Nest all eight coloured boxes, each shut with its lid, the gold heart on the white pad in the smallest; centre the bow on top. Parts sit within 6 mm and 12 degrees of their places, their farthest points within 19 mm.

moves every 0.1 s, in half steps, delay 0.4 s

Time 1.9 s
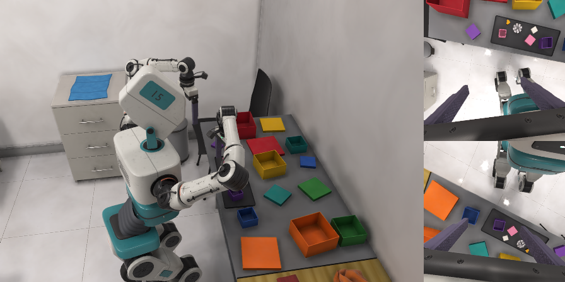C537 R511767552500600500454500589128e513712478 L468752626500600500547500412128e404706660

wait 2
R500502500e502496498 L500502500e500496502
Re502492498 Le499490504
Re504486499 Le499486506
Re507484497 Le498484508
Re507480497 Le498480510
Re507476497 Le498476510
Re509474498 Le500474510
Re509474498 Le500472512
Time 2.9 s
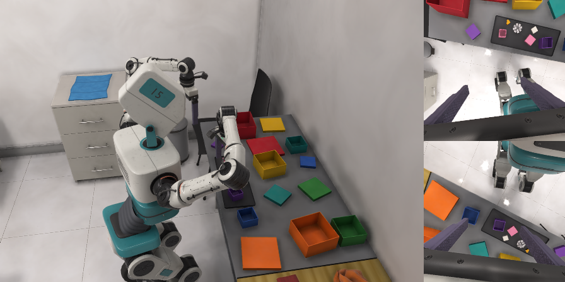C537 R511767552500600500454500589128e514711478 L468752626500600500547500412128e404704661

Re509472498 Le500472510
Re508472500 Le500472510
Re510474500 Le500472510
Re510472500 Le502470511
Re510470502 Le502468509
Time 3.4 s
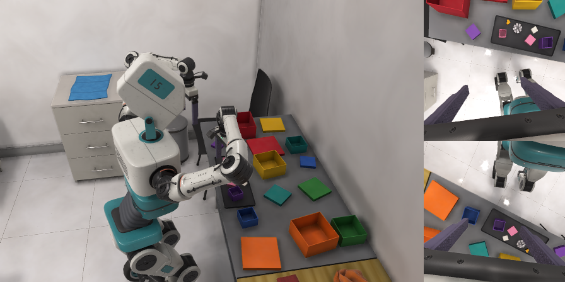C537 R511767552500600500454500589128e516704477 L468752626500600500547500412128e404697664

Re508470502 Le502470509
Re508476502 Le503474507
Re506480501 Le503478507
R500498500e504484501 L500498500e503484505
Re504488501 Le502488502
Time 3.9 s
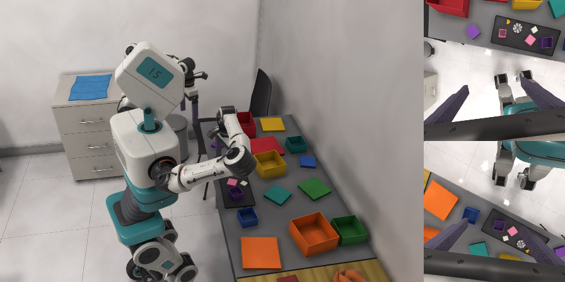C537 R511767552500600500454500589128e518696477 L468752626500600500547500412128e405689666

R500498500
hold
hold
hold
hold
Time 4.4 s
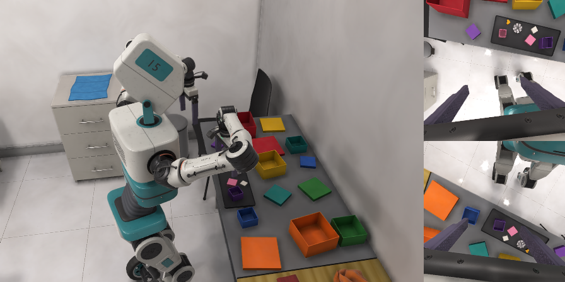C537 R511767552500600500454500589128e520691478 L468752626500600500547500412128e405683668

hold
R504500503
R513496509502504500500
R527494517504510499500
R542490524508516500500e510512502
R557488531510520500500e516520503
R573486532511526498500e517524505
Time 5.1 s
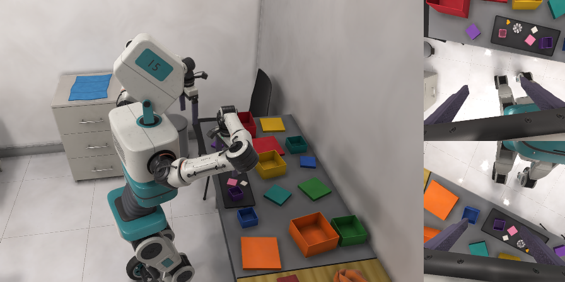C537 R512767552500600500454500589128e520691478 L468752626500600500547500412128e405683668

R588486531513532498500e517530505
R603488528513538498500e517532505
R616492520513542498500e517536505
R625498508512546500500e517538505
R632506491510552502500e518542503
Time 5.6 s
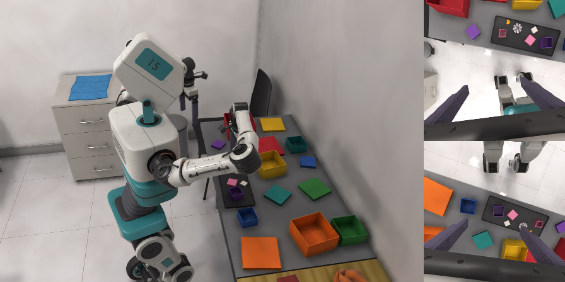C537 R527764560501600508471492596128e523695479 L468752626500600500547500412128e405683668

R638518472508556502500e518544503
R635528455506556503500e516546503
R629538435501558504500e512548500
R619550419499560504500e511548498
R606558404497558506500e507546495
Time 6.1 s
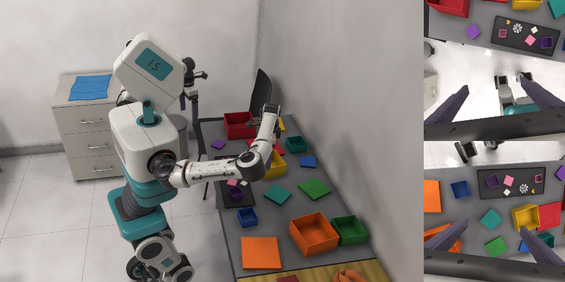C537 R560763562505598517515482597128e528705481 L468752626500600500547500412128e405683668

R587562395495556507500e505544495
R570566389493554507500e505540495
R554566390490548508500e501536496
R538560395490544508500e502538498
R524554407491538506500
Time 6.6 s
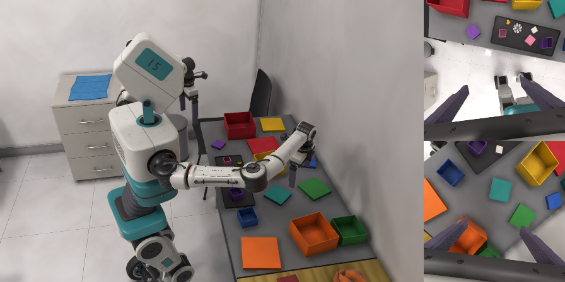C537 R592776541507599513564485575128e532718482 L468752626500600500547500412128e405683668

R514546419491530506500
R506536436493524505500
R502526456495518503500
R501514474498510502500
hold
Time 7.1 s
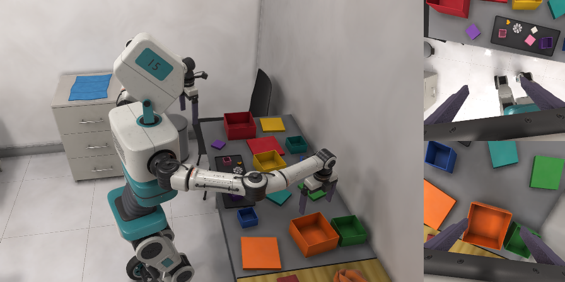C537 R603793514502600503590496543128e532728481 L468752626500600500547500412128e405683668

hold
hold
hold
hold
L502502500500502500500
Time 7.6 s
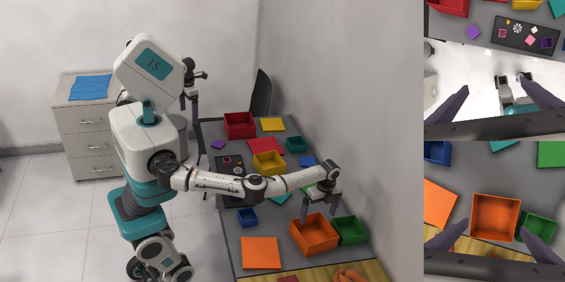C537 R603797505500600501594500533128e532730480 L468752626500600500547500412128e405683668

L506504503500506500500
L511508508498510498500e508518512
L516512511496516497500e511528518
L521518516496520497500e514534523
L527522519496524497500e517542526
L528528524497526495500e517550528
L529534530497528495500e513556529
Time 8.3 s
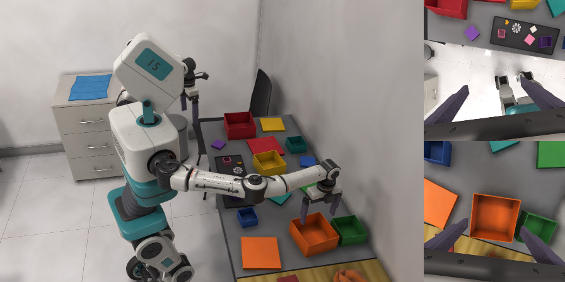C537 R603797505500600500594500533128e532730480 L469752627500600500544500410128e406685669

R500500500 L529540538497528495500e509562528
L528546544497528493500e505566525
L525550550499528494500e499568524
L520552555501526496500e493568523
L513556558503524496500e492570519
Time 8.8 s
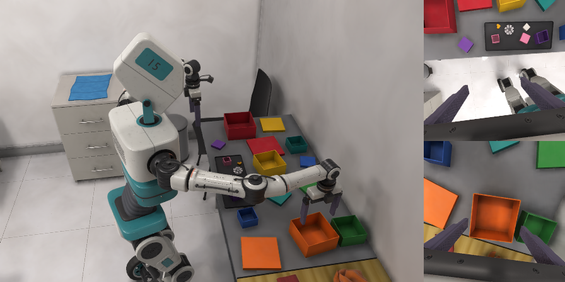C537 R603797505500600500594500533128e532730480 L476759633503600495521495402128e411697676

L504560562504522499500e485564515
L496560564504518499500e480556510
L490558563506516501500e478552508
L484554560506514503500e478550506
L482548553506512503500e477538504
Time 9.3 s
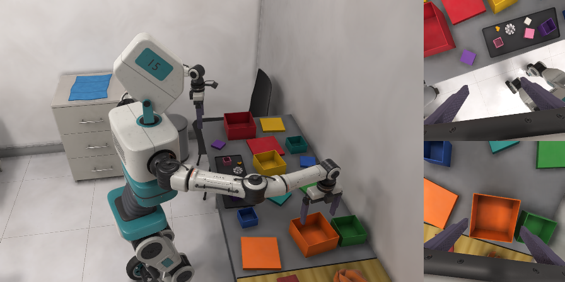C537 R603797505500600500594500533128e532730480 L482773647505600493495493400128e410715682

Re500500498 L481542547507510503500e479530502
L482534539507508503500e482522501
L484526531504506503500e486516499
L488516520502504502500e490510500
L494508509502502502500e498508500
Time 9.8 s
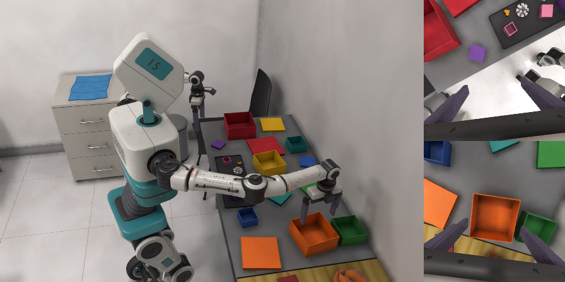C537 R604797505500600500594500533128e532730480 L479789663503600496480497402128e404729684

hold
hold
hold
R500520500
R500540500498500500477
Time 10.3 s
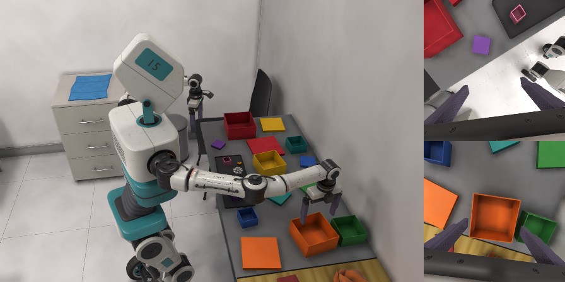C537 R603797505500600500594500533128e532730480 L475795671500600500475500403128e401733684

R500546500
R500540500
R500524500
hold
hold
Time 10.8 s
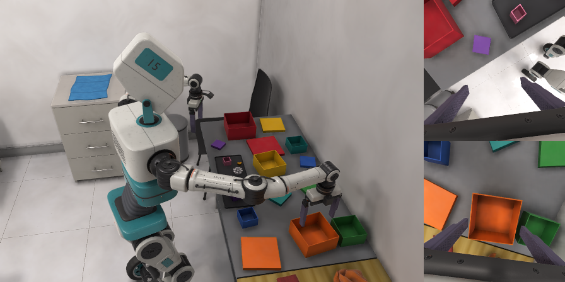C537 R603802505500600500594500533128e532732481 L475795670500600500475500403128e402733684

hold
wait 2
R498512498
R496526497
R498534498
R500532498
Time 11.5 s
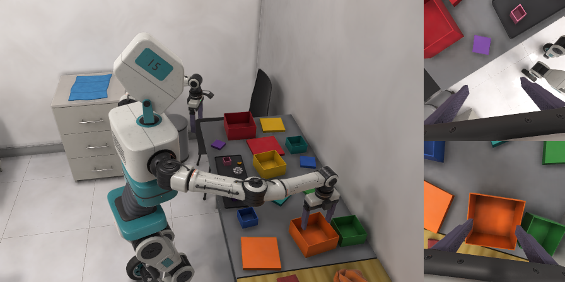C537 R603807505500600500594500533105e532734481 L475795670500600500475500403128e402733684

R500528500
R500522502500502500516
R500512500
hold
hold
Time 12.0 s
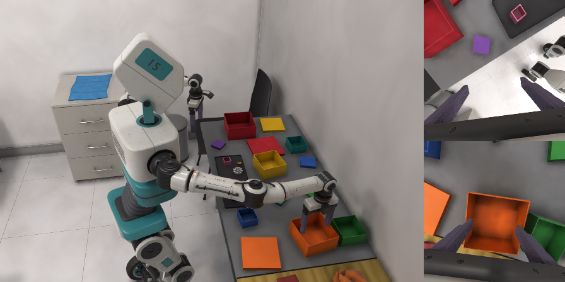C537 R603813505500600499594500533105e532737481 L475795670500600500475500403128e402733684

R500496500
R500476500
R500450502
R497422507500502500500
R494410521502508500500
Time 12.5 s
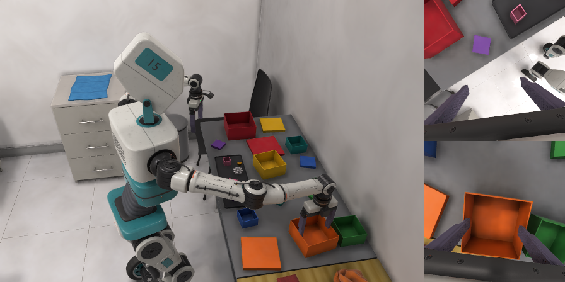C537 R603816505500600500595500532119e532739482 L475795670500600500475500403128e402733684

R484432552502520500500
R474466581500532502500
R470484594500536502500
R470488594500538500500
R470488594500538500500
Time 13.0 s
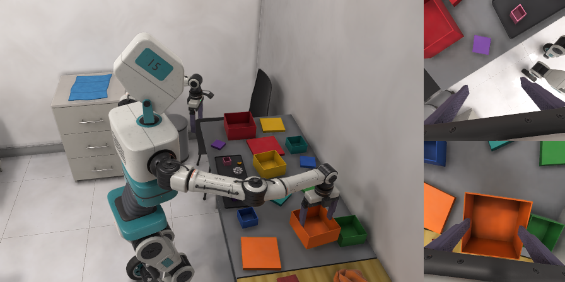C537 R603801507500600500595500530118e532732480 L475795670500600500475500403128e402733684

R470488594500538500500
R470488594500538500500
R470488594502538500500
R472488594502536500500
R472488592500536500500
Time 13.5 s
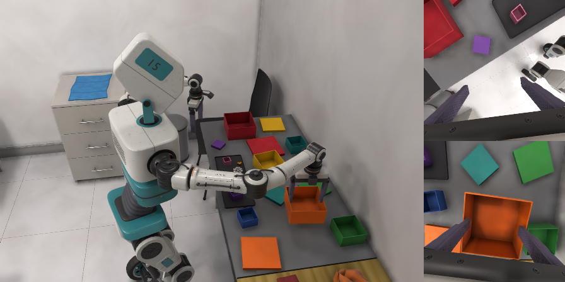C537 R595795530500600500600500497118e534730487 L475795670500600500475500403128e402733684

R473488588500536500500
R475490579500532500500
R480492561502524500500
R486494542502516500500
R493498523500510500500
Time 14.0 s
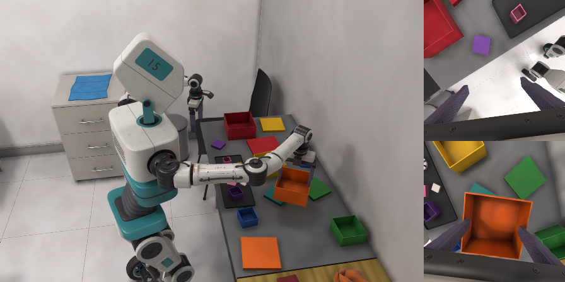C537 R587792556500600500593500463118e535728502 L475795670500600500475500403128e402733684

hold
R500500500
hold
hold
hold
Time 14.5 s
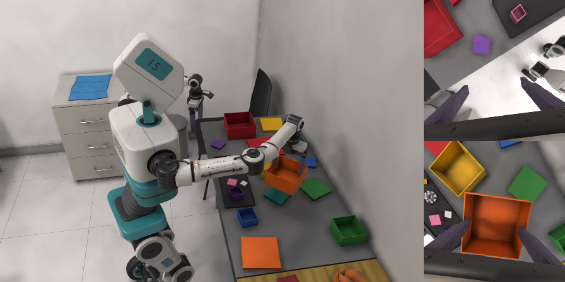C537 R582790571499600500583500444118e533727514 L475795670500600500475500403128e402733684

B500500501
B500500503
B500500505
B500500506
B500500508
B500500509
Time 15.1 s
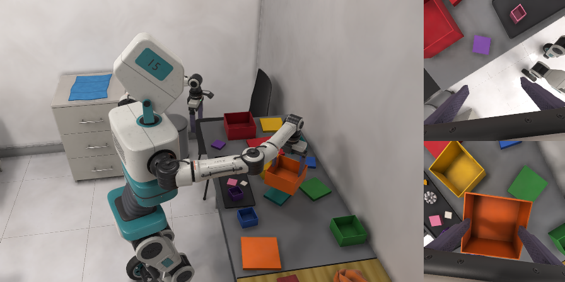C537 R582790571499600500583500444118e533727514 L475795670500600500475500403128e402733684

B500500511
B500500512
B500500513
B500500514
B500500516
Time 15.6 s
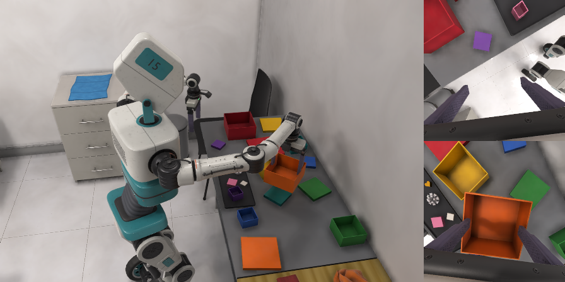C537 R581790575499600500584500446118e534728517 L472795672500600500478500403128e398733684

B500500516
B500500517
B500500517
B500500517
B500500517
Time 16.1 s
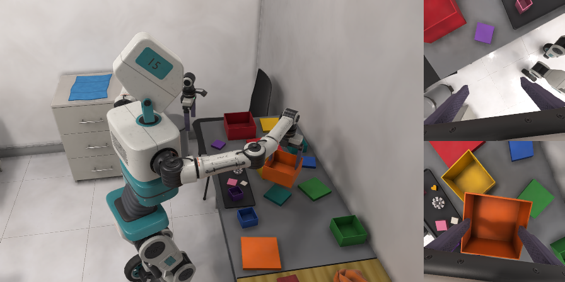C537 R579790584499600500587500451118e536727523 L465795675500600500483500402128e391733683

B500500518
B500500517
B500500517
B500500516
B500500515
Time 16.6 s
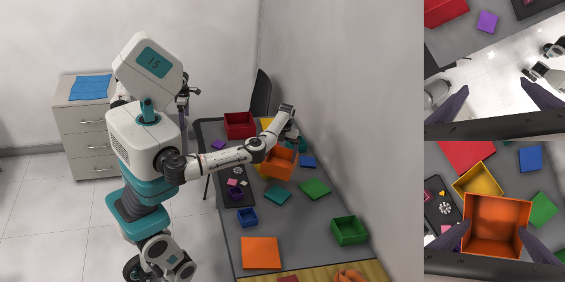C537 R577790593499600500590500456118e537727531 L458795677500600500488500401128e382733681

B500500514
B500500513
B500500512
B500500511
B500500510
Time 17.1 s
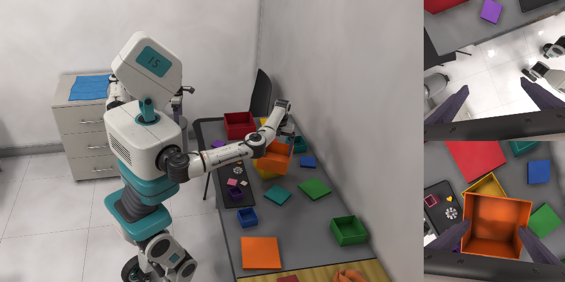C537 R574790604500600500593500462118e538727538 L449795680500600500495500400128e374733678

B500500508
B500500506
B500500504
B500500503
hold
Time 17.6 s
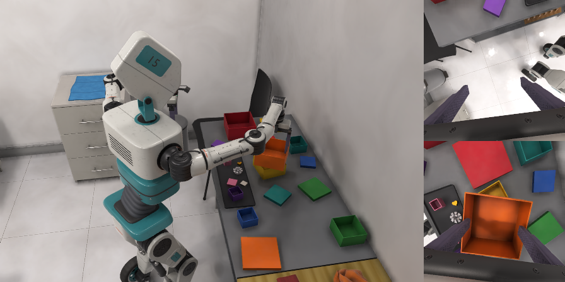C537 R571790611500600500594500467118e538727544 L443795681500600500500500400128e368733676

hold
B500500502
B500500505
B500500506
B500500507
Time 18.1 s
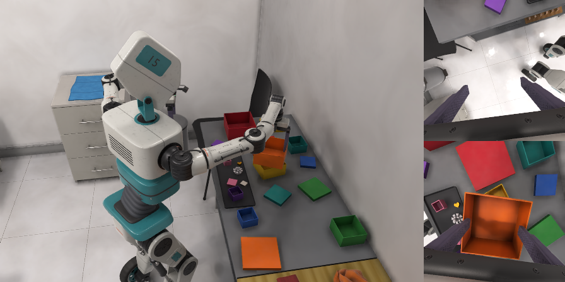C537 R570790613500600500595500468118e538727545 L441795681500600500501500400128e366733675

B500500509
B500500511
B500500512
B500500513
B500500515
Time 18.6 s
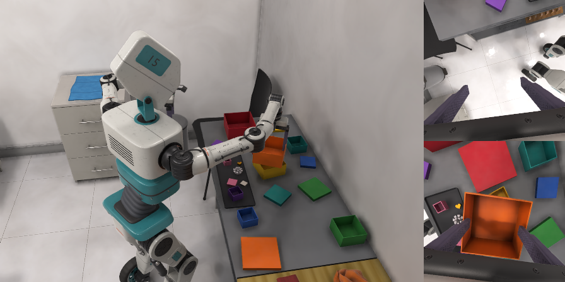C537 R569790616500600500595500470118e538727547 L439795682500600500503500400128e364733674

B500500516
B500500516
B500500516
B500500517
B500500517
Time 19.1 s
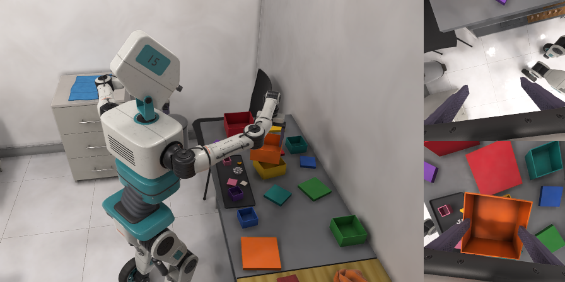C537 R565790623500600500597500474118e538727553 L432795682500600500508500400128e358733671

B500500517
B500500517
B500500518
B500500517
B500500516
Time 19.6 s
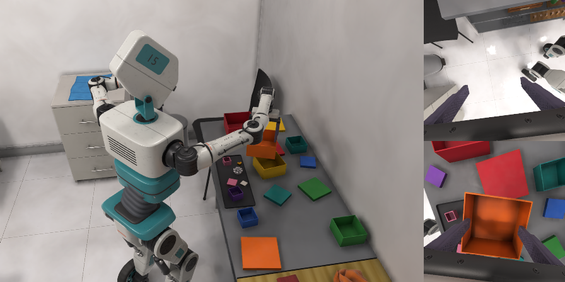C537 R560790632500600500598500480118e537727561 L424795683500600500514500401128e350733667

B500500515
B500500514
B500500513
B500500512
B500500510
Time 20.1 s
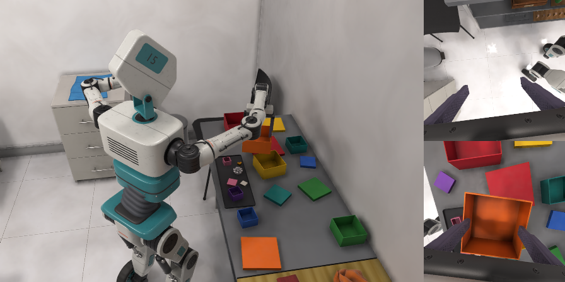C537 R554790641500600500599500487118e536727568 L415795683500600500520500402128e343733663

B500500509
B500500508
B500500506
B500500504
hold
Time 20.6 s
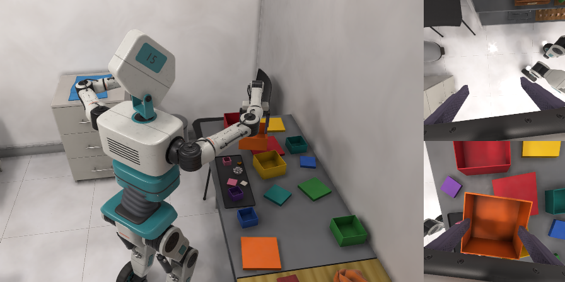C537 R550790647500600500600500491118e535727574 L408795683500600500525500403128e337733659

hold
B500500502
B500500504
B500500506
B500500507
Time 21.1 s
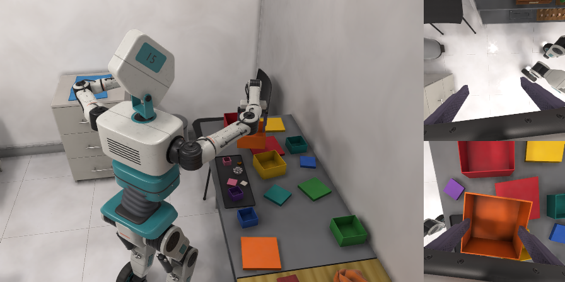C537 R548790650500600500600500493118e535727576 L406795683500600500527500404128e335733657

B500500509
B500500511
B500500513
B500500515
B500500516
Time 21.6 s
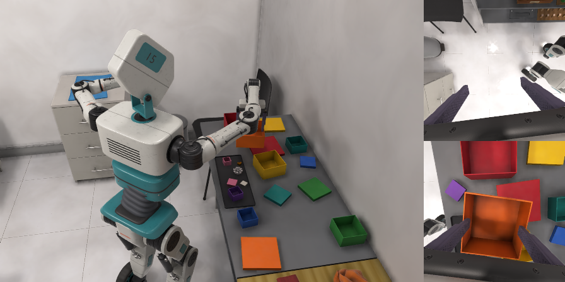C537 R546790652500600500600500495118e534727578 L403795682500600500529500404128e333733656

B500500516
B500500516
B500500517
B500500517
B500500517
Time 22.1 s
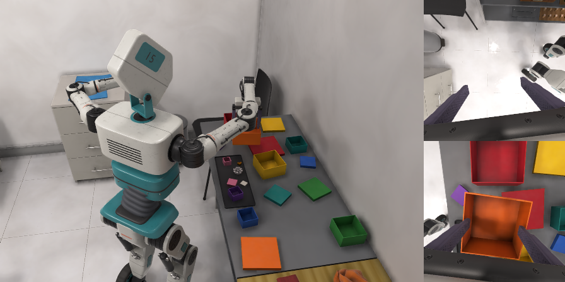C537 R541790658500600500600500500118e532727584 L397795681500600500533500406128e328733652

B500500517
B500500516
B500500515
B500500513
B500500512
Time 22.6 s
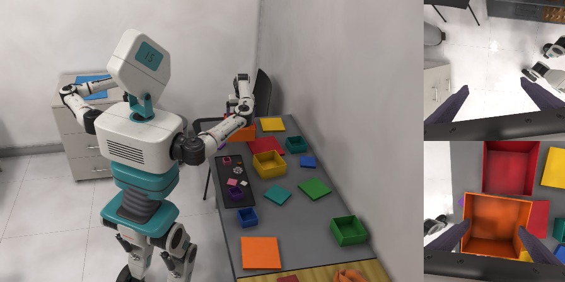C537 R533790666500600499600500507118e530727591 L388795680500600500539500408128e321733646

B500500511
B500500509
B500500507
B500500505
B500500503
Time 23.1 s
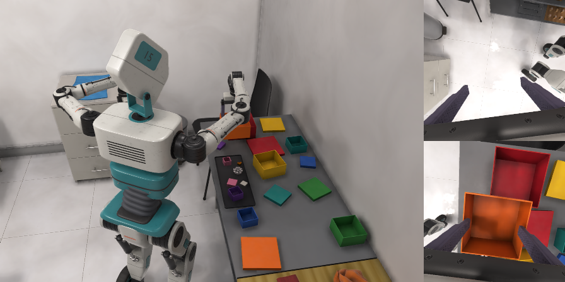C537 R527790672500600499599500512118e527727597 L381795678500600500544500410128e316733640

hold
hold
hold
hold
B501500500
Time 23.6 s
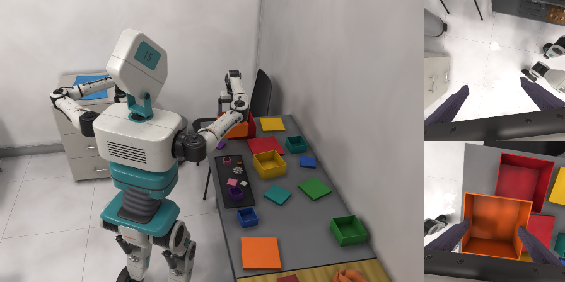C537 R524790675500600499599500514118e526727600 L378795677500600500547500411128e314733638

hold
B503500500
B504500500
B504500500
B505500500
B506500500
B506500500
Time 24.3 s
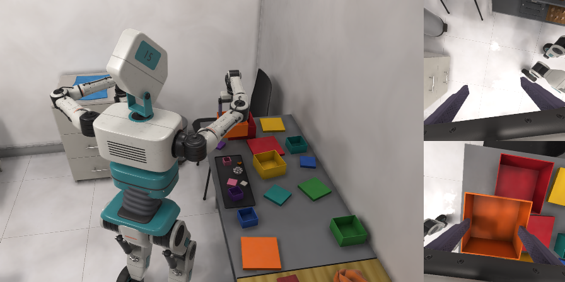C537 R524790675500600500599500514118e526728601 L378795678500600500547500411128e314733638

B507500499
B508500499
B508500500
B508500500
B509500500
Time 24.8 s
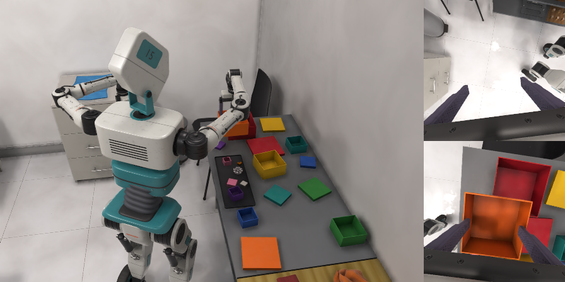C537 R525790678500600499599500514118e527727603 L379795681500600500547500411128e315733641

B510500499
B510500499
B510500500
B510500500
B511500500
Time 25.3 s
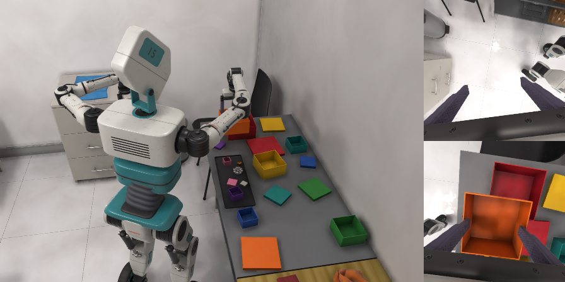C537 R527790682500600500599500514118e529727607 L381795685500600500546500411128e317733645

B511500499
B511500499
B510500499
B510500500
B511500500
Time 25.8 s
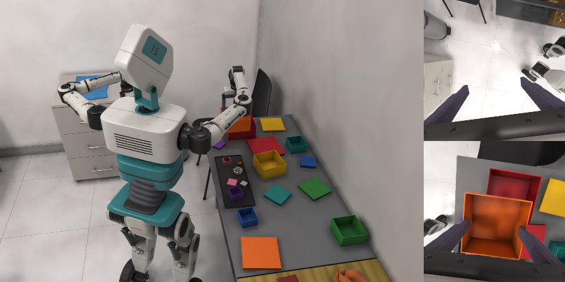C537 R529790688500600500599500514118e531727612 L383795690500600500546500411128e319733651

B511500500
B510500499
B510500499
B510500500
B509500500
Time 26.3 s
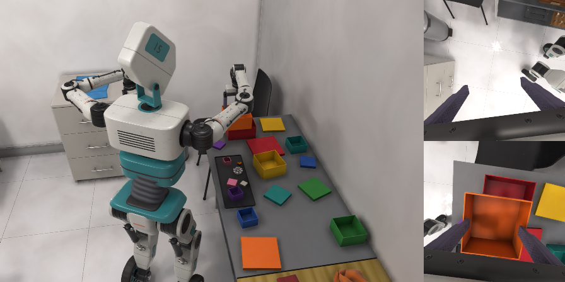C537 R531790693500600500599500514118e533727618 L385795696500600500546500411128e321733657

B508500500
B508500499
B508500499
B507500500
B506500500
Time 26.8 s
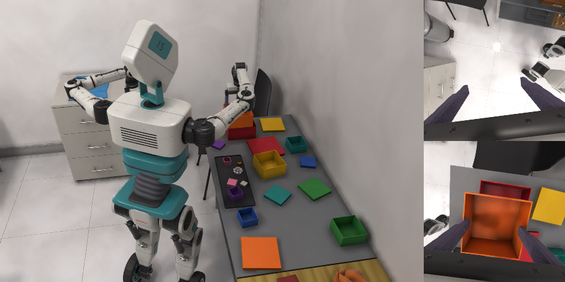C537 R533791698500600499599500514118e535727623 L387795701500600500546500411128e323733662

B505500500
B505500500
B504500500
B504500500
hold
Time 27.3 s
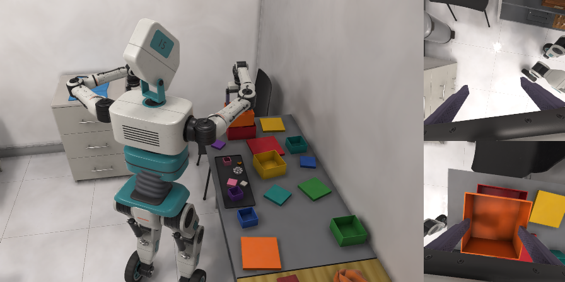C537 R535790701500600500599500514118e537728626 L389795705500600500546500411128e325733666

B502500500
hold
B503500499
B508500499
B511500500
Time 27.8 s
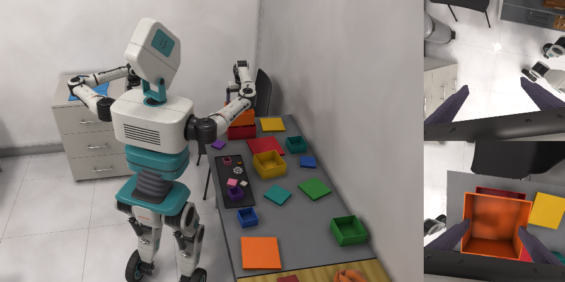C537 R536791703500600499599500514118e537727628 L390795706500600500546500411128e325733668

hold
hold
hold
hold
hold
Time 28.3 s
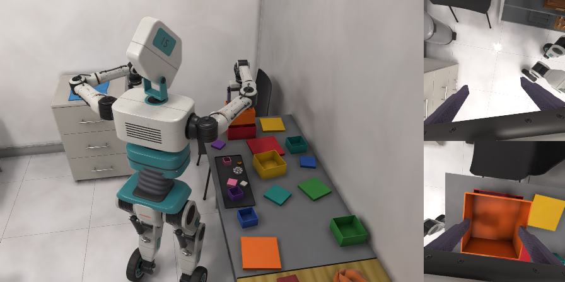C537 R537791706500600499599500513118e539727631 L391795710500600500546500411128e327733671

hold
hold
hold
hold
R502508502
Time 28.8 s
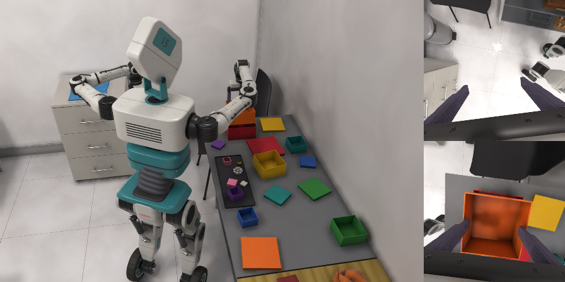C537 R537791706500600499599500513118e539727631 L391795710500600500546500411128e327733671

R504520503
R502540500
R500554500
R500566500
R500570500
R500564500
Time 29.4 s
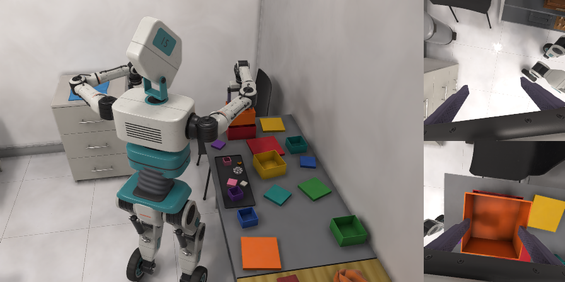C537 R537792706500600500599500513118e538728631 L391795709500600500546500411128e327733671

R500550500
R500536500
R500526500
R500514502
hold
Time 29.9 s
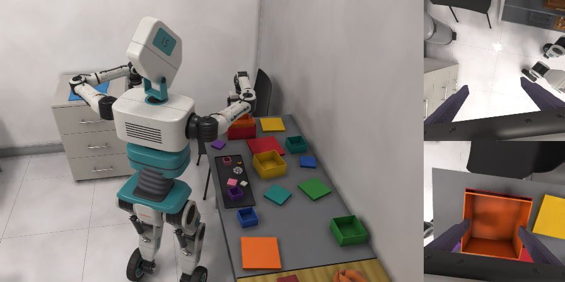C537 R537810706500600499599500513118e538737632 L391795709500600500546500411128e327733671

hold
R500500500500500500490
hold
hold
hold
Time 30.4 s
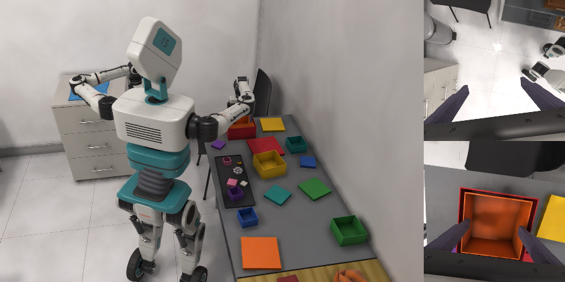C537 R537816706500600499599500513118e537740632 L391795709500600500546500411128e327733671

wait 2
R500496500
R500478498
R503460493
R515460462500498500500
R528470428500496500500
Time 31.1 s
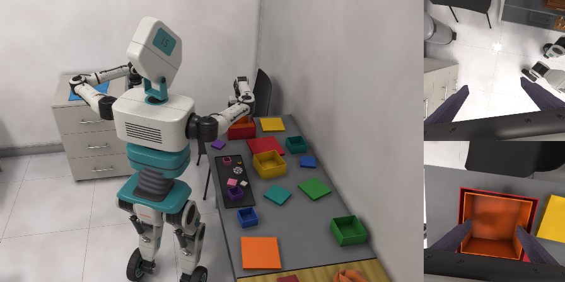C537 R537816706500600499599500513108e537740632 L391795709500600500546500411128e327733671

R536484407500494500500
R537494403500494502500
R537498401500494502500
R538498399498494502478
R538498399498494502500
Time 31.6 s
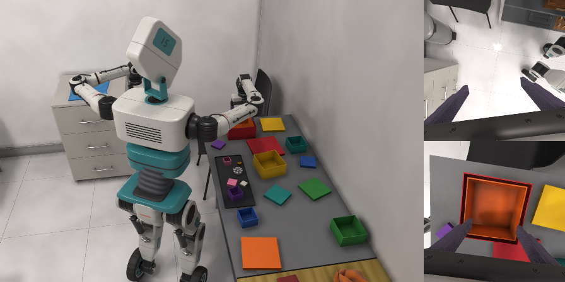C537 R541807696500600500599500515108e547736624 L391795709500600500546500411128e327733671

R537500401498492502500
R537500401498492500500
R537500401498494500500
R537500401500494502500
R537500401500494502500
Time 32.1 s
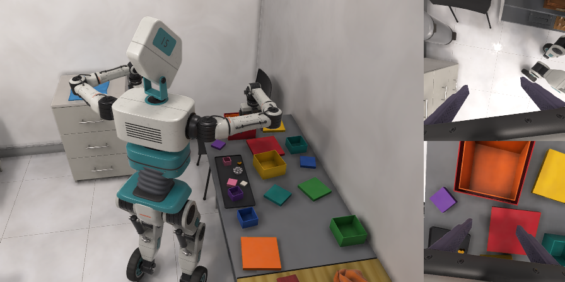C537 R552806669500600500598500521098e563735598 L391795709500600500546500411128e327733671

R537504401498494500500
R537506403498494500500
R535508411498494500500
R532510421498494500500
R525510435
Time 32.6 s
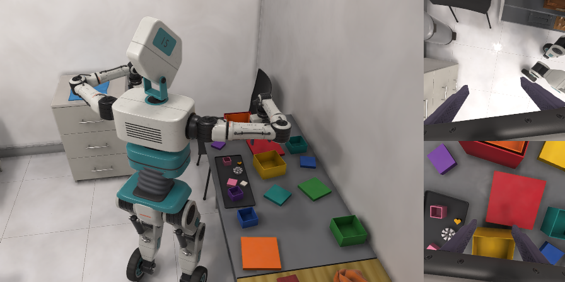C537 R562806642500600501596500527086e568734570 L391795709500600500546500411128e327733671

R517506454500498502500
R508504477
R503502493
hold
hold
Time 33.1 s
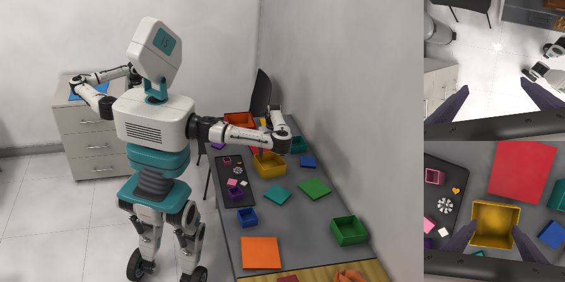C537 R570809621500600500595500532086e565731548 L391795709500600500546500411128e327733671

R498512502
R498524502
R500532500
R500534498
R500528500500500498500
R500522500500500498517
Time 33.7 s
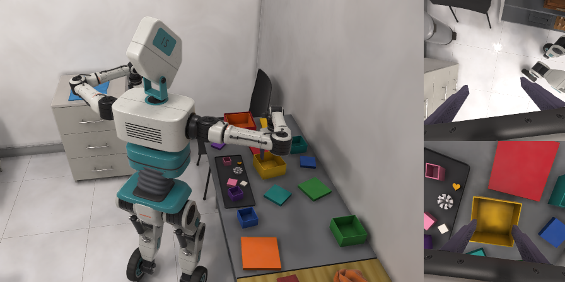C537 R571810619500600500595500532086e565731545 L391795709500600500546500411128e327733671

R500512500
hold
hold
R500496500
R499478504
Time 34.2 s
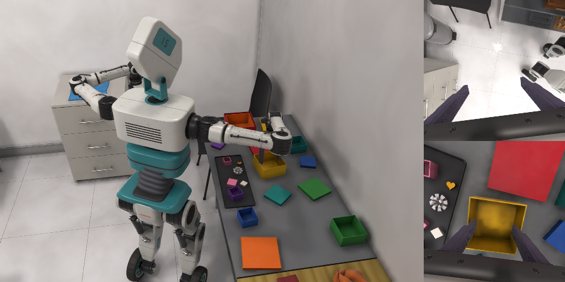C537 R571818619500600500595500532086e565732547 L391795709500600500546500411128e327733671

R496458511
R484452542500502500500
R472454574500504500500
R464458591498506500500e518502587 Le500500502
R464460593498506500500
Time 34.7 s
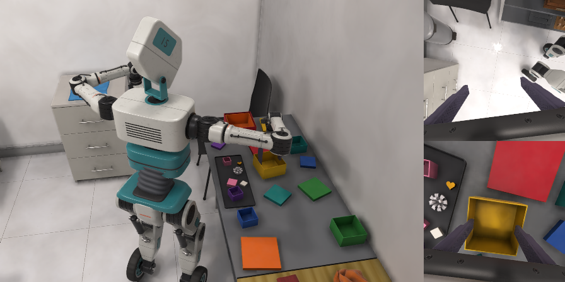C537 R571816620500600500595500532101e565732547 L391795709500600500546500411128e327733671

R466462593500506500500
R464464593502506500500
R464464593502506500500
R464464593500506500500
R463474595500506500500
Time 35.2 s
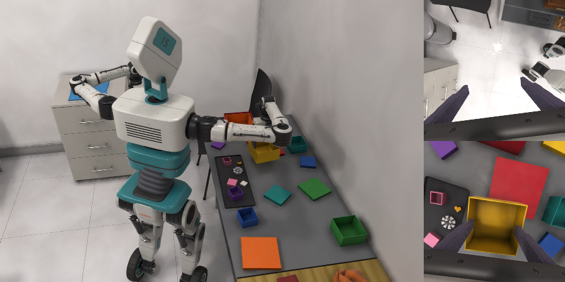C537 R564804638500600499596500529101e568732564 L391795709500600500546500411128e327733671

R463484599502506500500
R463494599502506498500e467492598
R463498599502506498500e459492596
R463498599502506498500e449496594
R463498597500506500500e439496594
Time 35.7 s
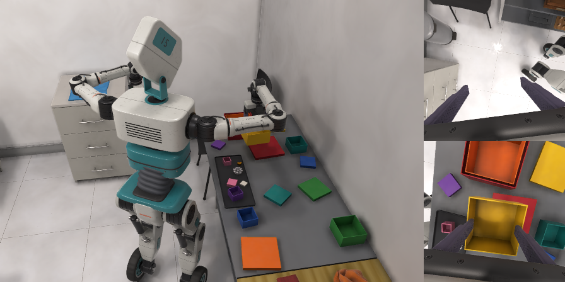C537 R554795664500600499597501523101e566731590 L391795709500600500546500411128e327733671

R466500591500504500500
R470500584502504498500
R477500567502504498500
R485500546
R493500523502502498500
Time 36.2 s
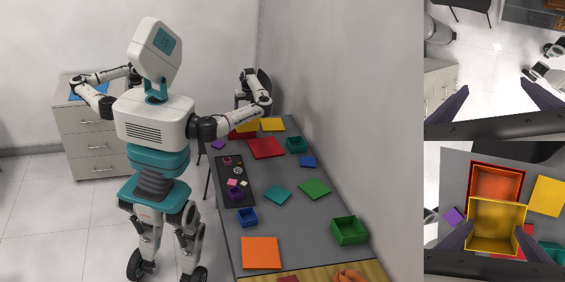C537 R543794690500600499599501517101e553730617 L391795709500600500546500411128e327734671

R498500508
hold
hold
hold
R502506500
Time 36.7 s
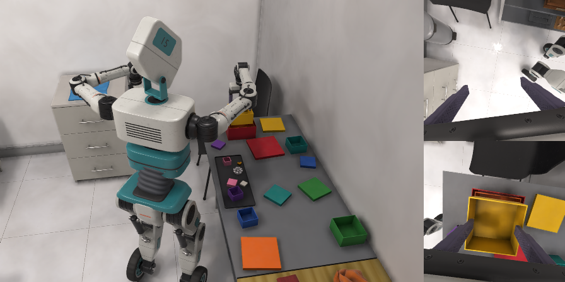C537 R537794706500600499599500514101e538730631 L391795710500600500546500411128e327733671

R502516502
R500534502
R500550500
R500560500
R500564500
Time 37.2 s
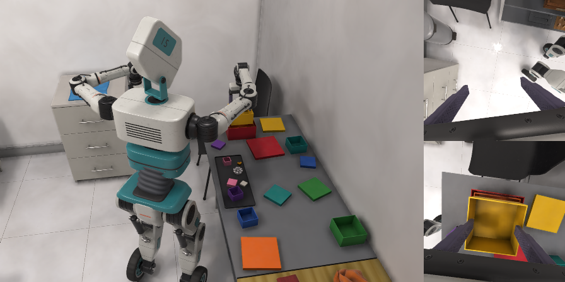C537 R537795706500600500599500514101e539730631 L391795709500600500546500411128e327733671

R500558500
R500546500
R500534500
R500524500
R500514500
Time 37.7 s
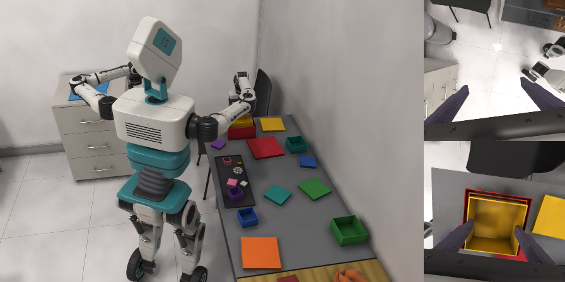C537 R537810706500600499599500514101e538736632 L391795709500600500546500411128e327733671

hold
hold
R500500500500500500490
hold
hold
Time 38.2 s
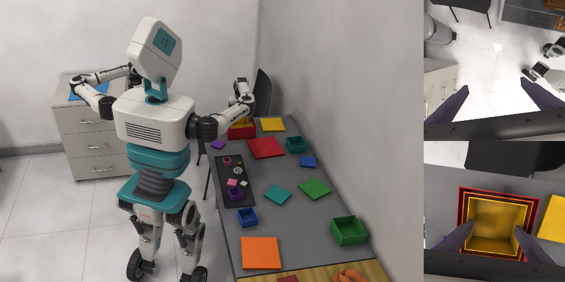C537 R537817706500600500599500514101e537740632 L391795709500600500546500411128e327733671

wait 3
R500496500
R500478500
R503458496
R516450470500506498500
R531456443500514498500
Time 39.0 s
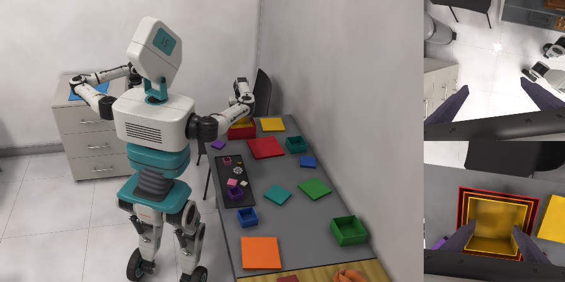C537 R537817706500600500599500514091e537740632 L391795709500600500546500411128e327733671

R544476419501518496500
R548492409501520496500
R551500404501522496500
R551502404501522496500
R551502404501522496500
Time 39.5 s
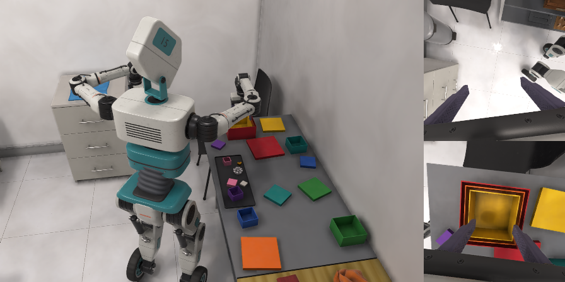C537 R541807700502600500600498509091e545736625 L391795710500600500546500411128e327733671

R551500406501522496500
R551500406501520496500
R551500406501520496500
R551502404501522496500
R551502404501522496500
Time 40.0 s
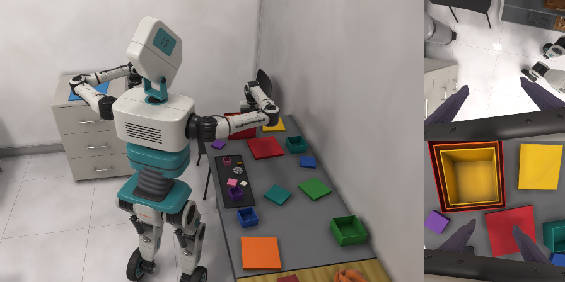C537 R554806675506600502599494489091e562735600 L391795709500600500546500411128e327733671

R551500406501522496500
R551500406503522494500
R551502406503520494500
R551502406503520496478
R551500406503522496500
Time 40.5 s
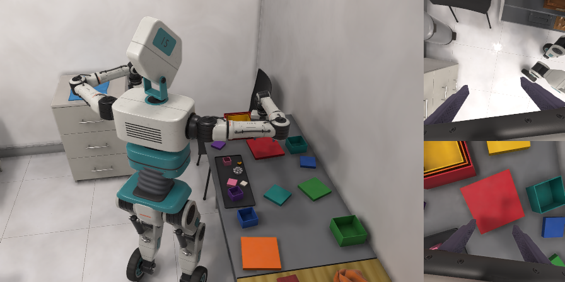C537 R568806649511599502595490469091e568734573 L391795709500600500546500411128e327733671

R551500406503522494500
R551500406503522494500
R551500406503522494500e466494422
R551500406505520497500e461498427
R551500406505520497500e458498431
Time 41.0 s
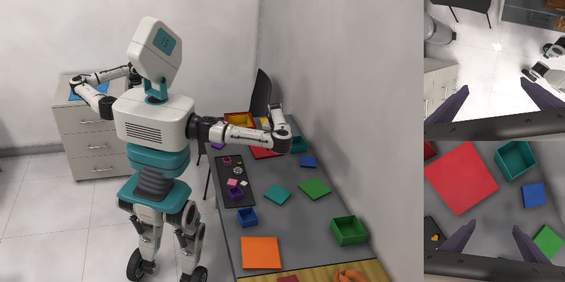C537 R582807623516599503586488450091e565731547 L391795709500600500546500411128e327733671

R551500404505522495500
R550500408505522495500
R551502406505522495500
R551502406505520495500
R551500406505520495500e462502462
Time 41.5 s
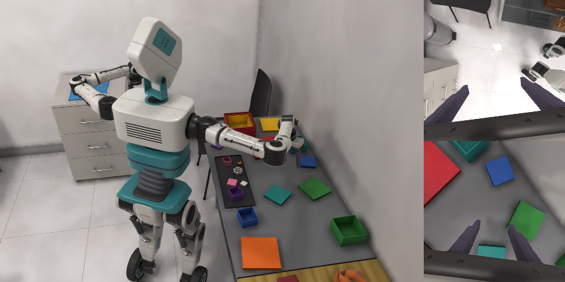C537 R596807597520598504574487434069e555729526 L391795709500600500546500411128e327733671

R551500406505520495500
R551502406507520495500
R551502406507520495500
R551502406505522495500e481510484
R551504406505520495500e488516489
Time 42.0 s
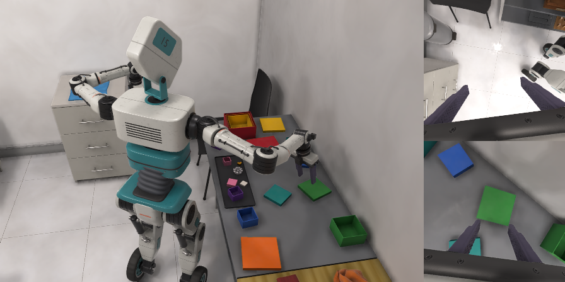C537 R610807572526597505558488420069e544728513 L391795709500600500546500411128e327733671

R553504406507520495500e495514495
R551504406507520495500e500514500
R551506406507520495500e502516502
R550506408507518495500e509520508 Le500498498
R547506413505518495500e519520516
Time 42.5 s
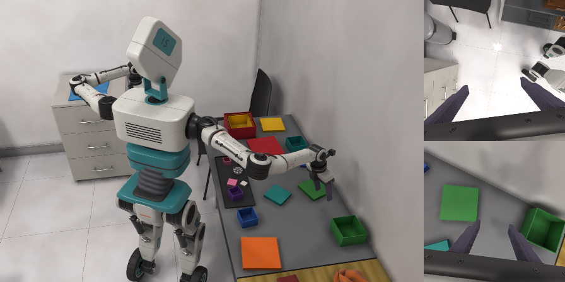C537 R624808546530595505541492409069e538730508 L391795709500600500546500411128e327733671

R543506423505516495500e523518521
R534506437505512497500
R523504456502508498500
R512502478500506498500
R503500493
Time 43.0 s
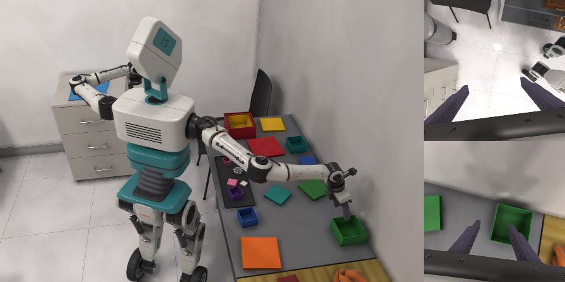C537 R638809521535594507524498403069e541735510 L391794710500600500546500411128e327733671

hold
hold
R502514500
R500526500
R500532502
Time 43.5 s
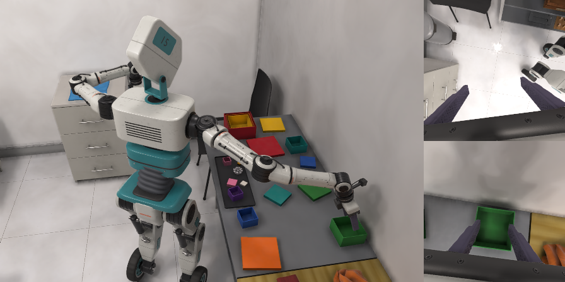C537 R643810511537593507517501402069e545737514 L391795709500600500546500411128e327733671

R500532500
R500528500
R500522500498500500517
hold
R500502500
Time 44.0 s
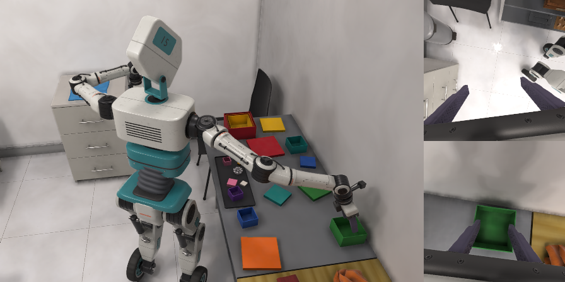C537 R643814511537593507517500402069e545739515 L391795709500600500546500411128e327733671

hold
hold
hold
R500498502
R497482506
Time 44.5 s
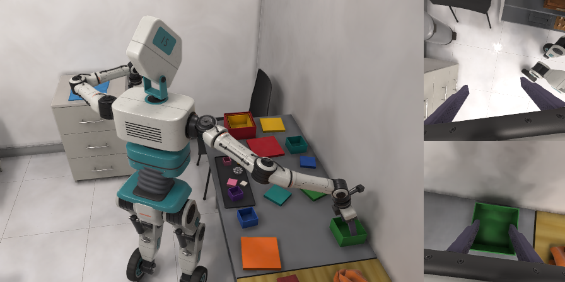C537 R643819511537593506517499402083e545741516 L391795709500600500546500411128e327733671

R493466515
R475464546
R456474579e460476462
R447478596
R447480598502500500500
R447482598
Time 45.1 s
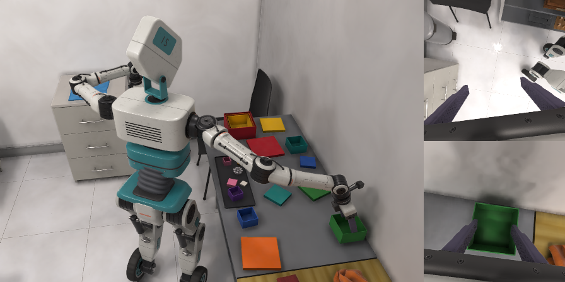C537 R642814514537593506517499401083e544739514 L391795709500600500546500411128e327733671

R449482598e489482494
R449482598e494486497
R447484598e504490503
R447484598e511490508
R449484598502502500500e516494511
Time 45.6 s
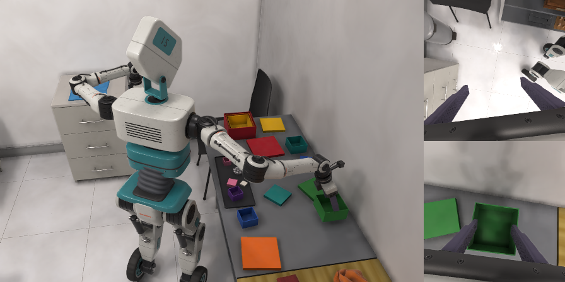C537 R628809539537593506517499401083e536731506 L391795709500600500546500411128e327733671

R449486598e525498519
R449486598e530498524
R447486598e537500532
R447486598e542506537
R449488598
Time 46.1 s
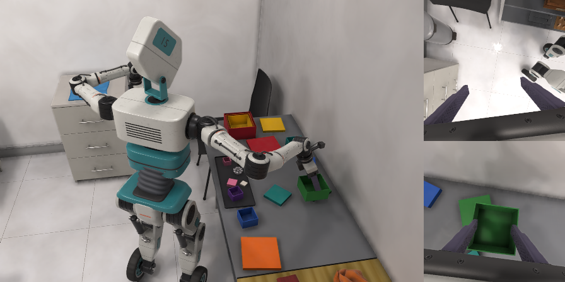C537 R613804566538592506516500401083e537728508 L391795710500600500546500411128e327733671

R449490598
R447490598
R447488598
R449490596
R449490598500502500500
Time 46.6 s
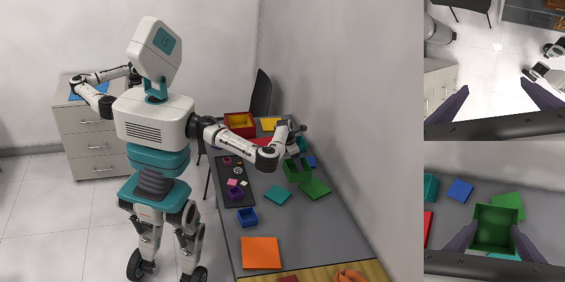C537 R599801592538592506516500401083e547728517 L391795709500600500546500411128e327733671

R447492598
R447492598
R447492598
R449494598
R449494598
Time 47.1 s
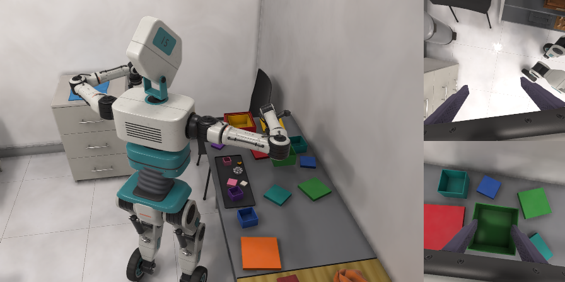C537 R586798616538593505515500401083e561729538 L391795709500600500546500411128e327733671

R447494598
R447494598e495498611
R447496598
R447496598
R447498598
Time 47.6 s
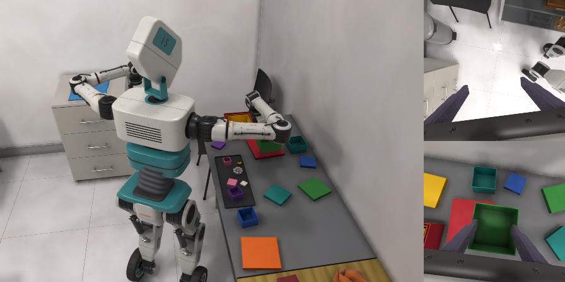C537 R570796645538593505515499401083e568732568 L391795709500600500546500411128e327733671

R449498598502500500500
R449498598
R447498598502500500500
R447498598
R452500593
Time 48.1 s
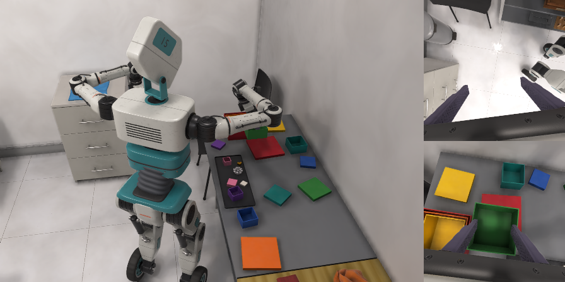C537 R555795672537593505515499401083e563733598 L391795709500600500546500411128e327733671

R457500583502500500500
R467500565
R477500546
R489500524502500498500
hold
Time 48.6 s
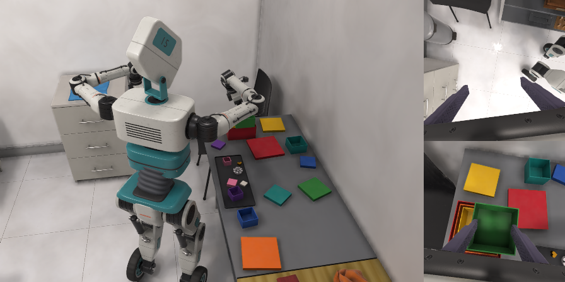C537 R541795698537593504514499401083e547733623 L391795709500600500546500411128e327733671

hold
R500500500
hold
R502500500
R506504501
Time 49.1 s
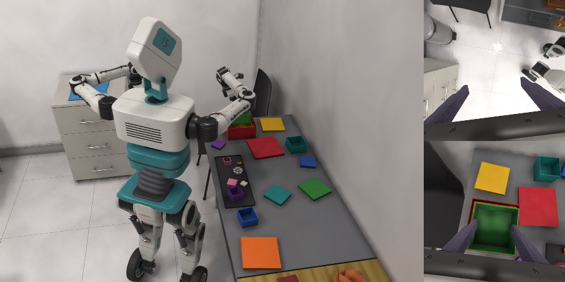C537 R537795706537593505514500401083e537733632 L391795709500600500546500411128e327733671

R509514504
R507534503
R502550500
R500560498
R500562500
R498556500
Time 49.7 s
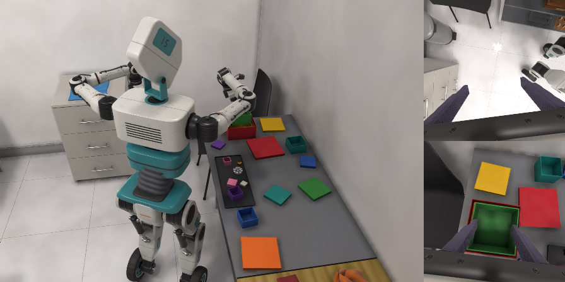C537 R538798707537593505514500401083e537734632 L391795709500600500546500411128e327733671

R500544500
R500532500
R500522500
R500510500
R500502500
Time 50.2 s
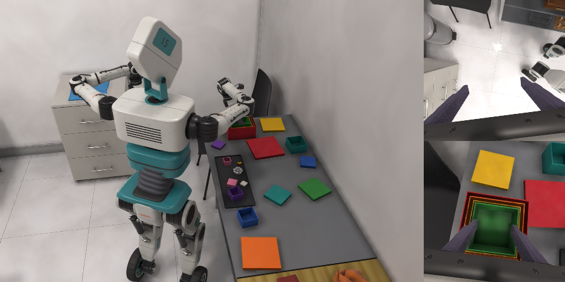C537 R538813706537593505514500401083e536741632 L391795709500600500546500411128e327733671

R500500500500500500490
hold
hold
hold
hold
R500484500
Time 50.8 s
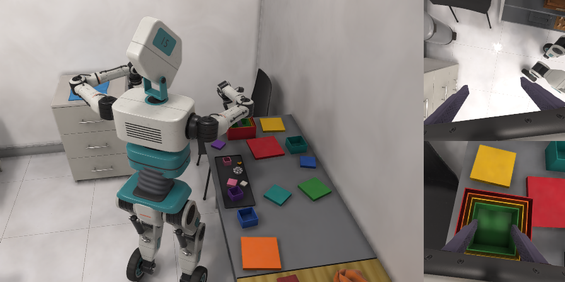C537 R538817706537593505514500401083e536744632 L391795709500600500546500411128e327733671

R502464500
R520452490
R544452474
R568466462500498500500
R582488457
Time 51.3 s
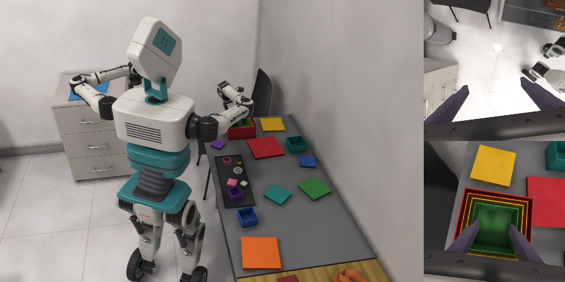C537 R538816706537593505514500401073e536743632 L391795709500600500546500411128e327733671

R589500452500498502500
R589500452500496502478e550492442
R589500450e546488440
R589502450
R591504450498498500500
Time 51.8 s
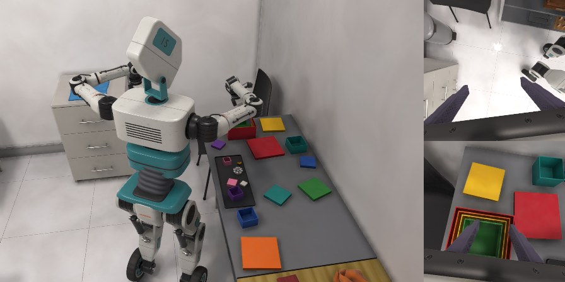C537 R551806699537593506515500401073e547738623 L391795709500600500546500411128e327733671

R589506452
R589510452500498500500
R589512452500498498500
R589512450500498498500
R589510452500498500500
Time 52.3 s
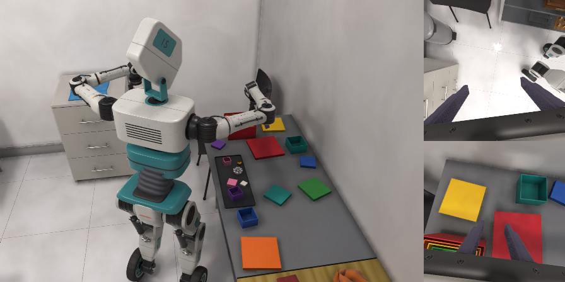C537 R576807686537593506517500402051e559737607 L391795709500600500546500411128e327734671

R584510455500498500500
R577512458500498500500
R564510465
R548506475500498498500
R527504485
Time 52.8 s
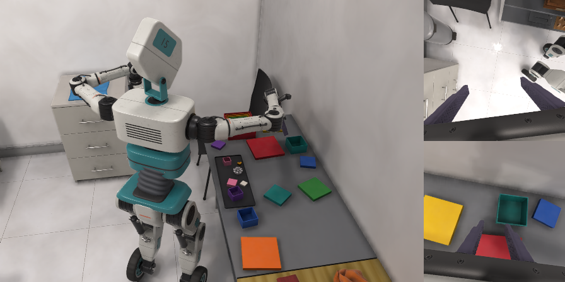C537 R600809673537593507519500402051e564738594 L391795709500600500546500411128e327734671

hold
hold
R498514500
R498526500
R500534500
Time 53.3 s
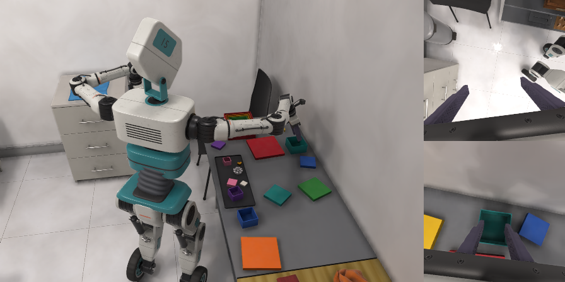C537 R615812665537593508521500402051e566738589 L391795709500600500546500411128e327734671

R500532502e497502507
R500528502e497504507
R500520502500500500517
R500512498
R500504500
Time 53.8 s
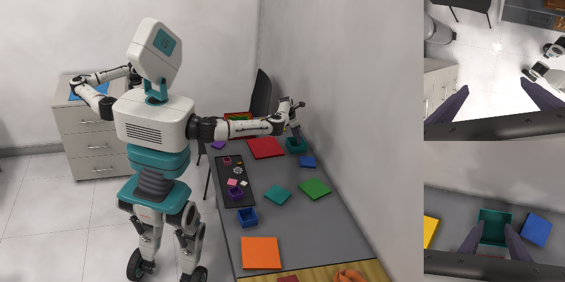C537 R616816664537593508521500402051e565740590 L391795709500600500546500411128e327734671

hold
hold
hold
R500496500
R498480502
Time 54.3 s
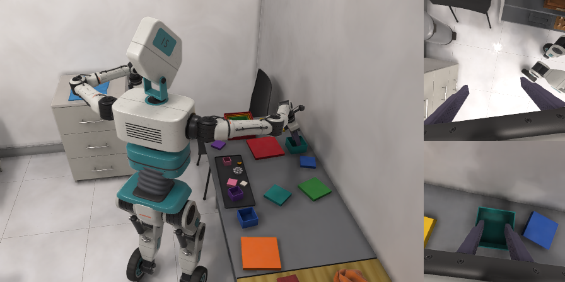C537 R616821664537593507521500402051e565741591 L391795709500600500546500411128e327734671

R489462506
R461456521500502500500
R434456536
R418458545500502500500
R418458545
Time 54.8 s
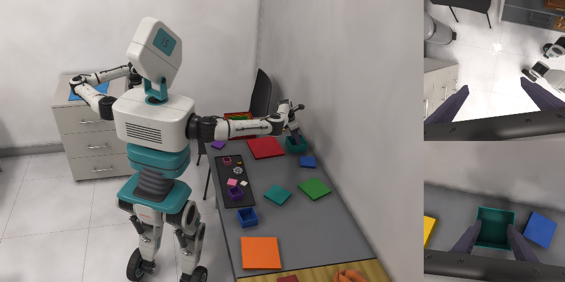C537 R615819665537593508521500402065e565741591 L391795709500600500546500411128e327734671

R418460545500502502500
R420460544
R418460543500502500500
R418462545500504500500e478480549
R416474547 Le500498500
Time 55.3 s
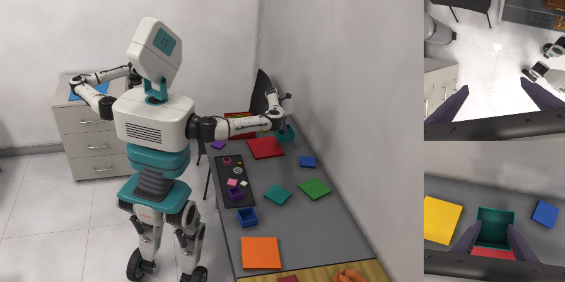C537 R596807675537593507519500402065e564737595 L391795709500600500546500411128e327734671

R413486548500502500500
R412498546e467498557
R413496548500502500500
R411498548
R411500548500502502500
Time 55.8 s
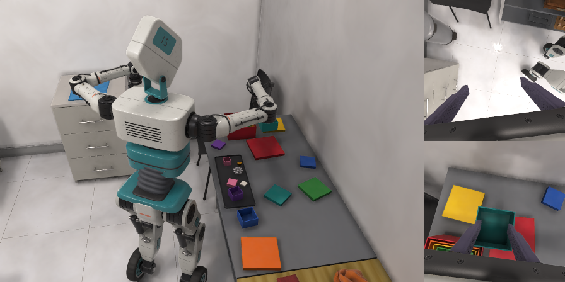C537 R574798687537593506517500401065e559733607 L391795709500600500546500411128e327733671

R418502545
R427500541500502500500
R441500531
R457500522502502500500
R480500510
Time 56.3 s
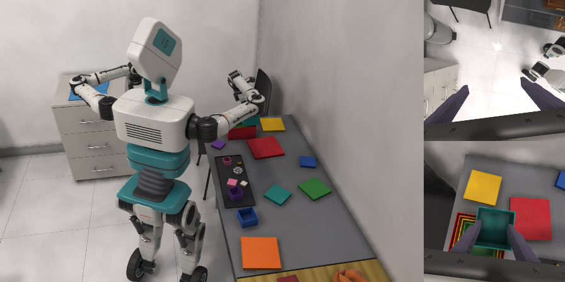C537 R550797700537593505515500401065e548733623 L391795709500600500546500411128e327734671

R495500503500500500500
hold
hold
R500512502
R500528502
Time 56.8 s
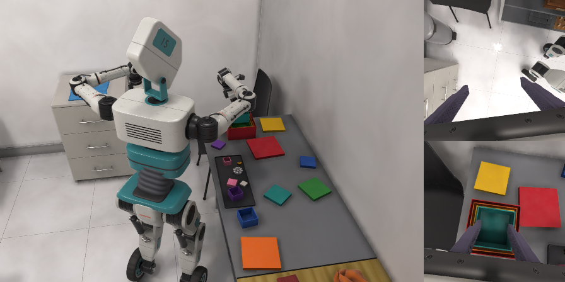C537 R538797706537593505513500401065e538734632 L391795709500600500546500411128e327734671

R498540500500498500500
R500544500
R500550500
R500554500
R500550500
R500540500
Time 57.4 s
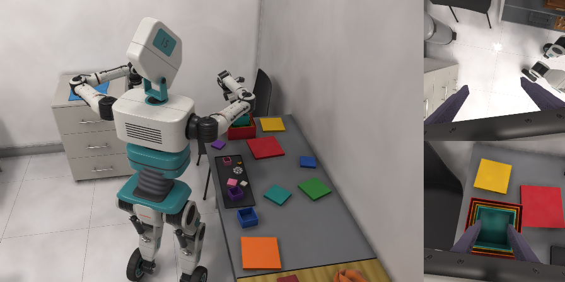C537 R538803707537593505514500401065e537736632 L391795709500600500546500411128e327734671

R500528500
R500520500
R500510500
hold
hold
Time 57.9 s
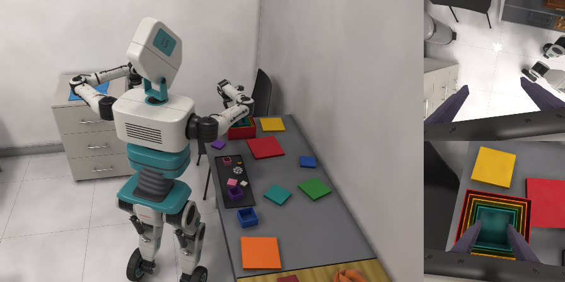C537 R538815707537593505514500401065e536742632 L391795709500600500546500411128e327734671

R500500500500500500490
R500500500
hold
hold
hold
hold
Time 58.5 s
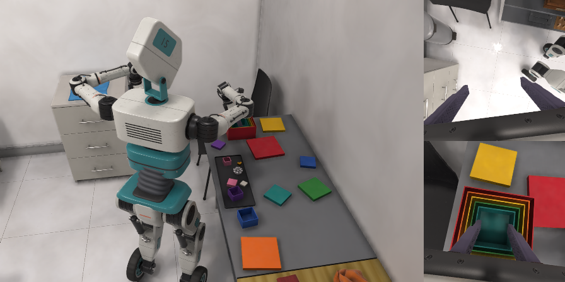C537 R538818706537593505514500401065e535744632 L391795709500600500546500411128e327734671

R500488500
R500466500
R507448487500496502500
R520442461495490503500
R532454437491482506500
R543478417488476508500
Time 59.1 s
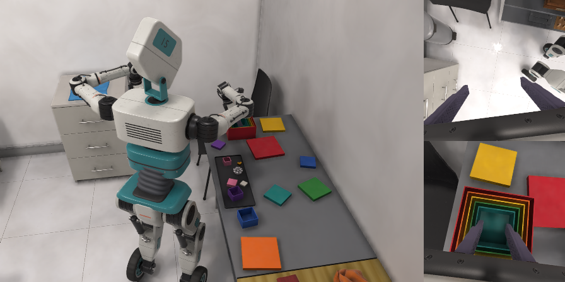C537 R538818706537593505514500401055e536743632 L391795709500600500546500411128e327734671

R547494405488472508500
R548498401488472510500
R548498401488470510500
R548498401488470510500
R548498401488470510478
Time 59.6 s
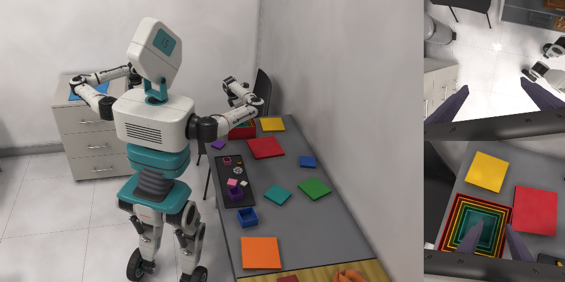C537 R544806694533594505527496404055e549737621 L391795709500600500546500411128e327734671

R547498403490470510500e532486396
R547498403490468510500
R548498401490468510500
R547498403492468509500
R549496404492468509500
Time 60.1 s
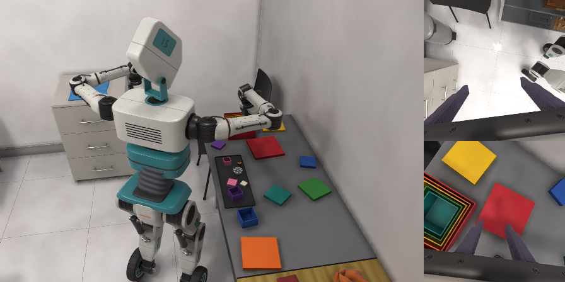C537 R557805668524597504553490416055e565736594 L391795709500600500546500411128e327734671

R547496403494468509500
R547498403494468511500
R549498404494468509500
R549500404494468509500
R546504407496470509500
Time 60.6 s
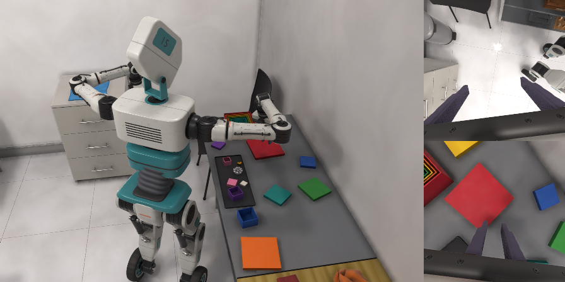C537 R570804641514599502577490437033e568733565 L391795709500600500546500411128e327733671

R543506413496472509500
R534506427497476507500
R525504446497482506500e488500469
R517504467499488504500e491504482
R509502485
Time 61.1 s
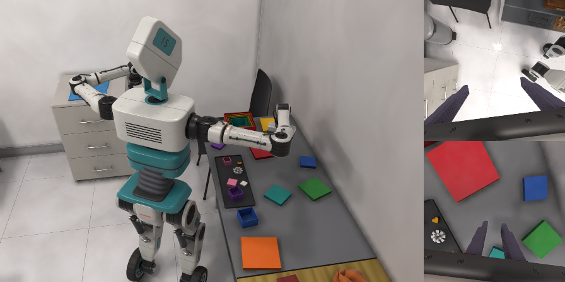C537 R583804615504600501592496462033e563730541 L391795709500600500546500411128e327733671

R503500496
R500498502498500498500
hold
hold
B500500503
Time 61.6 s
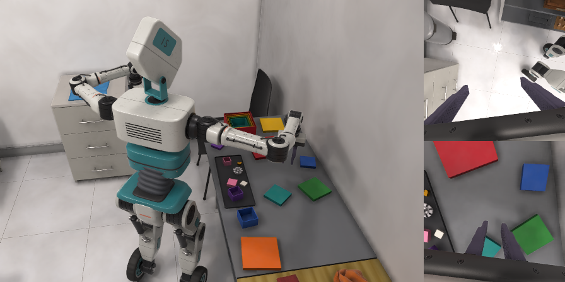C537 R590805602499600501597501476033e559730534 L391795709500600500546500411128e327733671

B500500514
B500500529
R500500502 B500500543
L496500499 B500500554
R500500502 B500500563
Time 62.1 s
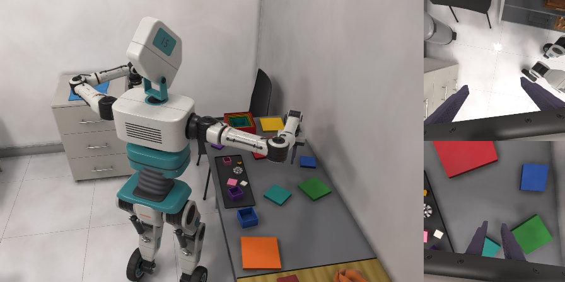C537 R590805602500600500597500476033e560730534 L391795709500600500546500411128e327733671

R498500502 B500500570
B500500573
R500500502500498500500 B500500571
R500500500 B500500567
B500500560
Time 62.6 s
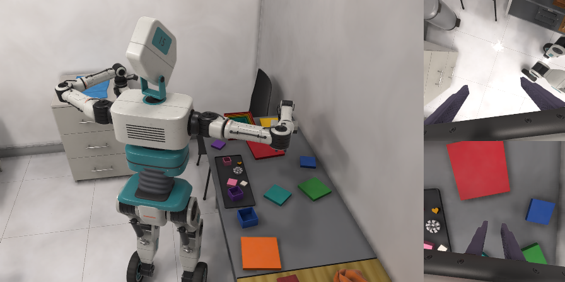C537 R585805626500600500600500491033e566730557 L372795702500600500558500419128e312733651

B500500550
R502500498 B500500537
B500500523
R502500498 L502500502 B501500509
R503500496 B507500501
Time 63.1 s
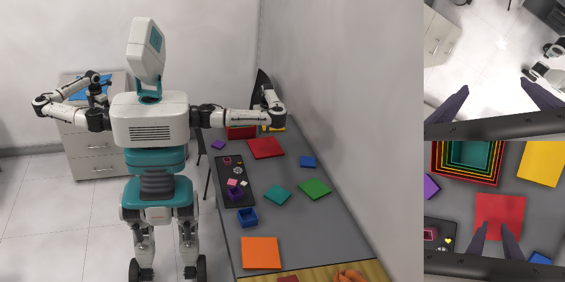C537 R565805668500600500598500520033e567730593 L340795681500600500579500438128e298733619

R502500498500502500500 B517500499
B529500499
B540500500
L502502502 B549500500
B556500500
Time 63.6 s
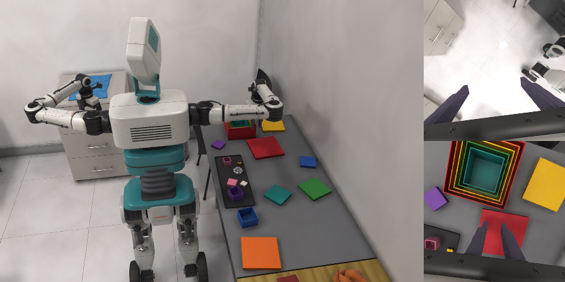C537 R558805678500600500596500527033e565729604 L332795674500600500583500445128e295733610

B561500500
B564500500
B565500500
B564500500
B561500500
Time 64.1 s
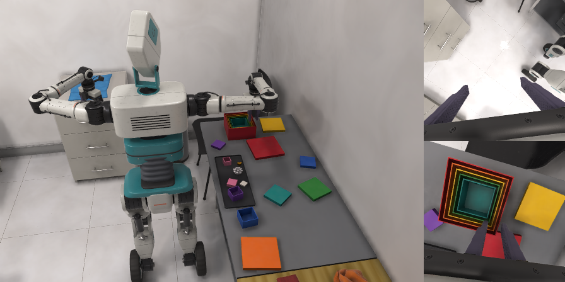C537 R555805700500600500596500526033e562729626 L329795697500600500583500445128e292733632

B556500500
B548500500
B539500500
B529500500
B519500500
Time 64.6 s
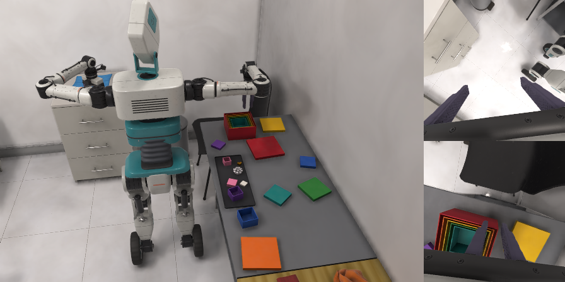C537 R550805735500600500596500526033e557729661 L324795732500600500583500445128e287733667

hold
hold
hold
hold
hold
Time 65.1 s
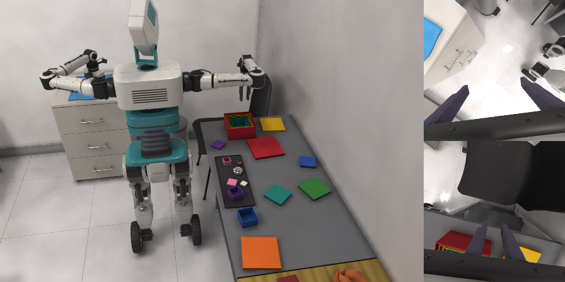C537 R547805755500600499596500526033e554730680 L321795751500600500583500445128e284733686

hold
hold
hold
B500500497
B500500491
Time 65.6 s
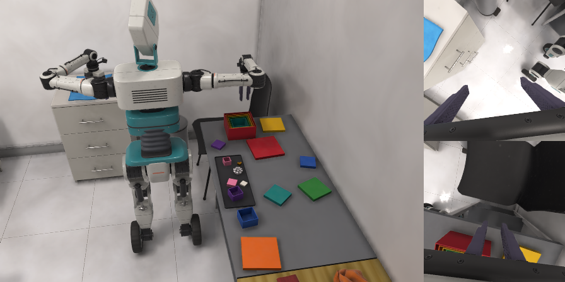C537 R547805754500600500596500526033e554729680 L321795751500600500583500445128e284733686

B500500483
B500500476
L502500500 B500500470
R500500498 B500500464
B500500458
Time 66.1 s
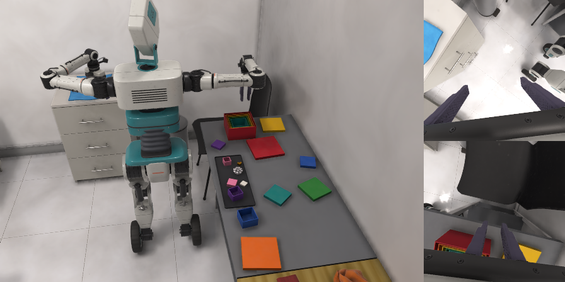C537 R549805752500600500597500525033e554729679 L323795753500600500582500443128e284733688

R502500498 B500500452
L502500502 B500500447
B500500442
B500500437
B500500432
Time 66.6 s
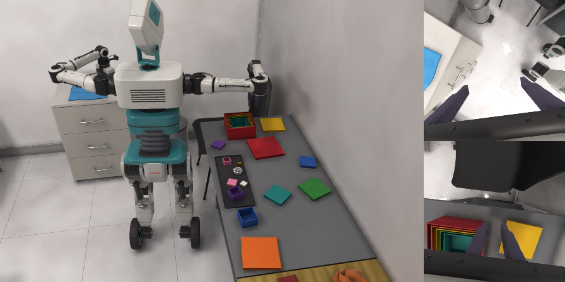C537 R560805734500600500599500512033e556729662 L337795765500600500574500433128e289733704

R500500498 B500500428
B500500425
B500500422
B500500420
B500500418
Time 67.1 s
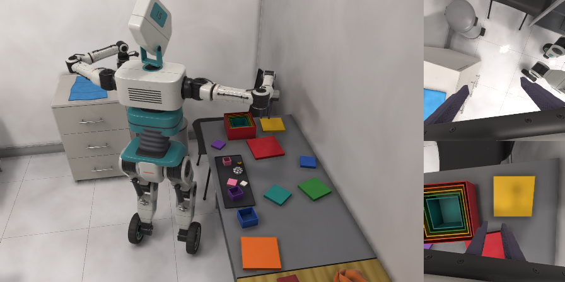C537 R575805698500600500599500488033e553729631 L365795781500600500556500417128e303734732

B500500417
B500500416
B500500416
B500500416
B500500417
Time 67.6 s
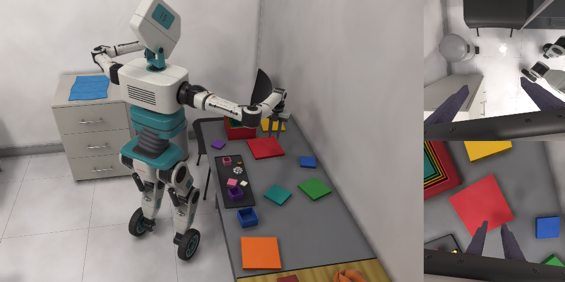C537 R580805649500600500591500459033e539729592 L404795792500600500529500404128e331734763

B500500418
B500500421
B500500423
B500500426
B500500430
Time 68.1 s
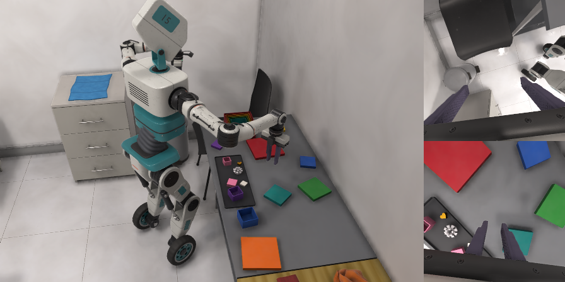C537 R569805599500600500573500432033e513729557 L447795789500600500497500400128e369734785

B500500434
B500500438
B500500443
B500500448
R500500502 B500500454
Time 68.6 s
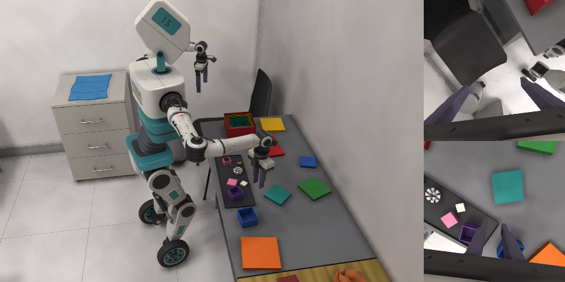C537 R547805559500600500552500414033e480729534 L483795776500600500469500405128e407734794

B500500460
R502500500 B500500466
R502500500 L498500502 B500500472
B500500479
B500500486
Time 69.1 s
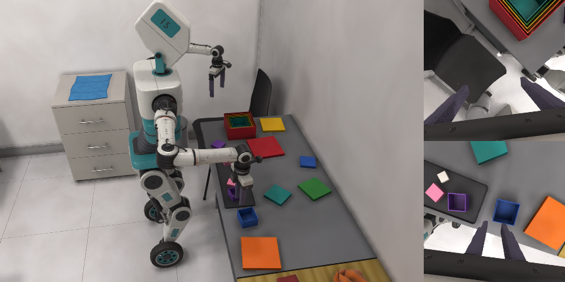C537 R525805536500600500533500406033e453729524 L506795761500600500451500413128e436734793

R502500502 L500500502 B500500493
B504500498
B517500500
B532500500
B541500500
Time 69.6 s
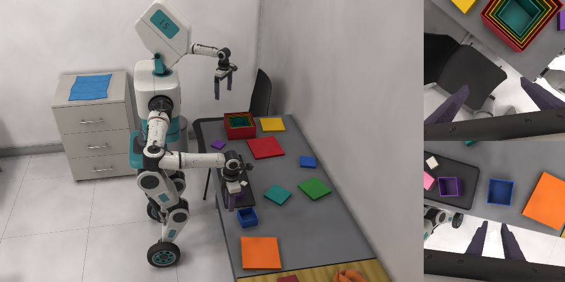C537 R514805527500600500525500403033e440729521 L514795753500600500444500417128e449733791

B539500500
B528500500
hold
hold
hold
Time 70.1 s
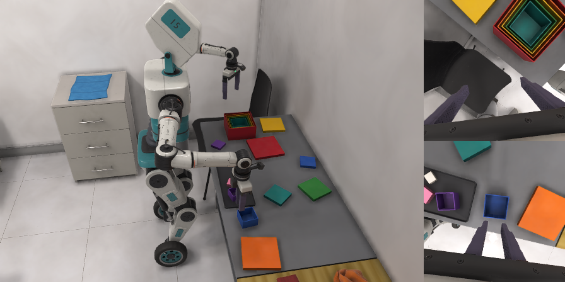C537 R529805529500600500525500403033e452729523 L528795755500600500444500417128e461733793

hold
hold
hold
hold
R504520503 L493498515
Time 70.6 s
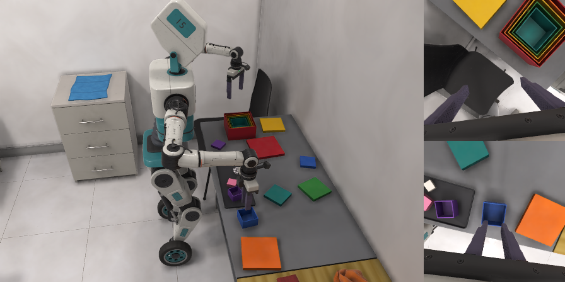C537 R533805530500600500525500403033e459729524 L532795756500600500444500417128e468733794

R509540506500498500500 L486498532
R513552509500496500500 L483500535
R513556509 L486502530
R509554506 L493502517
R502548500
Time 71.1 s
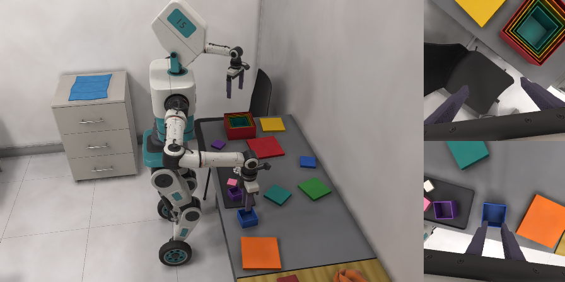C537 R533808530500600500525500403033e459729524 L531795758500600500444500417128e467733794

R500538500
R500526500500498500517 L500500500
R500514500
hold
hold
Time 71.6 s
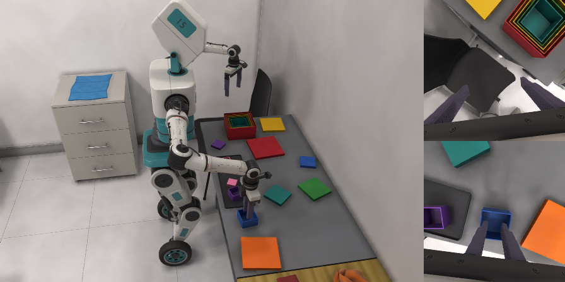C537 R535822532499600500527500404033e465730524 L529795763500600500444500417128e461733796

hold
hold
R500496500
R499480504
R501462516
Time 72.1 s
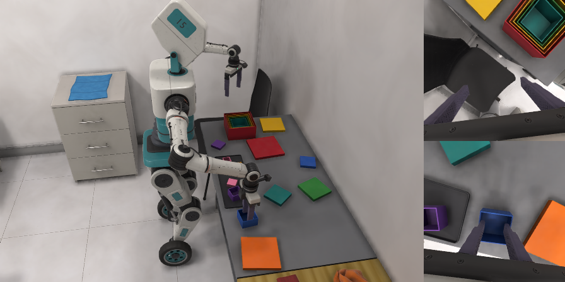C537 R535824532499600500528500404047e466731524 L529795763500600500444500417128e462733796

R501458549500502500500
R501460580
R502464596500502500500
R503468600500502500500
R503476602500504500500
R502484604
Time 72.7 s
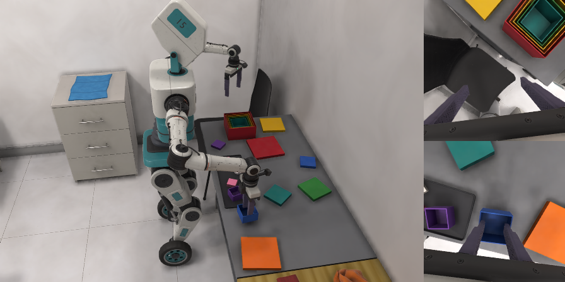C537 R535818537499600500527500404047e465730524 L529795763500600500444500417128e462733796

R500488604502502500500
R500488604502502500500
R500488606e572506520
R502488606502502500500e578506529
R502486604500504500500e581502534
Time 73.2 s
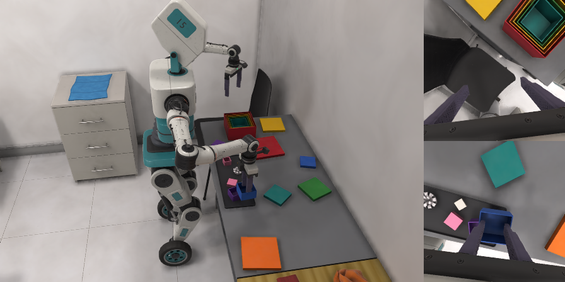C537 R536810564500600499525499403047e473732525 L529795763500600500444500417128e462733796

R502488604
R502488604502502500500
R500488606502502500500
R500488604502504500500
R502488604
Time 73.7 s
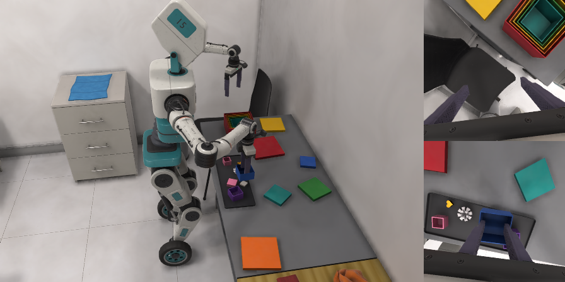C537 R536807592500600499523499403047e492734532 L529795763500600500444500417128e462733796

R502488604500502500500
R502490604500502500500e567498586
R502492606e560494593
R502492604502502500500
R502492604502504500500
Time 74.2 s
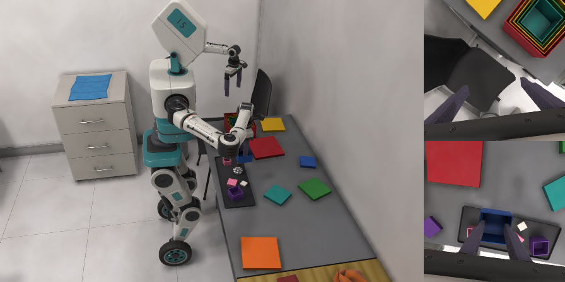C537 R536804621500600500520500402047e515735549 L529795763500600500444500417128e462733796

R502492604
R502494606500502498500
R500496606
R500498604502502498500
R502498604
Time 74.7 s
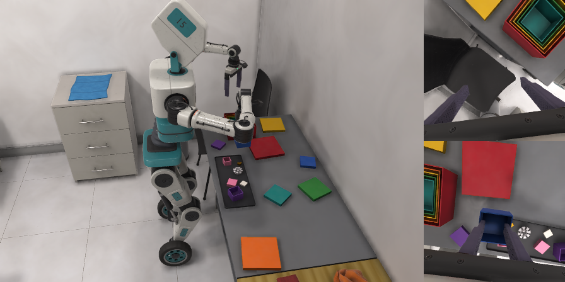C537 R537801647499600499518499402047e530735575 L529795763500600500444500417128e462733796

R502498604502502498500
R502498604502504498500
R503500598
R503502588
R503502570
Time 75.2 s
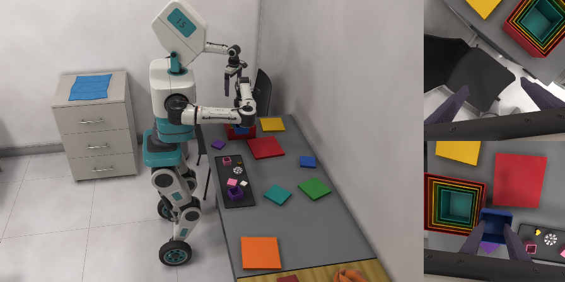C537 R537800678499600499516499401047e535735604 L529795763500600500444500417128e462733796

R503502549
R501500525500502500500
R501500506
hold
R502500498502500498500
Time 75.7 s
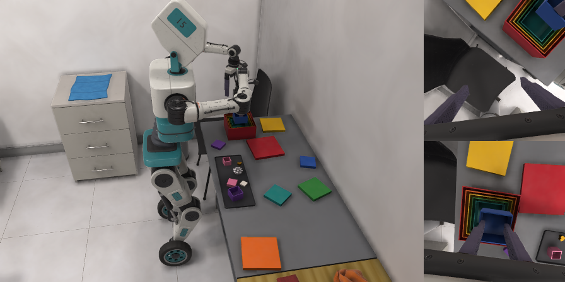C537 R537800703499600499514499401047e530734629 L529795763500600500444500417128e462733796

hold
hold
hold
R498514500
R498528500500498500500
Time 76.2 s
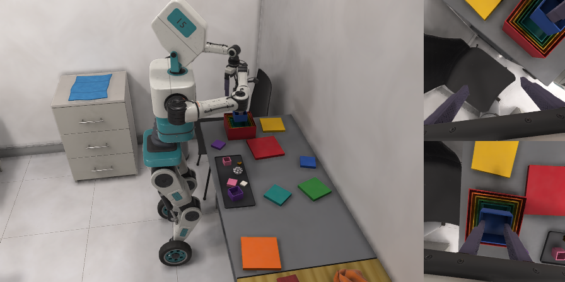C537 R537800706499600499513499401047e529734632 L529795763500600500444500417128e462733796

R500538500
R500544502
R500550502
R500552500
R500546498
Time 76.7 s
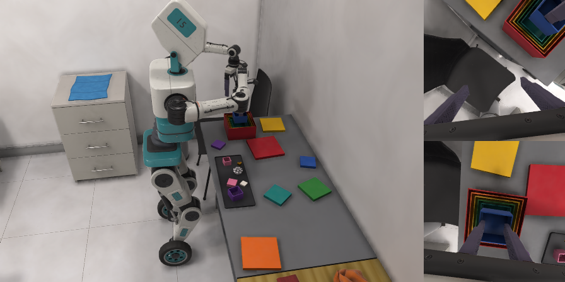C537 R537803706500600500514500401047e529736631 L529795763500600500444500417128e462733796

R500538500
R500528500
R500520500
R502510500
hold
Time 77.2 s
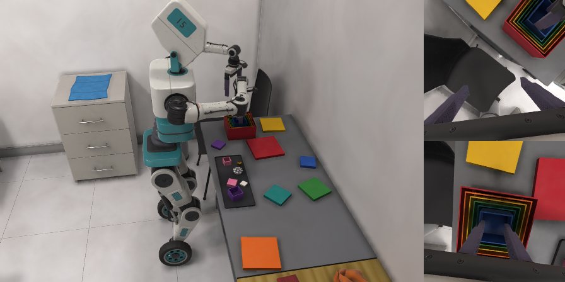C537 R537816706500600500514500401047e528742632 L529795763500600500444500417128e462733796

R500500500
R498500500500500500490
hold
R500500500
hold
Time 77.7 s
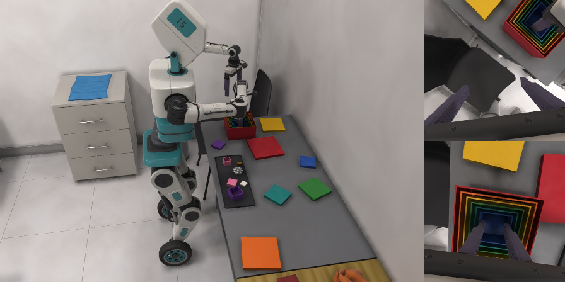C537 R537821706500600500514500401047e527744632 L529795763500600500444500417128e462733796

R500496500
R500478500
R501456496
R498440477
R495438454500498500500
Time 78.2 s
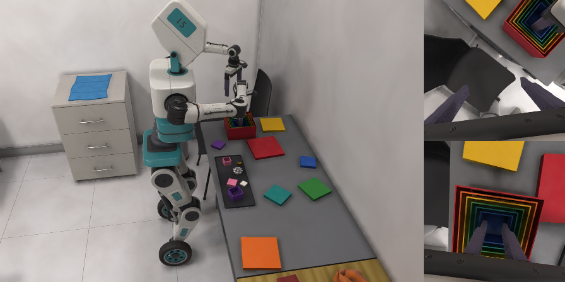C537 R537821706500600500514500401037e527744632 L529795763500600500444500417128e462733796

R492460425500494500500
R490486402500494502500
R490500392500494502500
R490502392498494502500
R488504392498494502500
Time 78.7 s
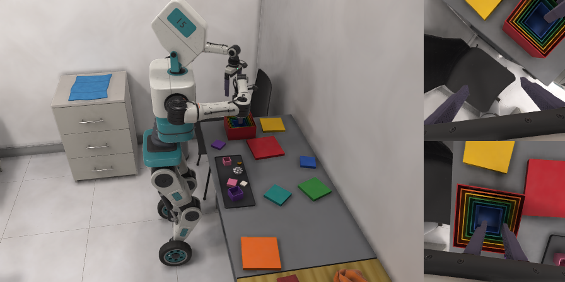C537 R536808699501600500515500401037e531738626 L529795763500600500444500417128e462733796

R488506392498492502500
R488510392498492502500
R488510392498494502478
R488510392498494502500
R490508392500494502500
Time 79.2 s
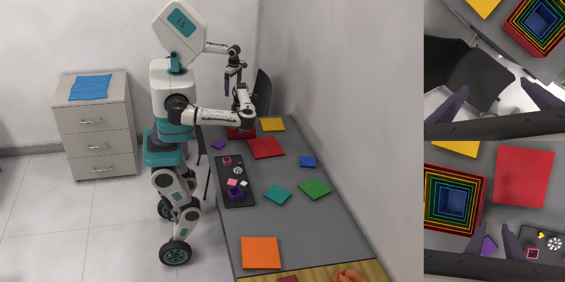C537 R534808671501600501521500402037e535737598 L529795763500600500444500417128e462733796

R490508392500494502500
R490510394498494502500
R488510394498494500500
R488508394498494500500
R488508394498494502500
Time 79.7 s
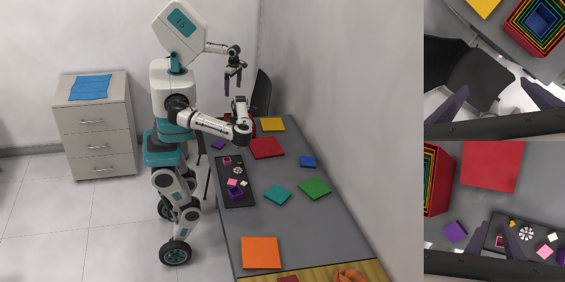C537 R531810641500600501527501404031e528738569 L529795763500600500444500417128e462733796

R490508394500494502500
R490508392500494500500
R490508392498494500500
R490508394498492500500
R492508395498494500500
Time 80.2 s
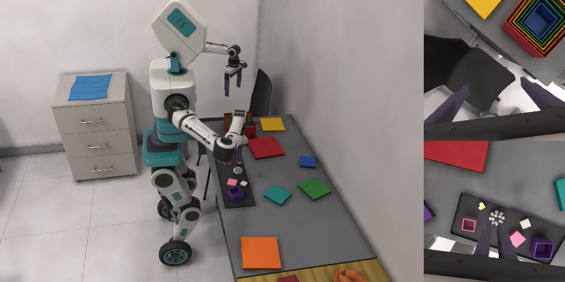C537 R528812615500600500532500405015e508737543 L529795763500600500444500417128e462733796

R491510400498494500500
R491510411500494502500
R493508431500496502500
R495506452
R497504473498498500500
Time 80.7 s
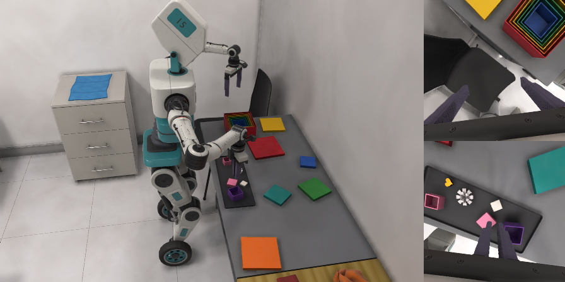C537 R526814586500600500538500407015e480733527 L529795763500600500444500417128e462733796

hold
hold
hold
R502512502
R502526502
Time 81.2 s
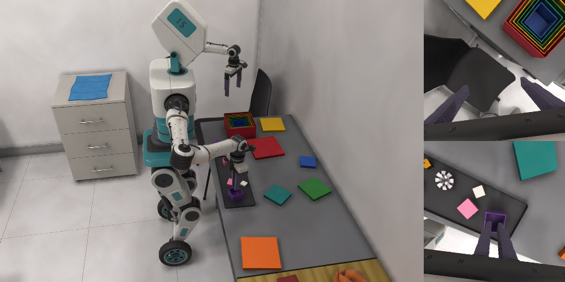C537 R524816569500600500541500409015e467730524 L529795763500600500444500417128e462733796

R500534500
R500534500
R500528500
R500520500500500498517
R500510500
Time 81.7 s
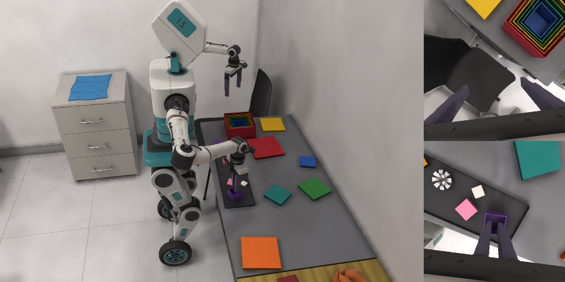C537 R524820570499600500541500409015e468731524 L529795763500600500444500417128e462733796

hold
R500500500
hold
hold
R500498500
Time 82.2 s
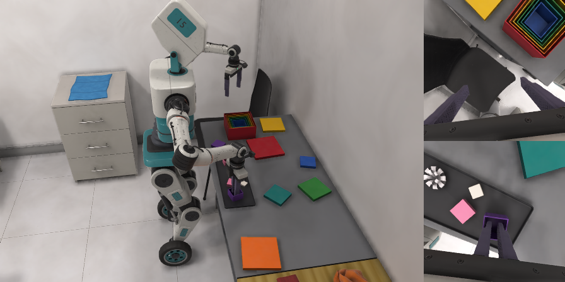C537 R524825570500600500541500409016e470731525 L529795763500600500444500417128e462733796

R499480504
R501462515500502500500
R505460546500504500500
R509466581500504500500
R512472598500506500500
R511476600500506500500e592512528
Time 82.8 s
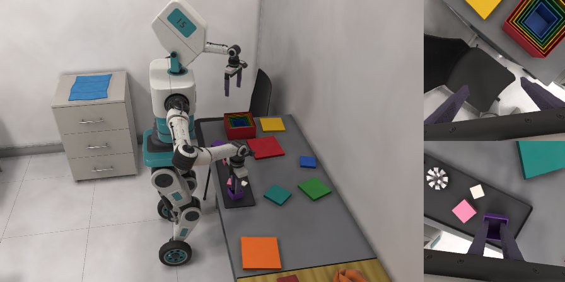C537 R524822570500600500541500409029e469731525 L529795763500600500444500417128e462733796

R509478600500506500500e598504539
R509476600500506500500
R509478602502506502500
R511478600502506500500
R511480602502506500500
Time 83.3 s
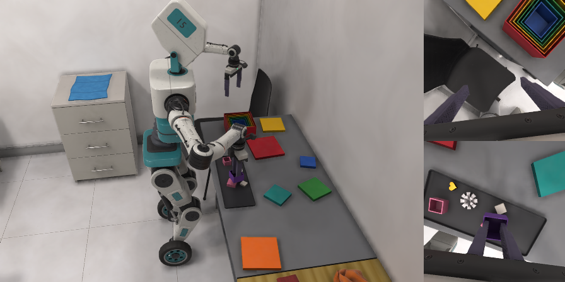C537 R526815590500600500537500407029e485734529 L529795763500600500444500417128e462733796

R511482602502506500500
R509482602500506500500e577494586
R509484602500506500500e568492589
R511486602502506500500e558494591
R511488602502506498500
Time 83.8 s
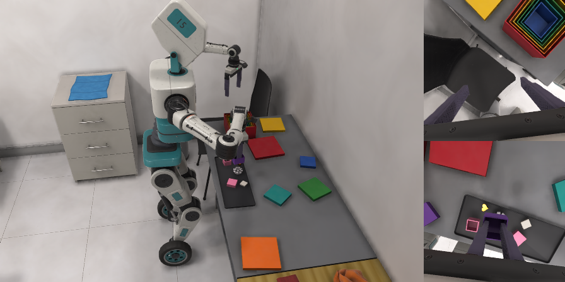C537 R529808620500600500531500405029e511735545 L529795763500600500444500417128e462733796

R511488602500506498500
R511488602500506500500
R511492604502506500500
R511494604502506498500
R509494602502506498500
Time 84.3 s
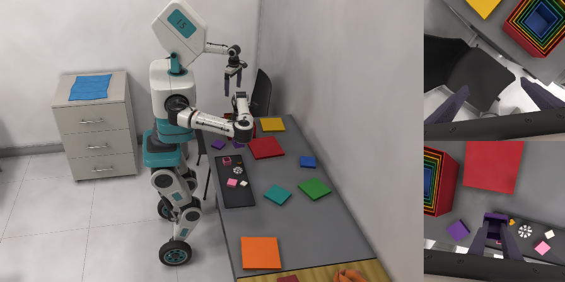C537 R532804648500600499525499403029e529734571 L529795763500600500444500417128e462734796

R511496602502506498500
R511498602502506498500
R511500602502506500500
R510500596500506500500
R510502585500504498500
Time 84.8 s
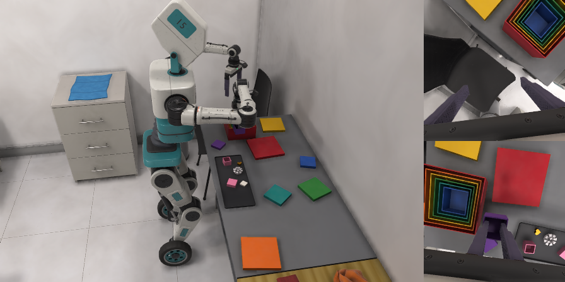C537 R534802676500600499519499402029e535734599 L529795763500600500444500417128e462734796

R510502567503504496500
R507502546
R506502523
hold
hold
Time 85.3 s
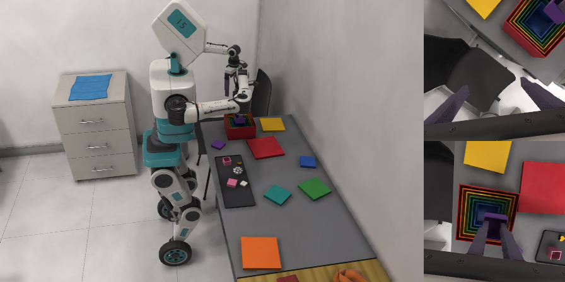C537 R536802702499600499514499401029e531734626 L529795763500600500444500417128e462734796

hold
R500500500
R500502500
R500514500
R500528500
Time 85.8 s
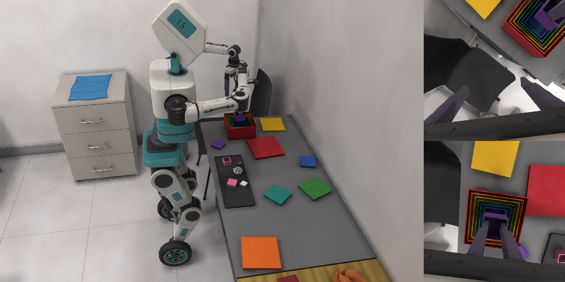C537 R537802706500600500513500401029e529734632 L529795763500600500444500417128e462734796

R500546500
R500560500
R500562500
R500554500
R500542500
R500530500
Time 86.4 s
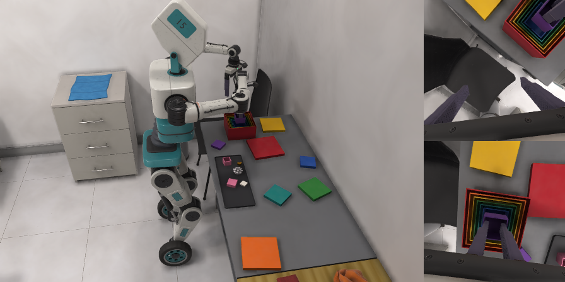C537 R537808706500600500513500401029e529737632 L529795763500600500444500417128e462734796

R500516500500500500500
hold
hold
R500500500500500500490
hold
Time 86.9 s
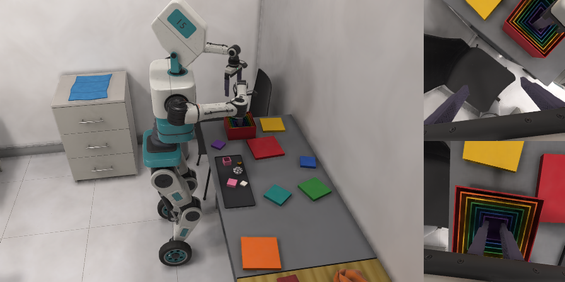C537 R537821706500600500514500401029e528744632 L529795763500600500444500417128e462734796

hold
hold
R500496500
R500476500
R501452496
R501434482500504500500
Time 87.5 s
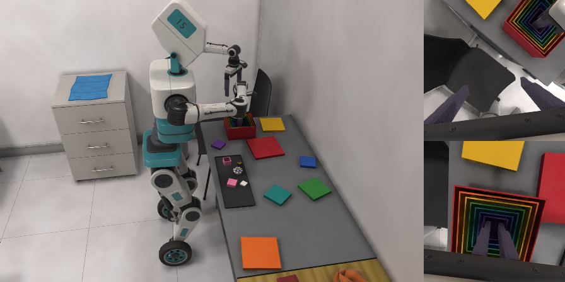C537 R537822706500600500514500401019e527744633 L529795763500600500444500417128e462734796

R499428461502508502500
R497452430503514505500
R496484404503520507500
R496500391503522507500
R495504389501522506500
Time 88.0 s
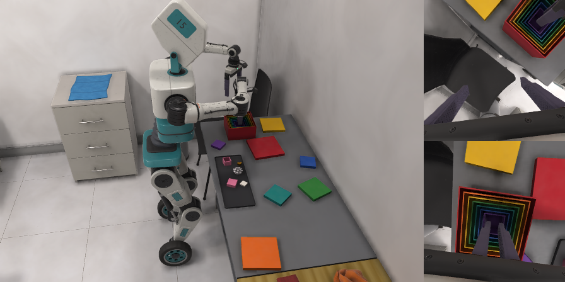C537 R537813705500600500512500401019e529739630 L529795763500600500444500417128e462734796

R495508389501522506500
R497514389501522506518
R497520389500522508500
R495522389500522508500
R496522391501522506500
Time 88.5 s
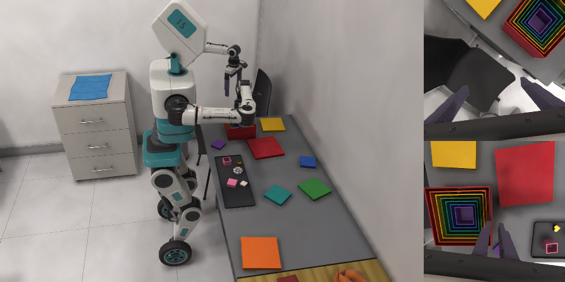C537 R536807680497600504495503400019e535737603 L529795763500600500444500417128e462734796

R496522391501522506500
R496522391500520508500
R496520391500520508500
R495520391499520506500e437490417
R496520391499522506500
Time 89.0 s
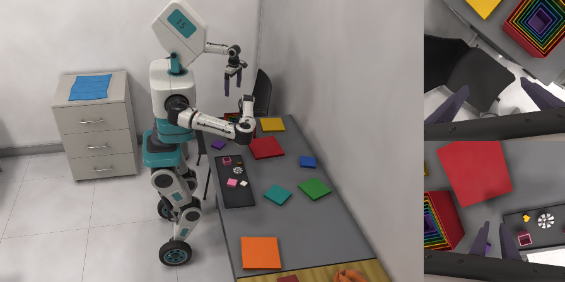C537 R536811653493600507476505403024e529740571 L529795763500600500444500417128e462734796

R496520391500522508500
R496520393500520508500
R497518400499518506500
R497516410499518506500
R497514430499514506500
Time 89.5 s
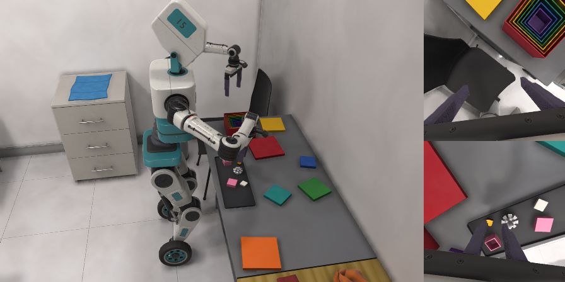C537 R535817620488599510455504411037e511740546 L529795763500600500444500417128e462733796

R500510449499510504500
R499506473
hold
hold
hold
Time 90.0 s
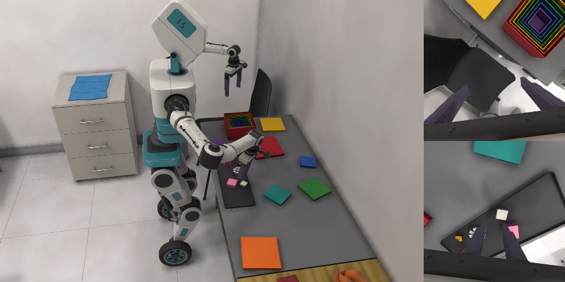C537 R534822595484598513441501420037e494738534 L529795763500600500444500417128e462733796

hold
R502512500
R502524500498500500500
R500530500
R500526500
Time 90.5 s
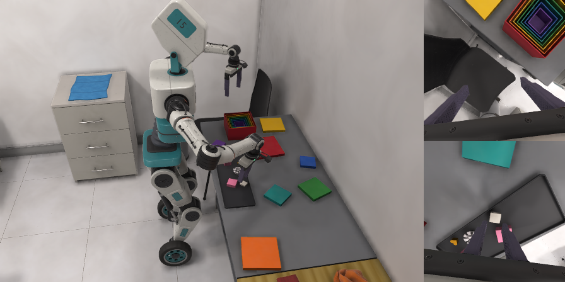C537 R534822592483598513439500421037e492738532 L529795763500600500444500417128e462733796

R500514498
hold
R500500500
R500500502500500500489
hold
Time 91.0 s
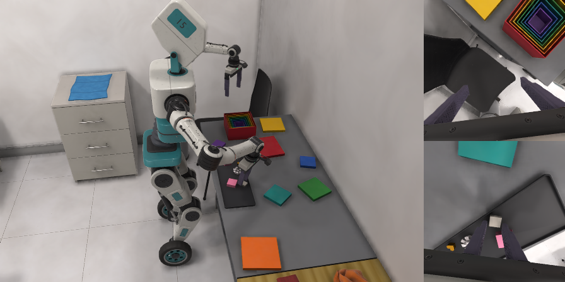C537 R534828592483598512439500421037e494740533 L529795763500600500444500417128e462733796

hold
hold
R500498500
R500480502500498500496
R497464506500496500500
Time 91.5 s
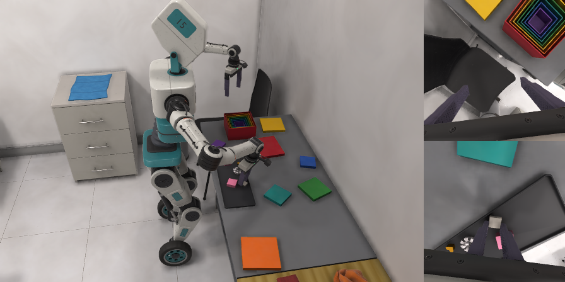C537 R534828592483598512439500421029e494740533 L529795763500600500444500417128e462733796

R488464522500486500500
R478474539500474500500
R474482548500466500500
R474488550500466500500e535500521
R474490548500468502500
R474492548502468502500
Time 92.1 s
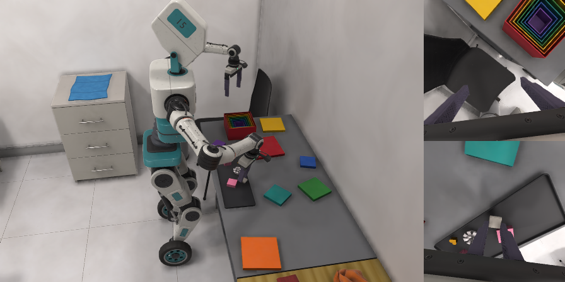C537 R533823594483598512443500418028e494739533 L529795763500600500444500417128e462733796

R474492550502466500500
R474492548500466500500
R474494548500468500500
R474496548502468500500
R474498548502468500500
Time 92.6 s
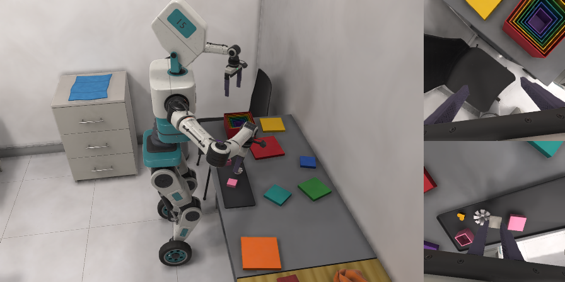C537 R526819607480598506471500404028e503739539 L529795763500600500444500417128e462733796

R476500548500468500500
R477502544500470500500
R480502541500472500500
R484502531500478500500e527500538
R488502522500486500500
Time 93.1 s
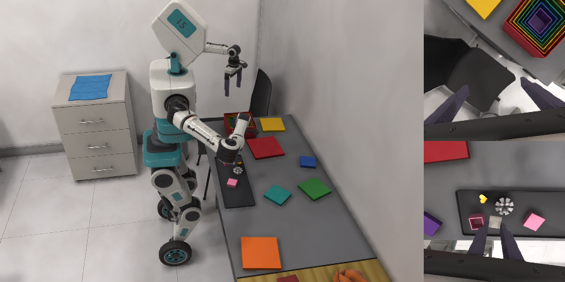C537 R519818620479598500502500400028e513742548 L529795763500600500444500417128e462733796

R494502511502492500500
hold
hold
hold
R500502502
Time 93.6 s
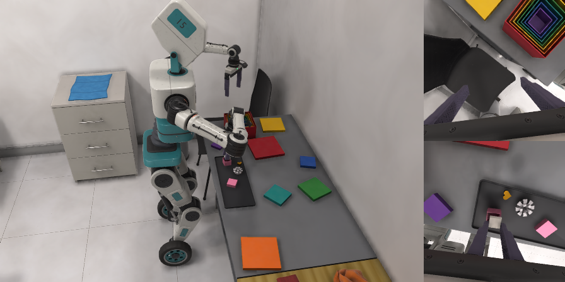C537 R514818630480598494525499403028e522743559 L529795763500600500444500417128e462733796

R500506502
R500510500
R500514500
R500514500
R500512500
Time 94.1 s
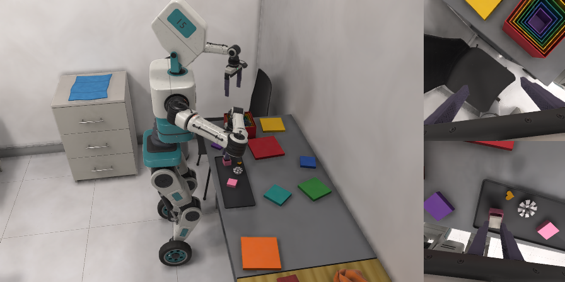C537 R513819631480598495526500403028e522743559 L529795763500600500444500417128e462733796

R500510500
R500508500498500500510
R500504500498500500507
R500500500500500500500
hold
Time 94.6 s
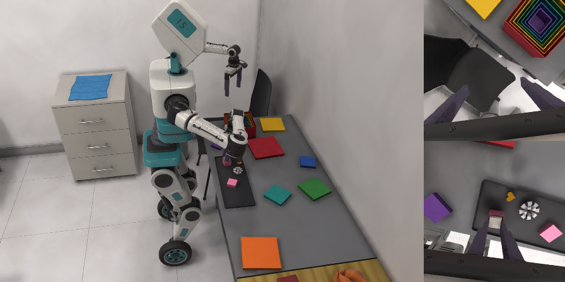C537 R513822631480598495526500403028e521745560 L529795763500600500444500417128e462733796

hold
hold
R500496500
R500478500
R500460500
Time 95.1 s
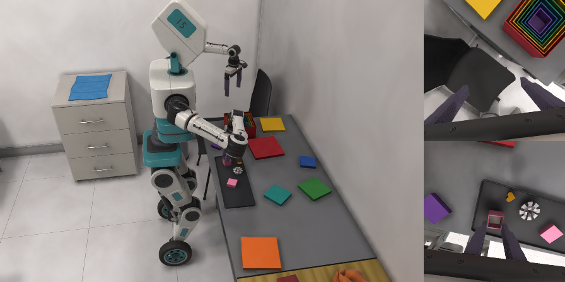C537 R513823630480598494526500403035e522745560 L529795763500600500444500417128e462733796

R500468500
hold
hold
hold
R506502499498506498500
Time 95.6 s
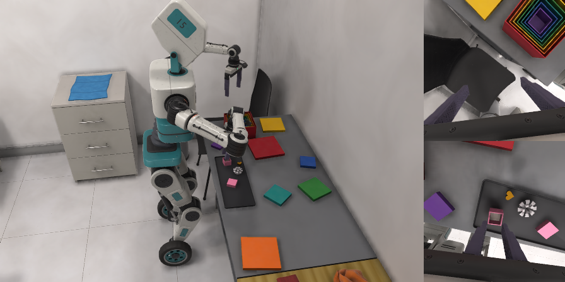C537 R514818631480598494526500403035e522743560 L529795763500600500444500417128e462733796

R513502498499514496500
R521502498499522494500
R525504499498528491500
R527504499498532491500
R527504499498532491496
R527504497498530491500
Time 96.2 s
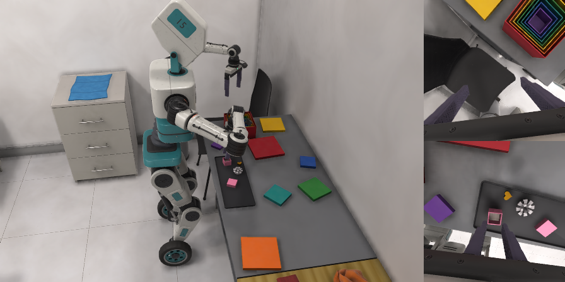C537 R515817630481598495521499402035e522743559 L529795763500600500444500417128e462733796

R527506497498530491500
R527506497500532492500
R527506499500532492500
R527506497500530490500
R525506499500530492500e497496493
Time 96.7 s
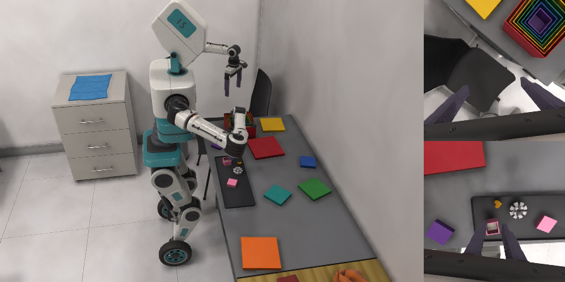C537 R522818630488599497493496400035e521743558 L529795763500600500444500417128e462733796

R525508499502528492500
R523512498502526492500
R517514497499520494500
R513512498501514496500
R506508501500508498500
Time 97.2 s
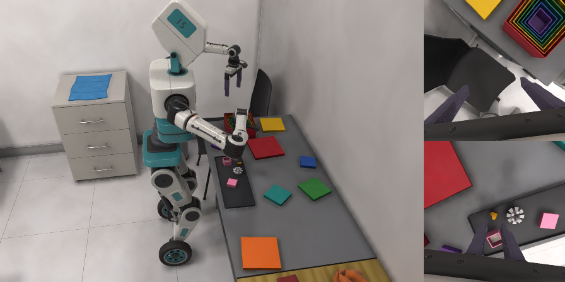C537 R528819629495600499467497406031e519743556 L529795763500600500444500417128e462733796

hold
hold
hold
R500500500500488500500
R500500498500476500500
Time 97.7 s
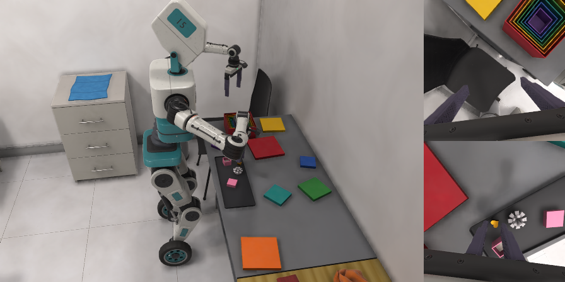C537 R533823629500600500448500414031e519744556 L529795763500600500444500417128e462733796

R500502498500468500500
R498502498500464500500
R500502498500464500500
R500502498500464500500
R500502498500464500500
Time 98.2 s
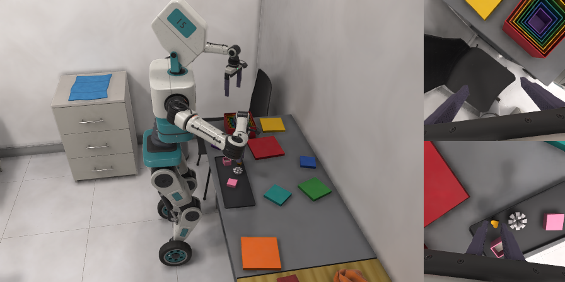C537 R533823629500600500456500410031e519744556 L529795763500600500444500417128e462733796

R500502500500464500500
R500502500500464500500
R498502498500464500500e502490500
R498502498500464500500
R498504498500468500500
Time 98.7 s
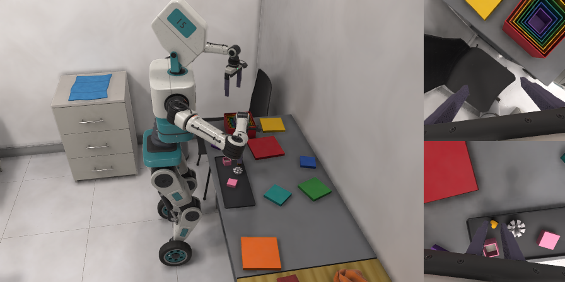C537 R533823628500600500489500401031e519744556 L529795763500600500444500417128e462733796

R500514500500480500500
R500522500
R500522500
R500516500
R500508500
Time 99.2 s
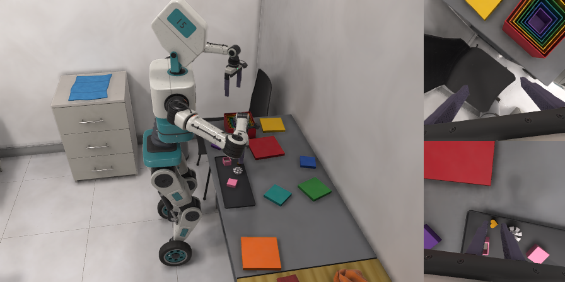C537 R533824628500600500522500402031e519742556 L529795763500600500444500417128e462733796

hold
hold
R500500500500500500486
hold
hold
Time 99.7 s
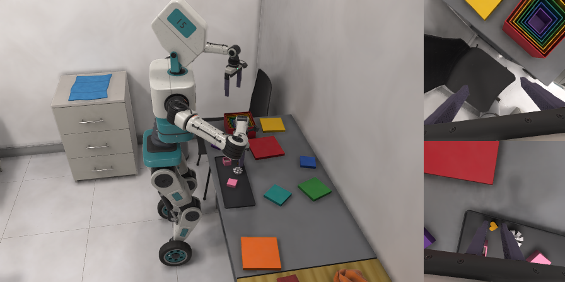C537 R533829628500600500525500403031e519745556 L529795763500600500444500417128e462733796

hold
R500496500
R500482500
R496466501500500500496
R477456504
R456458508
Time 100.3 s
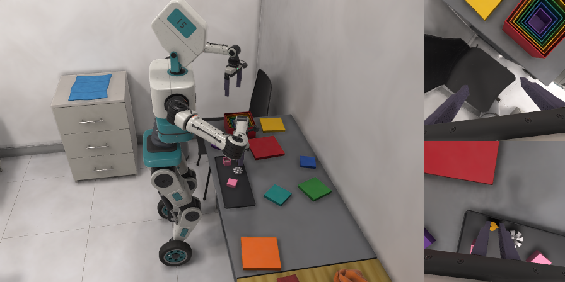C537 R533829628500600500525500403020e519745556 L529795763500600500444500417128e462733796

R441472509500498500500
R437488510
R447496510
R462498507500498502500e507496507
R479500504e505496505
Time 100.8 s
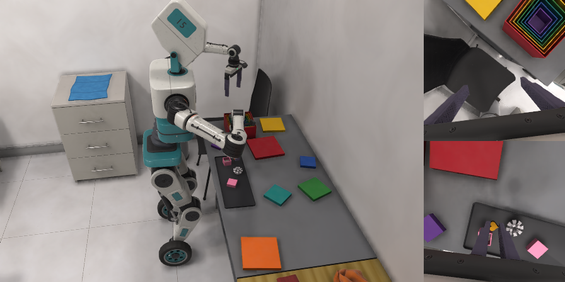C537 R526819629501600500525500403020e519741555 L529795763500600500444500417128e462733796

hold
hold
hold
R502504500
R502508500500502500500
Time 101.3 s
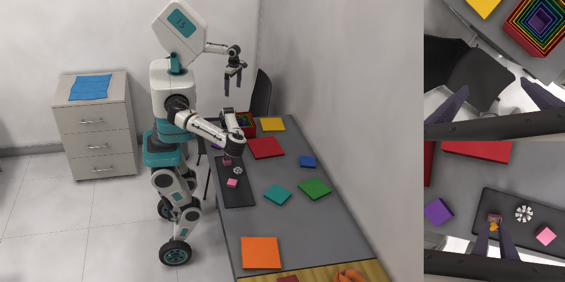C537 R516818631500600500527500404020e520741556 L529795763500600500444500417128e462733796

R500510500
R498512500
R500514500
R502514500
R500512502
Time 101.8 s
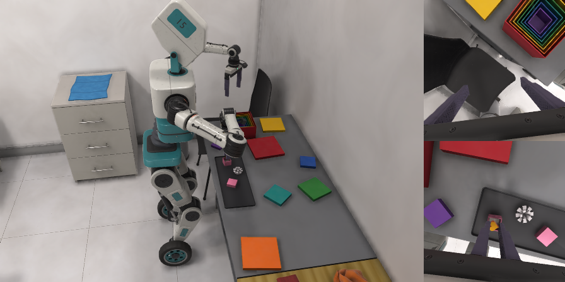C537 R516819631500600500526500403020e520742557 L529795763500600500444500417128e462733796

R498510500500500500510
R500506500500500500507
hold
hold
R500496500
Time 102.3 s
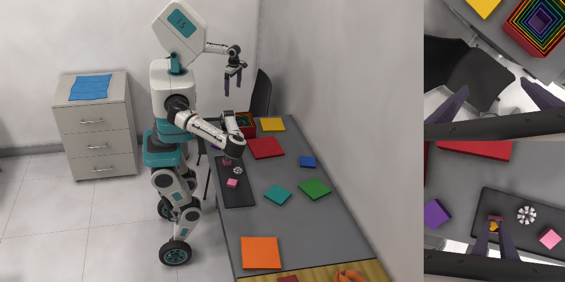C537 R516823631500600500526500403020e520744557 L529795763500600500444500417128e462733796

R500478498
R500460498
R500468500
hold
hold
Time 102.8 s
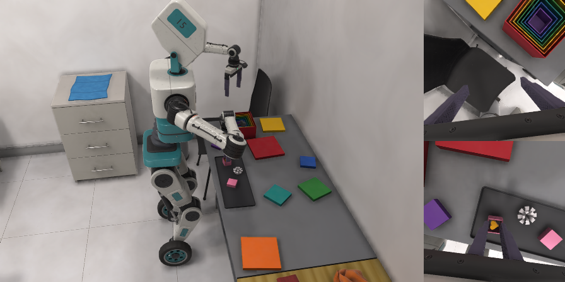C537 R516823631500600500526500403027e520744557 L529795763500600500444500417128e462733796

hold
R501498484500506500500 L498500477500504500500
R502496466500514500500 L495500452498508500500
R507496444500522500500 L492500423496512499500
R508498428500528500529 L490500404496514499500
R509502422500532500500 L488504394496516497500
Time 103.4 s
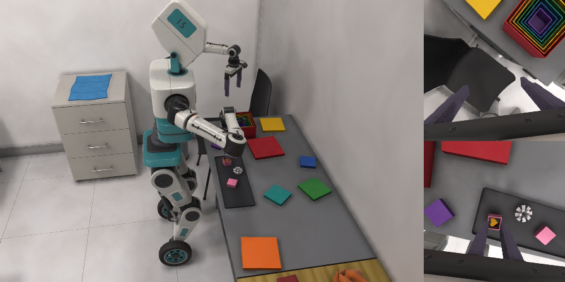C537 R516817631500600500526500403027e520742556 L529795763500600500444500417128e462733796

R509504422500532500500 L488504392494516497500e551502477
R509508422500532500500 L490506394494516499500e556500474
R509512422498532500500 L490508394494516499500
R510514429498530500500 L490510394494516499500
R508514436500526500500 L490512394494516497460
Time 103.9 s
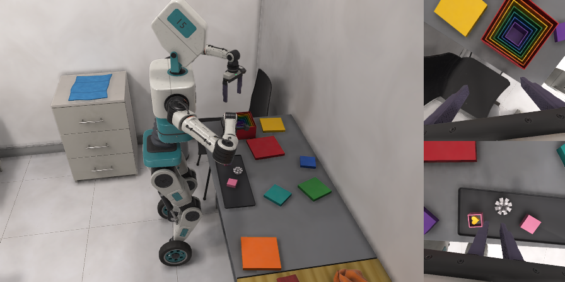C537 R518817615500600500505500400027e506739542 L527795742501600498435499424128e470735793

R508514449500520500500 L490514394494516497460
R505512462498514500500 L488514394494516499460
R502506480498508500500 L489516396494516499460e563508437
L489518396494516497460e560508432
L491518397495516495460
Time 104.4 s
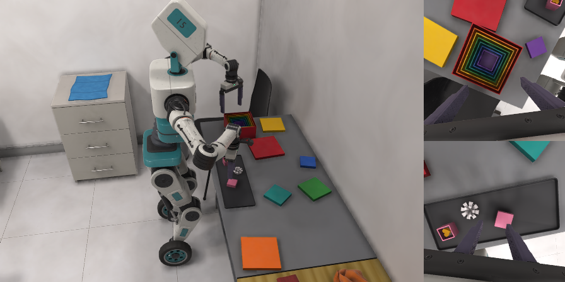C537 R520820596500600500476500403056e487736530 L524798713502600493424497435128e487737783

L489520396494516497460
L489522396494516497460
L489524396494516497476
L489524398495514495500
L489528398495514495500
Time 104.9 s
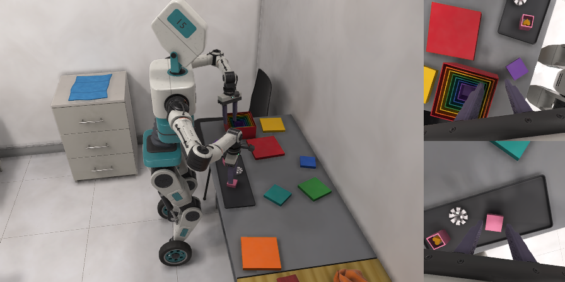C537 R521821591500600500469500405056e483736528 L522802684503599489415497448045e504741765

L491530398494516497500
L491530400494516497500
L491528407495514495500
L492526415495512495500
L492522433496510497500e500504445
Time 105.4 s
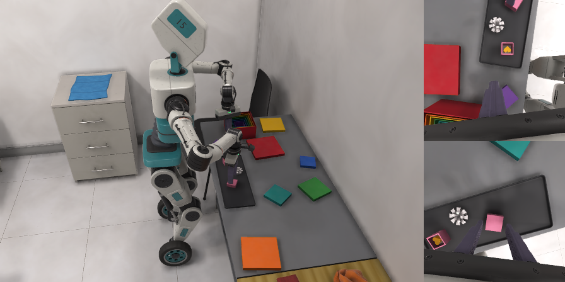C537 R521821591500600500470500405056e484736528 L519809656505599485408498460000e514746741

L497516455496506497500e499500461
L501508476e499500482
Le499504496
L500498500
hold
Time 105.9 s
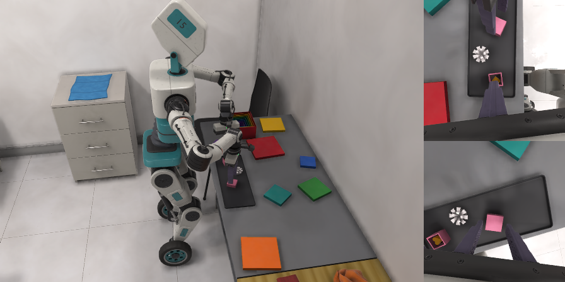C537 R521821591500600500470500405056e484736528 L516817632505598481404499472000e516751720

hold
hold
L500512500
L500526500500502500500
L500530500
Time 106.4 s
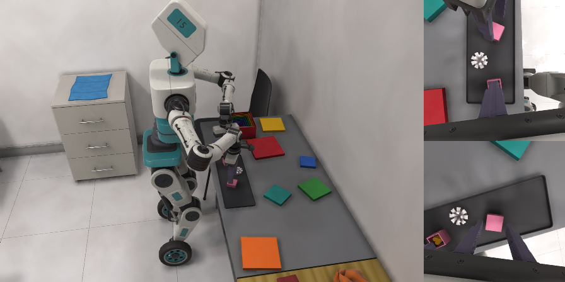C537 R521821591500600500470500405056e484735528 L516817629506598480404500473000e516751718

L500528502500500500513
L500516500
L500506500
hold
hold
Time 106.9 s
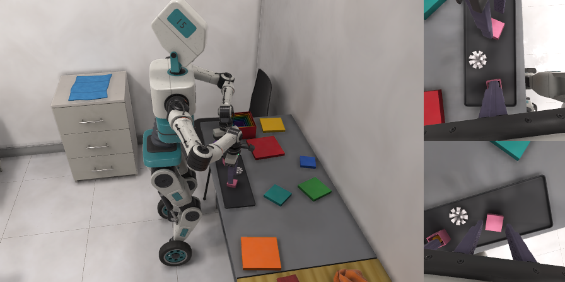C537 R521821591500600500470500405056e484735528 L516822629505598480403500474000e515753718

hold
L500496500
L501480504
L506464513
L514456543500502500500
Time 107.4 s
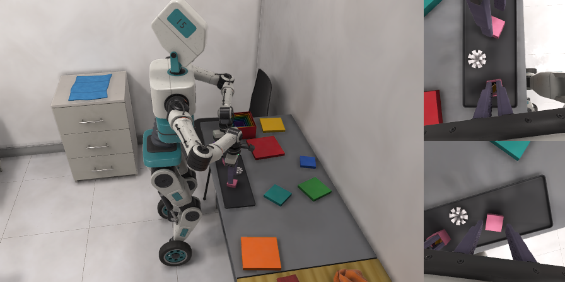C537 R521821591500600500470500405056e484735528 L516824629506598480403500474011e515754718

L521458573500504500500
L524460588500504500500
L525462590502506500500
L525462590
L527464591500504500500
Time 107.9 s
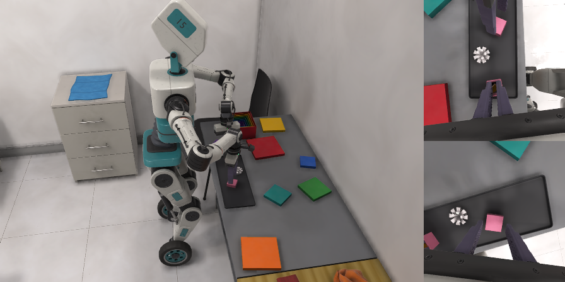C537 R521821591500600500470500405056e484735528 L518816636506598480403500475011e516751723

L527464591500506500500e476470585
L527464593
L525474592502504502500
L527488595502506502500
L528496597502506500500
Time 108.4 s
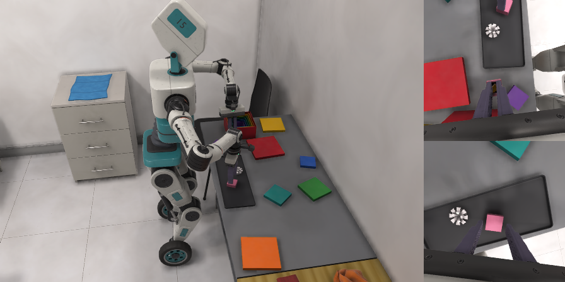C537 R521821591500600500470500405056e483735528 L525806661505598479402500479011e513745747

L528498597
L525500590500504500500
L523500582500504500500
L518500565502504500500
L514500545
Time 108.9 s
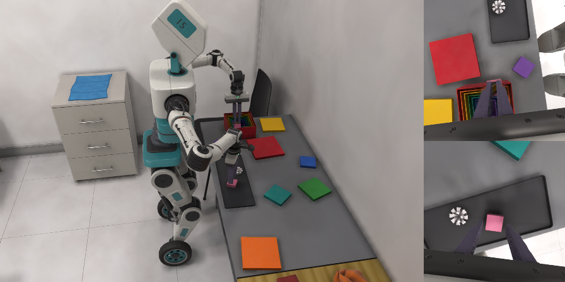C537 R521821591500600500470500405056e483736528 L532801687503598479401500484011e502741768

L508500524
hold
hold
hold
L500514498e500498500
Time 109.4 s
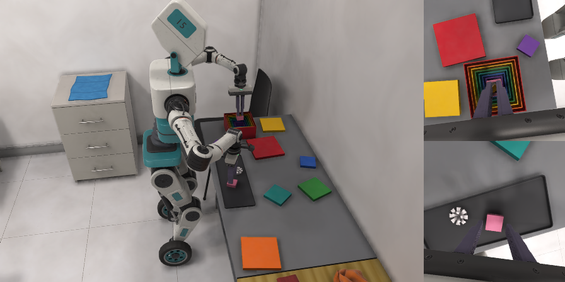C537 R521821591500600500470500405056e483736528 L537801704502598479401500487011e492740779

L500530498
L502546498
R500502500 L500558500
R500512500 L500558500
R500524500 L500552500
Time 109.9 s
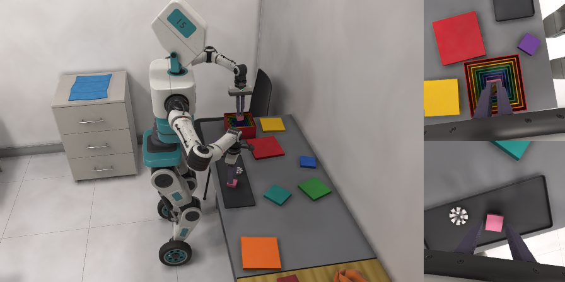C537 R521821591500600500470500405056e484735528 L537802705502598480401500487011e492740779

R500528500 L500542500
R500526500 L500528500
R500514500 L500514500
hold
hold
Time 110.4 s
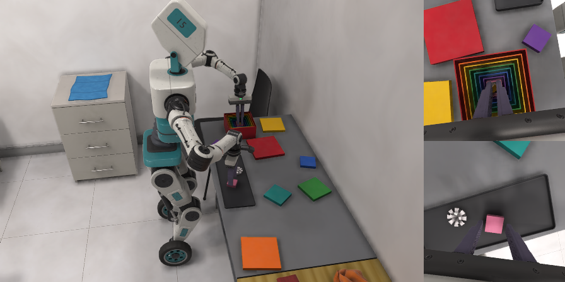C537 R521824591500600500470500405056e484736529 L537816704502598480401500487011e491746778

R500500500502500500484 L500500500500500500495
L500500500500500498495
L500500500500500498495
L498500500500500500495
hold
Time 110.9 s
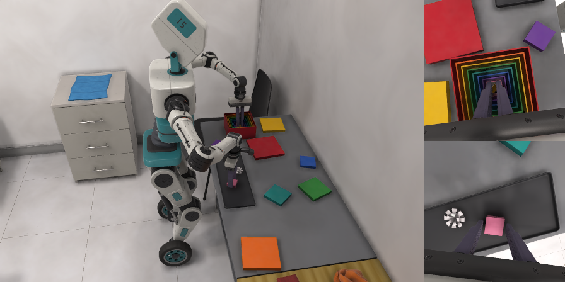C537 R521827591500600500470500405056e485737529 L537820705502598480401500487011e491748778

L500500500
R500498500 L500496500
R501482504 L500478500
R503464515500498498500 L499454504
R507458546500494500500 L493438523
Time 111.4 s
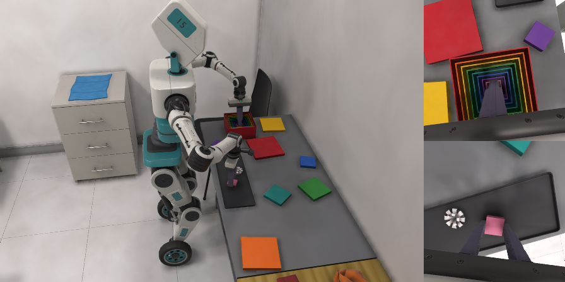C537 R521827591500600501470500405043e485737529 L537820704503598480401500487000e491748778

R511460582500490500500e580506538 L485438548
R514466598498488500500e602504554 L475460575e442468550
R515470601498488500500 L466484593
R515472601500490500500 L462492601
R515474601502490500500 L462494603
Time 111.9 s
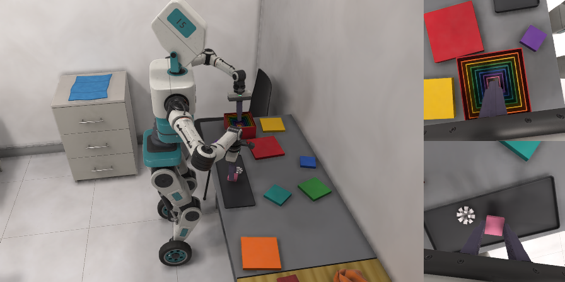C537 R522820598500600501472501404043e487737530 L536810708503598480401501487000e489744780

R513476600502490500500 L465496597
R513476602502488500500e572494593 L469496586
R515478603500488500500 L477496567
R515482603502488500500 L485498548
R517484603502490498500 L491500525
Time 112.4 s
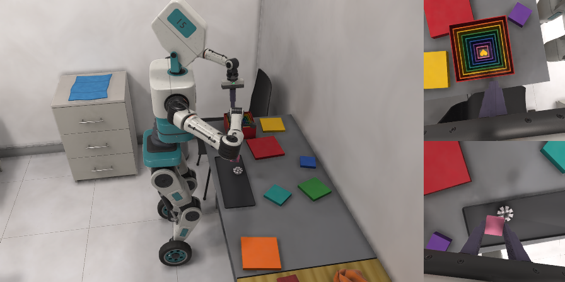C537 R526812625500600500483500402043e514738549 L527805733503598479401501487000e468738793

R517484601502490498500 L497500507
R515486603502488498500
R514490605502488500500
R514492605500488500500
R515492603500488498500
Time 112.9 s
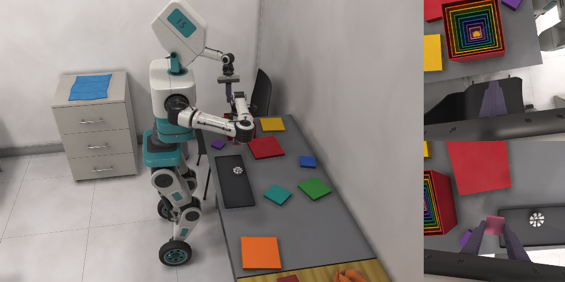C537 R529807650500600500492500400043e530737575 L522804747503598479401500487000e455736797

R517496603502488498500
R517498603502490498500
R516500597502490498500
R514500586502490498500
R511502567502492498500
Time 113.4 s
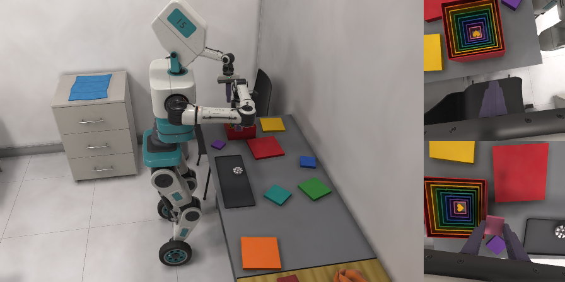C537 R533804681499600499504499400043e535736604 L522804747503598480401500487000e455736797

R509502549502494498500
R507502526
hold
hold
hold
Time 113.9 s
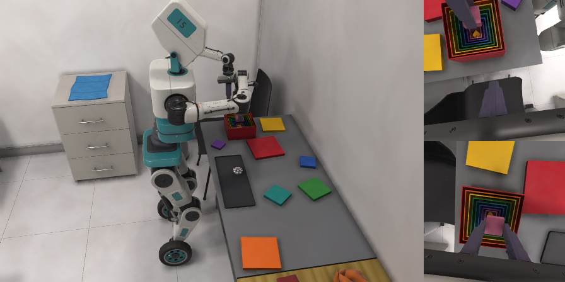C537 R536804704499600500513500401043e530736628 L522804747503598480401500487000e455736797

R500514498
R500528498
R502536498
R502540498
R500536500
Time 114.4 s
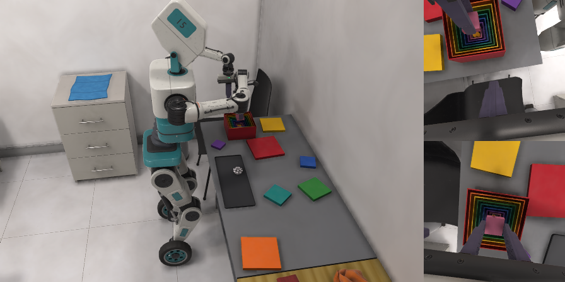C537 R537805706500600501514501401043e529736631 L522804747503598480401500487000e455736797

R500528500
R500520500
R500512500500502498510
R500506500500502500507
R500502500500500500500
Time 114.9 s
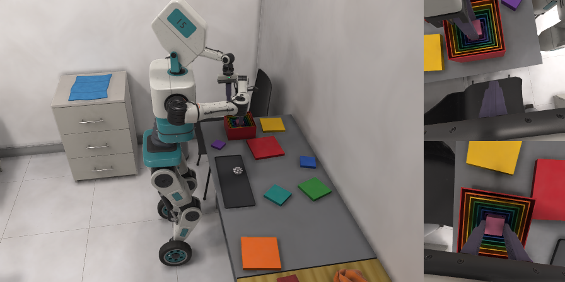C537 R537814706500600500514501401043e528741631 L522804747503598480401500487000e455736797

hold
hold
hold
R500498500
R500492500
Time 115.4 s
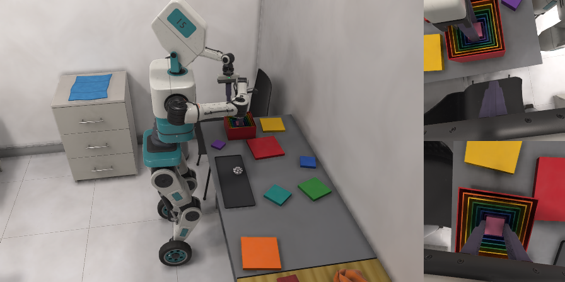C537 R537817706500600501513501401052e528742631 L522804747503598480401500487000e455736797

R500486500500500500462
R500488500
hold
hold
R500502500
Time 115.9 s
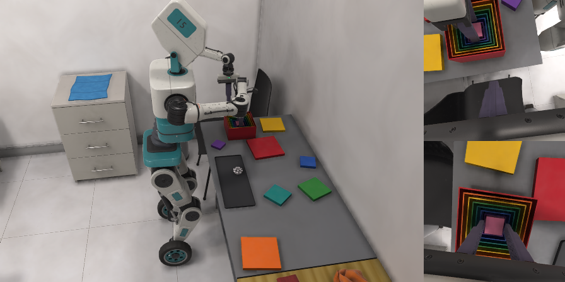C537 R537816706500600500513500401040e528742631 L522804747503598480401500487000e455736797

R500508500
R500516500
R500518502
R500518500
R500518500
R500516500
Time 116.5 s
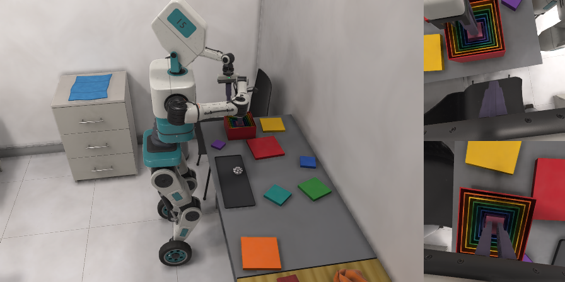C537 R537815706500600500513500401012e528741631 L522804747503598480401500487000e455736797

hold
hold
R500502500
R500482498
R503458496
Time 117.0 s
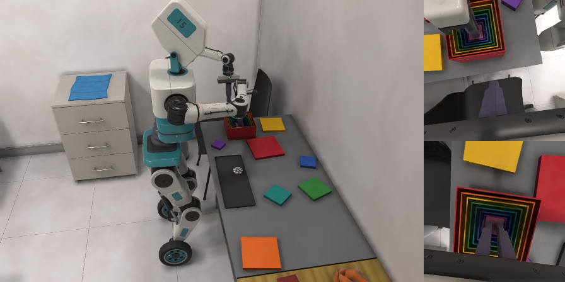C537 R537819706500600500513500401013e528743632 L522804747503598480401500487000e455736797

R517438485498502498500
R536434472499504494500 L498500498
R560456452498506489500 L496500479502506498500
R576484435498506487500 L490500455504512499500
R585500427499508485500 L483502428507518497500
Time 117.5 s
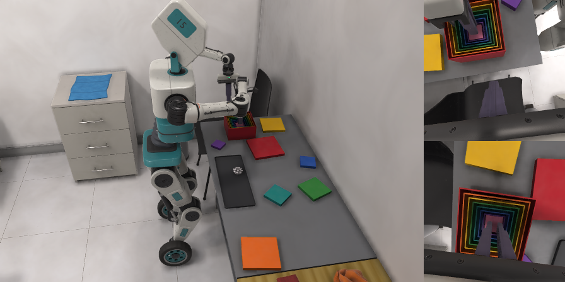C537 R538815706500600500513500401012e528741631 L522804747503598480401500487000e455736797

R587502427497508485500 L479504406507524495500
R585500429497508485500 L475504397507528497500e574506476
R585500429499508484540 L475504397509528498500
R585508427499508484540 L477502398509528498500
R585516429499508484540 L477502396507528497540
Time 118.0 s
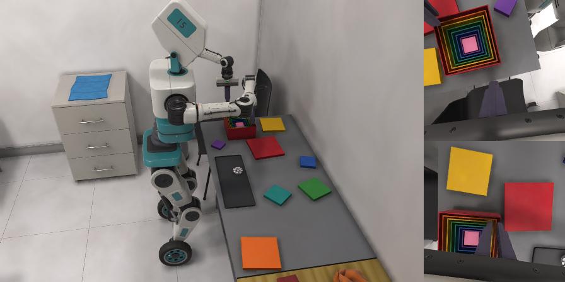C537 R557806690512599499507498400012e533735619 L519805735503599483400502497000e459737796

R585520431499508485540 L477504398506528499540
R583522430499508485540 L477504398508528500540
R583522428499508484540 L475504397508528500540
R583522430501508484540 L475506397506526499540
R583522430501508484500 L477512400506526501540
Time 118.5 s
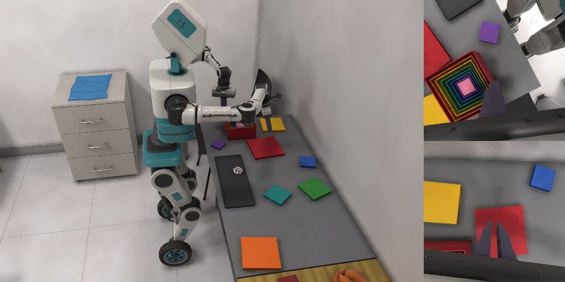C537 R580808671526597496499496400020e535734605 L513806707502600490403504524000e483740786

R585522431501506484500 L478520404506526501531
R585522431501506484500 L483544428504520501500e535520415
R583522430501506484500 L490566457502512500500e514526450
R578520436499506484500 L495564483500506500500e500530480
R570518442501506486500 L499548496
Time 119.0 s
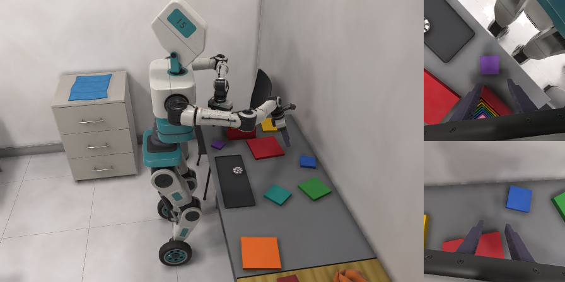C537 R603814652538592494491497400060e535737596 L507808679500600498412501548074e508744759

R553514455500504488500 L500526500
R539510469500502492500
R519506483 L500500500
R507500495500500498500
hold
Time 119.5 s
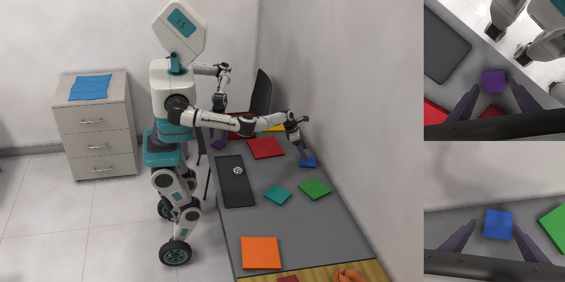C537 R622819636549587492486499401092e534742593 L505821671500600500417500555075e512750745

hold
R500500502 L500512498
L500524498
L500528500
L500526500
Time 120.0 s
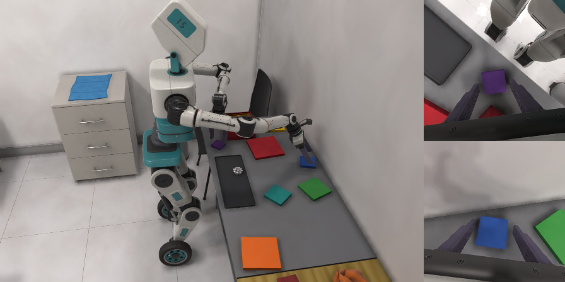C537 R627821631552585492485500401092e534744594 L505822671500600500416500555075e512751746

L500516500
hold
hold
L500500500500500500484
hold
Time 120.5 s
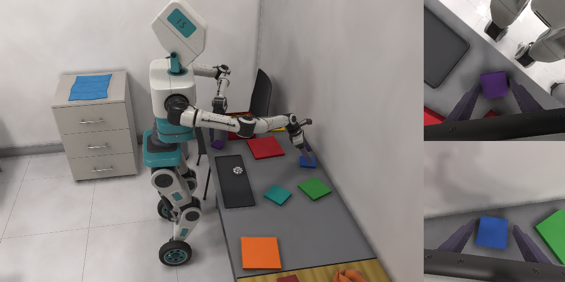C537 R627821631552585492485500401092e534744594 L505828671500600500417500555075e511754745

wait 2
L500496500
L500478500
L500452500500498500496
L503424505
L508408512500494500500
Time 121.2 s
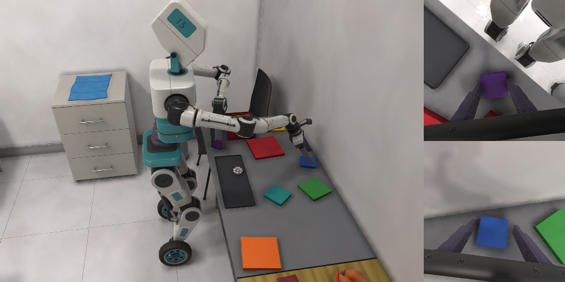C537 R627821631552585492485500401092e534744594 L505828671500600500417500555062e511754745

L525418529500484500500
L542438545502474500500
L552466557502468500500
L555488562500464500500
L555498562500464500500
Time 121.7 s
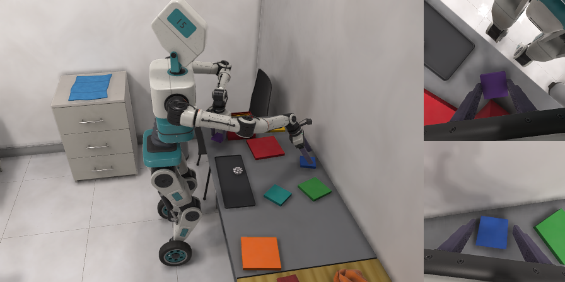C537 R627821631552585492485500401092e534744594 L506813672500600499415501553062e513747747

L555500562500464500500
L558502560500464500500
L556502560500464500500
L552500557502468498500
L547498552502470498500
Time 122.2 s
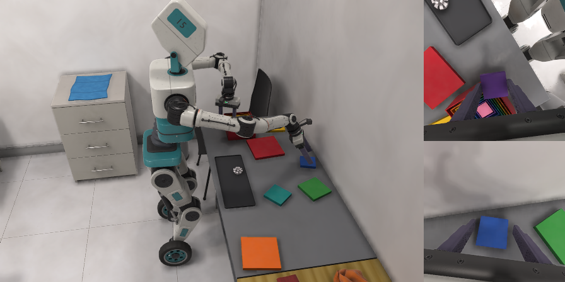C537 R627821631552585492485500401092e534744594 L519804687500600500403500526062e507741761

L537498542500476498500
L527500530500484500500
L513500515500492500500
L506500503e500494502
Le502492498
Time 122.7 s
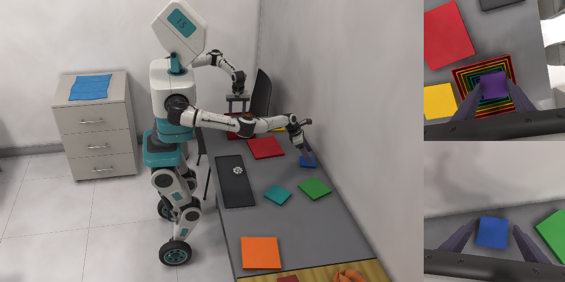C537 R627821631552585492485500401092e534744594 L532805701500600500400500497062e501741770

hold
hold
L498514500
L498528500
L500534500
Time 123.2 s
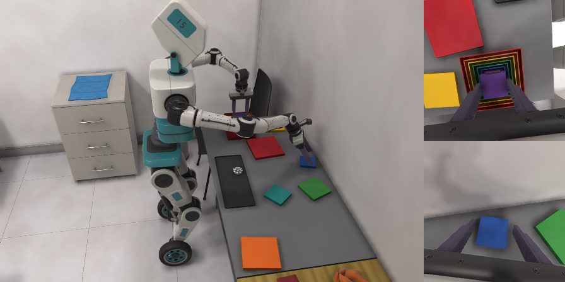C537 R627821631552585492485500401092e534744594 L537804706500600500401500486062e499740771

L500534500
L500530500
L500524500
L500516500
L500512500500500500510
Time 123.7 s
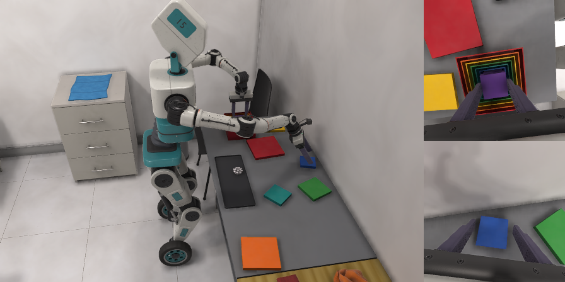C537 R627821631552585492485500401092e534744594 L537809706500600500401500487062e499742771

L500506500500500500507
L500502500
hold
hold
L500492500
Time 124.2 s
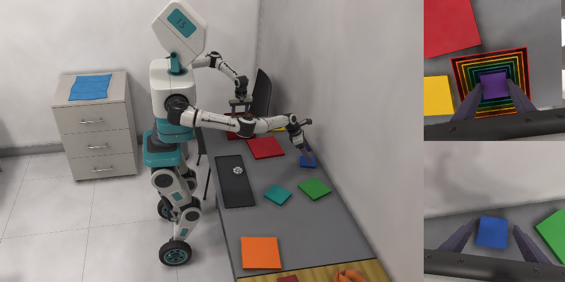C537 R627821631552585492485500401092e534744594 L537815706500600500401500487062e499745771

L500484500500500500462
hold
hold
hold
hold
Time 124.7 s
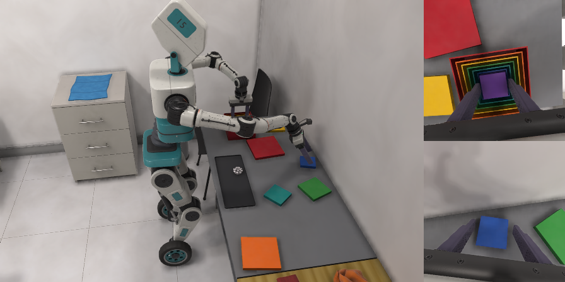C537 R627821631552585492485500401092e534744594 L537815706500600500401500487069e499745771

L500508500
L500514500
L500518500
L500518500
L500518500
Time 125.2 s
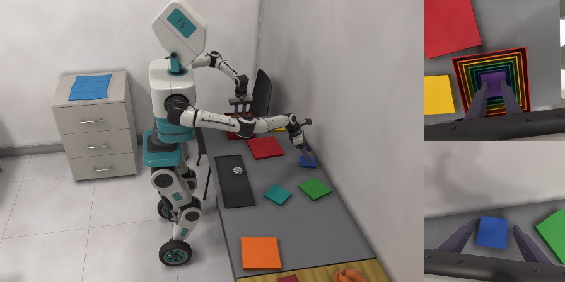C537 R627821631552585492485500401092e534744594 L537814706500600500401500487031e499744771

L500514500
L500510500
hold
hold
R500514500
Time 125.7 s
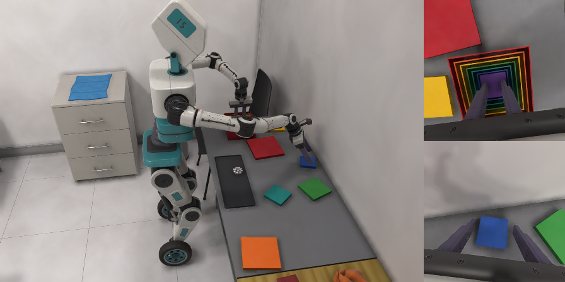C537 R627821631552585492485500401092e534744594 L537818706500600500401500487031e499746771

R500526500
R502530500
R502526500 L498506500
R500516502
R500506500500502498500
hold
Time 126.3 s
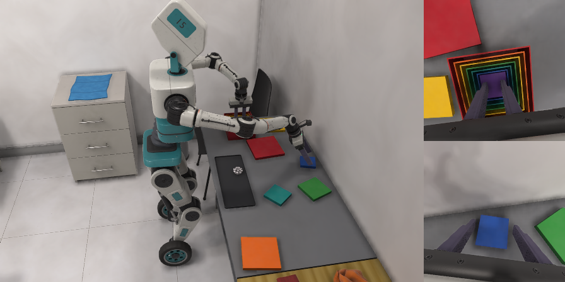C537 R627823631552585492485500401092e533745595 L537818706500600500401500487031e499746771

R500502500500500500485
R500500500
R500500500
hold
R500498500 L498504500
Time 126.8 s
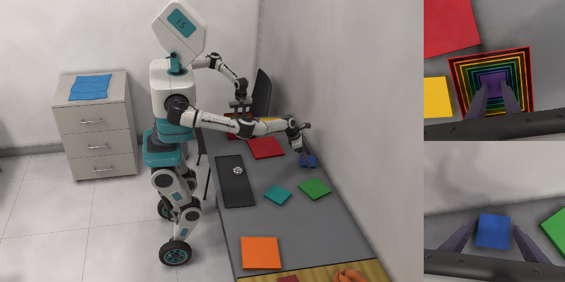C537 R627827632553584492484500401092e533747596 L537818706500600500401500487031e499746771

R498482502500500500496 L498484500
R490464508 L502462502500498500500
R465456532500496500500 L514444513500490498500
R439462553500494500500 L526446523501480496500
R425466563500492502500e502468480 L537468532499470494500
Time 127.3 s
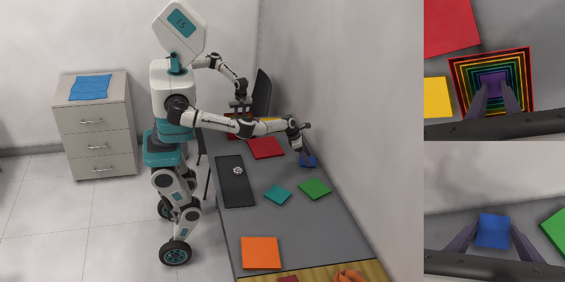C537 R627826632553585492484500401079e533747596 L537818706500600500401500487031e499746771

R422470564500492502500 L541490539499466494500e492490511
R424472567500494502500 L543498539499464496500e492492511
R424472567500494502500 L543500539499464496500e495494507
R422474568500492502500 L543500539499464494500
R422476568500492500500 L543500539500464492540
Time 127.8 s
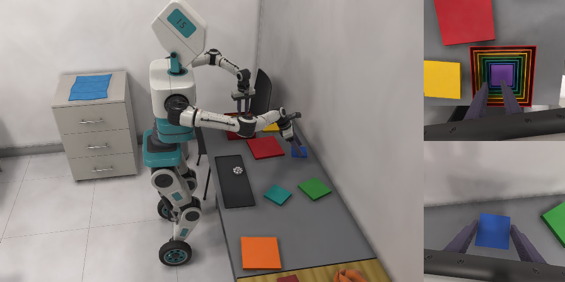C537 R614816643553584494489500401079e534740589 L543807712503600500405503470031e498741773

R422478568500492500500 L543500539497464493540
R424478567500492500500 L543502539497464493540
R424478567500492502500 L543500539497464493540
R424480567500494502500 L541500539497466493540
R422484566500494500500e501490549 L541500539495466493534
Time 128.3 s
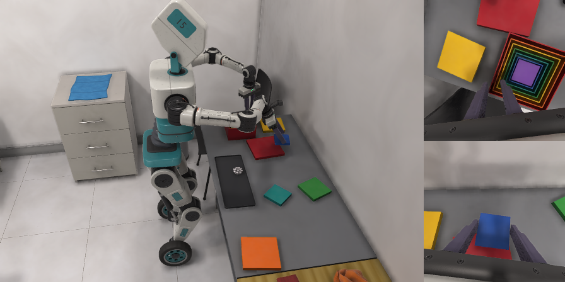C537 R594809659554584497495500400079e534736592 L553807721508600501419507442031e496740775

R422490568500492500500e499488557 L543504539495464493500
R422496568500492502500e497494560 L543510539495464493500
R422498568500492502500e494504564 L544520537495466493500
R422496568500492500500 L544524537495466493500e505510493
R422498566500492500500 L542532537495464493500e508508489
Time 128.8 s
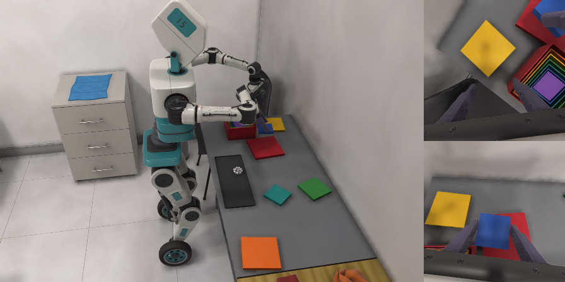C537 R571803679554584502503500400079e535733603 L566807733514599500446508416090e495740775

R427500563502492500500 L543532539495464493500
R432504556502494500500 L543538539493466493500
R449502545500494500500 L542534537493468493500
R463502532 L536528533495472495500
R481502517 L530522526495478495500
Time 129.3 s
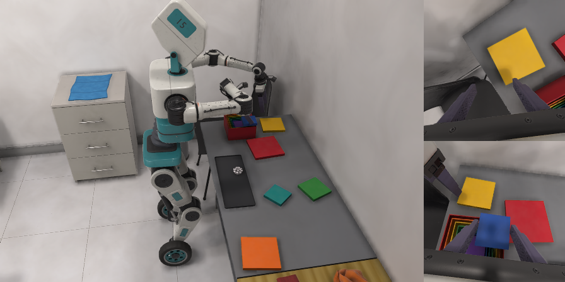C537 R550802698553585505510500401079e533732621 L578813743519598501477506403090e497743774

L521516516497484495500
L510510510498490498500
hold
hold
hold
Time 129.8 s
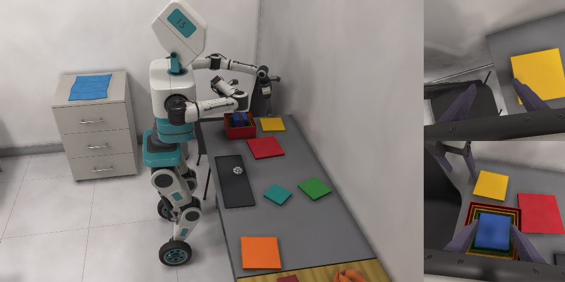C537 R539803707553584507513500401079e529734632 L588821752523597501503500400090e499748769

R500512500
R500526500
R500530500
R500526500
R500522500
R500518502
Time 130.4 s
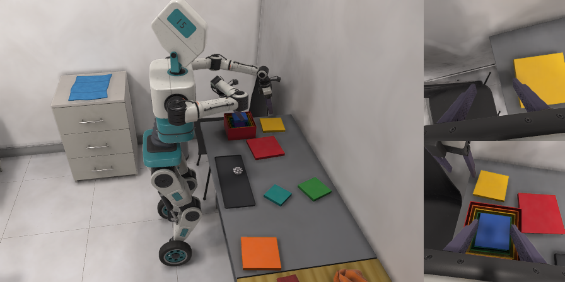C537 R539804706553585507513500401079e529734632 L589822753524597501506500400090e500748769

R500516500
R500512500500498500510
R500506500500498500508
hold
hold
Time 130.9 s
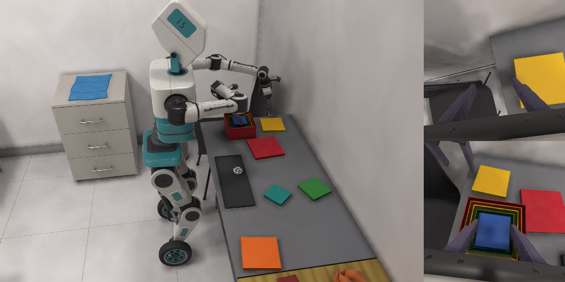C537 R539811707553585507513500401079e528738633 L588822753524597501506500400090e500748769

hold
hold
hold
R500492500
R502486500500500500461
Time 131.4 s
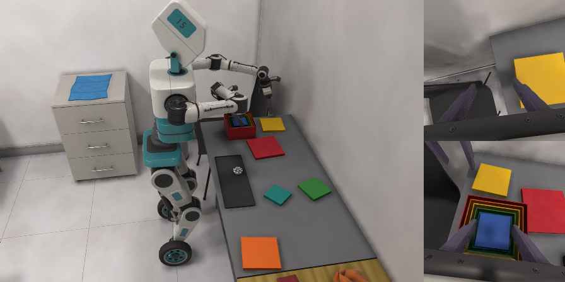C537 R539812707553585508514500401087e528739633 L588822753524597501506500400090e500748769

R502488498
hold
R500500500
hold
hold
R500502500
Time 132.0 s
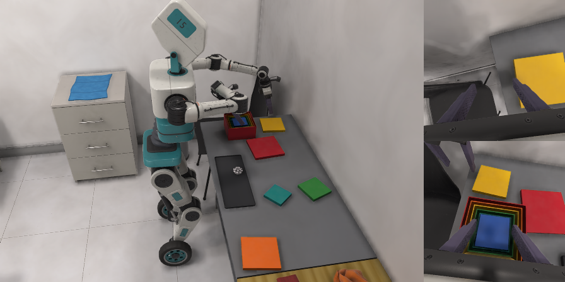C537 R539810706553585508514500401081e528738632 L588822753524597501506500400090e500748769

R500508500
R500514500
R500518500
R500518500
R498518500
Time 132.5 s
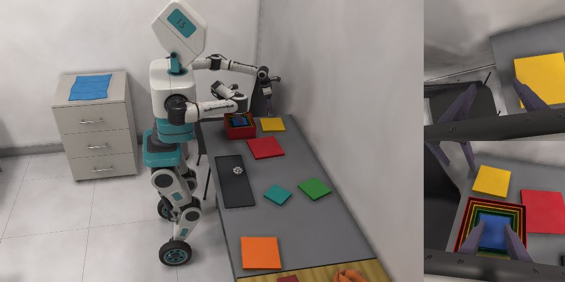C537 R539810707553585507514500401048e528738632 L588822753524597501506500400090e500748769

R500516500
hold
hold
hold
R500484500 L496488509
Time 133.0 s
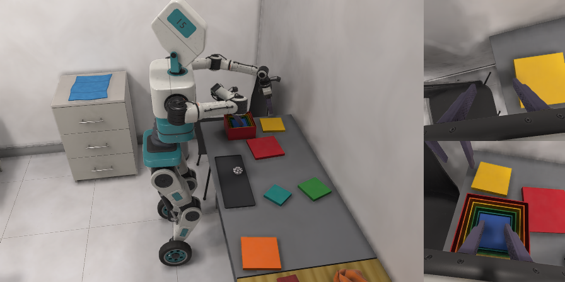C537 R539815706553584507514500401048e528740633 L588822753524597501506500400090e500748769

R501462494500500502500 L492472519
R511452465497496504500 L484454530
R519460432495494507500 L479444537
R526478409492490511500 L480444539
R526494399491488513500 L481454537
R526500395491488513500 L482464531502500500500
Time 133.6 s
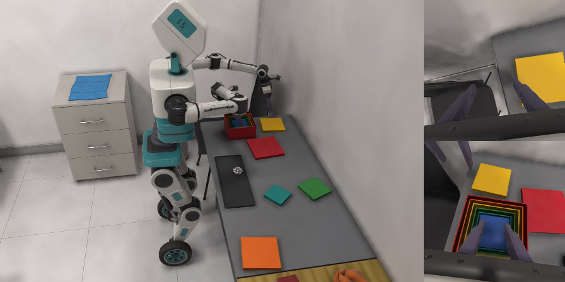C537 R539811706553585508514500401048e529738632 L588819755524597501506500400090e499747771

R528500395492488511500 L488474522
R528502395490486510500 L494488511
R526508395489486512500
R526512395491486513500 L500500500
R526516397491486513540
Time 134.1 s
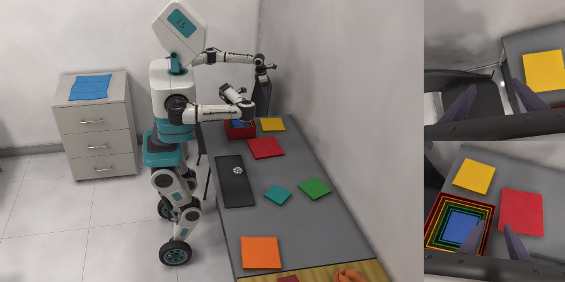C537 R546806682544590507524496403048e535733606 L582806764524597502506500400090e492742778

R528516397492486511540e469492406
R528516397494486511540e464492412
R528516397494484511540e459494419 Le500500500
R526518395493484513540
R528516397493484513537
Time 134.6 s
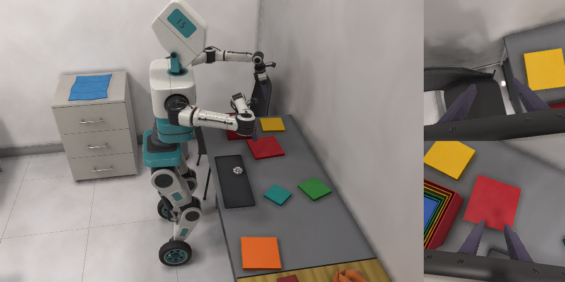C537 R553808654533594505537491408048e531731577 L581804766524597502506501400090e492741779

R528516397494484511500
R526518395494484511500
R526516395494484511500
R528516397496484511500
R528516397496484511500e476500475
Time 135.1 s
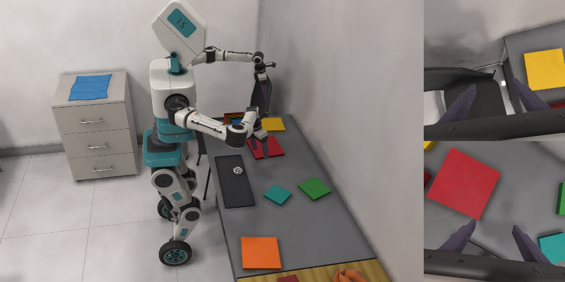C537 R561812626522597504551492415101e520730555 L581804766524597502506501400090e492741779

R526518397496484511500e481498482
R526516399496484511500
R524518405496484511500
R523518415496486509500
R517514432497488506500
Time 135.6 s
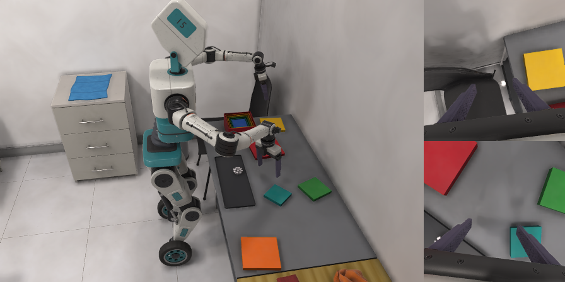C537 R568817598511599502564495424110e510731544 L581804766524597502506501400090e492741779

R513510452497492504500
R507504475
R503502493
hold
R500500500500500500500
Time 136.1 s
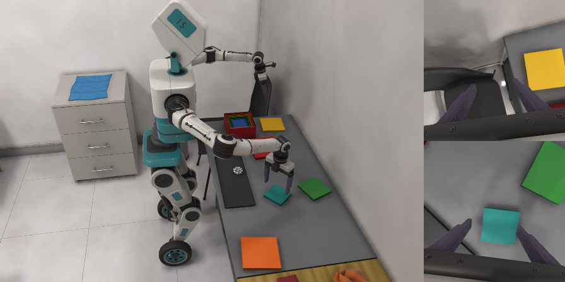C537 R574821575501600501574500432110e508733543 L581804766524597502506501400090e492741779

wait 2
R500512500
R500526500
R500530500
R500526502
hold
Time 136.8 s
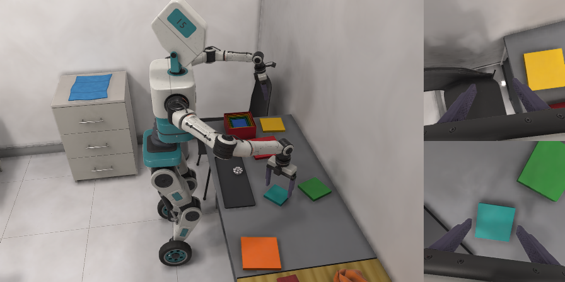C537 R576822570500600500575500434110e509733543 L581804766524597502506501400090e492741779

R502504500
hold
R500500500500500500484
hold
hold
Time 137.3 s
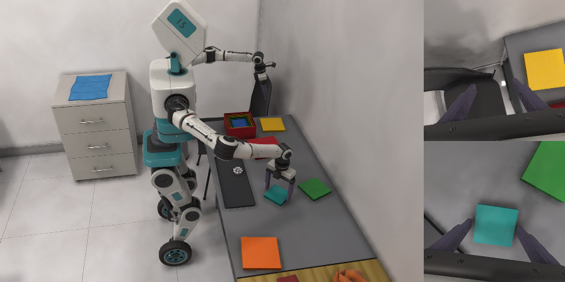C537 R575828570500600500575500434110e510736544 L581804766524597502506501400090e492741779

hold
hold
hold
R500490502
R499472506500498500500
R492462529500494500500
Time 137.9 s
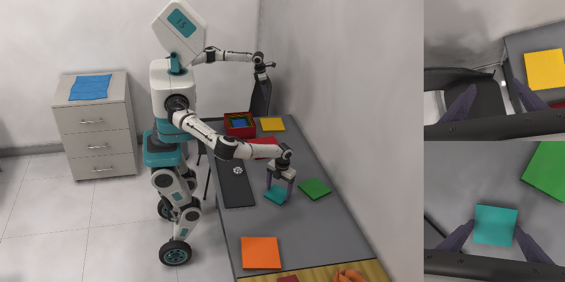C537 R576828570500600500575500434098e510736544 L581804766524597502506501400090e492741779

R481464568500488500500
R474468593500484500500e516480513 Le500500500
R473470599500482502500
R473472599500482502500
R472476601500482500500
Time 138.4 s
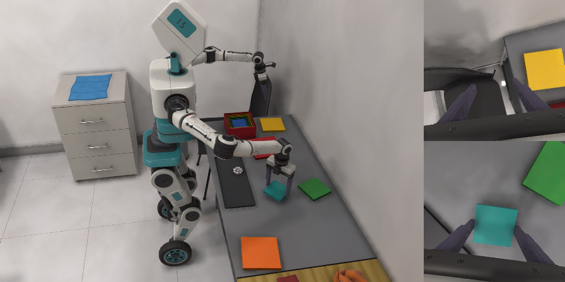C537 R574823575500600500577500437097e509734544 L581804766524597502506501400090e492741779

R471476600500482500500
R472476601502482500500
R472478601502482502500
R472482601500482502500e538486554
R472482601500482500500
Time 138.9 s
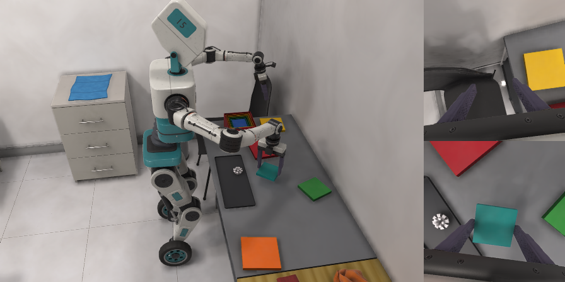C537 R568816599500600499586499449097e515730549 L581804766524597502506501400090e492741779

R472482601502482500500
R471484600502482500500
R471486600500482500500
R472488603500482500500
R472488603502482500500
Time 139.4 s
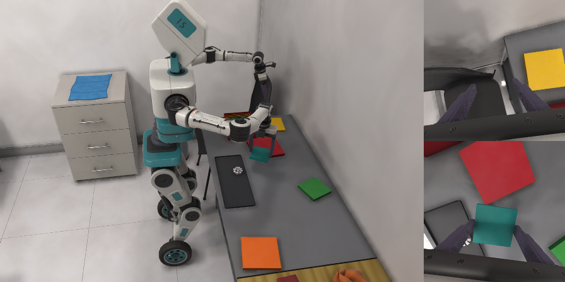C537 R559809629500600499594500466097e525727562 L581804766524597502506501400090e492741779

R472490601502482500500e520494585
R472492601502480500500e515490590
R472492603502480500500e509496589
R472494603500482500500 Le500492502
R472496603500482498500
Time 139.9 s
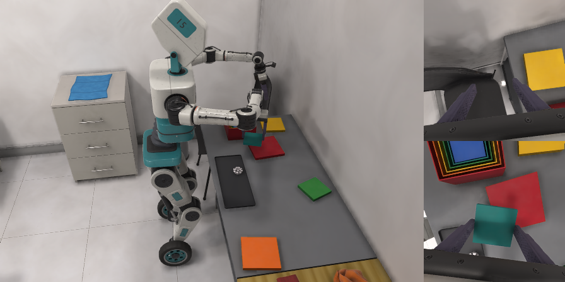C537 R551806657500600500598500483097e533726583 L581804766524597502506501400090e492741779

R470498602502482498500
R473500599502482500500
R474500591502484500500
R479500575502486498500
R485502558500490498500
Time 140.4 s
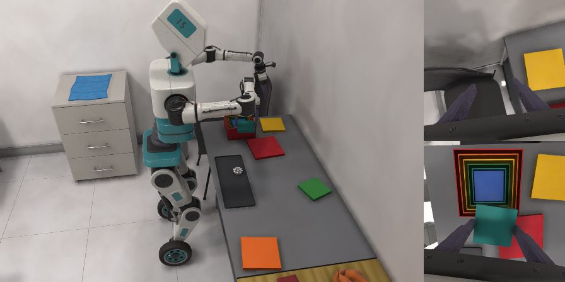C537 R543804685500600499600500500097e535726609 L581804766524597502506501400090e492740779

R491502537500494500500
hold
hold
R500498500502500498500
hold
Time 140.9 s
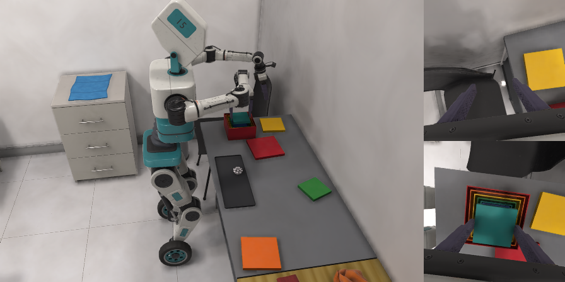C537 R537805705500600499599500513097e529728631 L581804766524597502506501400090e492740779

R500500500
R500508498
R500520498
R502530500
R500532502
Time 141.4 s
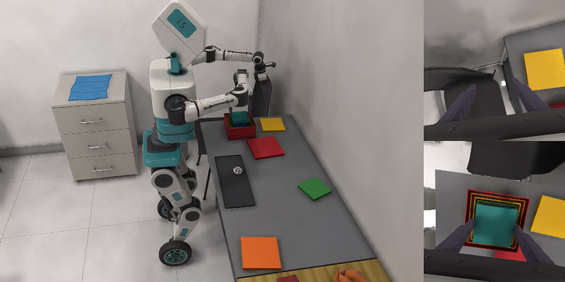C537 R537804707500600500599500514097e529728632 L581804766524597502506501400090e492740779

R500528500
R500520500
R500512500500500500508
hold
hold
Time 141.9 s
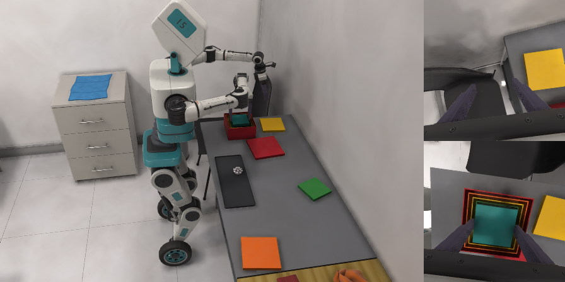C537 R537811706500600500599500514097e529731633 L581804766524597502506501400090e492740779

hold
hold
hold
R500486500
R500464500
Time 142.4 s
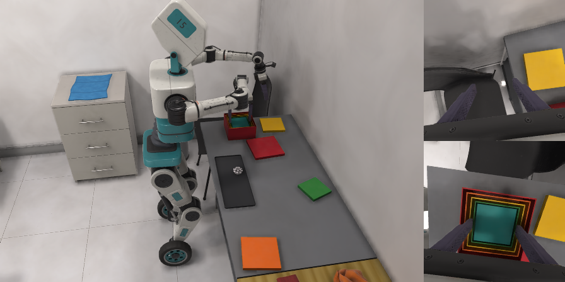C537 R537813706500600500599500514105e528733633 L581804766524597502506501400090e492740779

R500462500
R500480500
hold
hold
hold
R514498480500504498500 L506512491
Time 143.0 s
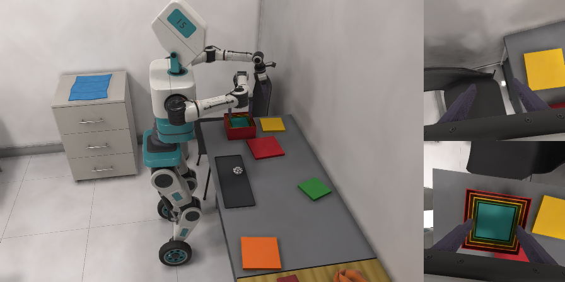C537 R537807706500600500599500514105e529730632 L581804766524597502506501400090e492740779

R528494459503510496500 L512526480
R547494434505518493500 L519540467
R559498418506522491500 L522550457498500500500
R562498410506524491500 L522554459
R562498408507526493500 L519550465
R562500410507526493500 L515538474
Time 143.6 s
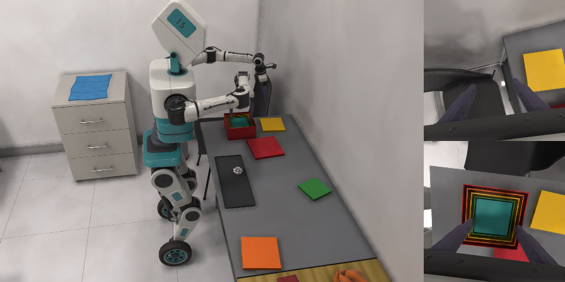C537 R540806702502600501599498510105e531728628 L583807764524597502506501400090e493741778

R562502408508526491500 L510528481
R562502410508524491500 L506516491
R562502410507524493500
R562504410509526494500
R564506410510526492523
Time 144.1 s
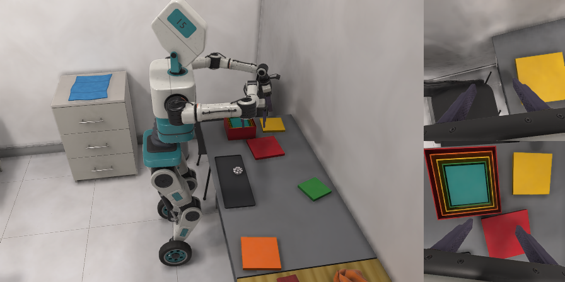C537 R555806681510599506599491489105e535726602 L588819755524597501506500400090e499747770

R562508408510526492500
R562510408511524494500
R564510410511524494500e473510438
R564512410512524492500e474508446
R562514410512524492500e475510452
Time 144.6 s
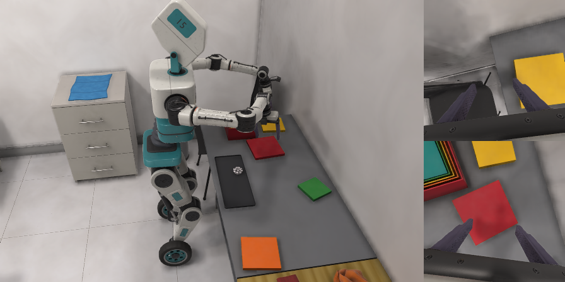C537 R572806656519598511593486465105e531728578 L589822753524597501506500400090e500748769

R562516410511524494500
R564514412513524494500
R562516412513522494500 L500498500
R562518410513522494500
R562520410513522494500
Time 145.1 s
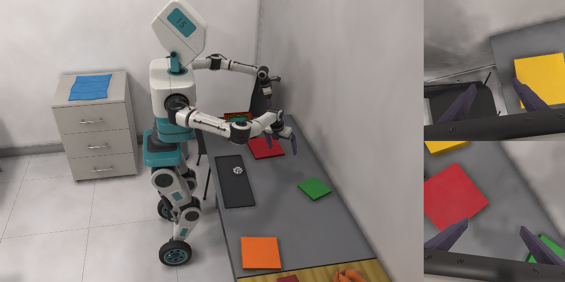C537 R591810629529594517580486441128e524731562 L589822753524597501506500400090e500748769

R562520412514520492500
R559522414516520493500
R557522417513518494500
R553520427511516496500
R542516443509512496500
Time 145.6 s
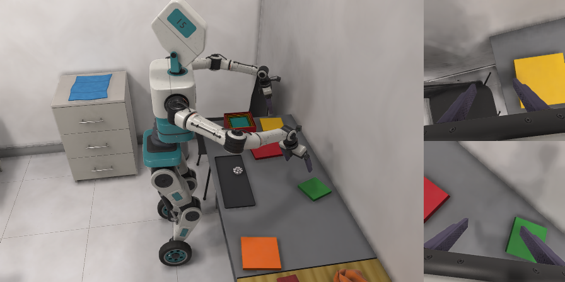C537 R609814605537590522565491424128e519737555 L589822753524597501506500400090e500748769

R528512459507510497500
R516506479
R505502495
hold
R500500498
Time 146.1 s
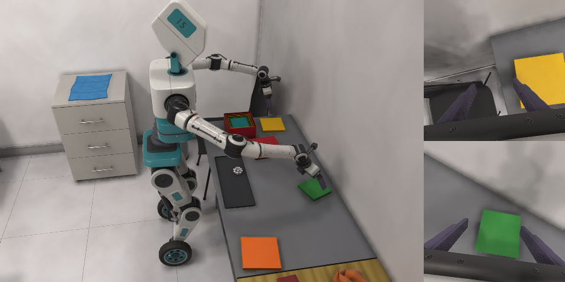C537 R623820585544586526552499415128e520744558 L589822753524597501506500400090e500748769

hold
hold
R500512502
R500524502500500498500
R500530500
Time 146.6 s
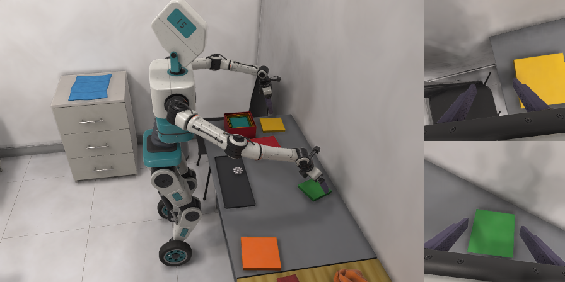C537 R625821582545585526550500413128e521746560 L589822753524597501506500400090e500748769

R500526500
R500516502
R500504500
hold
R500500498500500500485
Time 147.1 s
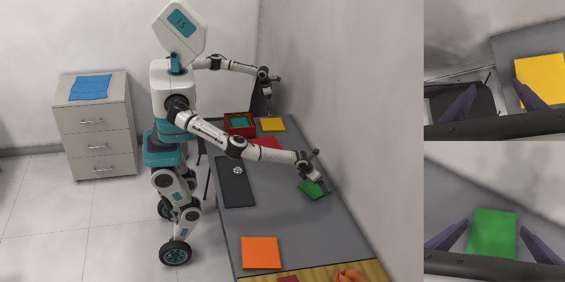C537 R625825582546585526550500413128e521748561 L589822753524597501506500400090e500748769

R500500500
hold
hold
R500496500
R497482504
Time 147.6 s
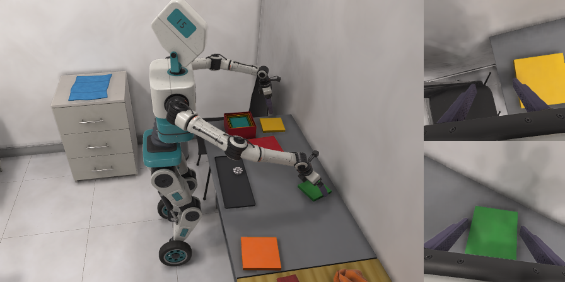C537 R625827582546585526550500414128e521749561 L589822753524597501506500400090e500748769

R491466513500496500497
R472462541500488500500
R452466570500480500500
R443472585500478500500e484474468
R443474587500478502500e490474480
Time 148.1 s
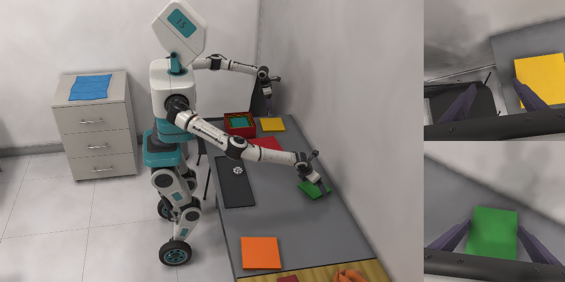C537 R625825582546585526550500413115e521748560 L589822753524597501506500400090e500748769

R440474588502476502500e489480484
R440476588502476500500
R441478586500476500500
R442478589500476502500
R440480588502476502500
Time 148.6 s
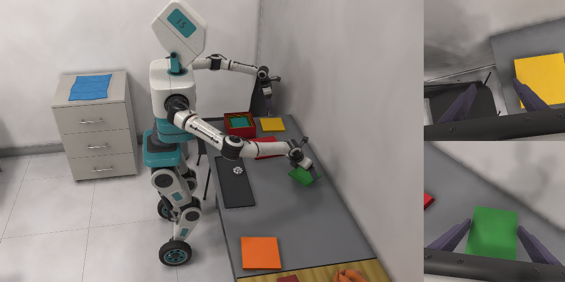C537 R614817598542585532562499421115e516741552 L589822753524597501506500400090e500748769

R440482588502476500500
R440482588502476500500
R440482588500476500500
R441484586500476500500e517488519
R441486586500476502500
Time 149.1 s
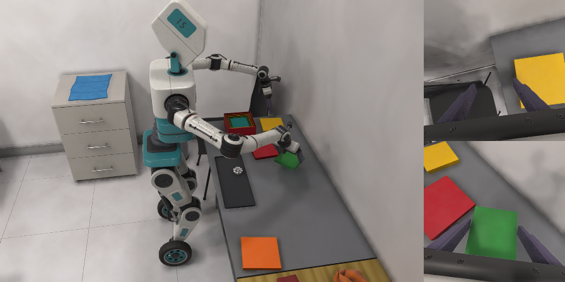C537 R596811624533585541579500439115e516738551 L589822753524597501506500400090e500748769

R441488586502476502500
R438490588502476500500
R438488588500476500500
R440488588500476500500
R440492588502476500500e529492552
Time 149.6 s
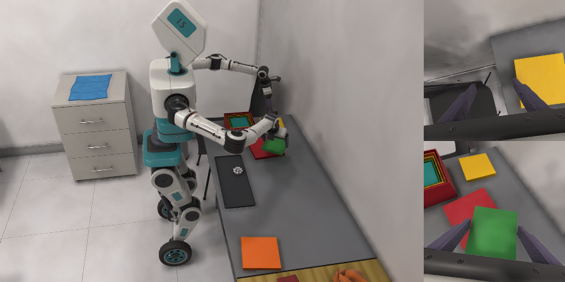C537 R580806647523585548591499458115e520736556 L589821753524597501506500400090e500748769

R440494588502476500500e528494556
R439496586500476500500e525504560
R439498586500476500500e524504566
R440498588502478500500e522502574
R441498586500478500500e519506573
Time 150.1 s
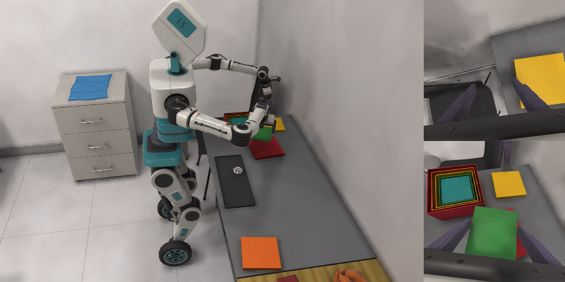C537 R563803671511585552598500479115e527735568 L589822753524597501506500400090e500748769

R441498582500478500500e514508574
R447502573502480500500e510504565
R460502558502484500500e506502554
R474500540500488500500e503506539
R486498520
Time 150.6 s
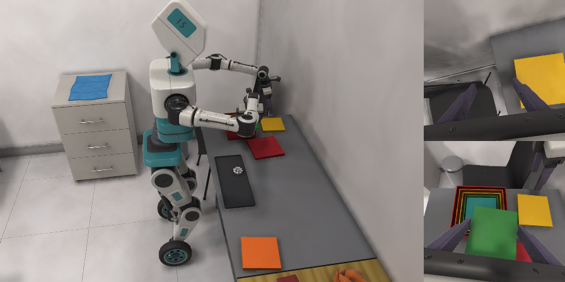C537 R547803695500585553600500501115e533736586 L589822753524597501506500400090e500748769

hold
R500500500
hold
R500502500
R500514500
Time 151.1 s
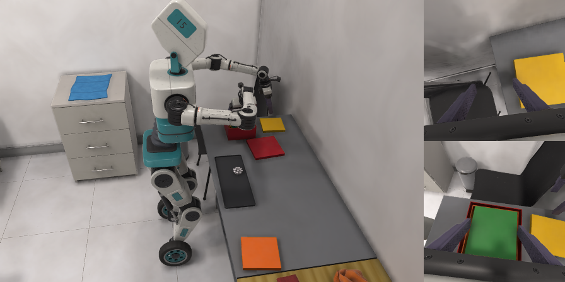C537 R537803709492585552599500514115e535737599 L589822753524597501506500400090e500748769

R502526498
R502528498
R500522500
R500516502
R500512500500500500508
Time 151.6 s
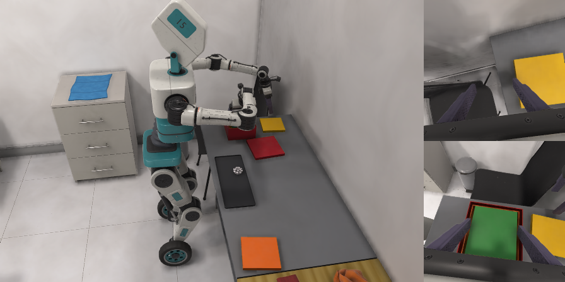C537 R537805709492585553599500514115e535738599 L589822753524597501506500400090e500748769

hold
R500502500
hold
R500496500
R498478500
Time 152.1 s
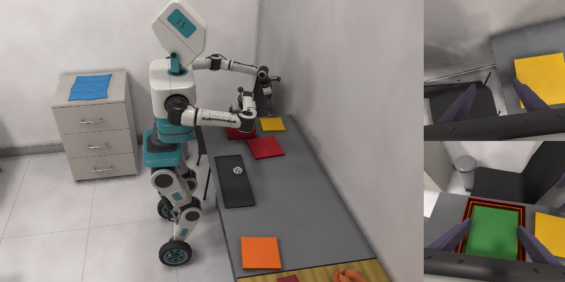C537 R537810709492585553599500514119e534741599 L589822753524597501506500400090e500748769

R500460500
R500468500
hold
hold
hold
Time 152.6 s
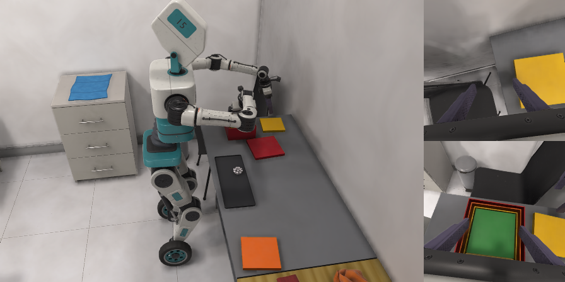C537 R537808709492585553599500514123e535740599 L589822753524597501506500400090e500748769

R509500498498508502500
R520500494493516503500
R531502490491522504500
R539502487489528504500
R541502486489532504500
R540500485489534504500
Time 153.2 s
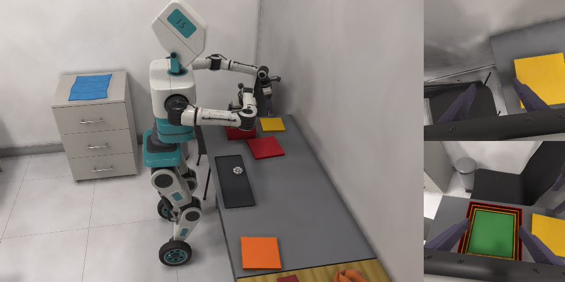C537 R538804709493585552599501512123e535738599 L589822753524597501506500400090e500748769

R540500485489534504500
R541502486491532504500
R539504487491532502500
R539502487491534502500
R539500487494534501500
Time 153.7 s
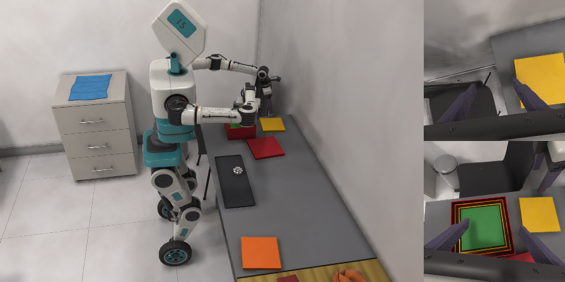C537 R547804705502590544599505485123e535734602 L589822753524597501506500400090e500748769

R540502485494534501460
R540502485494534501460
R540502485494536499460
R539500487496536497500
R539500487496534497472
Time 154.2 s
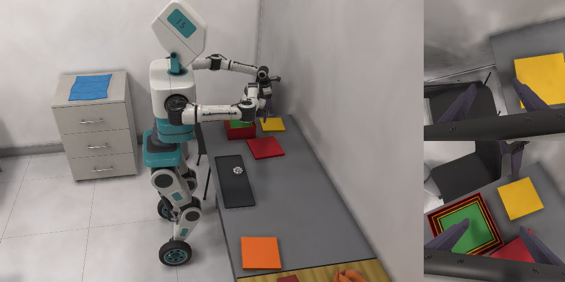C537 R557805702511593535590506457123e535731605 L589822753524597501506500400090e500748769

R540502485496534497500
R539502487498534498500
R539502487499534496500
R540504485499534494500e498492522
R539512487499534494500
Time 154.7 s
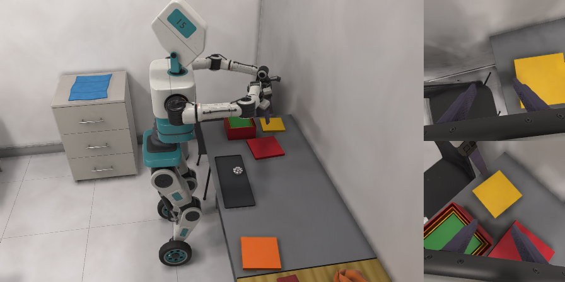C537 R569805698523594525569502428083e535729609 L589822753524597501506500400090e500748769

R539520487501534494500
R539534487501534494500
R540544485502534492500
R535548486502532492500
R533544488503528493500
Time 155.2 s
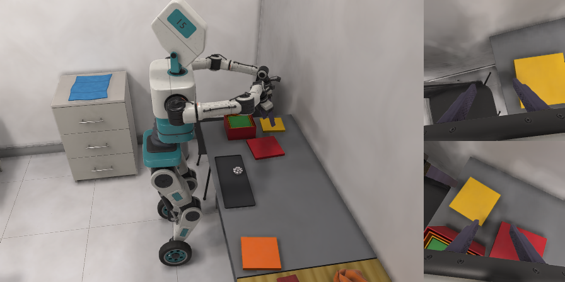C537 R580807694533593514542499409076e534728615 L589822753524597501506500400090e500748769

R526534491503522493500
R520524494501514494500
R511512498501508496500
R502504498
hold
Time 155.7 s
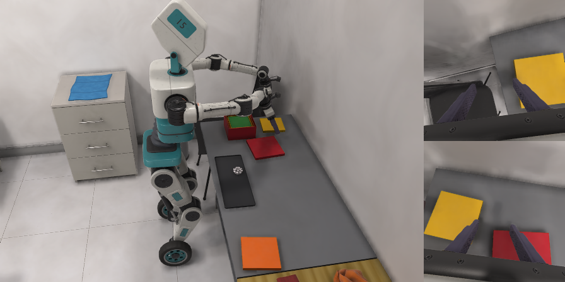C537 R590818690541591505513499401076e532735622 L589822753524597501506500400090e500748769

hold
R500512502 L500512498
R499524504 L501526496500502498500
R499530504 L501532496
R501526504 L501526496
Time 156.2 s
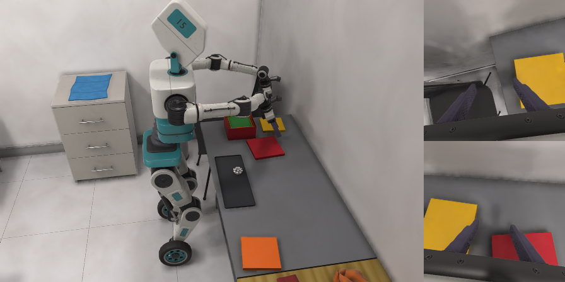C537 R593821689544590502505500400076e532738623 L589822753524597501506500400090e500748769

R501516506 L499514494
R498504508 L499504494
R498500508 L502500492
R498498508 L502498492
R498490508 L502490492
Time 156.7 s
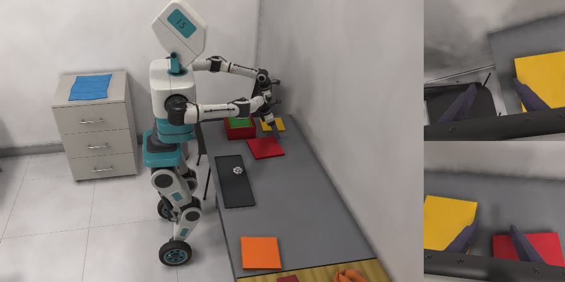C537 R593826690544590502505500400076e531741626 L589827752525597501505500400090e500751768

R499476506 L500476492
R499460506 L499460494
R499448506502498500500 L501448494e505470507
R499434506 L501434494e502466509
R495424505 L498424491e500470510
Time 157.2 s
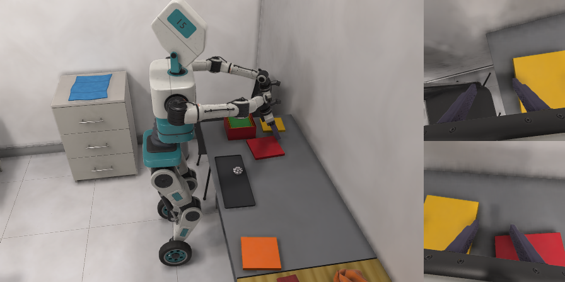C537 R593827691544590502505499400076e530742627 L589827751525597502505501400089e500751767

R480428500 L480428488e492470521
R460440496502498500500 L461438482498498502500e476474532
R439462490502496500500 L435462477
R423484485 L418484472498498500500
R416496484502496502500 L410498470498496500500
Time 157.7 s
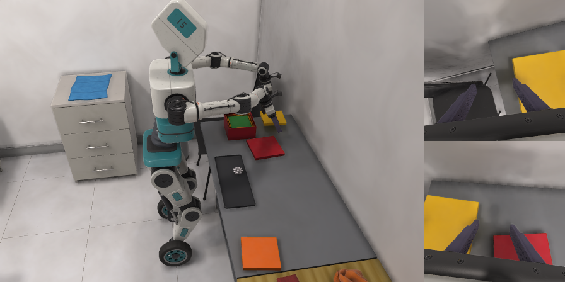C537 R593812691544590502505499400076e532733624 L589813751525597502505501400089e500744770

R416498484502494502500 L410498470
R414500483502494502500 L408500470496498501500
R414498483502496500500 L408500470496496501500
R414498483502496500500e499480482 L408498470e456492528
R418498484502494502500 L410498470498498502500
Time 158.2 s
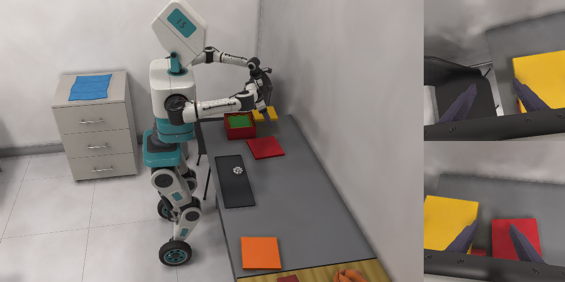C537 R579804687544590502507499400075e534724614 L573804747525597504508502400089e489741781

R427498486 L422498473498498502500
R439500488 L435500475497498504500
R454500493502498500500 L451500480
R466498498502496500500 L464500485496498501500
R482498501 L481500490
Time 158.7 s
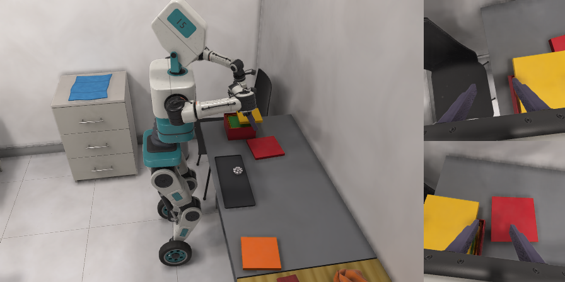C537 R554803681544590505512499401075e534719607 L547804740525597504512501401089e476741790

L493500493
hold
hold
R497506507500500500500 L501510496
R497514507 L499520496496502499500
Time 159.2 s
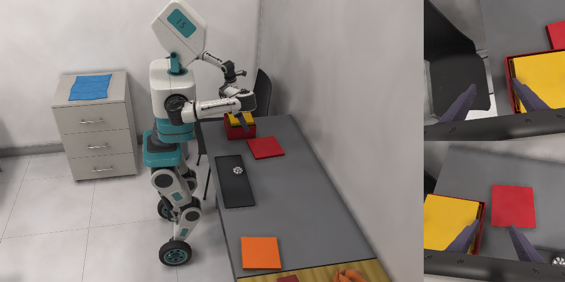C537 R544804678544590505514499401075e534719606 L535804737524597504514501401089e471741792

R497516507 L499520496
R497514506 L501514494
R497512504 L502512492
R499510504 L499510494
R500504502 L500506498
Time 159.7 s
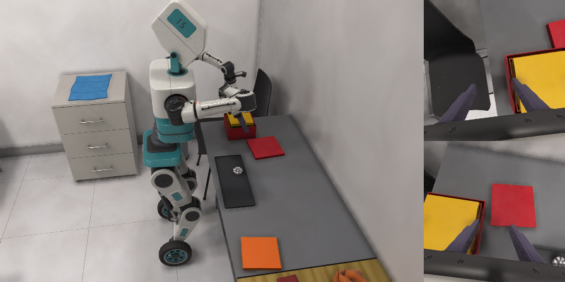C537 R544805678544590504513498401075e534720607 L535806737524597504514500401089e470741792

R500500500 L500502500
R501498496 L499500504
R501496494 L499494506
R501478496 L499476506
R500460498 L500460502
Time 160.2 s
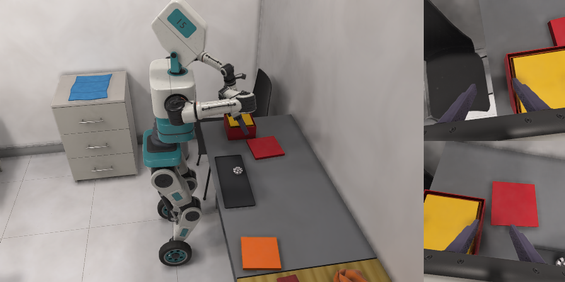C537 R543808678544590504513498401076e534721608 L535809737524597503513500401090e469742792

R500468498 L500470500
L500488500
hold
hold
R508498500501504504500e498492498 L523496498498506498500
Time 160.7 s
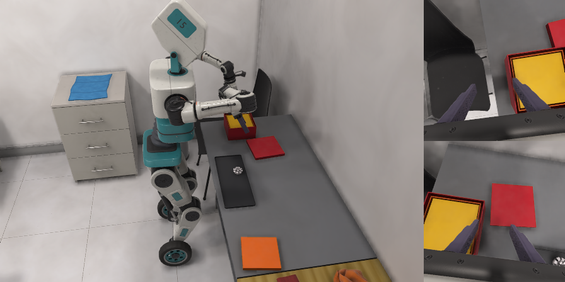C537 R543804677544590505514499401076e534719605 L535805738525597502513499401090e468741793

R518498499504510509500e500496490 L552490496497514493500
R533498498506518513500 L580486495496524489500
R540498495507522518500 L600484491494530487500
R542498494506524520500 L610486491493532484500e538502481
R542500496506526520514 L612490491493534482500e539504479
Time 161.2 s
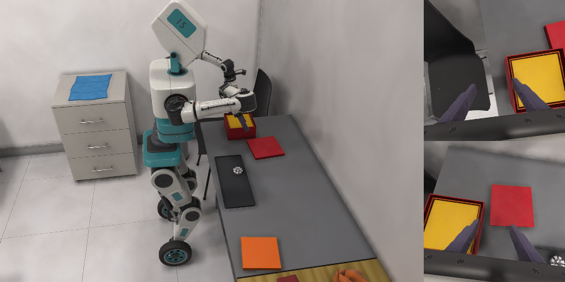C537 R544802677543590505513499401076e534717605 L536803738525597501511498401090e469740793

R541502498507526518500 L611496493496532481500e541508475
R542502496505526517500 L612500491496532481500e544510472
R542502496505526517500 L612504491498530479500
R540506495503526517500 L612508491498528477500
R539506497503526517500 L603512491498526479500
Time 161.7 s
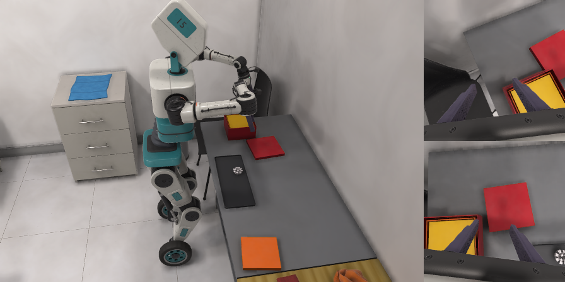C537 R554802676528596503492505400076e534720601 L563799736535593488484493402090e478741788

R541508498501526516500 L593514493498522479500
R540510495501526515500 L574514496499516484500
R535508499500524512500 L551512498500512488500
R527506497500518510500 L527506497
R518504499500512508500
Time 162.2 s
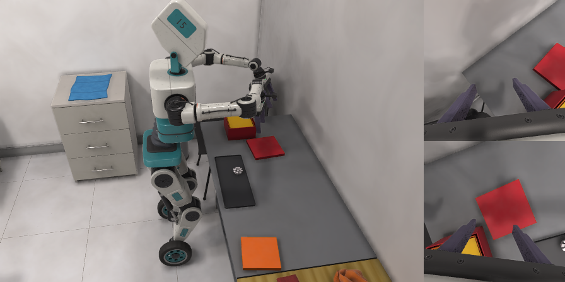C537 R565803675512599501466505406090e535725603 L592801734545585474456496410090e491745778

R509504498
L500500500
R502500500
hold
hold
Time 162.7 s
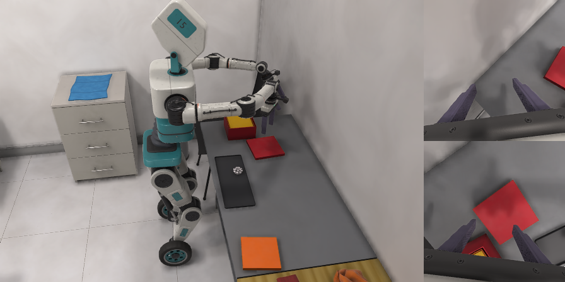C537 R574805674500600500449500414090e535729611 L604803733550581469448500415090e497748772

hold
B500500504
B500500508
R500500500 B500500508
B496500503
B485500500
B471500500
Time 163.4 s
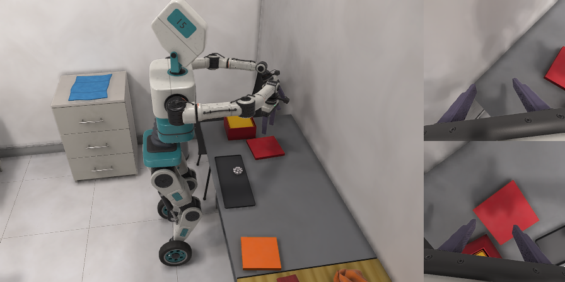C537 R574805675500600500449500414090e535729611 L604803733550581470448500414090e497748772

B458500500
B449500500
B442500500
B439500500
B441500500
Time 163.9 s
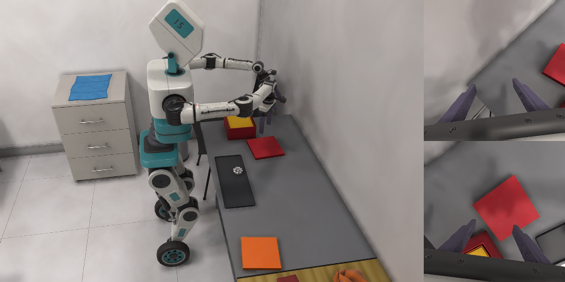C537 R570805676499600500450500414090e529729612 L599804735550581470449500414090e489748772

B446500500
B454500500
B465500500
B479500500
B492500499
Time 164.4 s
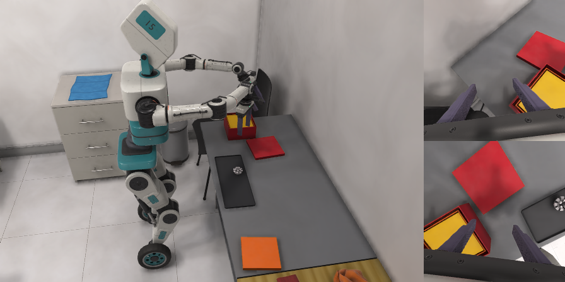C537 R537805671500600500450500414090e499729607 L566803730551581470449500414090e459748767

B500500494
B502500486
B501500477
R498500498 B500500468
L500498498 B499500459
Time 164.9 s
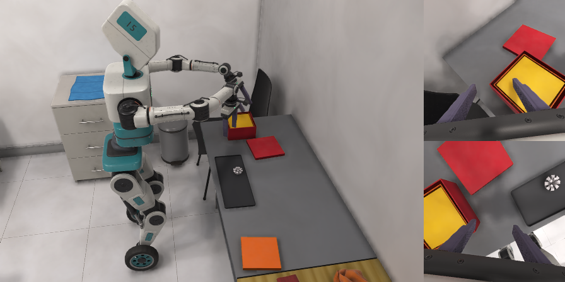C537 R521805668500600500450500414090e482729604 L550803728551581470449500414090e442748765

R500500498500502500500 B499500451
L500500498 B499500444
R500500498 L500500498 B500500438
R500500498 B500500432
L500500498 B500500427
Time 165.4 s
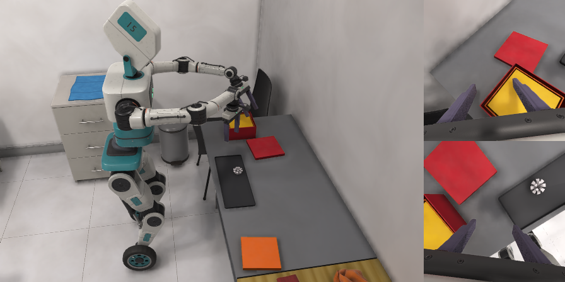C537 R523805655500600500441500419090e478729595 L557803711547581465441500419090e454748758

B500500424
B500500421
L500500500 B500500419
B500500419
B500500420
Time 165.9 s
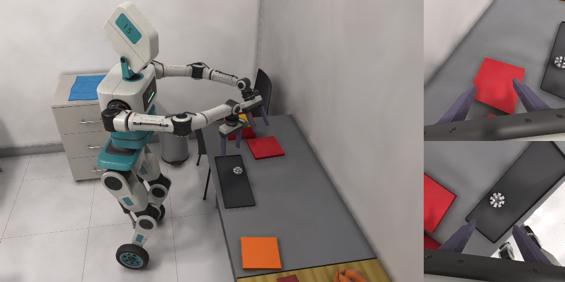C537 R519805621500600500423500436090e461729574 L566803667537581455423500436090e478748738

B500500421
B500500424
B500500428
B500500433
B500500438
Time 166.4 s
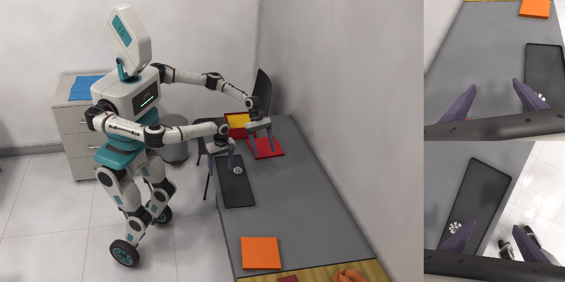C537 R506805586500600500409500459090e434729554 L564803617524581447409500459090e500748706

B500500445
B500500453
L502500502 B500500461
R502500502 B500500468
L502500502 B500500477
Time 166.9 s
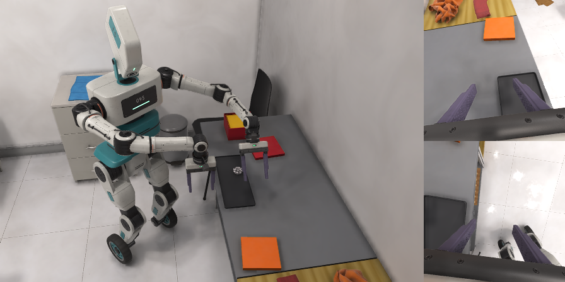C537 R481805553500600500401500488090e407729544 L546803566507581442401500488090e510748673

B500500487
R502500500 L504500503
hold
hold
hold
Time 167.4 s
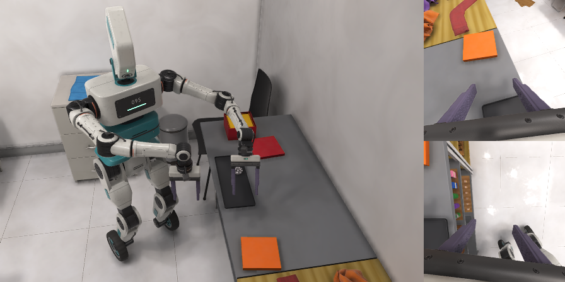C537 R467805540500600500400500502090e392729542 L532803544499581442400500502090e512748656

hold
B504500500
B514500501
B526500501
B538500501
B548500502
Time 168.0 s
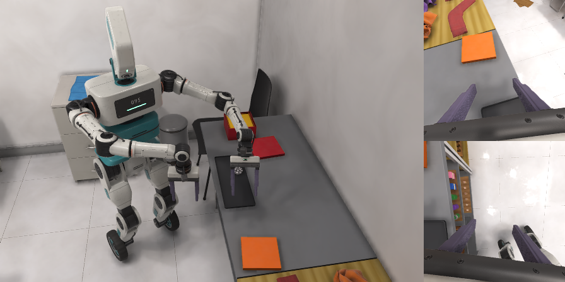C537 R466805540500600500400500503090e391729543 L532803543499581441400500502090e512748655

B556500502
B561500503
B564500503
B563500503
B560500502
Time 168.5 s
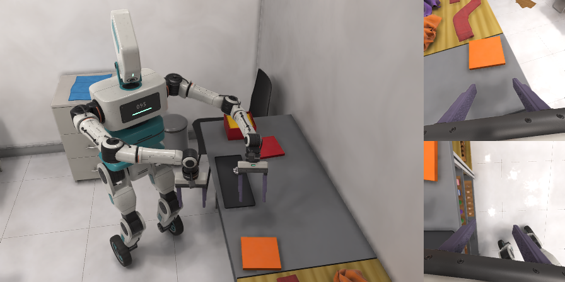C537 R476805528500600500400500502090e401729530 L542803532499581441400500502090e521748643

B555500502
B548501502
B539501502
B527500501
B515499500
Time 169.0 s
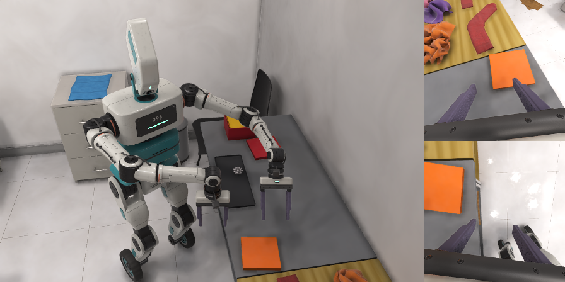C537 R498805502500600500400500501090e423729504 L564803506499581441400500501090e542748618

hold
hold
hold
hold
hold
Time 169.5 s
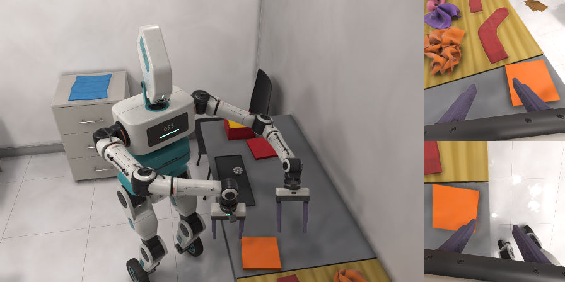C537 R511805488500600500400500501090e436729489 L576804493499581442400500501090e554748604

R500500500
hold
hold
R500520498 L504518491
R500540498 L510540480
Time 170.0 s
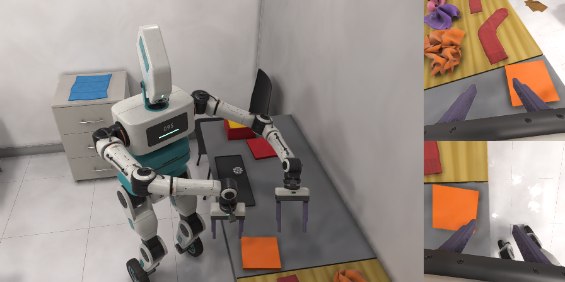C537 R510805488500600500400500501090e436729489 L576803493500581441400500501090e554748604

R500560498 L514560468
R501568496 L517566465
R501560496 L512558472
R500542498 L508544481
R500522500 L506522489
hold
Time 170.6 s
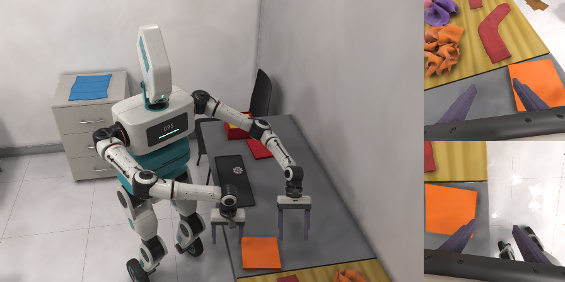C537 R510815487500600500400500501090e436733490 L579813488499581441400500501090e551752598

hold
hold
R500512500 L498512502
R502524500500502500500 L496526501
R504530501 L496532499
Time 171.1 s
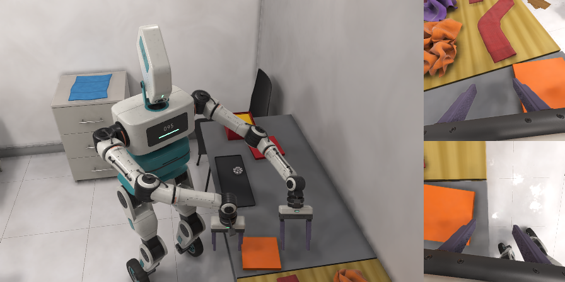C537 R511822487500600500400500501090e437739491 L580821484499581441400500501090e546755589

R504526499 L496528497
R504518501 L494516499
R506506501 L494506501
R508500500 L494500501
R508498500 L492498500
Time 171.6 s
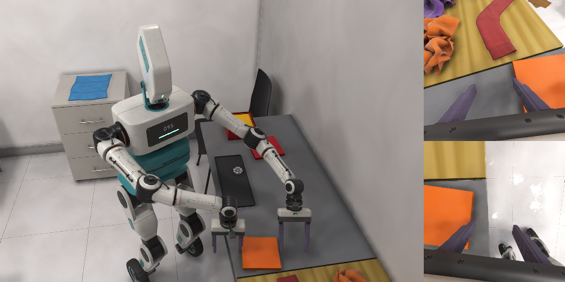C537 R511827487500600500400500502090e438741492 L580826484500581441400500501090e545757589

R506488501 L492490500
R506478501 L493480503
R507470505498496498500 L496470511500498502500
R506468513498492498500 L495468527500494502500e530484546
R506468523500488498500 L495470548500490502500
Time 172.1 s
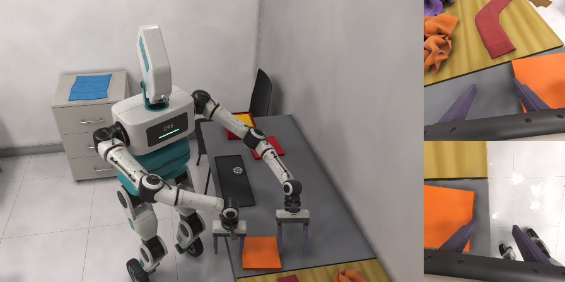C537 R512829487499600500400499502090e440743494 L578827484500581441400501500089e545758589

R506466530500486498500 L496470564500486502500
R507466536500482498500 L495470577500484502500
R509466538500480498500 L494470582500482502500
R510468541500480498500 L494470584502482502500
R510468541500480498500 L492470584501480504500
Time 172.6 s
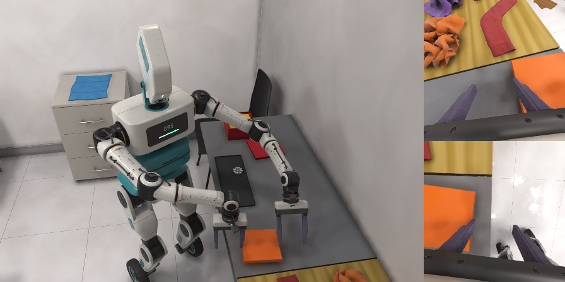C537 R513821491499600500400499495090e439739493 L579819492505581441400501493089e551755600

R512470541500478498500 L492472584499480504500
R514472543500478498500 L492474586500480502500
R514474545500478498500 L490476586502480502500
R514474543502478498500 L490478586502480502500
R516476544502478498500 L490478586500480502500
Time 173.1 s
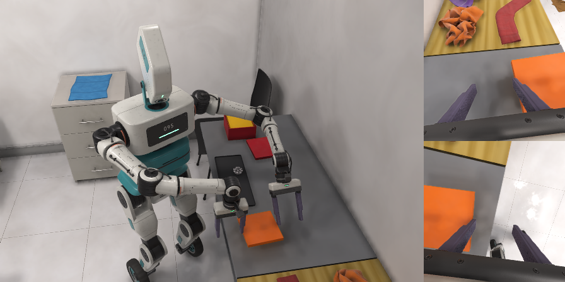C537 R514813500500600499403499476090e440734493 L579811514516581443403501475089e557751625

R518478546500478498500 L487482587499480504500
R517480548500478498500 L487484587499480504500
R519482548500478498500 L486484583500480502500
R518486542500482498500 L488486573500482502500
R516490536502484498500 L488490561500486502500
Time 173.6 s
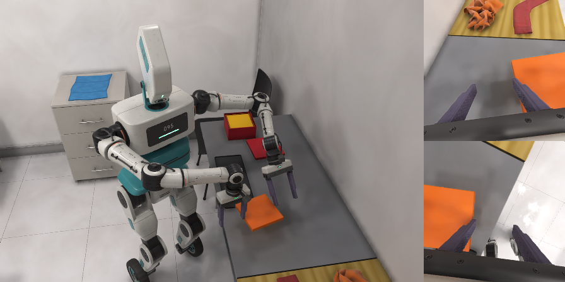C537 R517807511499600500410499457090e444731496 L577805538527581447410501456089e555745646

R513492529502488498500 L489494545500490502500
R510494522500492498500 L490496531500492502500
L493498515
R505498507
hold
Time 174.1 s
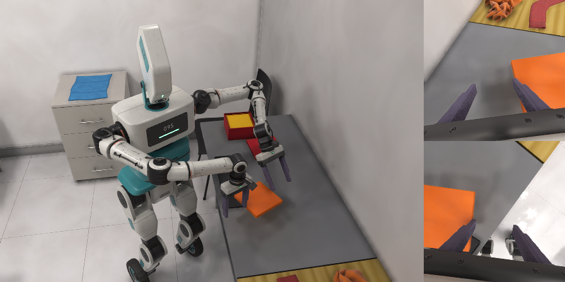C537 R520803522499600499419499442090e448729502 L575801558536580452419501441089e549737664

hold
L494500497 B496500500
B484500500
B468500500
B455500500
B448500501
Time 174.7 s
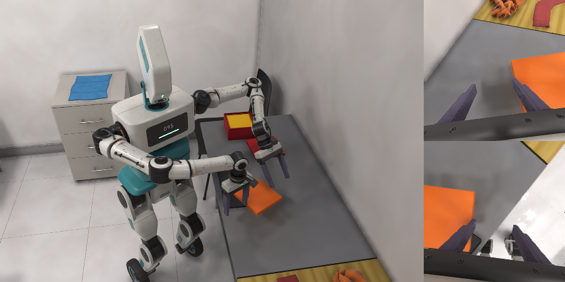C537 R521803523499600499420499440090e450728503 L575801562537581454421501439089e547734667

B447500501
B452500500
B463500500
R506500501502500498500 B479500500
R506502501 B494500502
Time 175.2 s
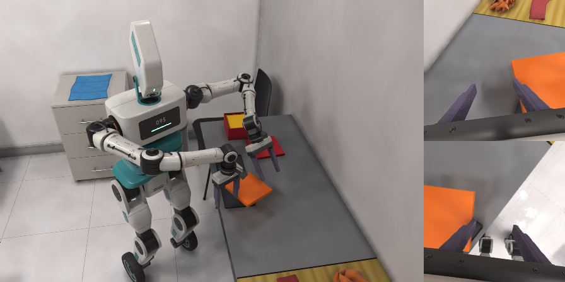C537 R510803537499600499420499440090e438729517 L563801576537581454421501439089e536734681

B502500508
B503500517
R503498505 B501500526
R503498507 L496498499 B499500535
L496500497500500502500 B499500543
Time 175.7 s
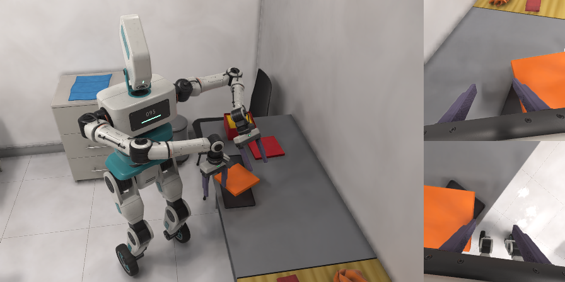C537 R499803551499600499420499439090e428728530 L553801590537580454421501439089e525734695

L496500497 B499500551
R505500505 B500500558
B500500565
R503498507502498498500 L496500497 B500500570
B500500574
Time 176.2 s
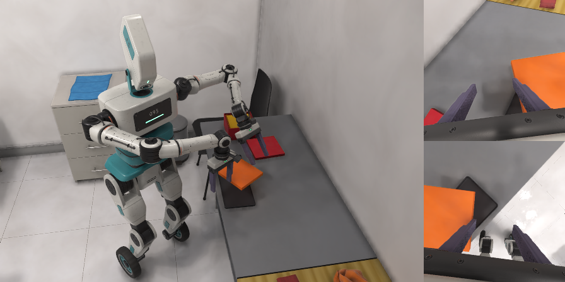C537 R507803561499600499427499431090e439729533 L556801605542581459429501430089e517734707

B500500577
B500500580
B500500581
B500500581
B500500580
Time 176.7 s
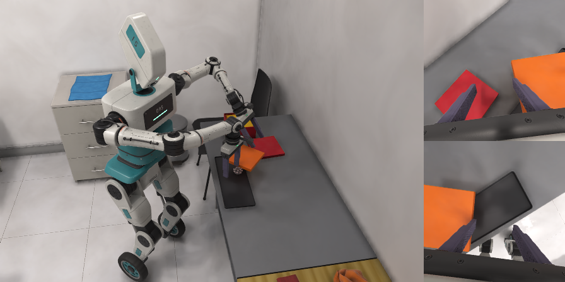C537 R520803588499600499447499415090e460729544 L556801644551581470448501414089e493734732

B500500578
B500500574
R499500506502500498500 B500500570
B500500565
B500500559
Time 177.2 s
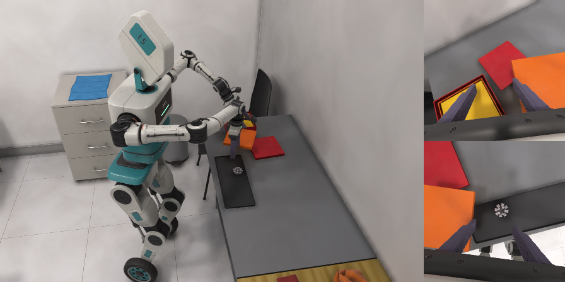C537 R525803625499600499476499403090e482729564 L543801688557581487477501403089e456734754

R499498504 B500500551
B500500544
L502500492 B500500536
B500500527
L503500493 B500500518
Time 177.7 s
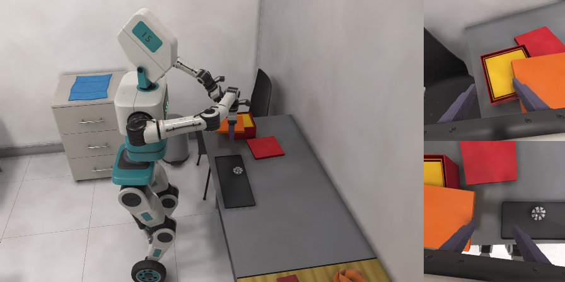C537 R521803656500600499501499400090e495729586 L522801722559581502502501400089e421734762

R500500502 L504498491498502500500 B500500508
B506500502
R499498504502502500500 B519500500
L505502495 B535500500
B547500500
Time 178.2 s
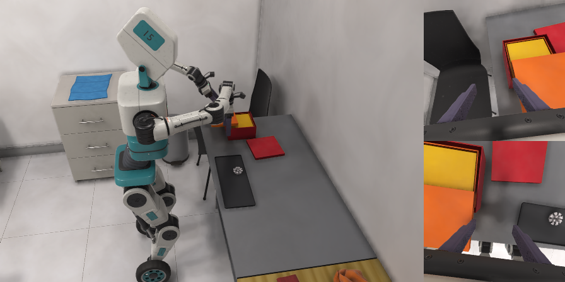C537 R516803670500600499514499401090e499729597 L509801735558581509515501401089e404734763

B551500501
R499500504 B546500501
B534500501
B517500500
hold
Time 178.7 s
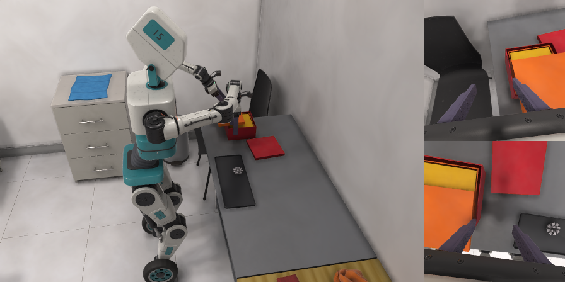C537 R529803672501600499513499401090e512728600 L522801738558581509515501401089e417734765

hold
hold
hold
hold
hold
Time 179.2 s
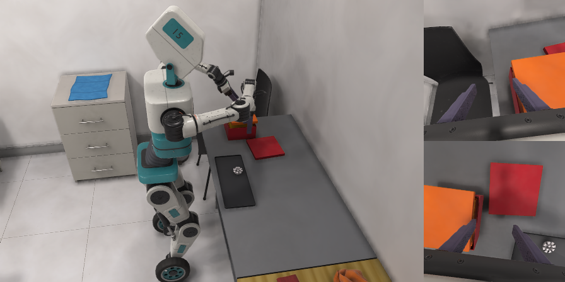C537 R545803675500600499514499401090e527729602 L537801740558581509515501401089e432735768

R500500500500500500500 L500500500500500500500
hold
R492502498 L496504497
R485506495500502498500 L491508494498502498500
R489516496 L491518494
R496528499 L494528497
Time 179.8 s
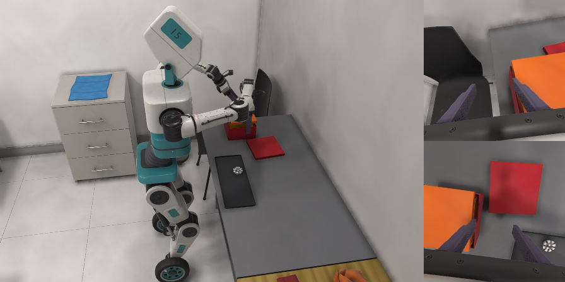C537 R544803674500600499514499401090e527729602 L536801740558581510515501401090e431735768

R500528500 L500528498
R500518502 L502518498
R500510502 L500510498
R498510502 L498508500
R500506498 L500506502
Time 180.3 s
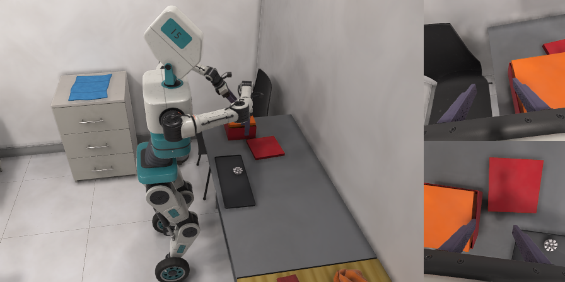C537 R542807674501600498513498401090e527730601 L535805740559580509514501401090e430734768

R501502494 L499502504
R502500492 L498500508
R502498492 L498498510
R501482494 L499482506
R501460496 L502460502
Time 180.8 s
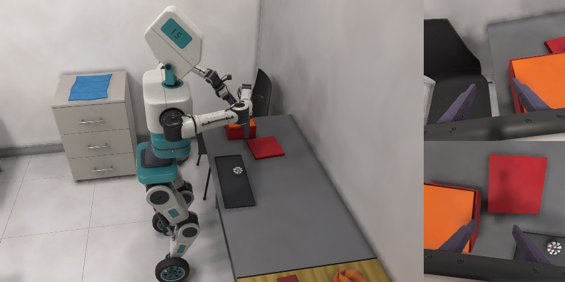C537 R542810674501600498513498401090e527732601 L535809740559580509514501401090e431735768

R498464498 L500466500
L500486500
L500498500
hold
hold
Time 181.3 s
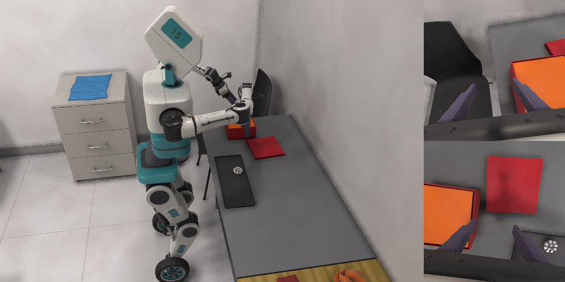C537 R542806672501600499513498401090e528729599 L535804741559580509514500401090e429734768

R511502488 L509502487499500506500
R526504472500498500500 L520504469498500512500
R544510451 L535504446496498520500
R556514433500496502500 L547504427495496527500
R561518426500494502500 L550506418494496531500
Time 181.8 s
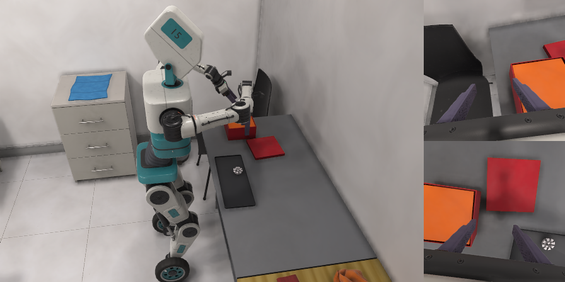C537 R542804672501600499513499401090e528728599 L535802741559580509514500401090e429733768

R563522429 L550506418494496531460e637534455
R560526430500496500500 L548506418494496529460e631518444
R561528428500494500500 L548504418494496529460
R561534428 L549506416496496532500
R558536432500496500500 L549506416496496530460
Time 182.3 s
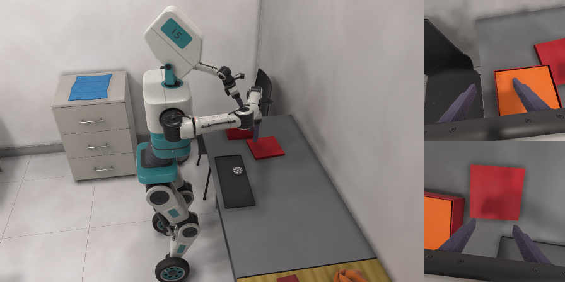C537 R554807658500600499516498401090e531730588 L545804726541591506516499401090e455745764

R553536435500496500500 L546514419495496527476
R550534442500496500500 L542526429495496526500
R539530455 L529550455499496516500
R529524467500498498500 L512570482
R516512483 L502570500
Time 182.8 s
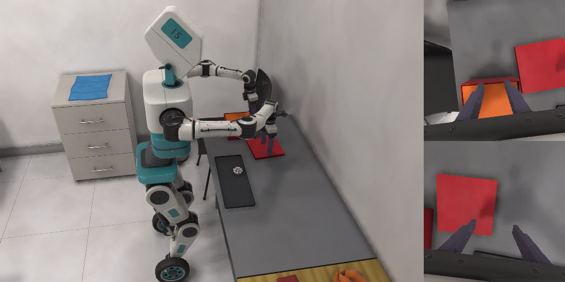C537 R570815639500600499520499402090e533734576 L558805704513599503521500402050e488748744

R505502495 L500552502498500498500
R500500498500500500500 L500528502
R500500500 L500510502
hold
L502500500
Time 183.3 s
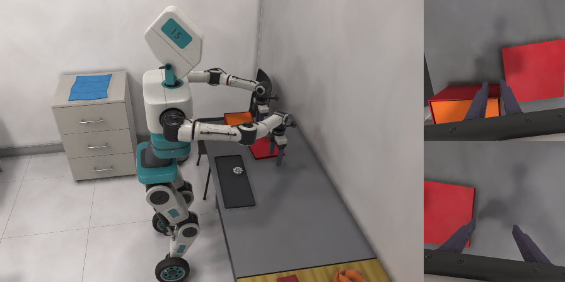C537 R580822628500600499523499403090e533739572 L564819693499600501523501403030e499753729

hold
hold
R500510502 L500508498
R499522506 L501522494e503502494
R499528504 L501528494
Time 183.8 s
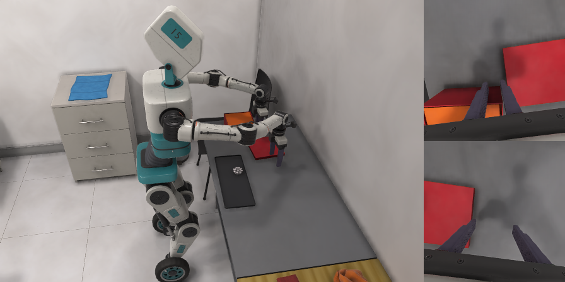C537 R580822628500600499523499403090e533739572 L564822693500600500523500403030e498755729

R500524502 L503524496
R500520502 L500520498
R500516502 L500516498
R500508502 L500510498
R499502506 L501504494
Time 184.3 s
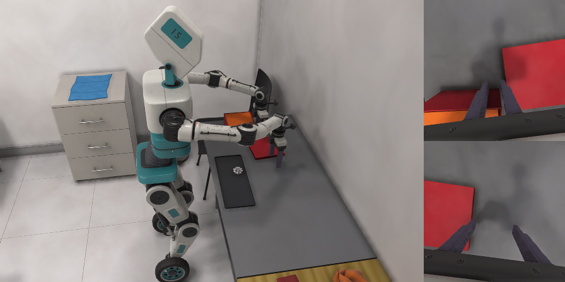C537 R580826629500600499523499403090e533741573 L565826693500600500523500403030e499755728

R498500508 L502500492
R498500508 L502498492
R498492508 L501490494
R498480508 L501478494
R498462508 L501464494
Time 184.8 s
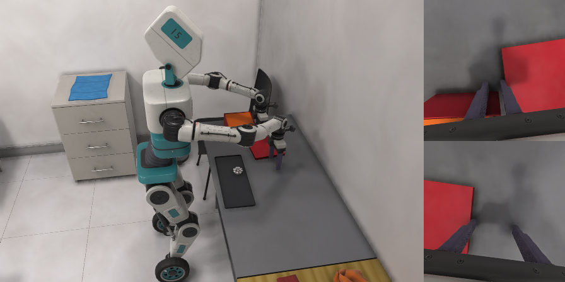C537 R579830629500600499523499403090e532743574 L565830692500600500523500403030e499757727

R497450506 L501450494
R497436506 L501436494
R497426507 L501424496
R488426518 L491426506
R473434534 L479434523498502500500
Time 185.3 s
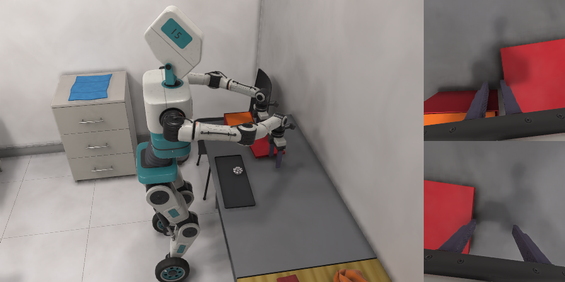C537 R579826630501600499523498403090e533740574 L565826691500600501523501403029e499755727

R455458554502502502500 L465458542498504500500e472480552
R442482568502504502500 L454482558498506500500
R435494575504504501500 L449496565498506502500
R434496577504504501500 L448498567498504502500
R434498577502506500500 L446498567498504500500
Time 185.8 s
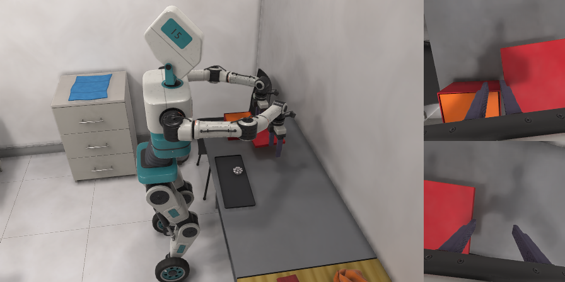C537 R577808633501600499522499403090e533731573 L563808694500600501523501403029e499749732

R434498577 L446498567498506500500
R434498577502504502500 L446498567498506502500
R435498575504504503500 L449500565498506502500
R442498568504504501500 L454500558
R450498560502504500500 L460498547498504500500
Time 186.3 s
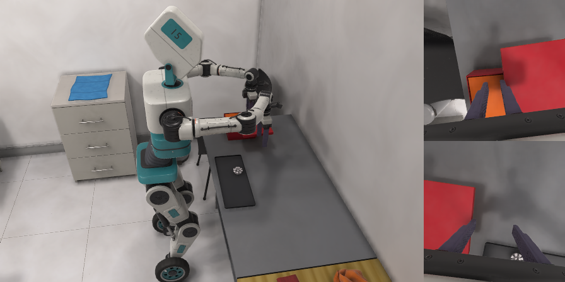C537 R561806650501600499518499402090e532730582 L549806712500600501519501402029e484748748

R461498545 L471498535
R471498535 L479500524
R484498521504500501500 L488500512500502502500
R492498511
hold
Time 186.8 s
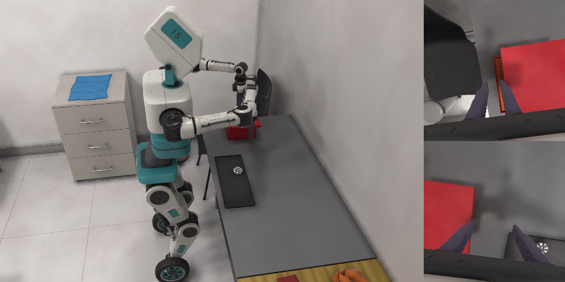C537 R546806667500600498514498401089e529730595 L537806730500600501515501401029e468746759

R499498506502500500500
hold
hold
R497502504 L502500492e495492503
R495504503 L502502492498502498500
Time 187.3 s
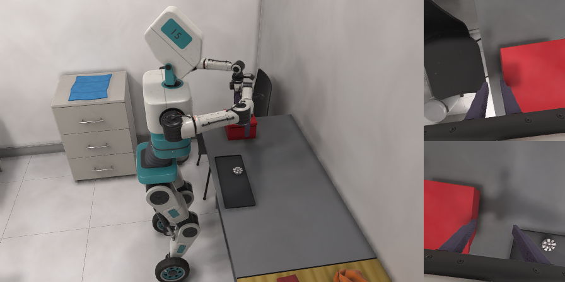C537 R542806671500600499513499401090e528730599 L533806734500600501514501401029e464745761

R495506503 L500506492
R497510506 L499510494
R499512506 L501512494
R499512506 L501512494
R497512506 L501514494
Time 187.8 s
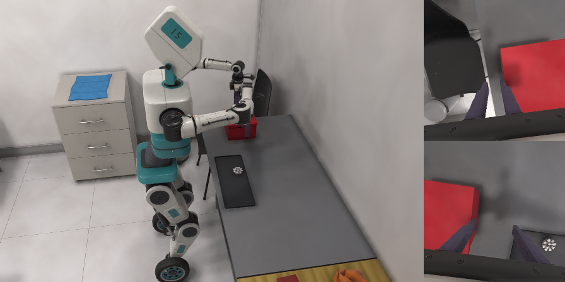C537 R542806671500600499513499401089e528730599 L534806734500600502513501401029e464744761

R497512506 L501514494
R497512506 L499516494
R499510506 L501512494
R500506502 L500506498
R498500498 L500502500
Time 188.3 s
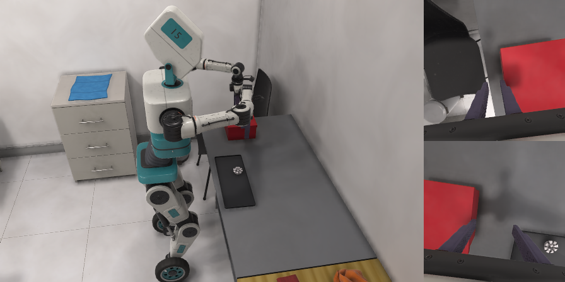C537 R542809671500600499513499401090e528732599 L534809734500600502513502401029e464745761

R499500496 L499502504
R501496494 L499496506
R501476494 L499476506
R500458498 L500460502
R500468500 L498468500
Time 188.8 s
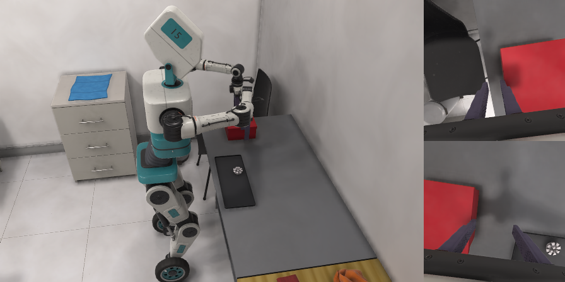C537 R542812671500600499513499401090e528733598 L533811734500600501513501401030e464746761

hold
hold
hold
R512494482 L500500478500498500500
R526490462 L499498451
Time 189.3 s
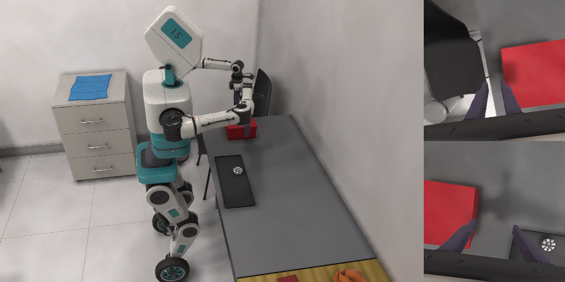C537 R542805670500600500513500401090e529730597 L533805735501600501513501401030e463744762

R544486439 L498496424500496500500
R554484423 L498494406500494502500
R559484416 L495496397500494502500
R559486414 L496498395500494500500
R559490416 L496502395500494500500e554510464
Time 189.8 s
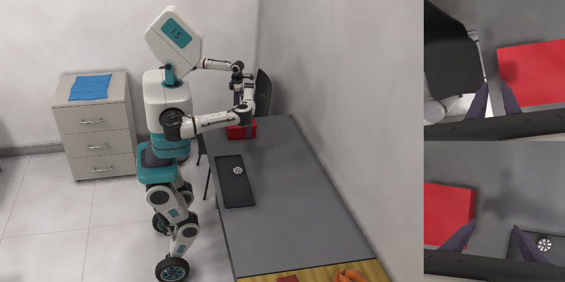C537 R544804666500600500513500401090e530729593 L533805730501600501514500401030e465745761

R559494416 L498502396498494500500
R559500414 L498504396498494500500
R559502414 L496506395500494502529
R559506416 L495510397500496502500
R559510416 L497512398498496500500
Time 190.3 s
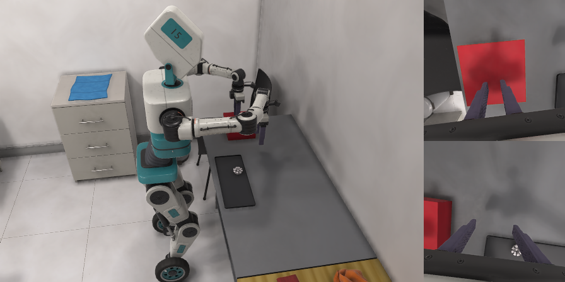C537 R560801644500600500513500401090e533727574 L532804703500600501519501402030e478748753

R554512421 L495514397498494500500
R548514430 L495514397498494500500
R539512444 L497516398498494500500e541508424
R528510463 L497518398498494500500
R514504480500502498500 L497520398500494500500
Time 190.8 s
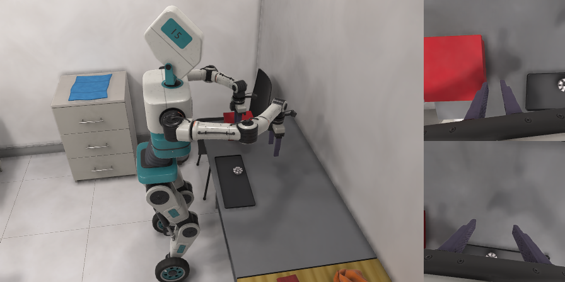C537 R576802621500600500513500401090e532728560 L532806674500600501524501403030e494753737

L495522399500494500500
R500500500 L497524400
L497526402498496500500
L498526406498494500500
L498524416498494498500
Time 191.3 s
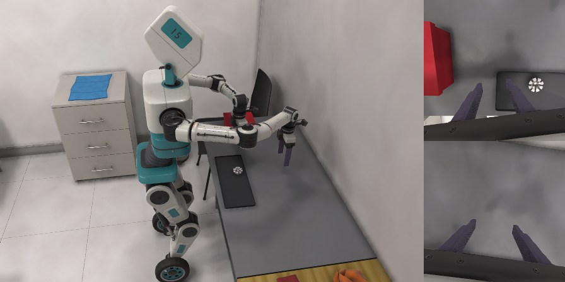C537 R585804608500600500513500401090e532730556 L531811646499600501530501405059e505756715

L498518435
L497512453
L498508477498498500500
hold
L500500500
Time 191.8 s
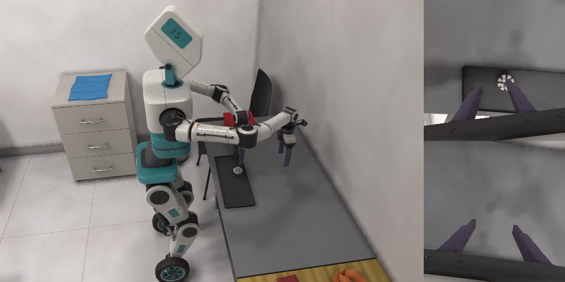C537 R585804608500600500513500401090e532730556 L530818620499600501535501406059e508759691

hold
hold
hold
L500512500
L500526498500502500500e498504500
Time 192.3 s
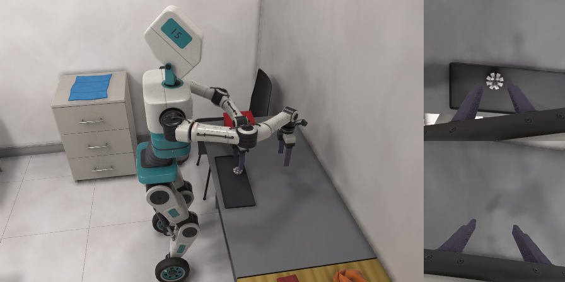C537 R585804608500600500513500401090e532730556 L530820614500600500536500407059e507760685

L500534498
L500532500
L500528500
L500520500
L500512500
hold
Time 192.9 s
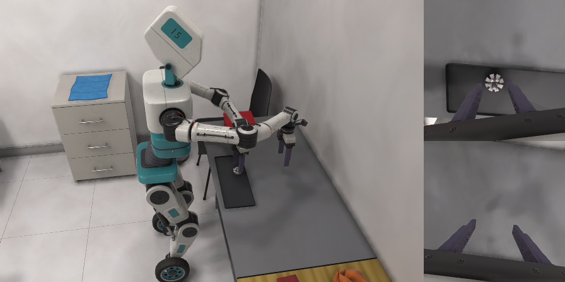C537 R585804608500600500513500401090e532730555 L530824614500600500535500406059e507761685

hold
L500498500500500500497
L500498500500500500496
hold
hold
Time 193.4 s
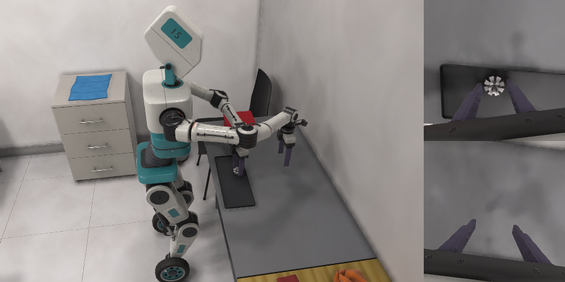C537 R585804608500600500513500401090e531730555 L530829614500600500535500406059e506763685

hold
L500500500500500500497
hold
L500500500500500500497
hold
L500500500500500500497
hold
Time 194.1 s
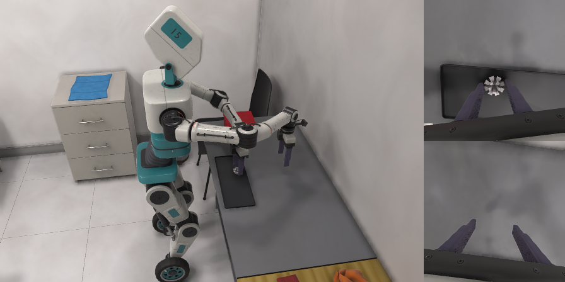C537 R585804608500600500513500401090e531730555 L530829614500600500535500406052e506763685

L500500500500500500490
hold
L500502500500500500504
hold
hold
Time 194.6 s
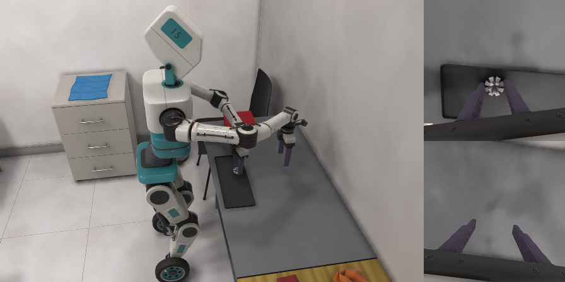C537 R585804608500600500513500401090e532730556 L530829614500600500535500406045e506763685

hold
hold
hold
hold
hold
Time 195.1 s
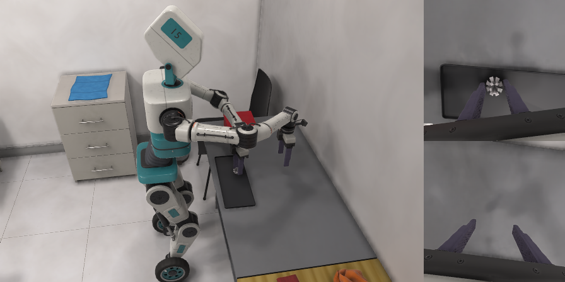C537 R585804608500600500513500401090e532730556 L530829614500600500535500406047e506763685

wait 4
L501480504
L501460515
L503454545500506500500
L507460581500510500500
L510462598500510500500e503482592
Re500494502 L509464600500512500500e497478589
L508466597502512502500e490480586
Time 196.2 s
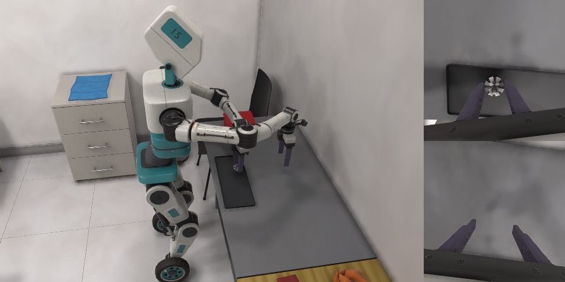C537 R585804608500600500513500401090e532730555 L530823616500600500535500406048e506762687

L507468599502512502500e484480584
L509472602502512500500
L509472602502512500500
L507474599502512500500
L509476600500512500500
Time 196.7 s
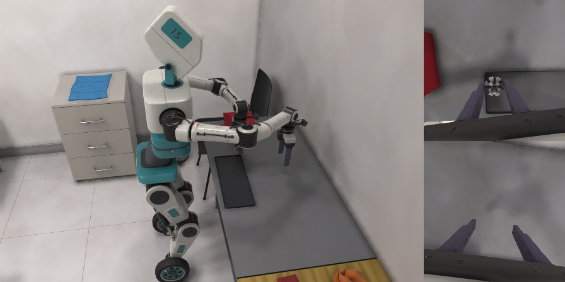C537 R585804608500600500513500401090e531729556 L532814642500600500524500403048e506757710

L509482602500512502500
L511488604502510502500
L509492603502512500500
L509494603502512500500
L508496597500510500500e454480550
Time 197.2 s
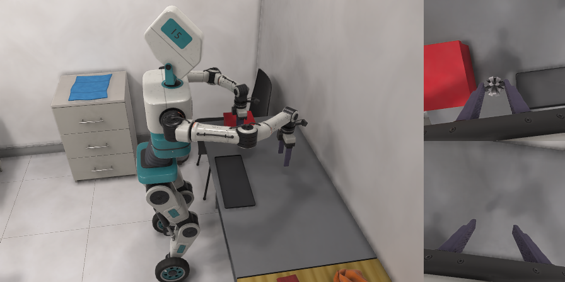C537 R585804608500600500513500401090e532729556 L534806670500600499513499401048e497752732

L508498587500510500500
L507500569502508500500
L505500550502506500500
L503500527
hold
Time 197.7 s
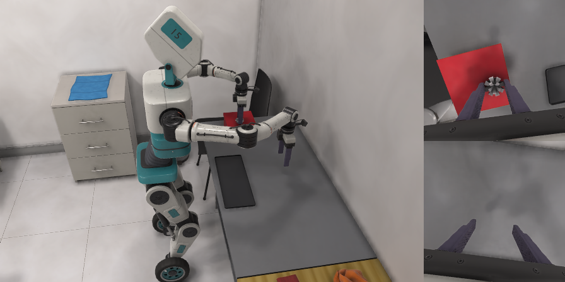C537 R585804608500600500513500401090e531729556 L536804697500600499502499400048e484748748

hold
hold
hold
L500506498
L500510498
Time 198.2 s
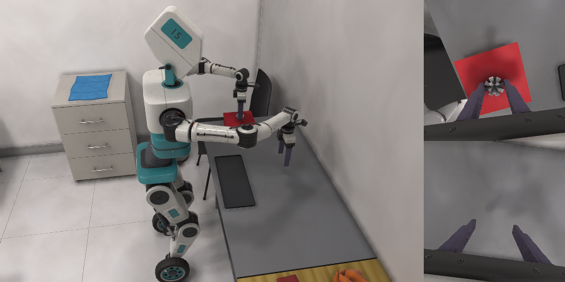C537 R585804608500600500513500401090e531729556 L537804706500600500498500400048e479747753

L500514500
L500514500
L500510500
L500506500500500500510
L500504500
hold
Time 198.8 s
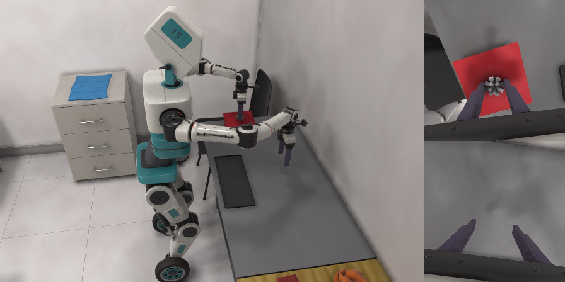C537 R585804608500600500513500401090e531729556 L537806706500600500498500400048e479747752

hold
L500496500
L500476500
L500450500
L500428500
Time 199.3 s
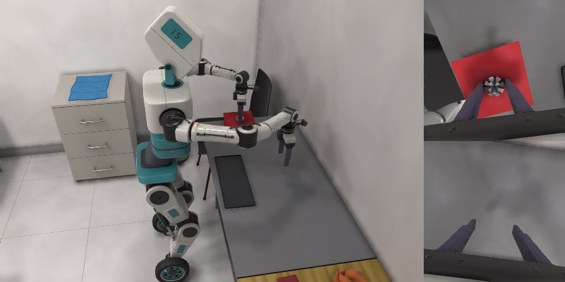C537 R585804608500600500513500401090e531729556 L537808706500600500498500400058e479748752

L500418500
L500424498e510456500
L500440500e503452505
L500466502e502470502
L500490500
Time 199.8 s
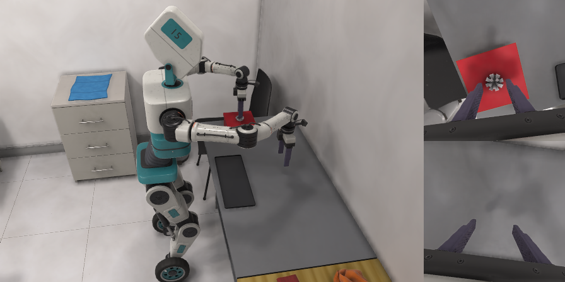C537 R585804608500600500513500401090e531729556 L537799706500600500499500400058e480745753

hold
hold
hold
hold
hold
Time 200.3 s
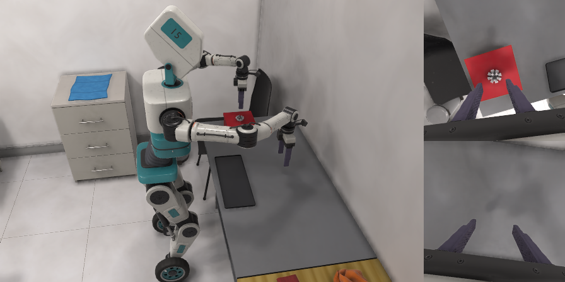C537 R585804608500600500513500401090e531729556 L537785706500600500498500400058e481736753

hold
hold
hold
hold
hold
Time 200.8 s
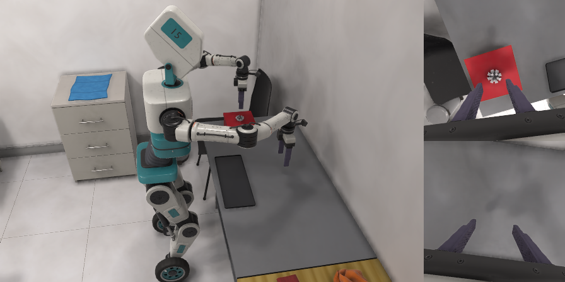C537 R585804608500600500513500401090e532729556 L537786706500600500498500400058e481736753

hold
hold
hold
hold
hold
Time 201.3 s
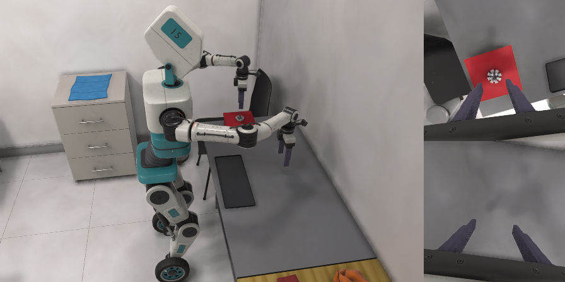C537 R585804608500600500513500401090e532729556 L537786706500600500498500400058e481736753

done
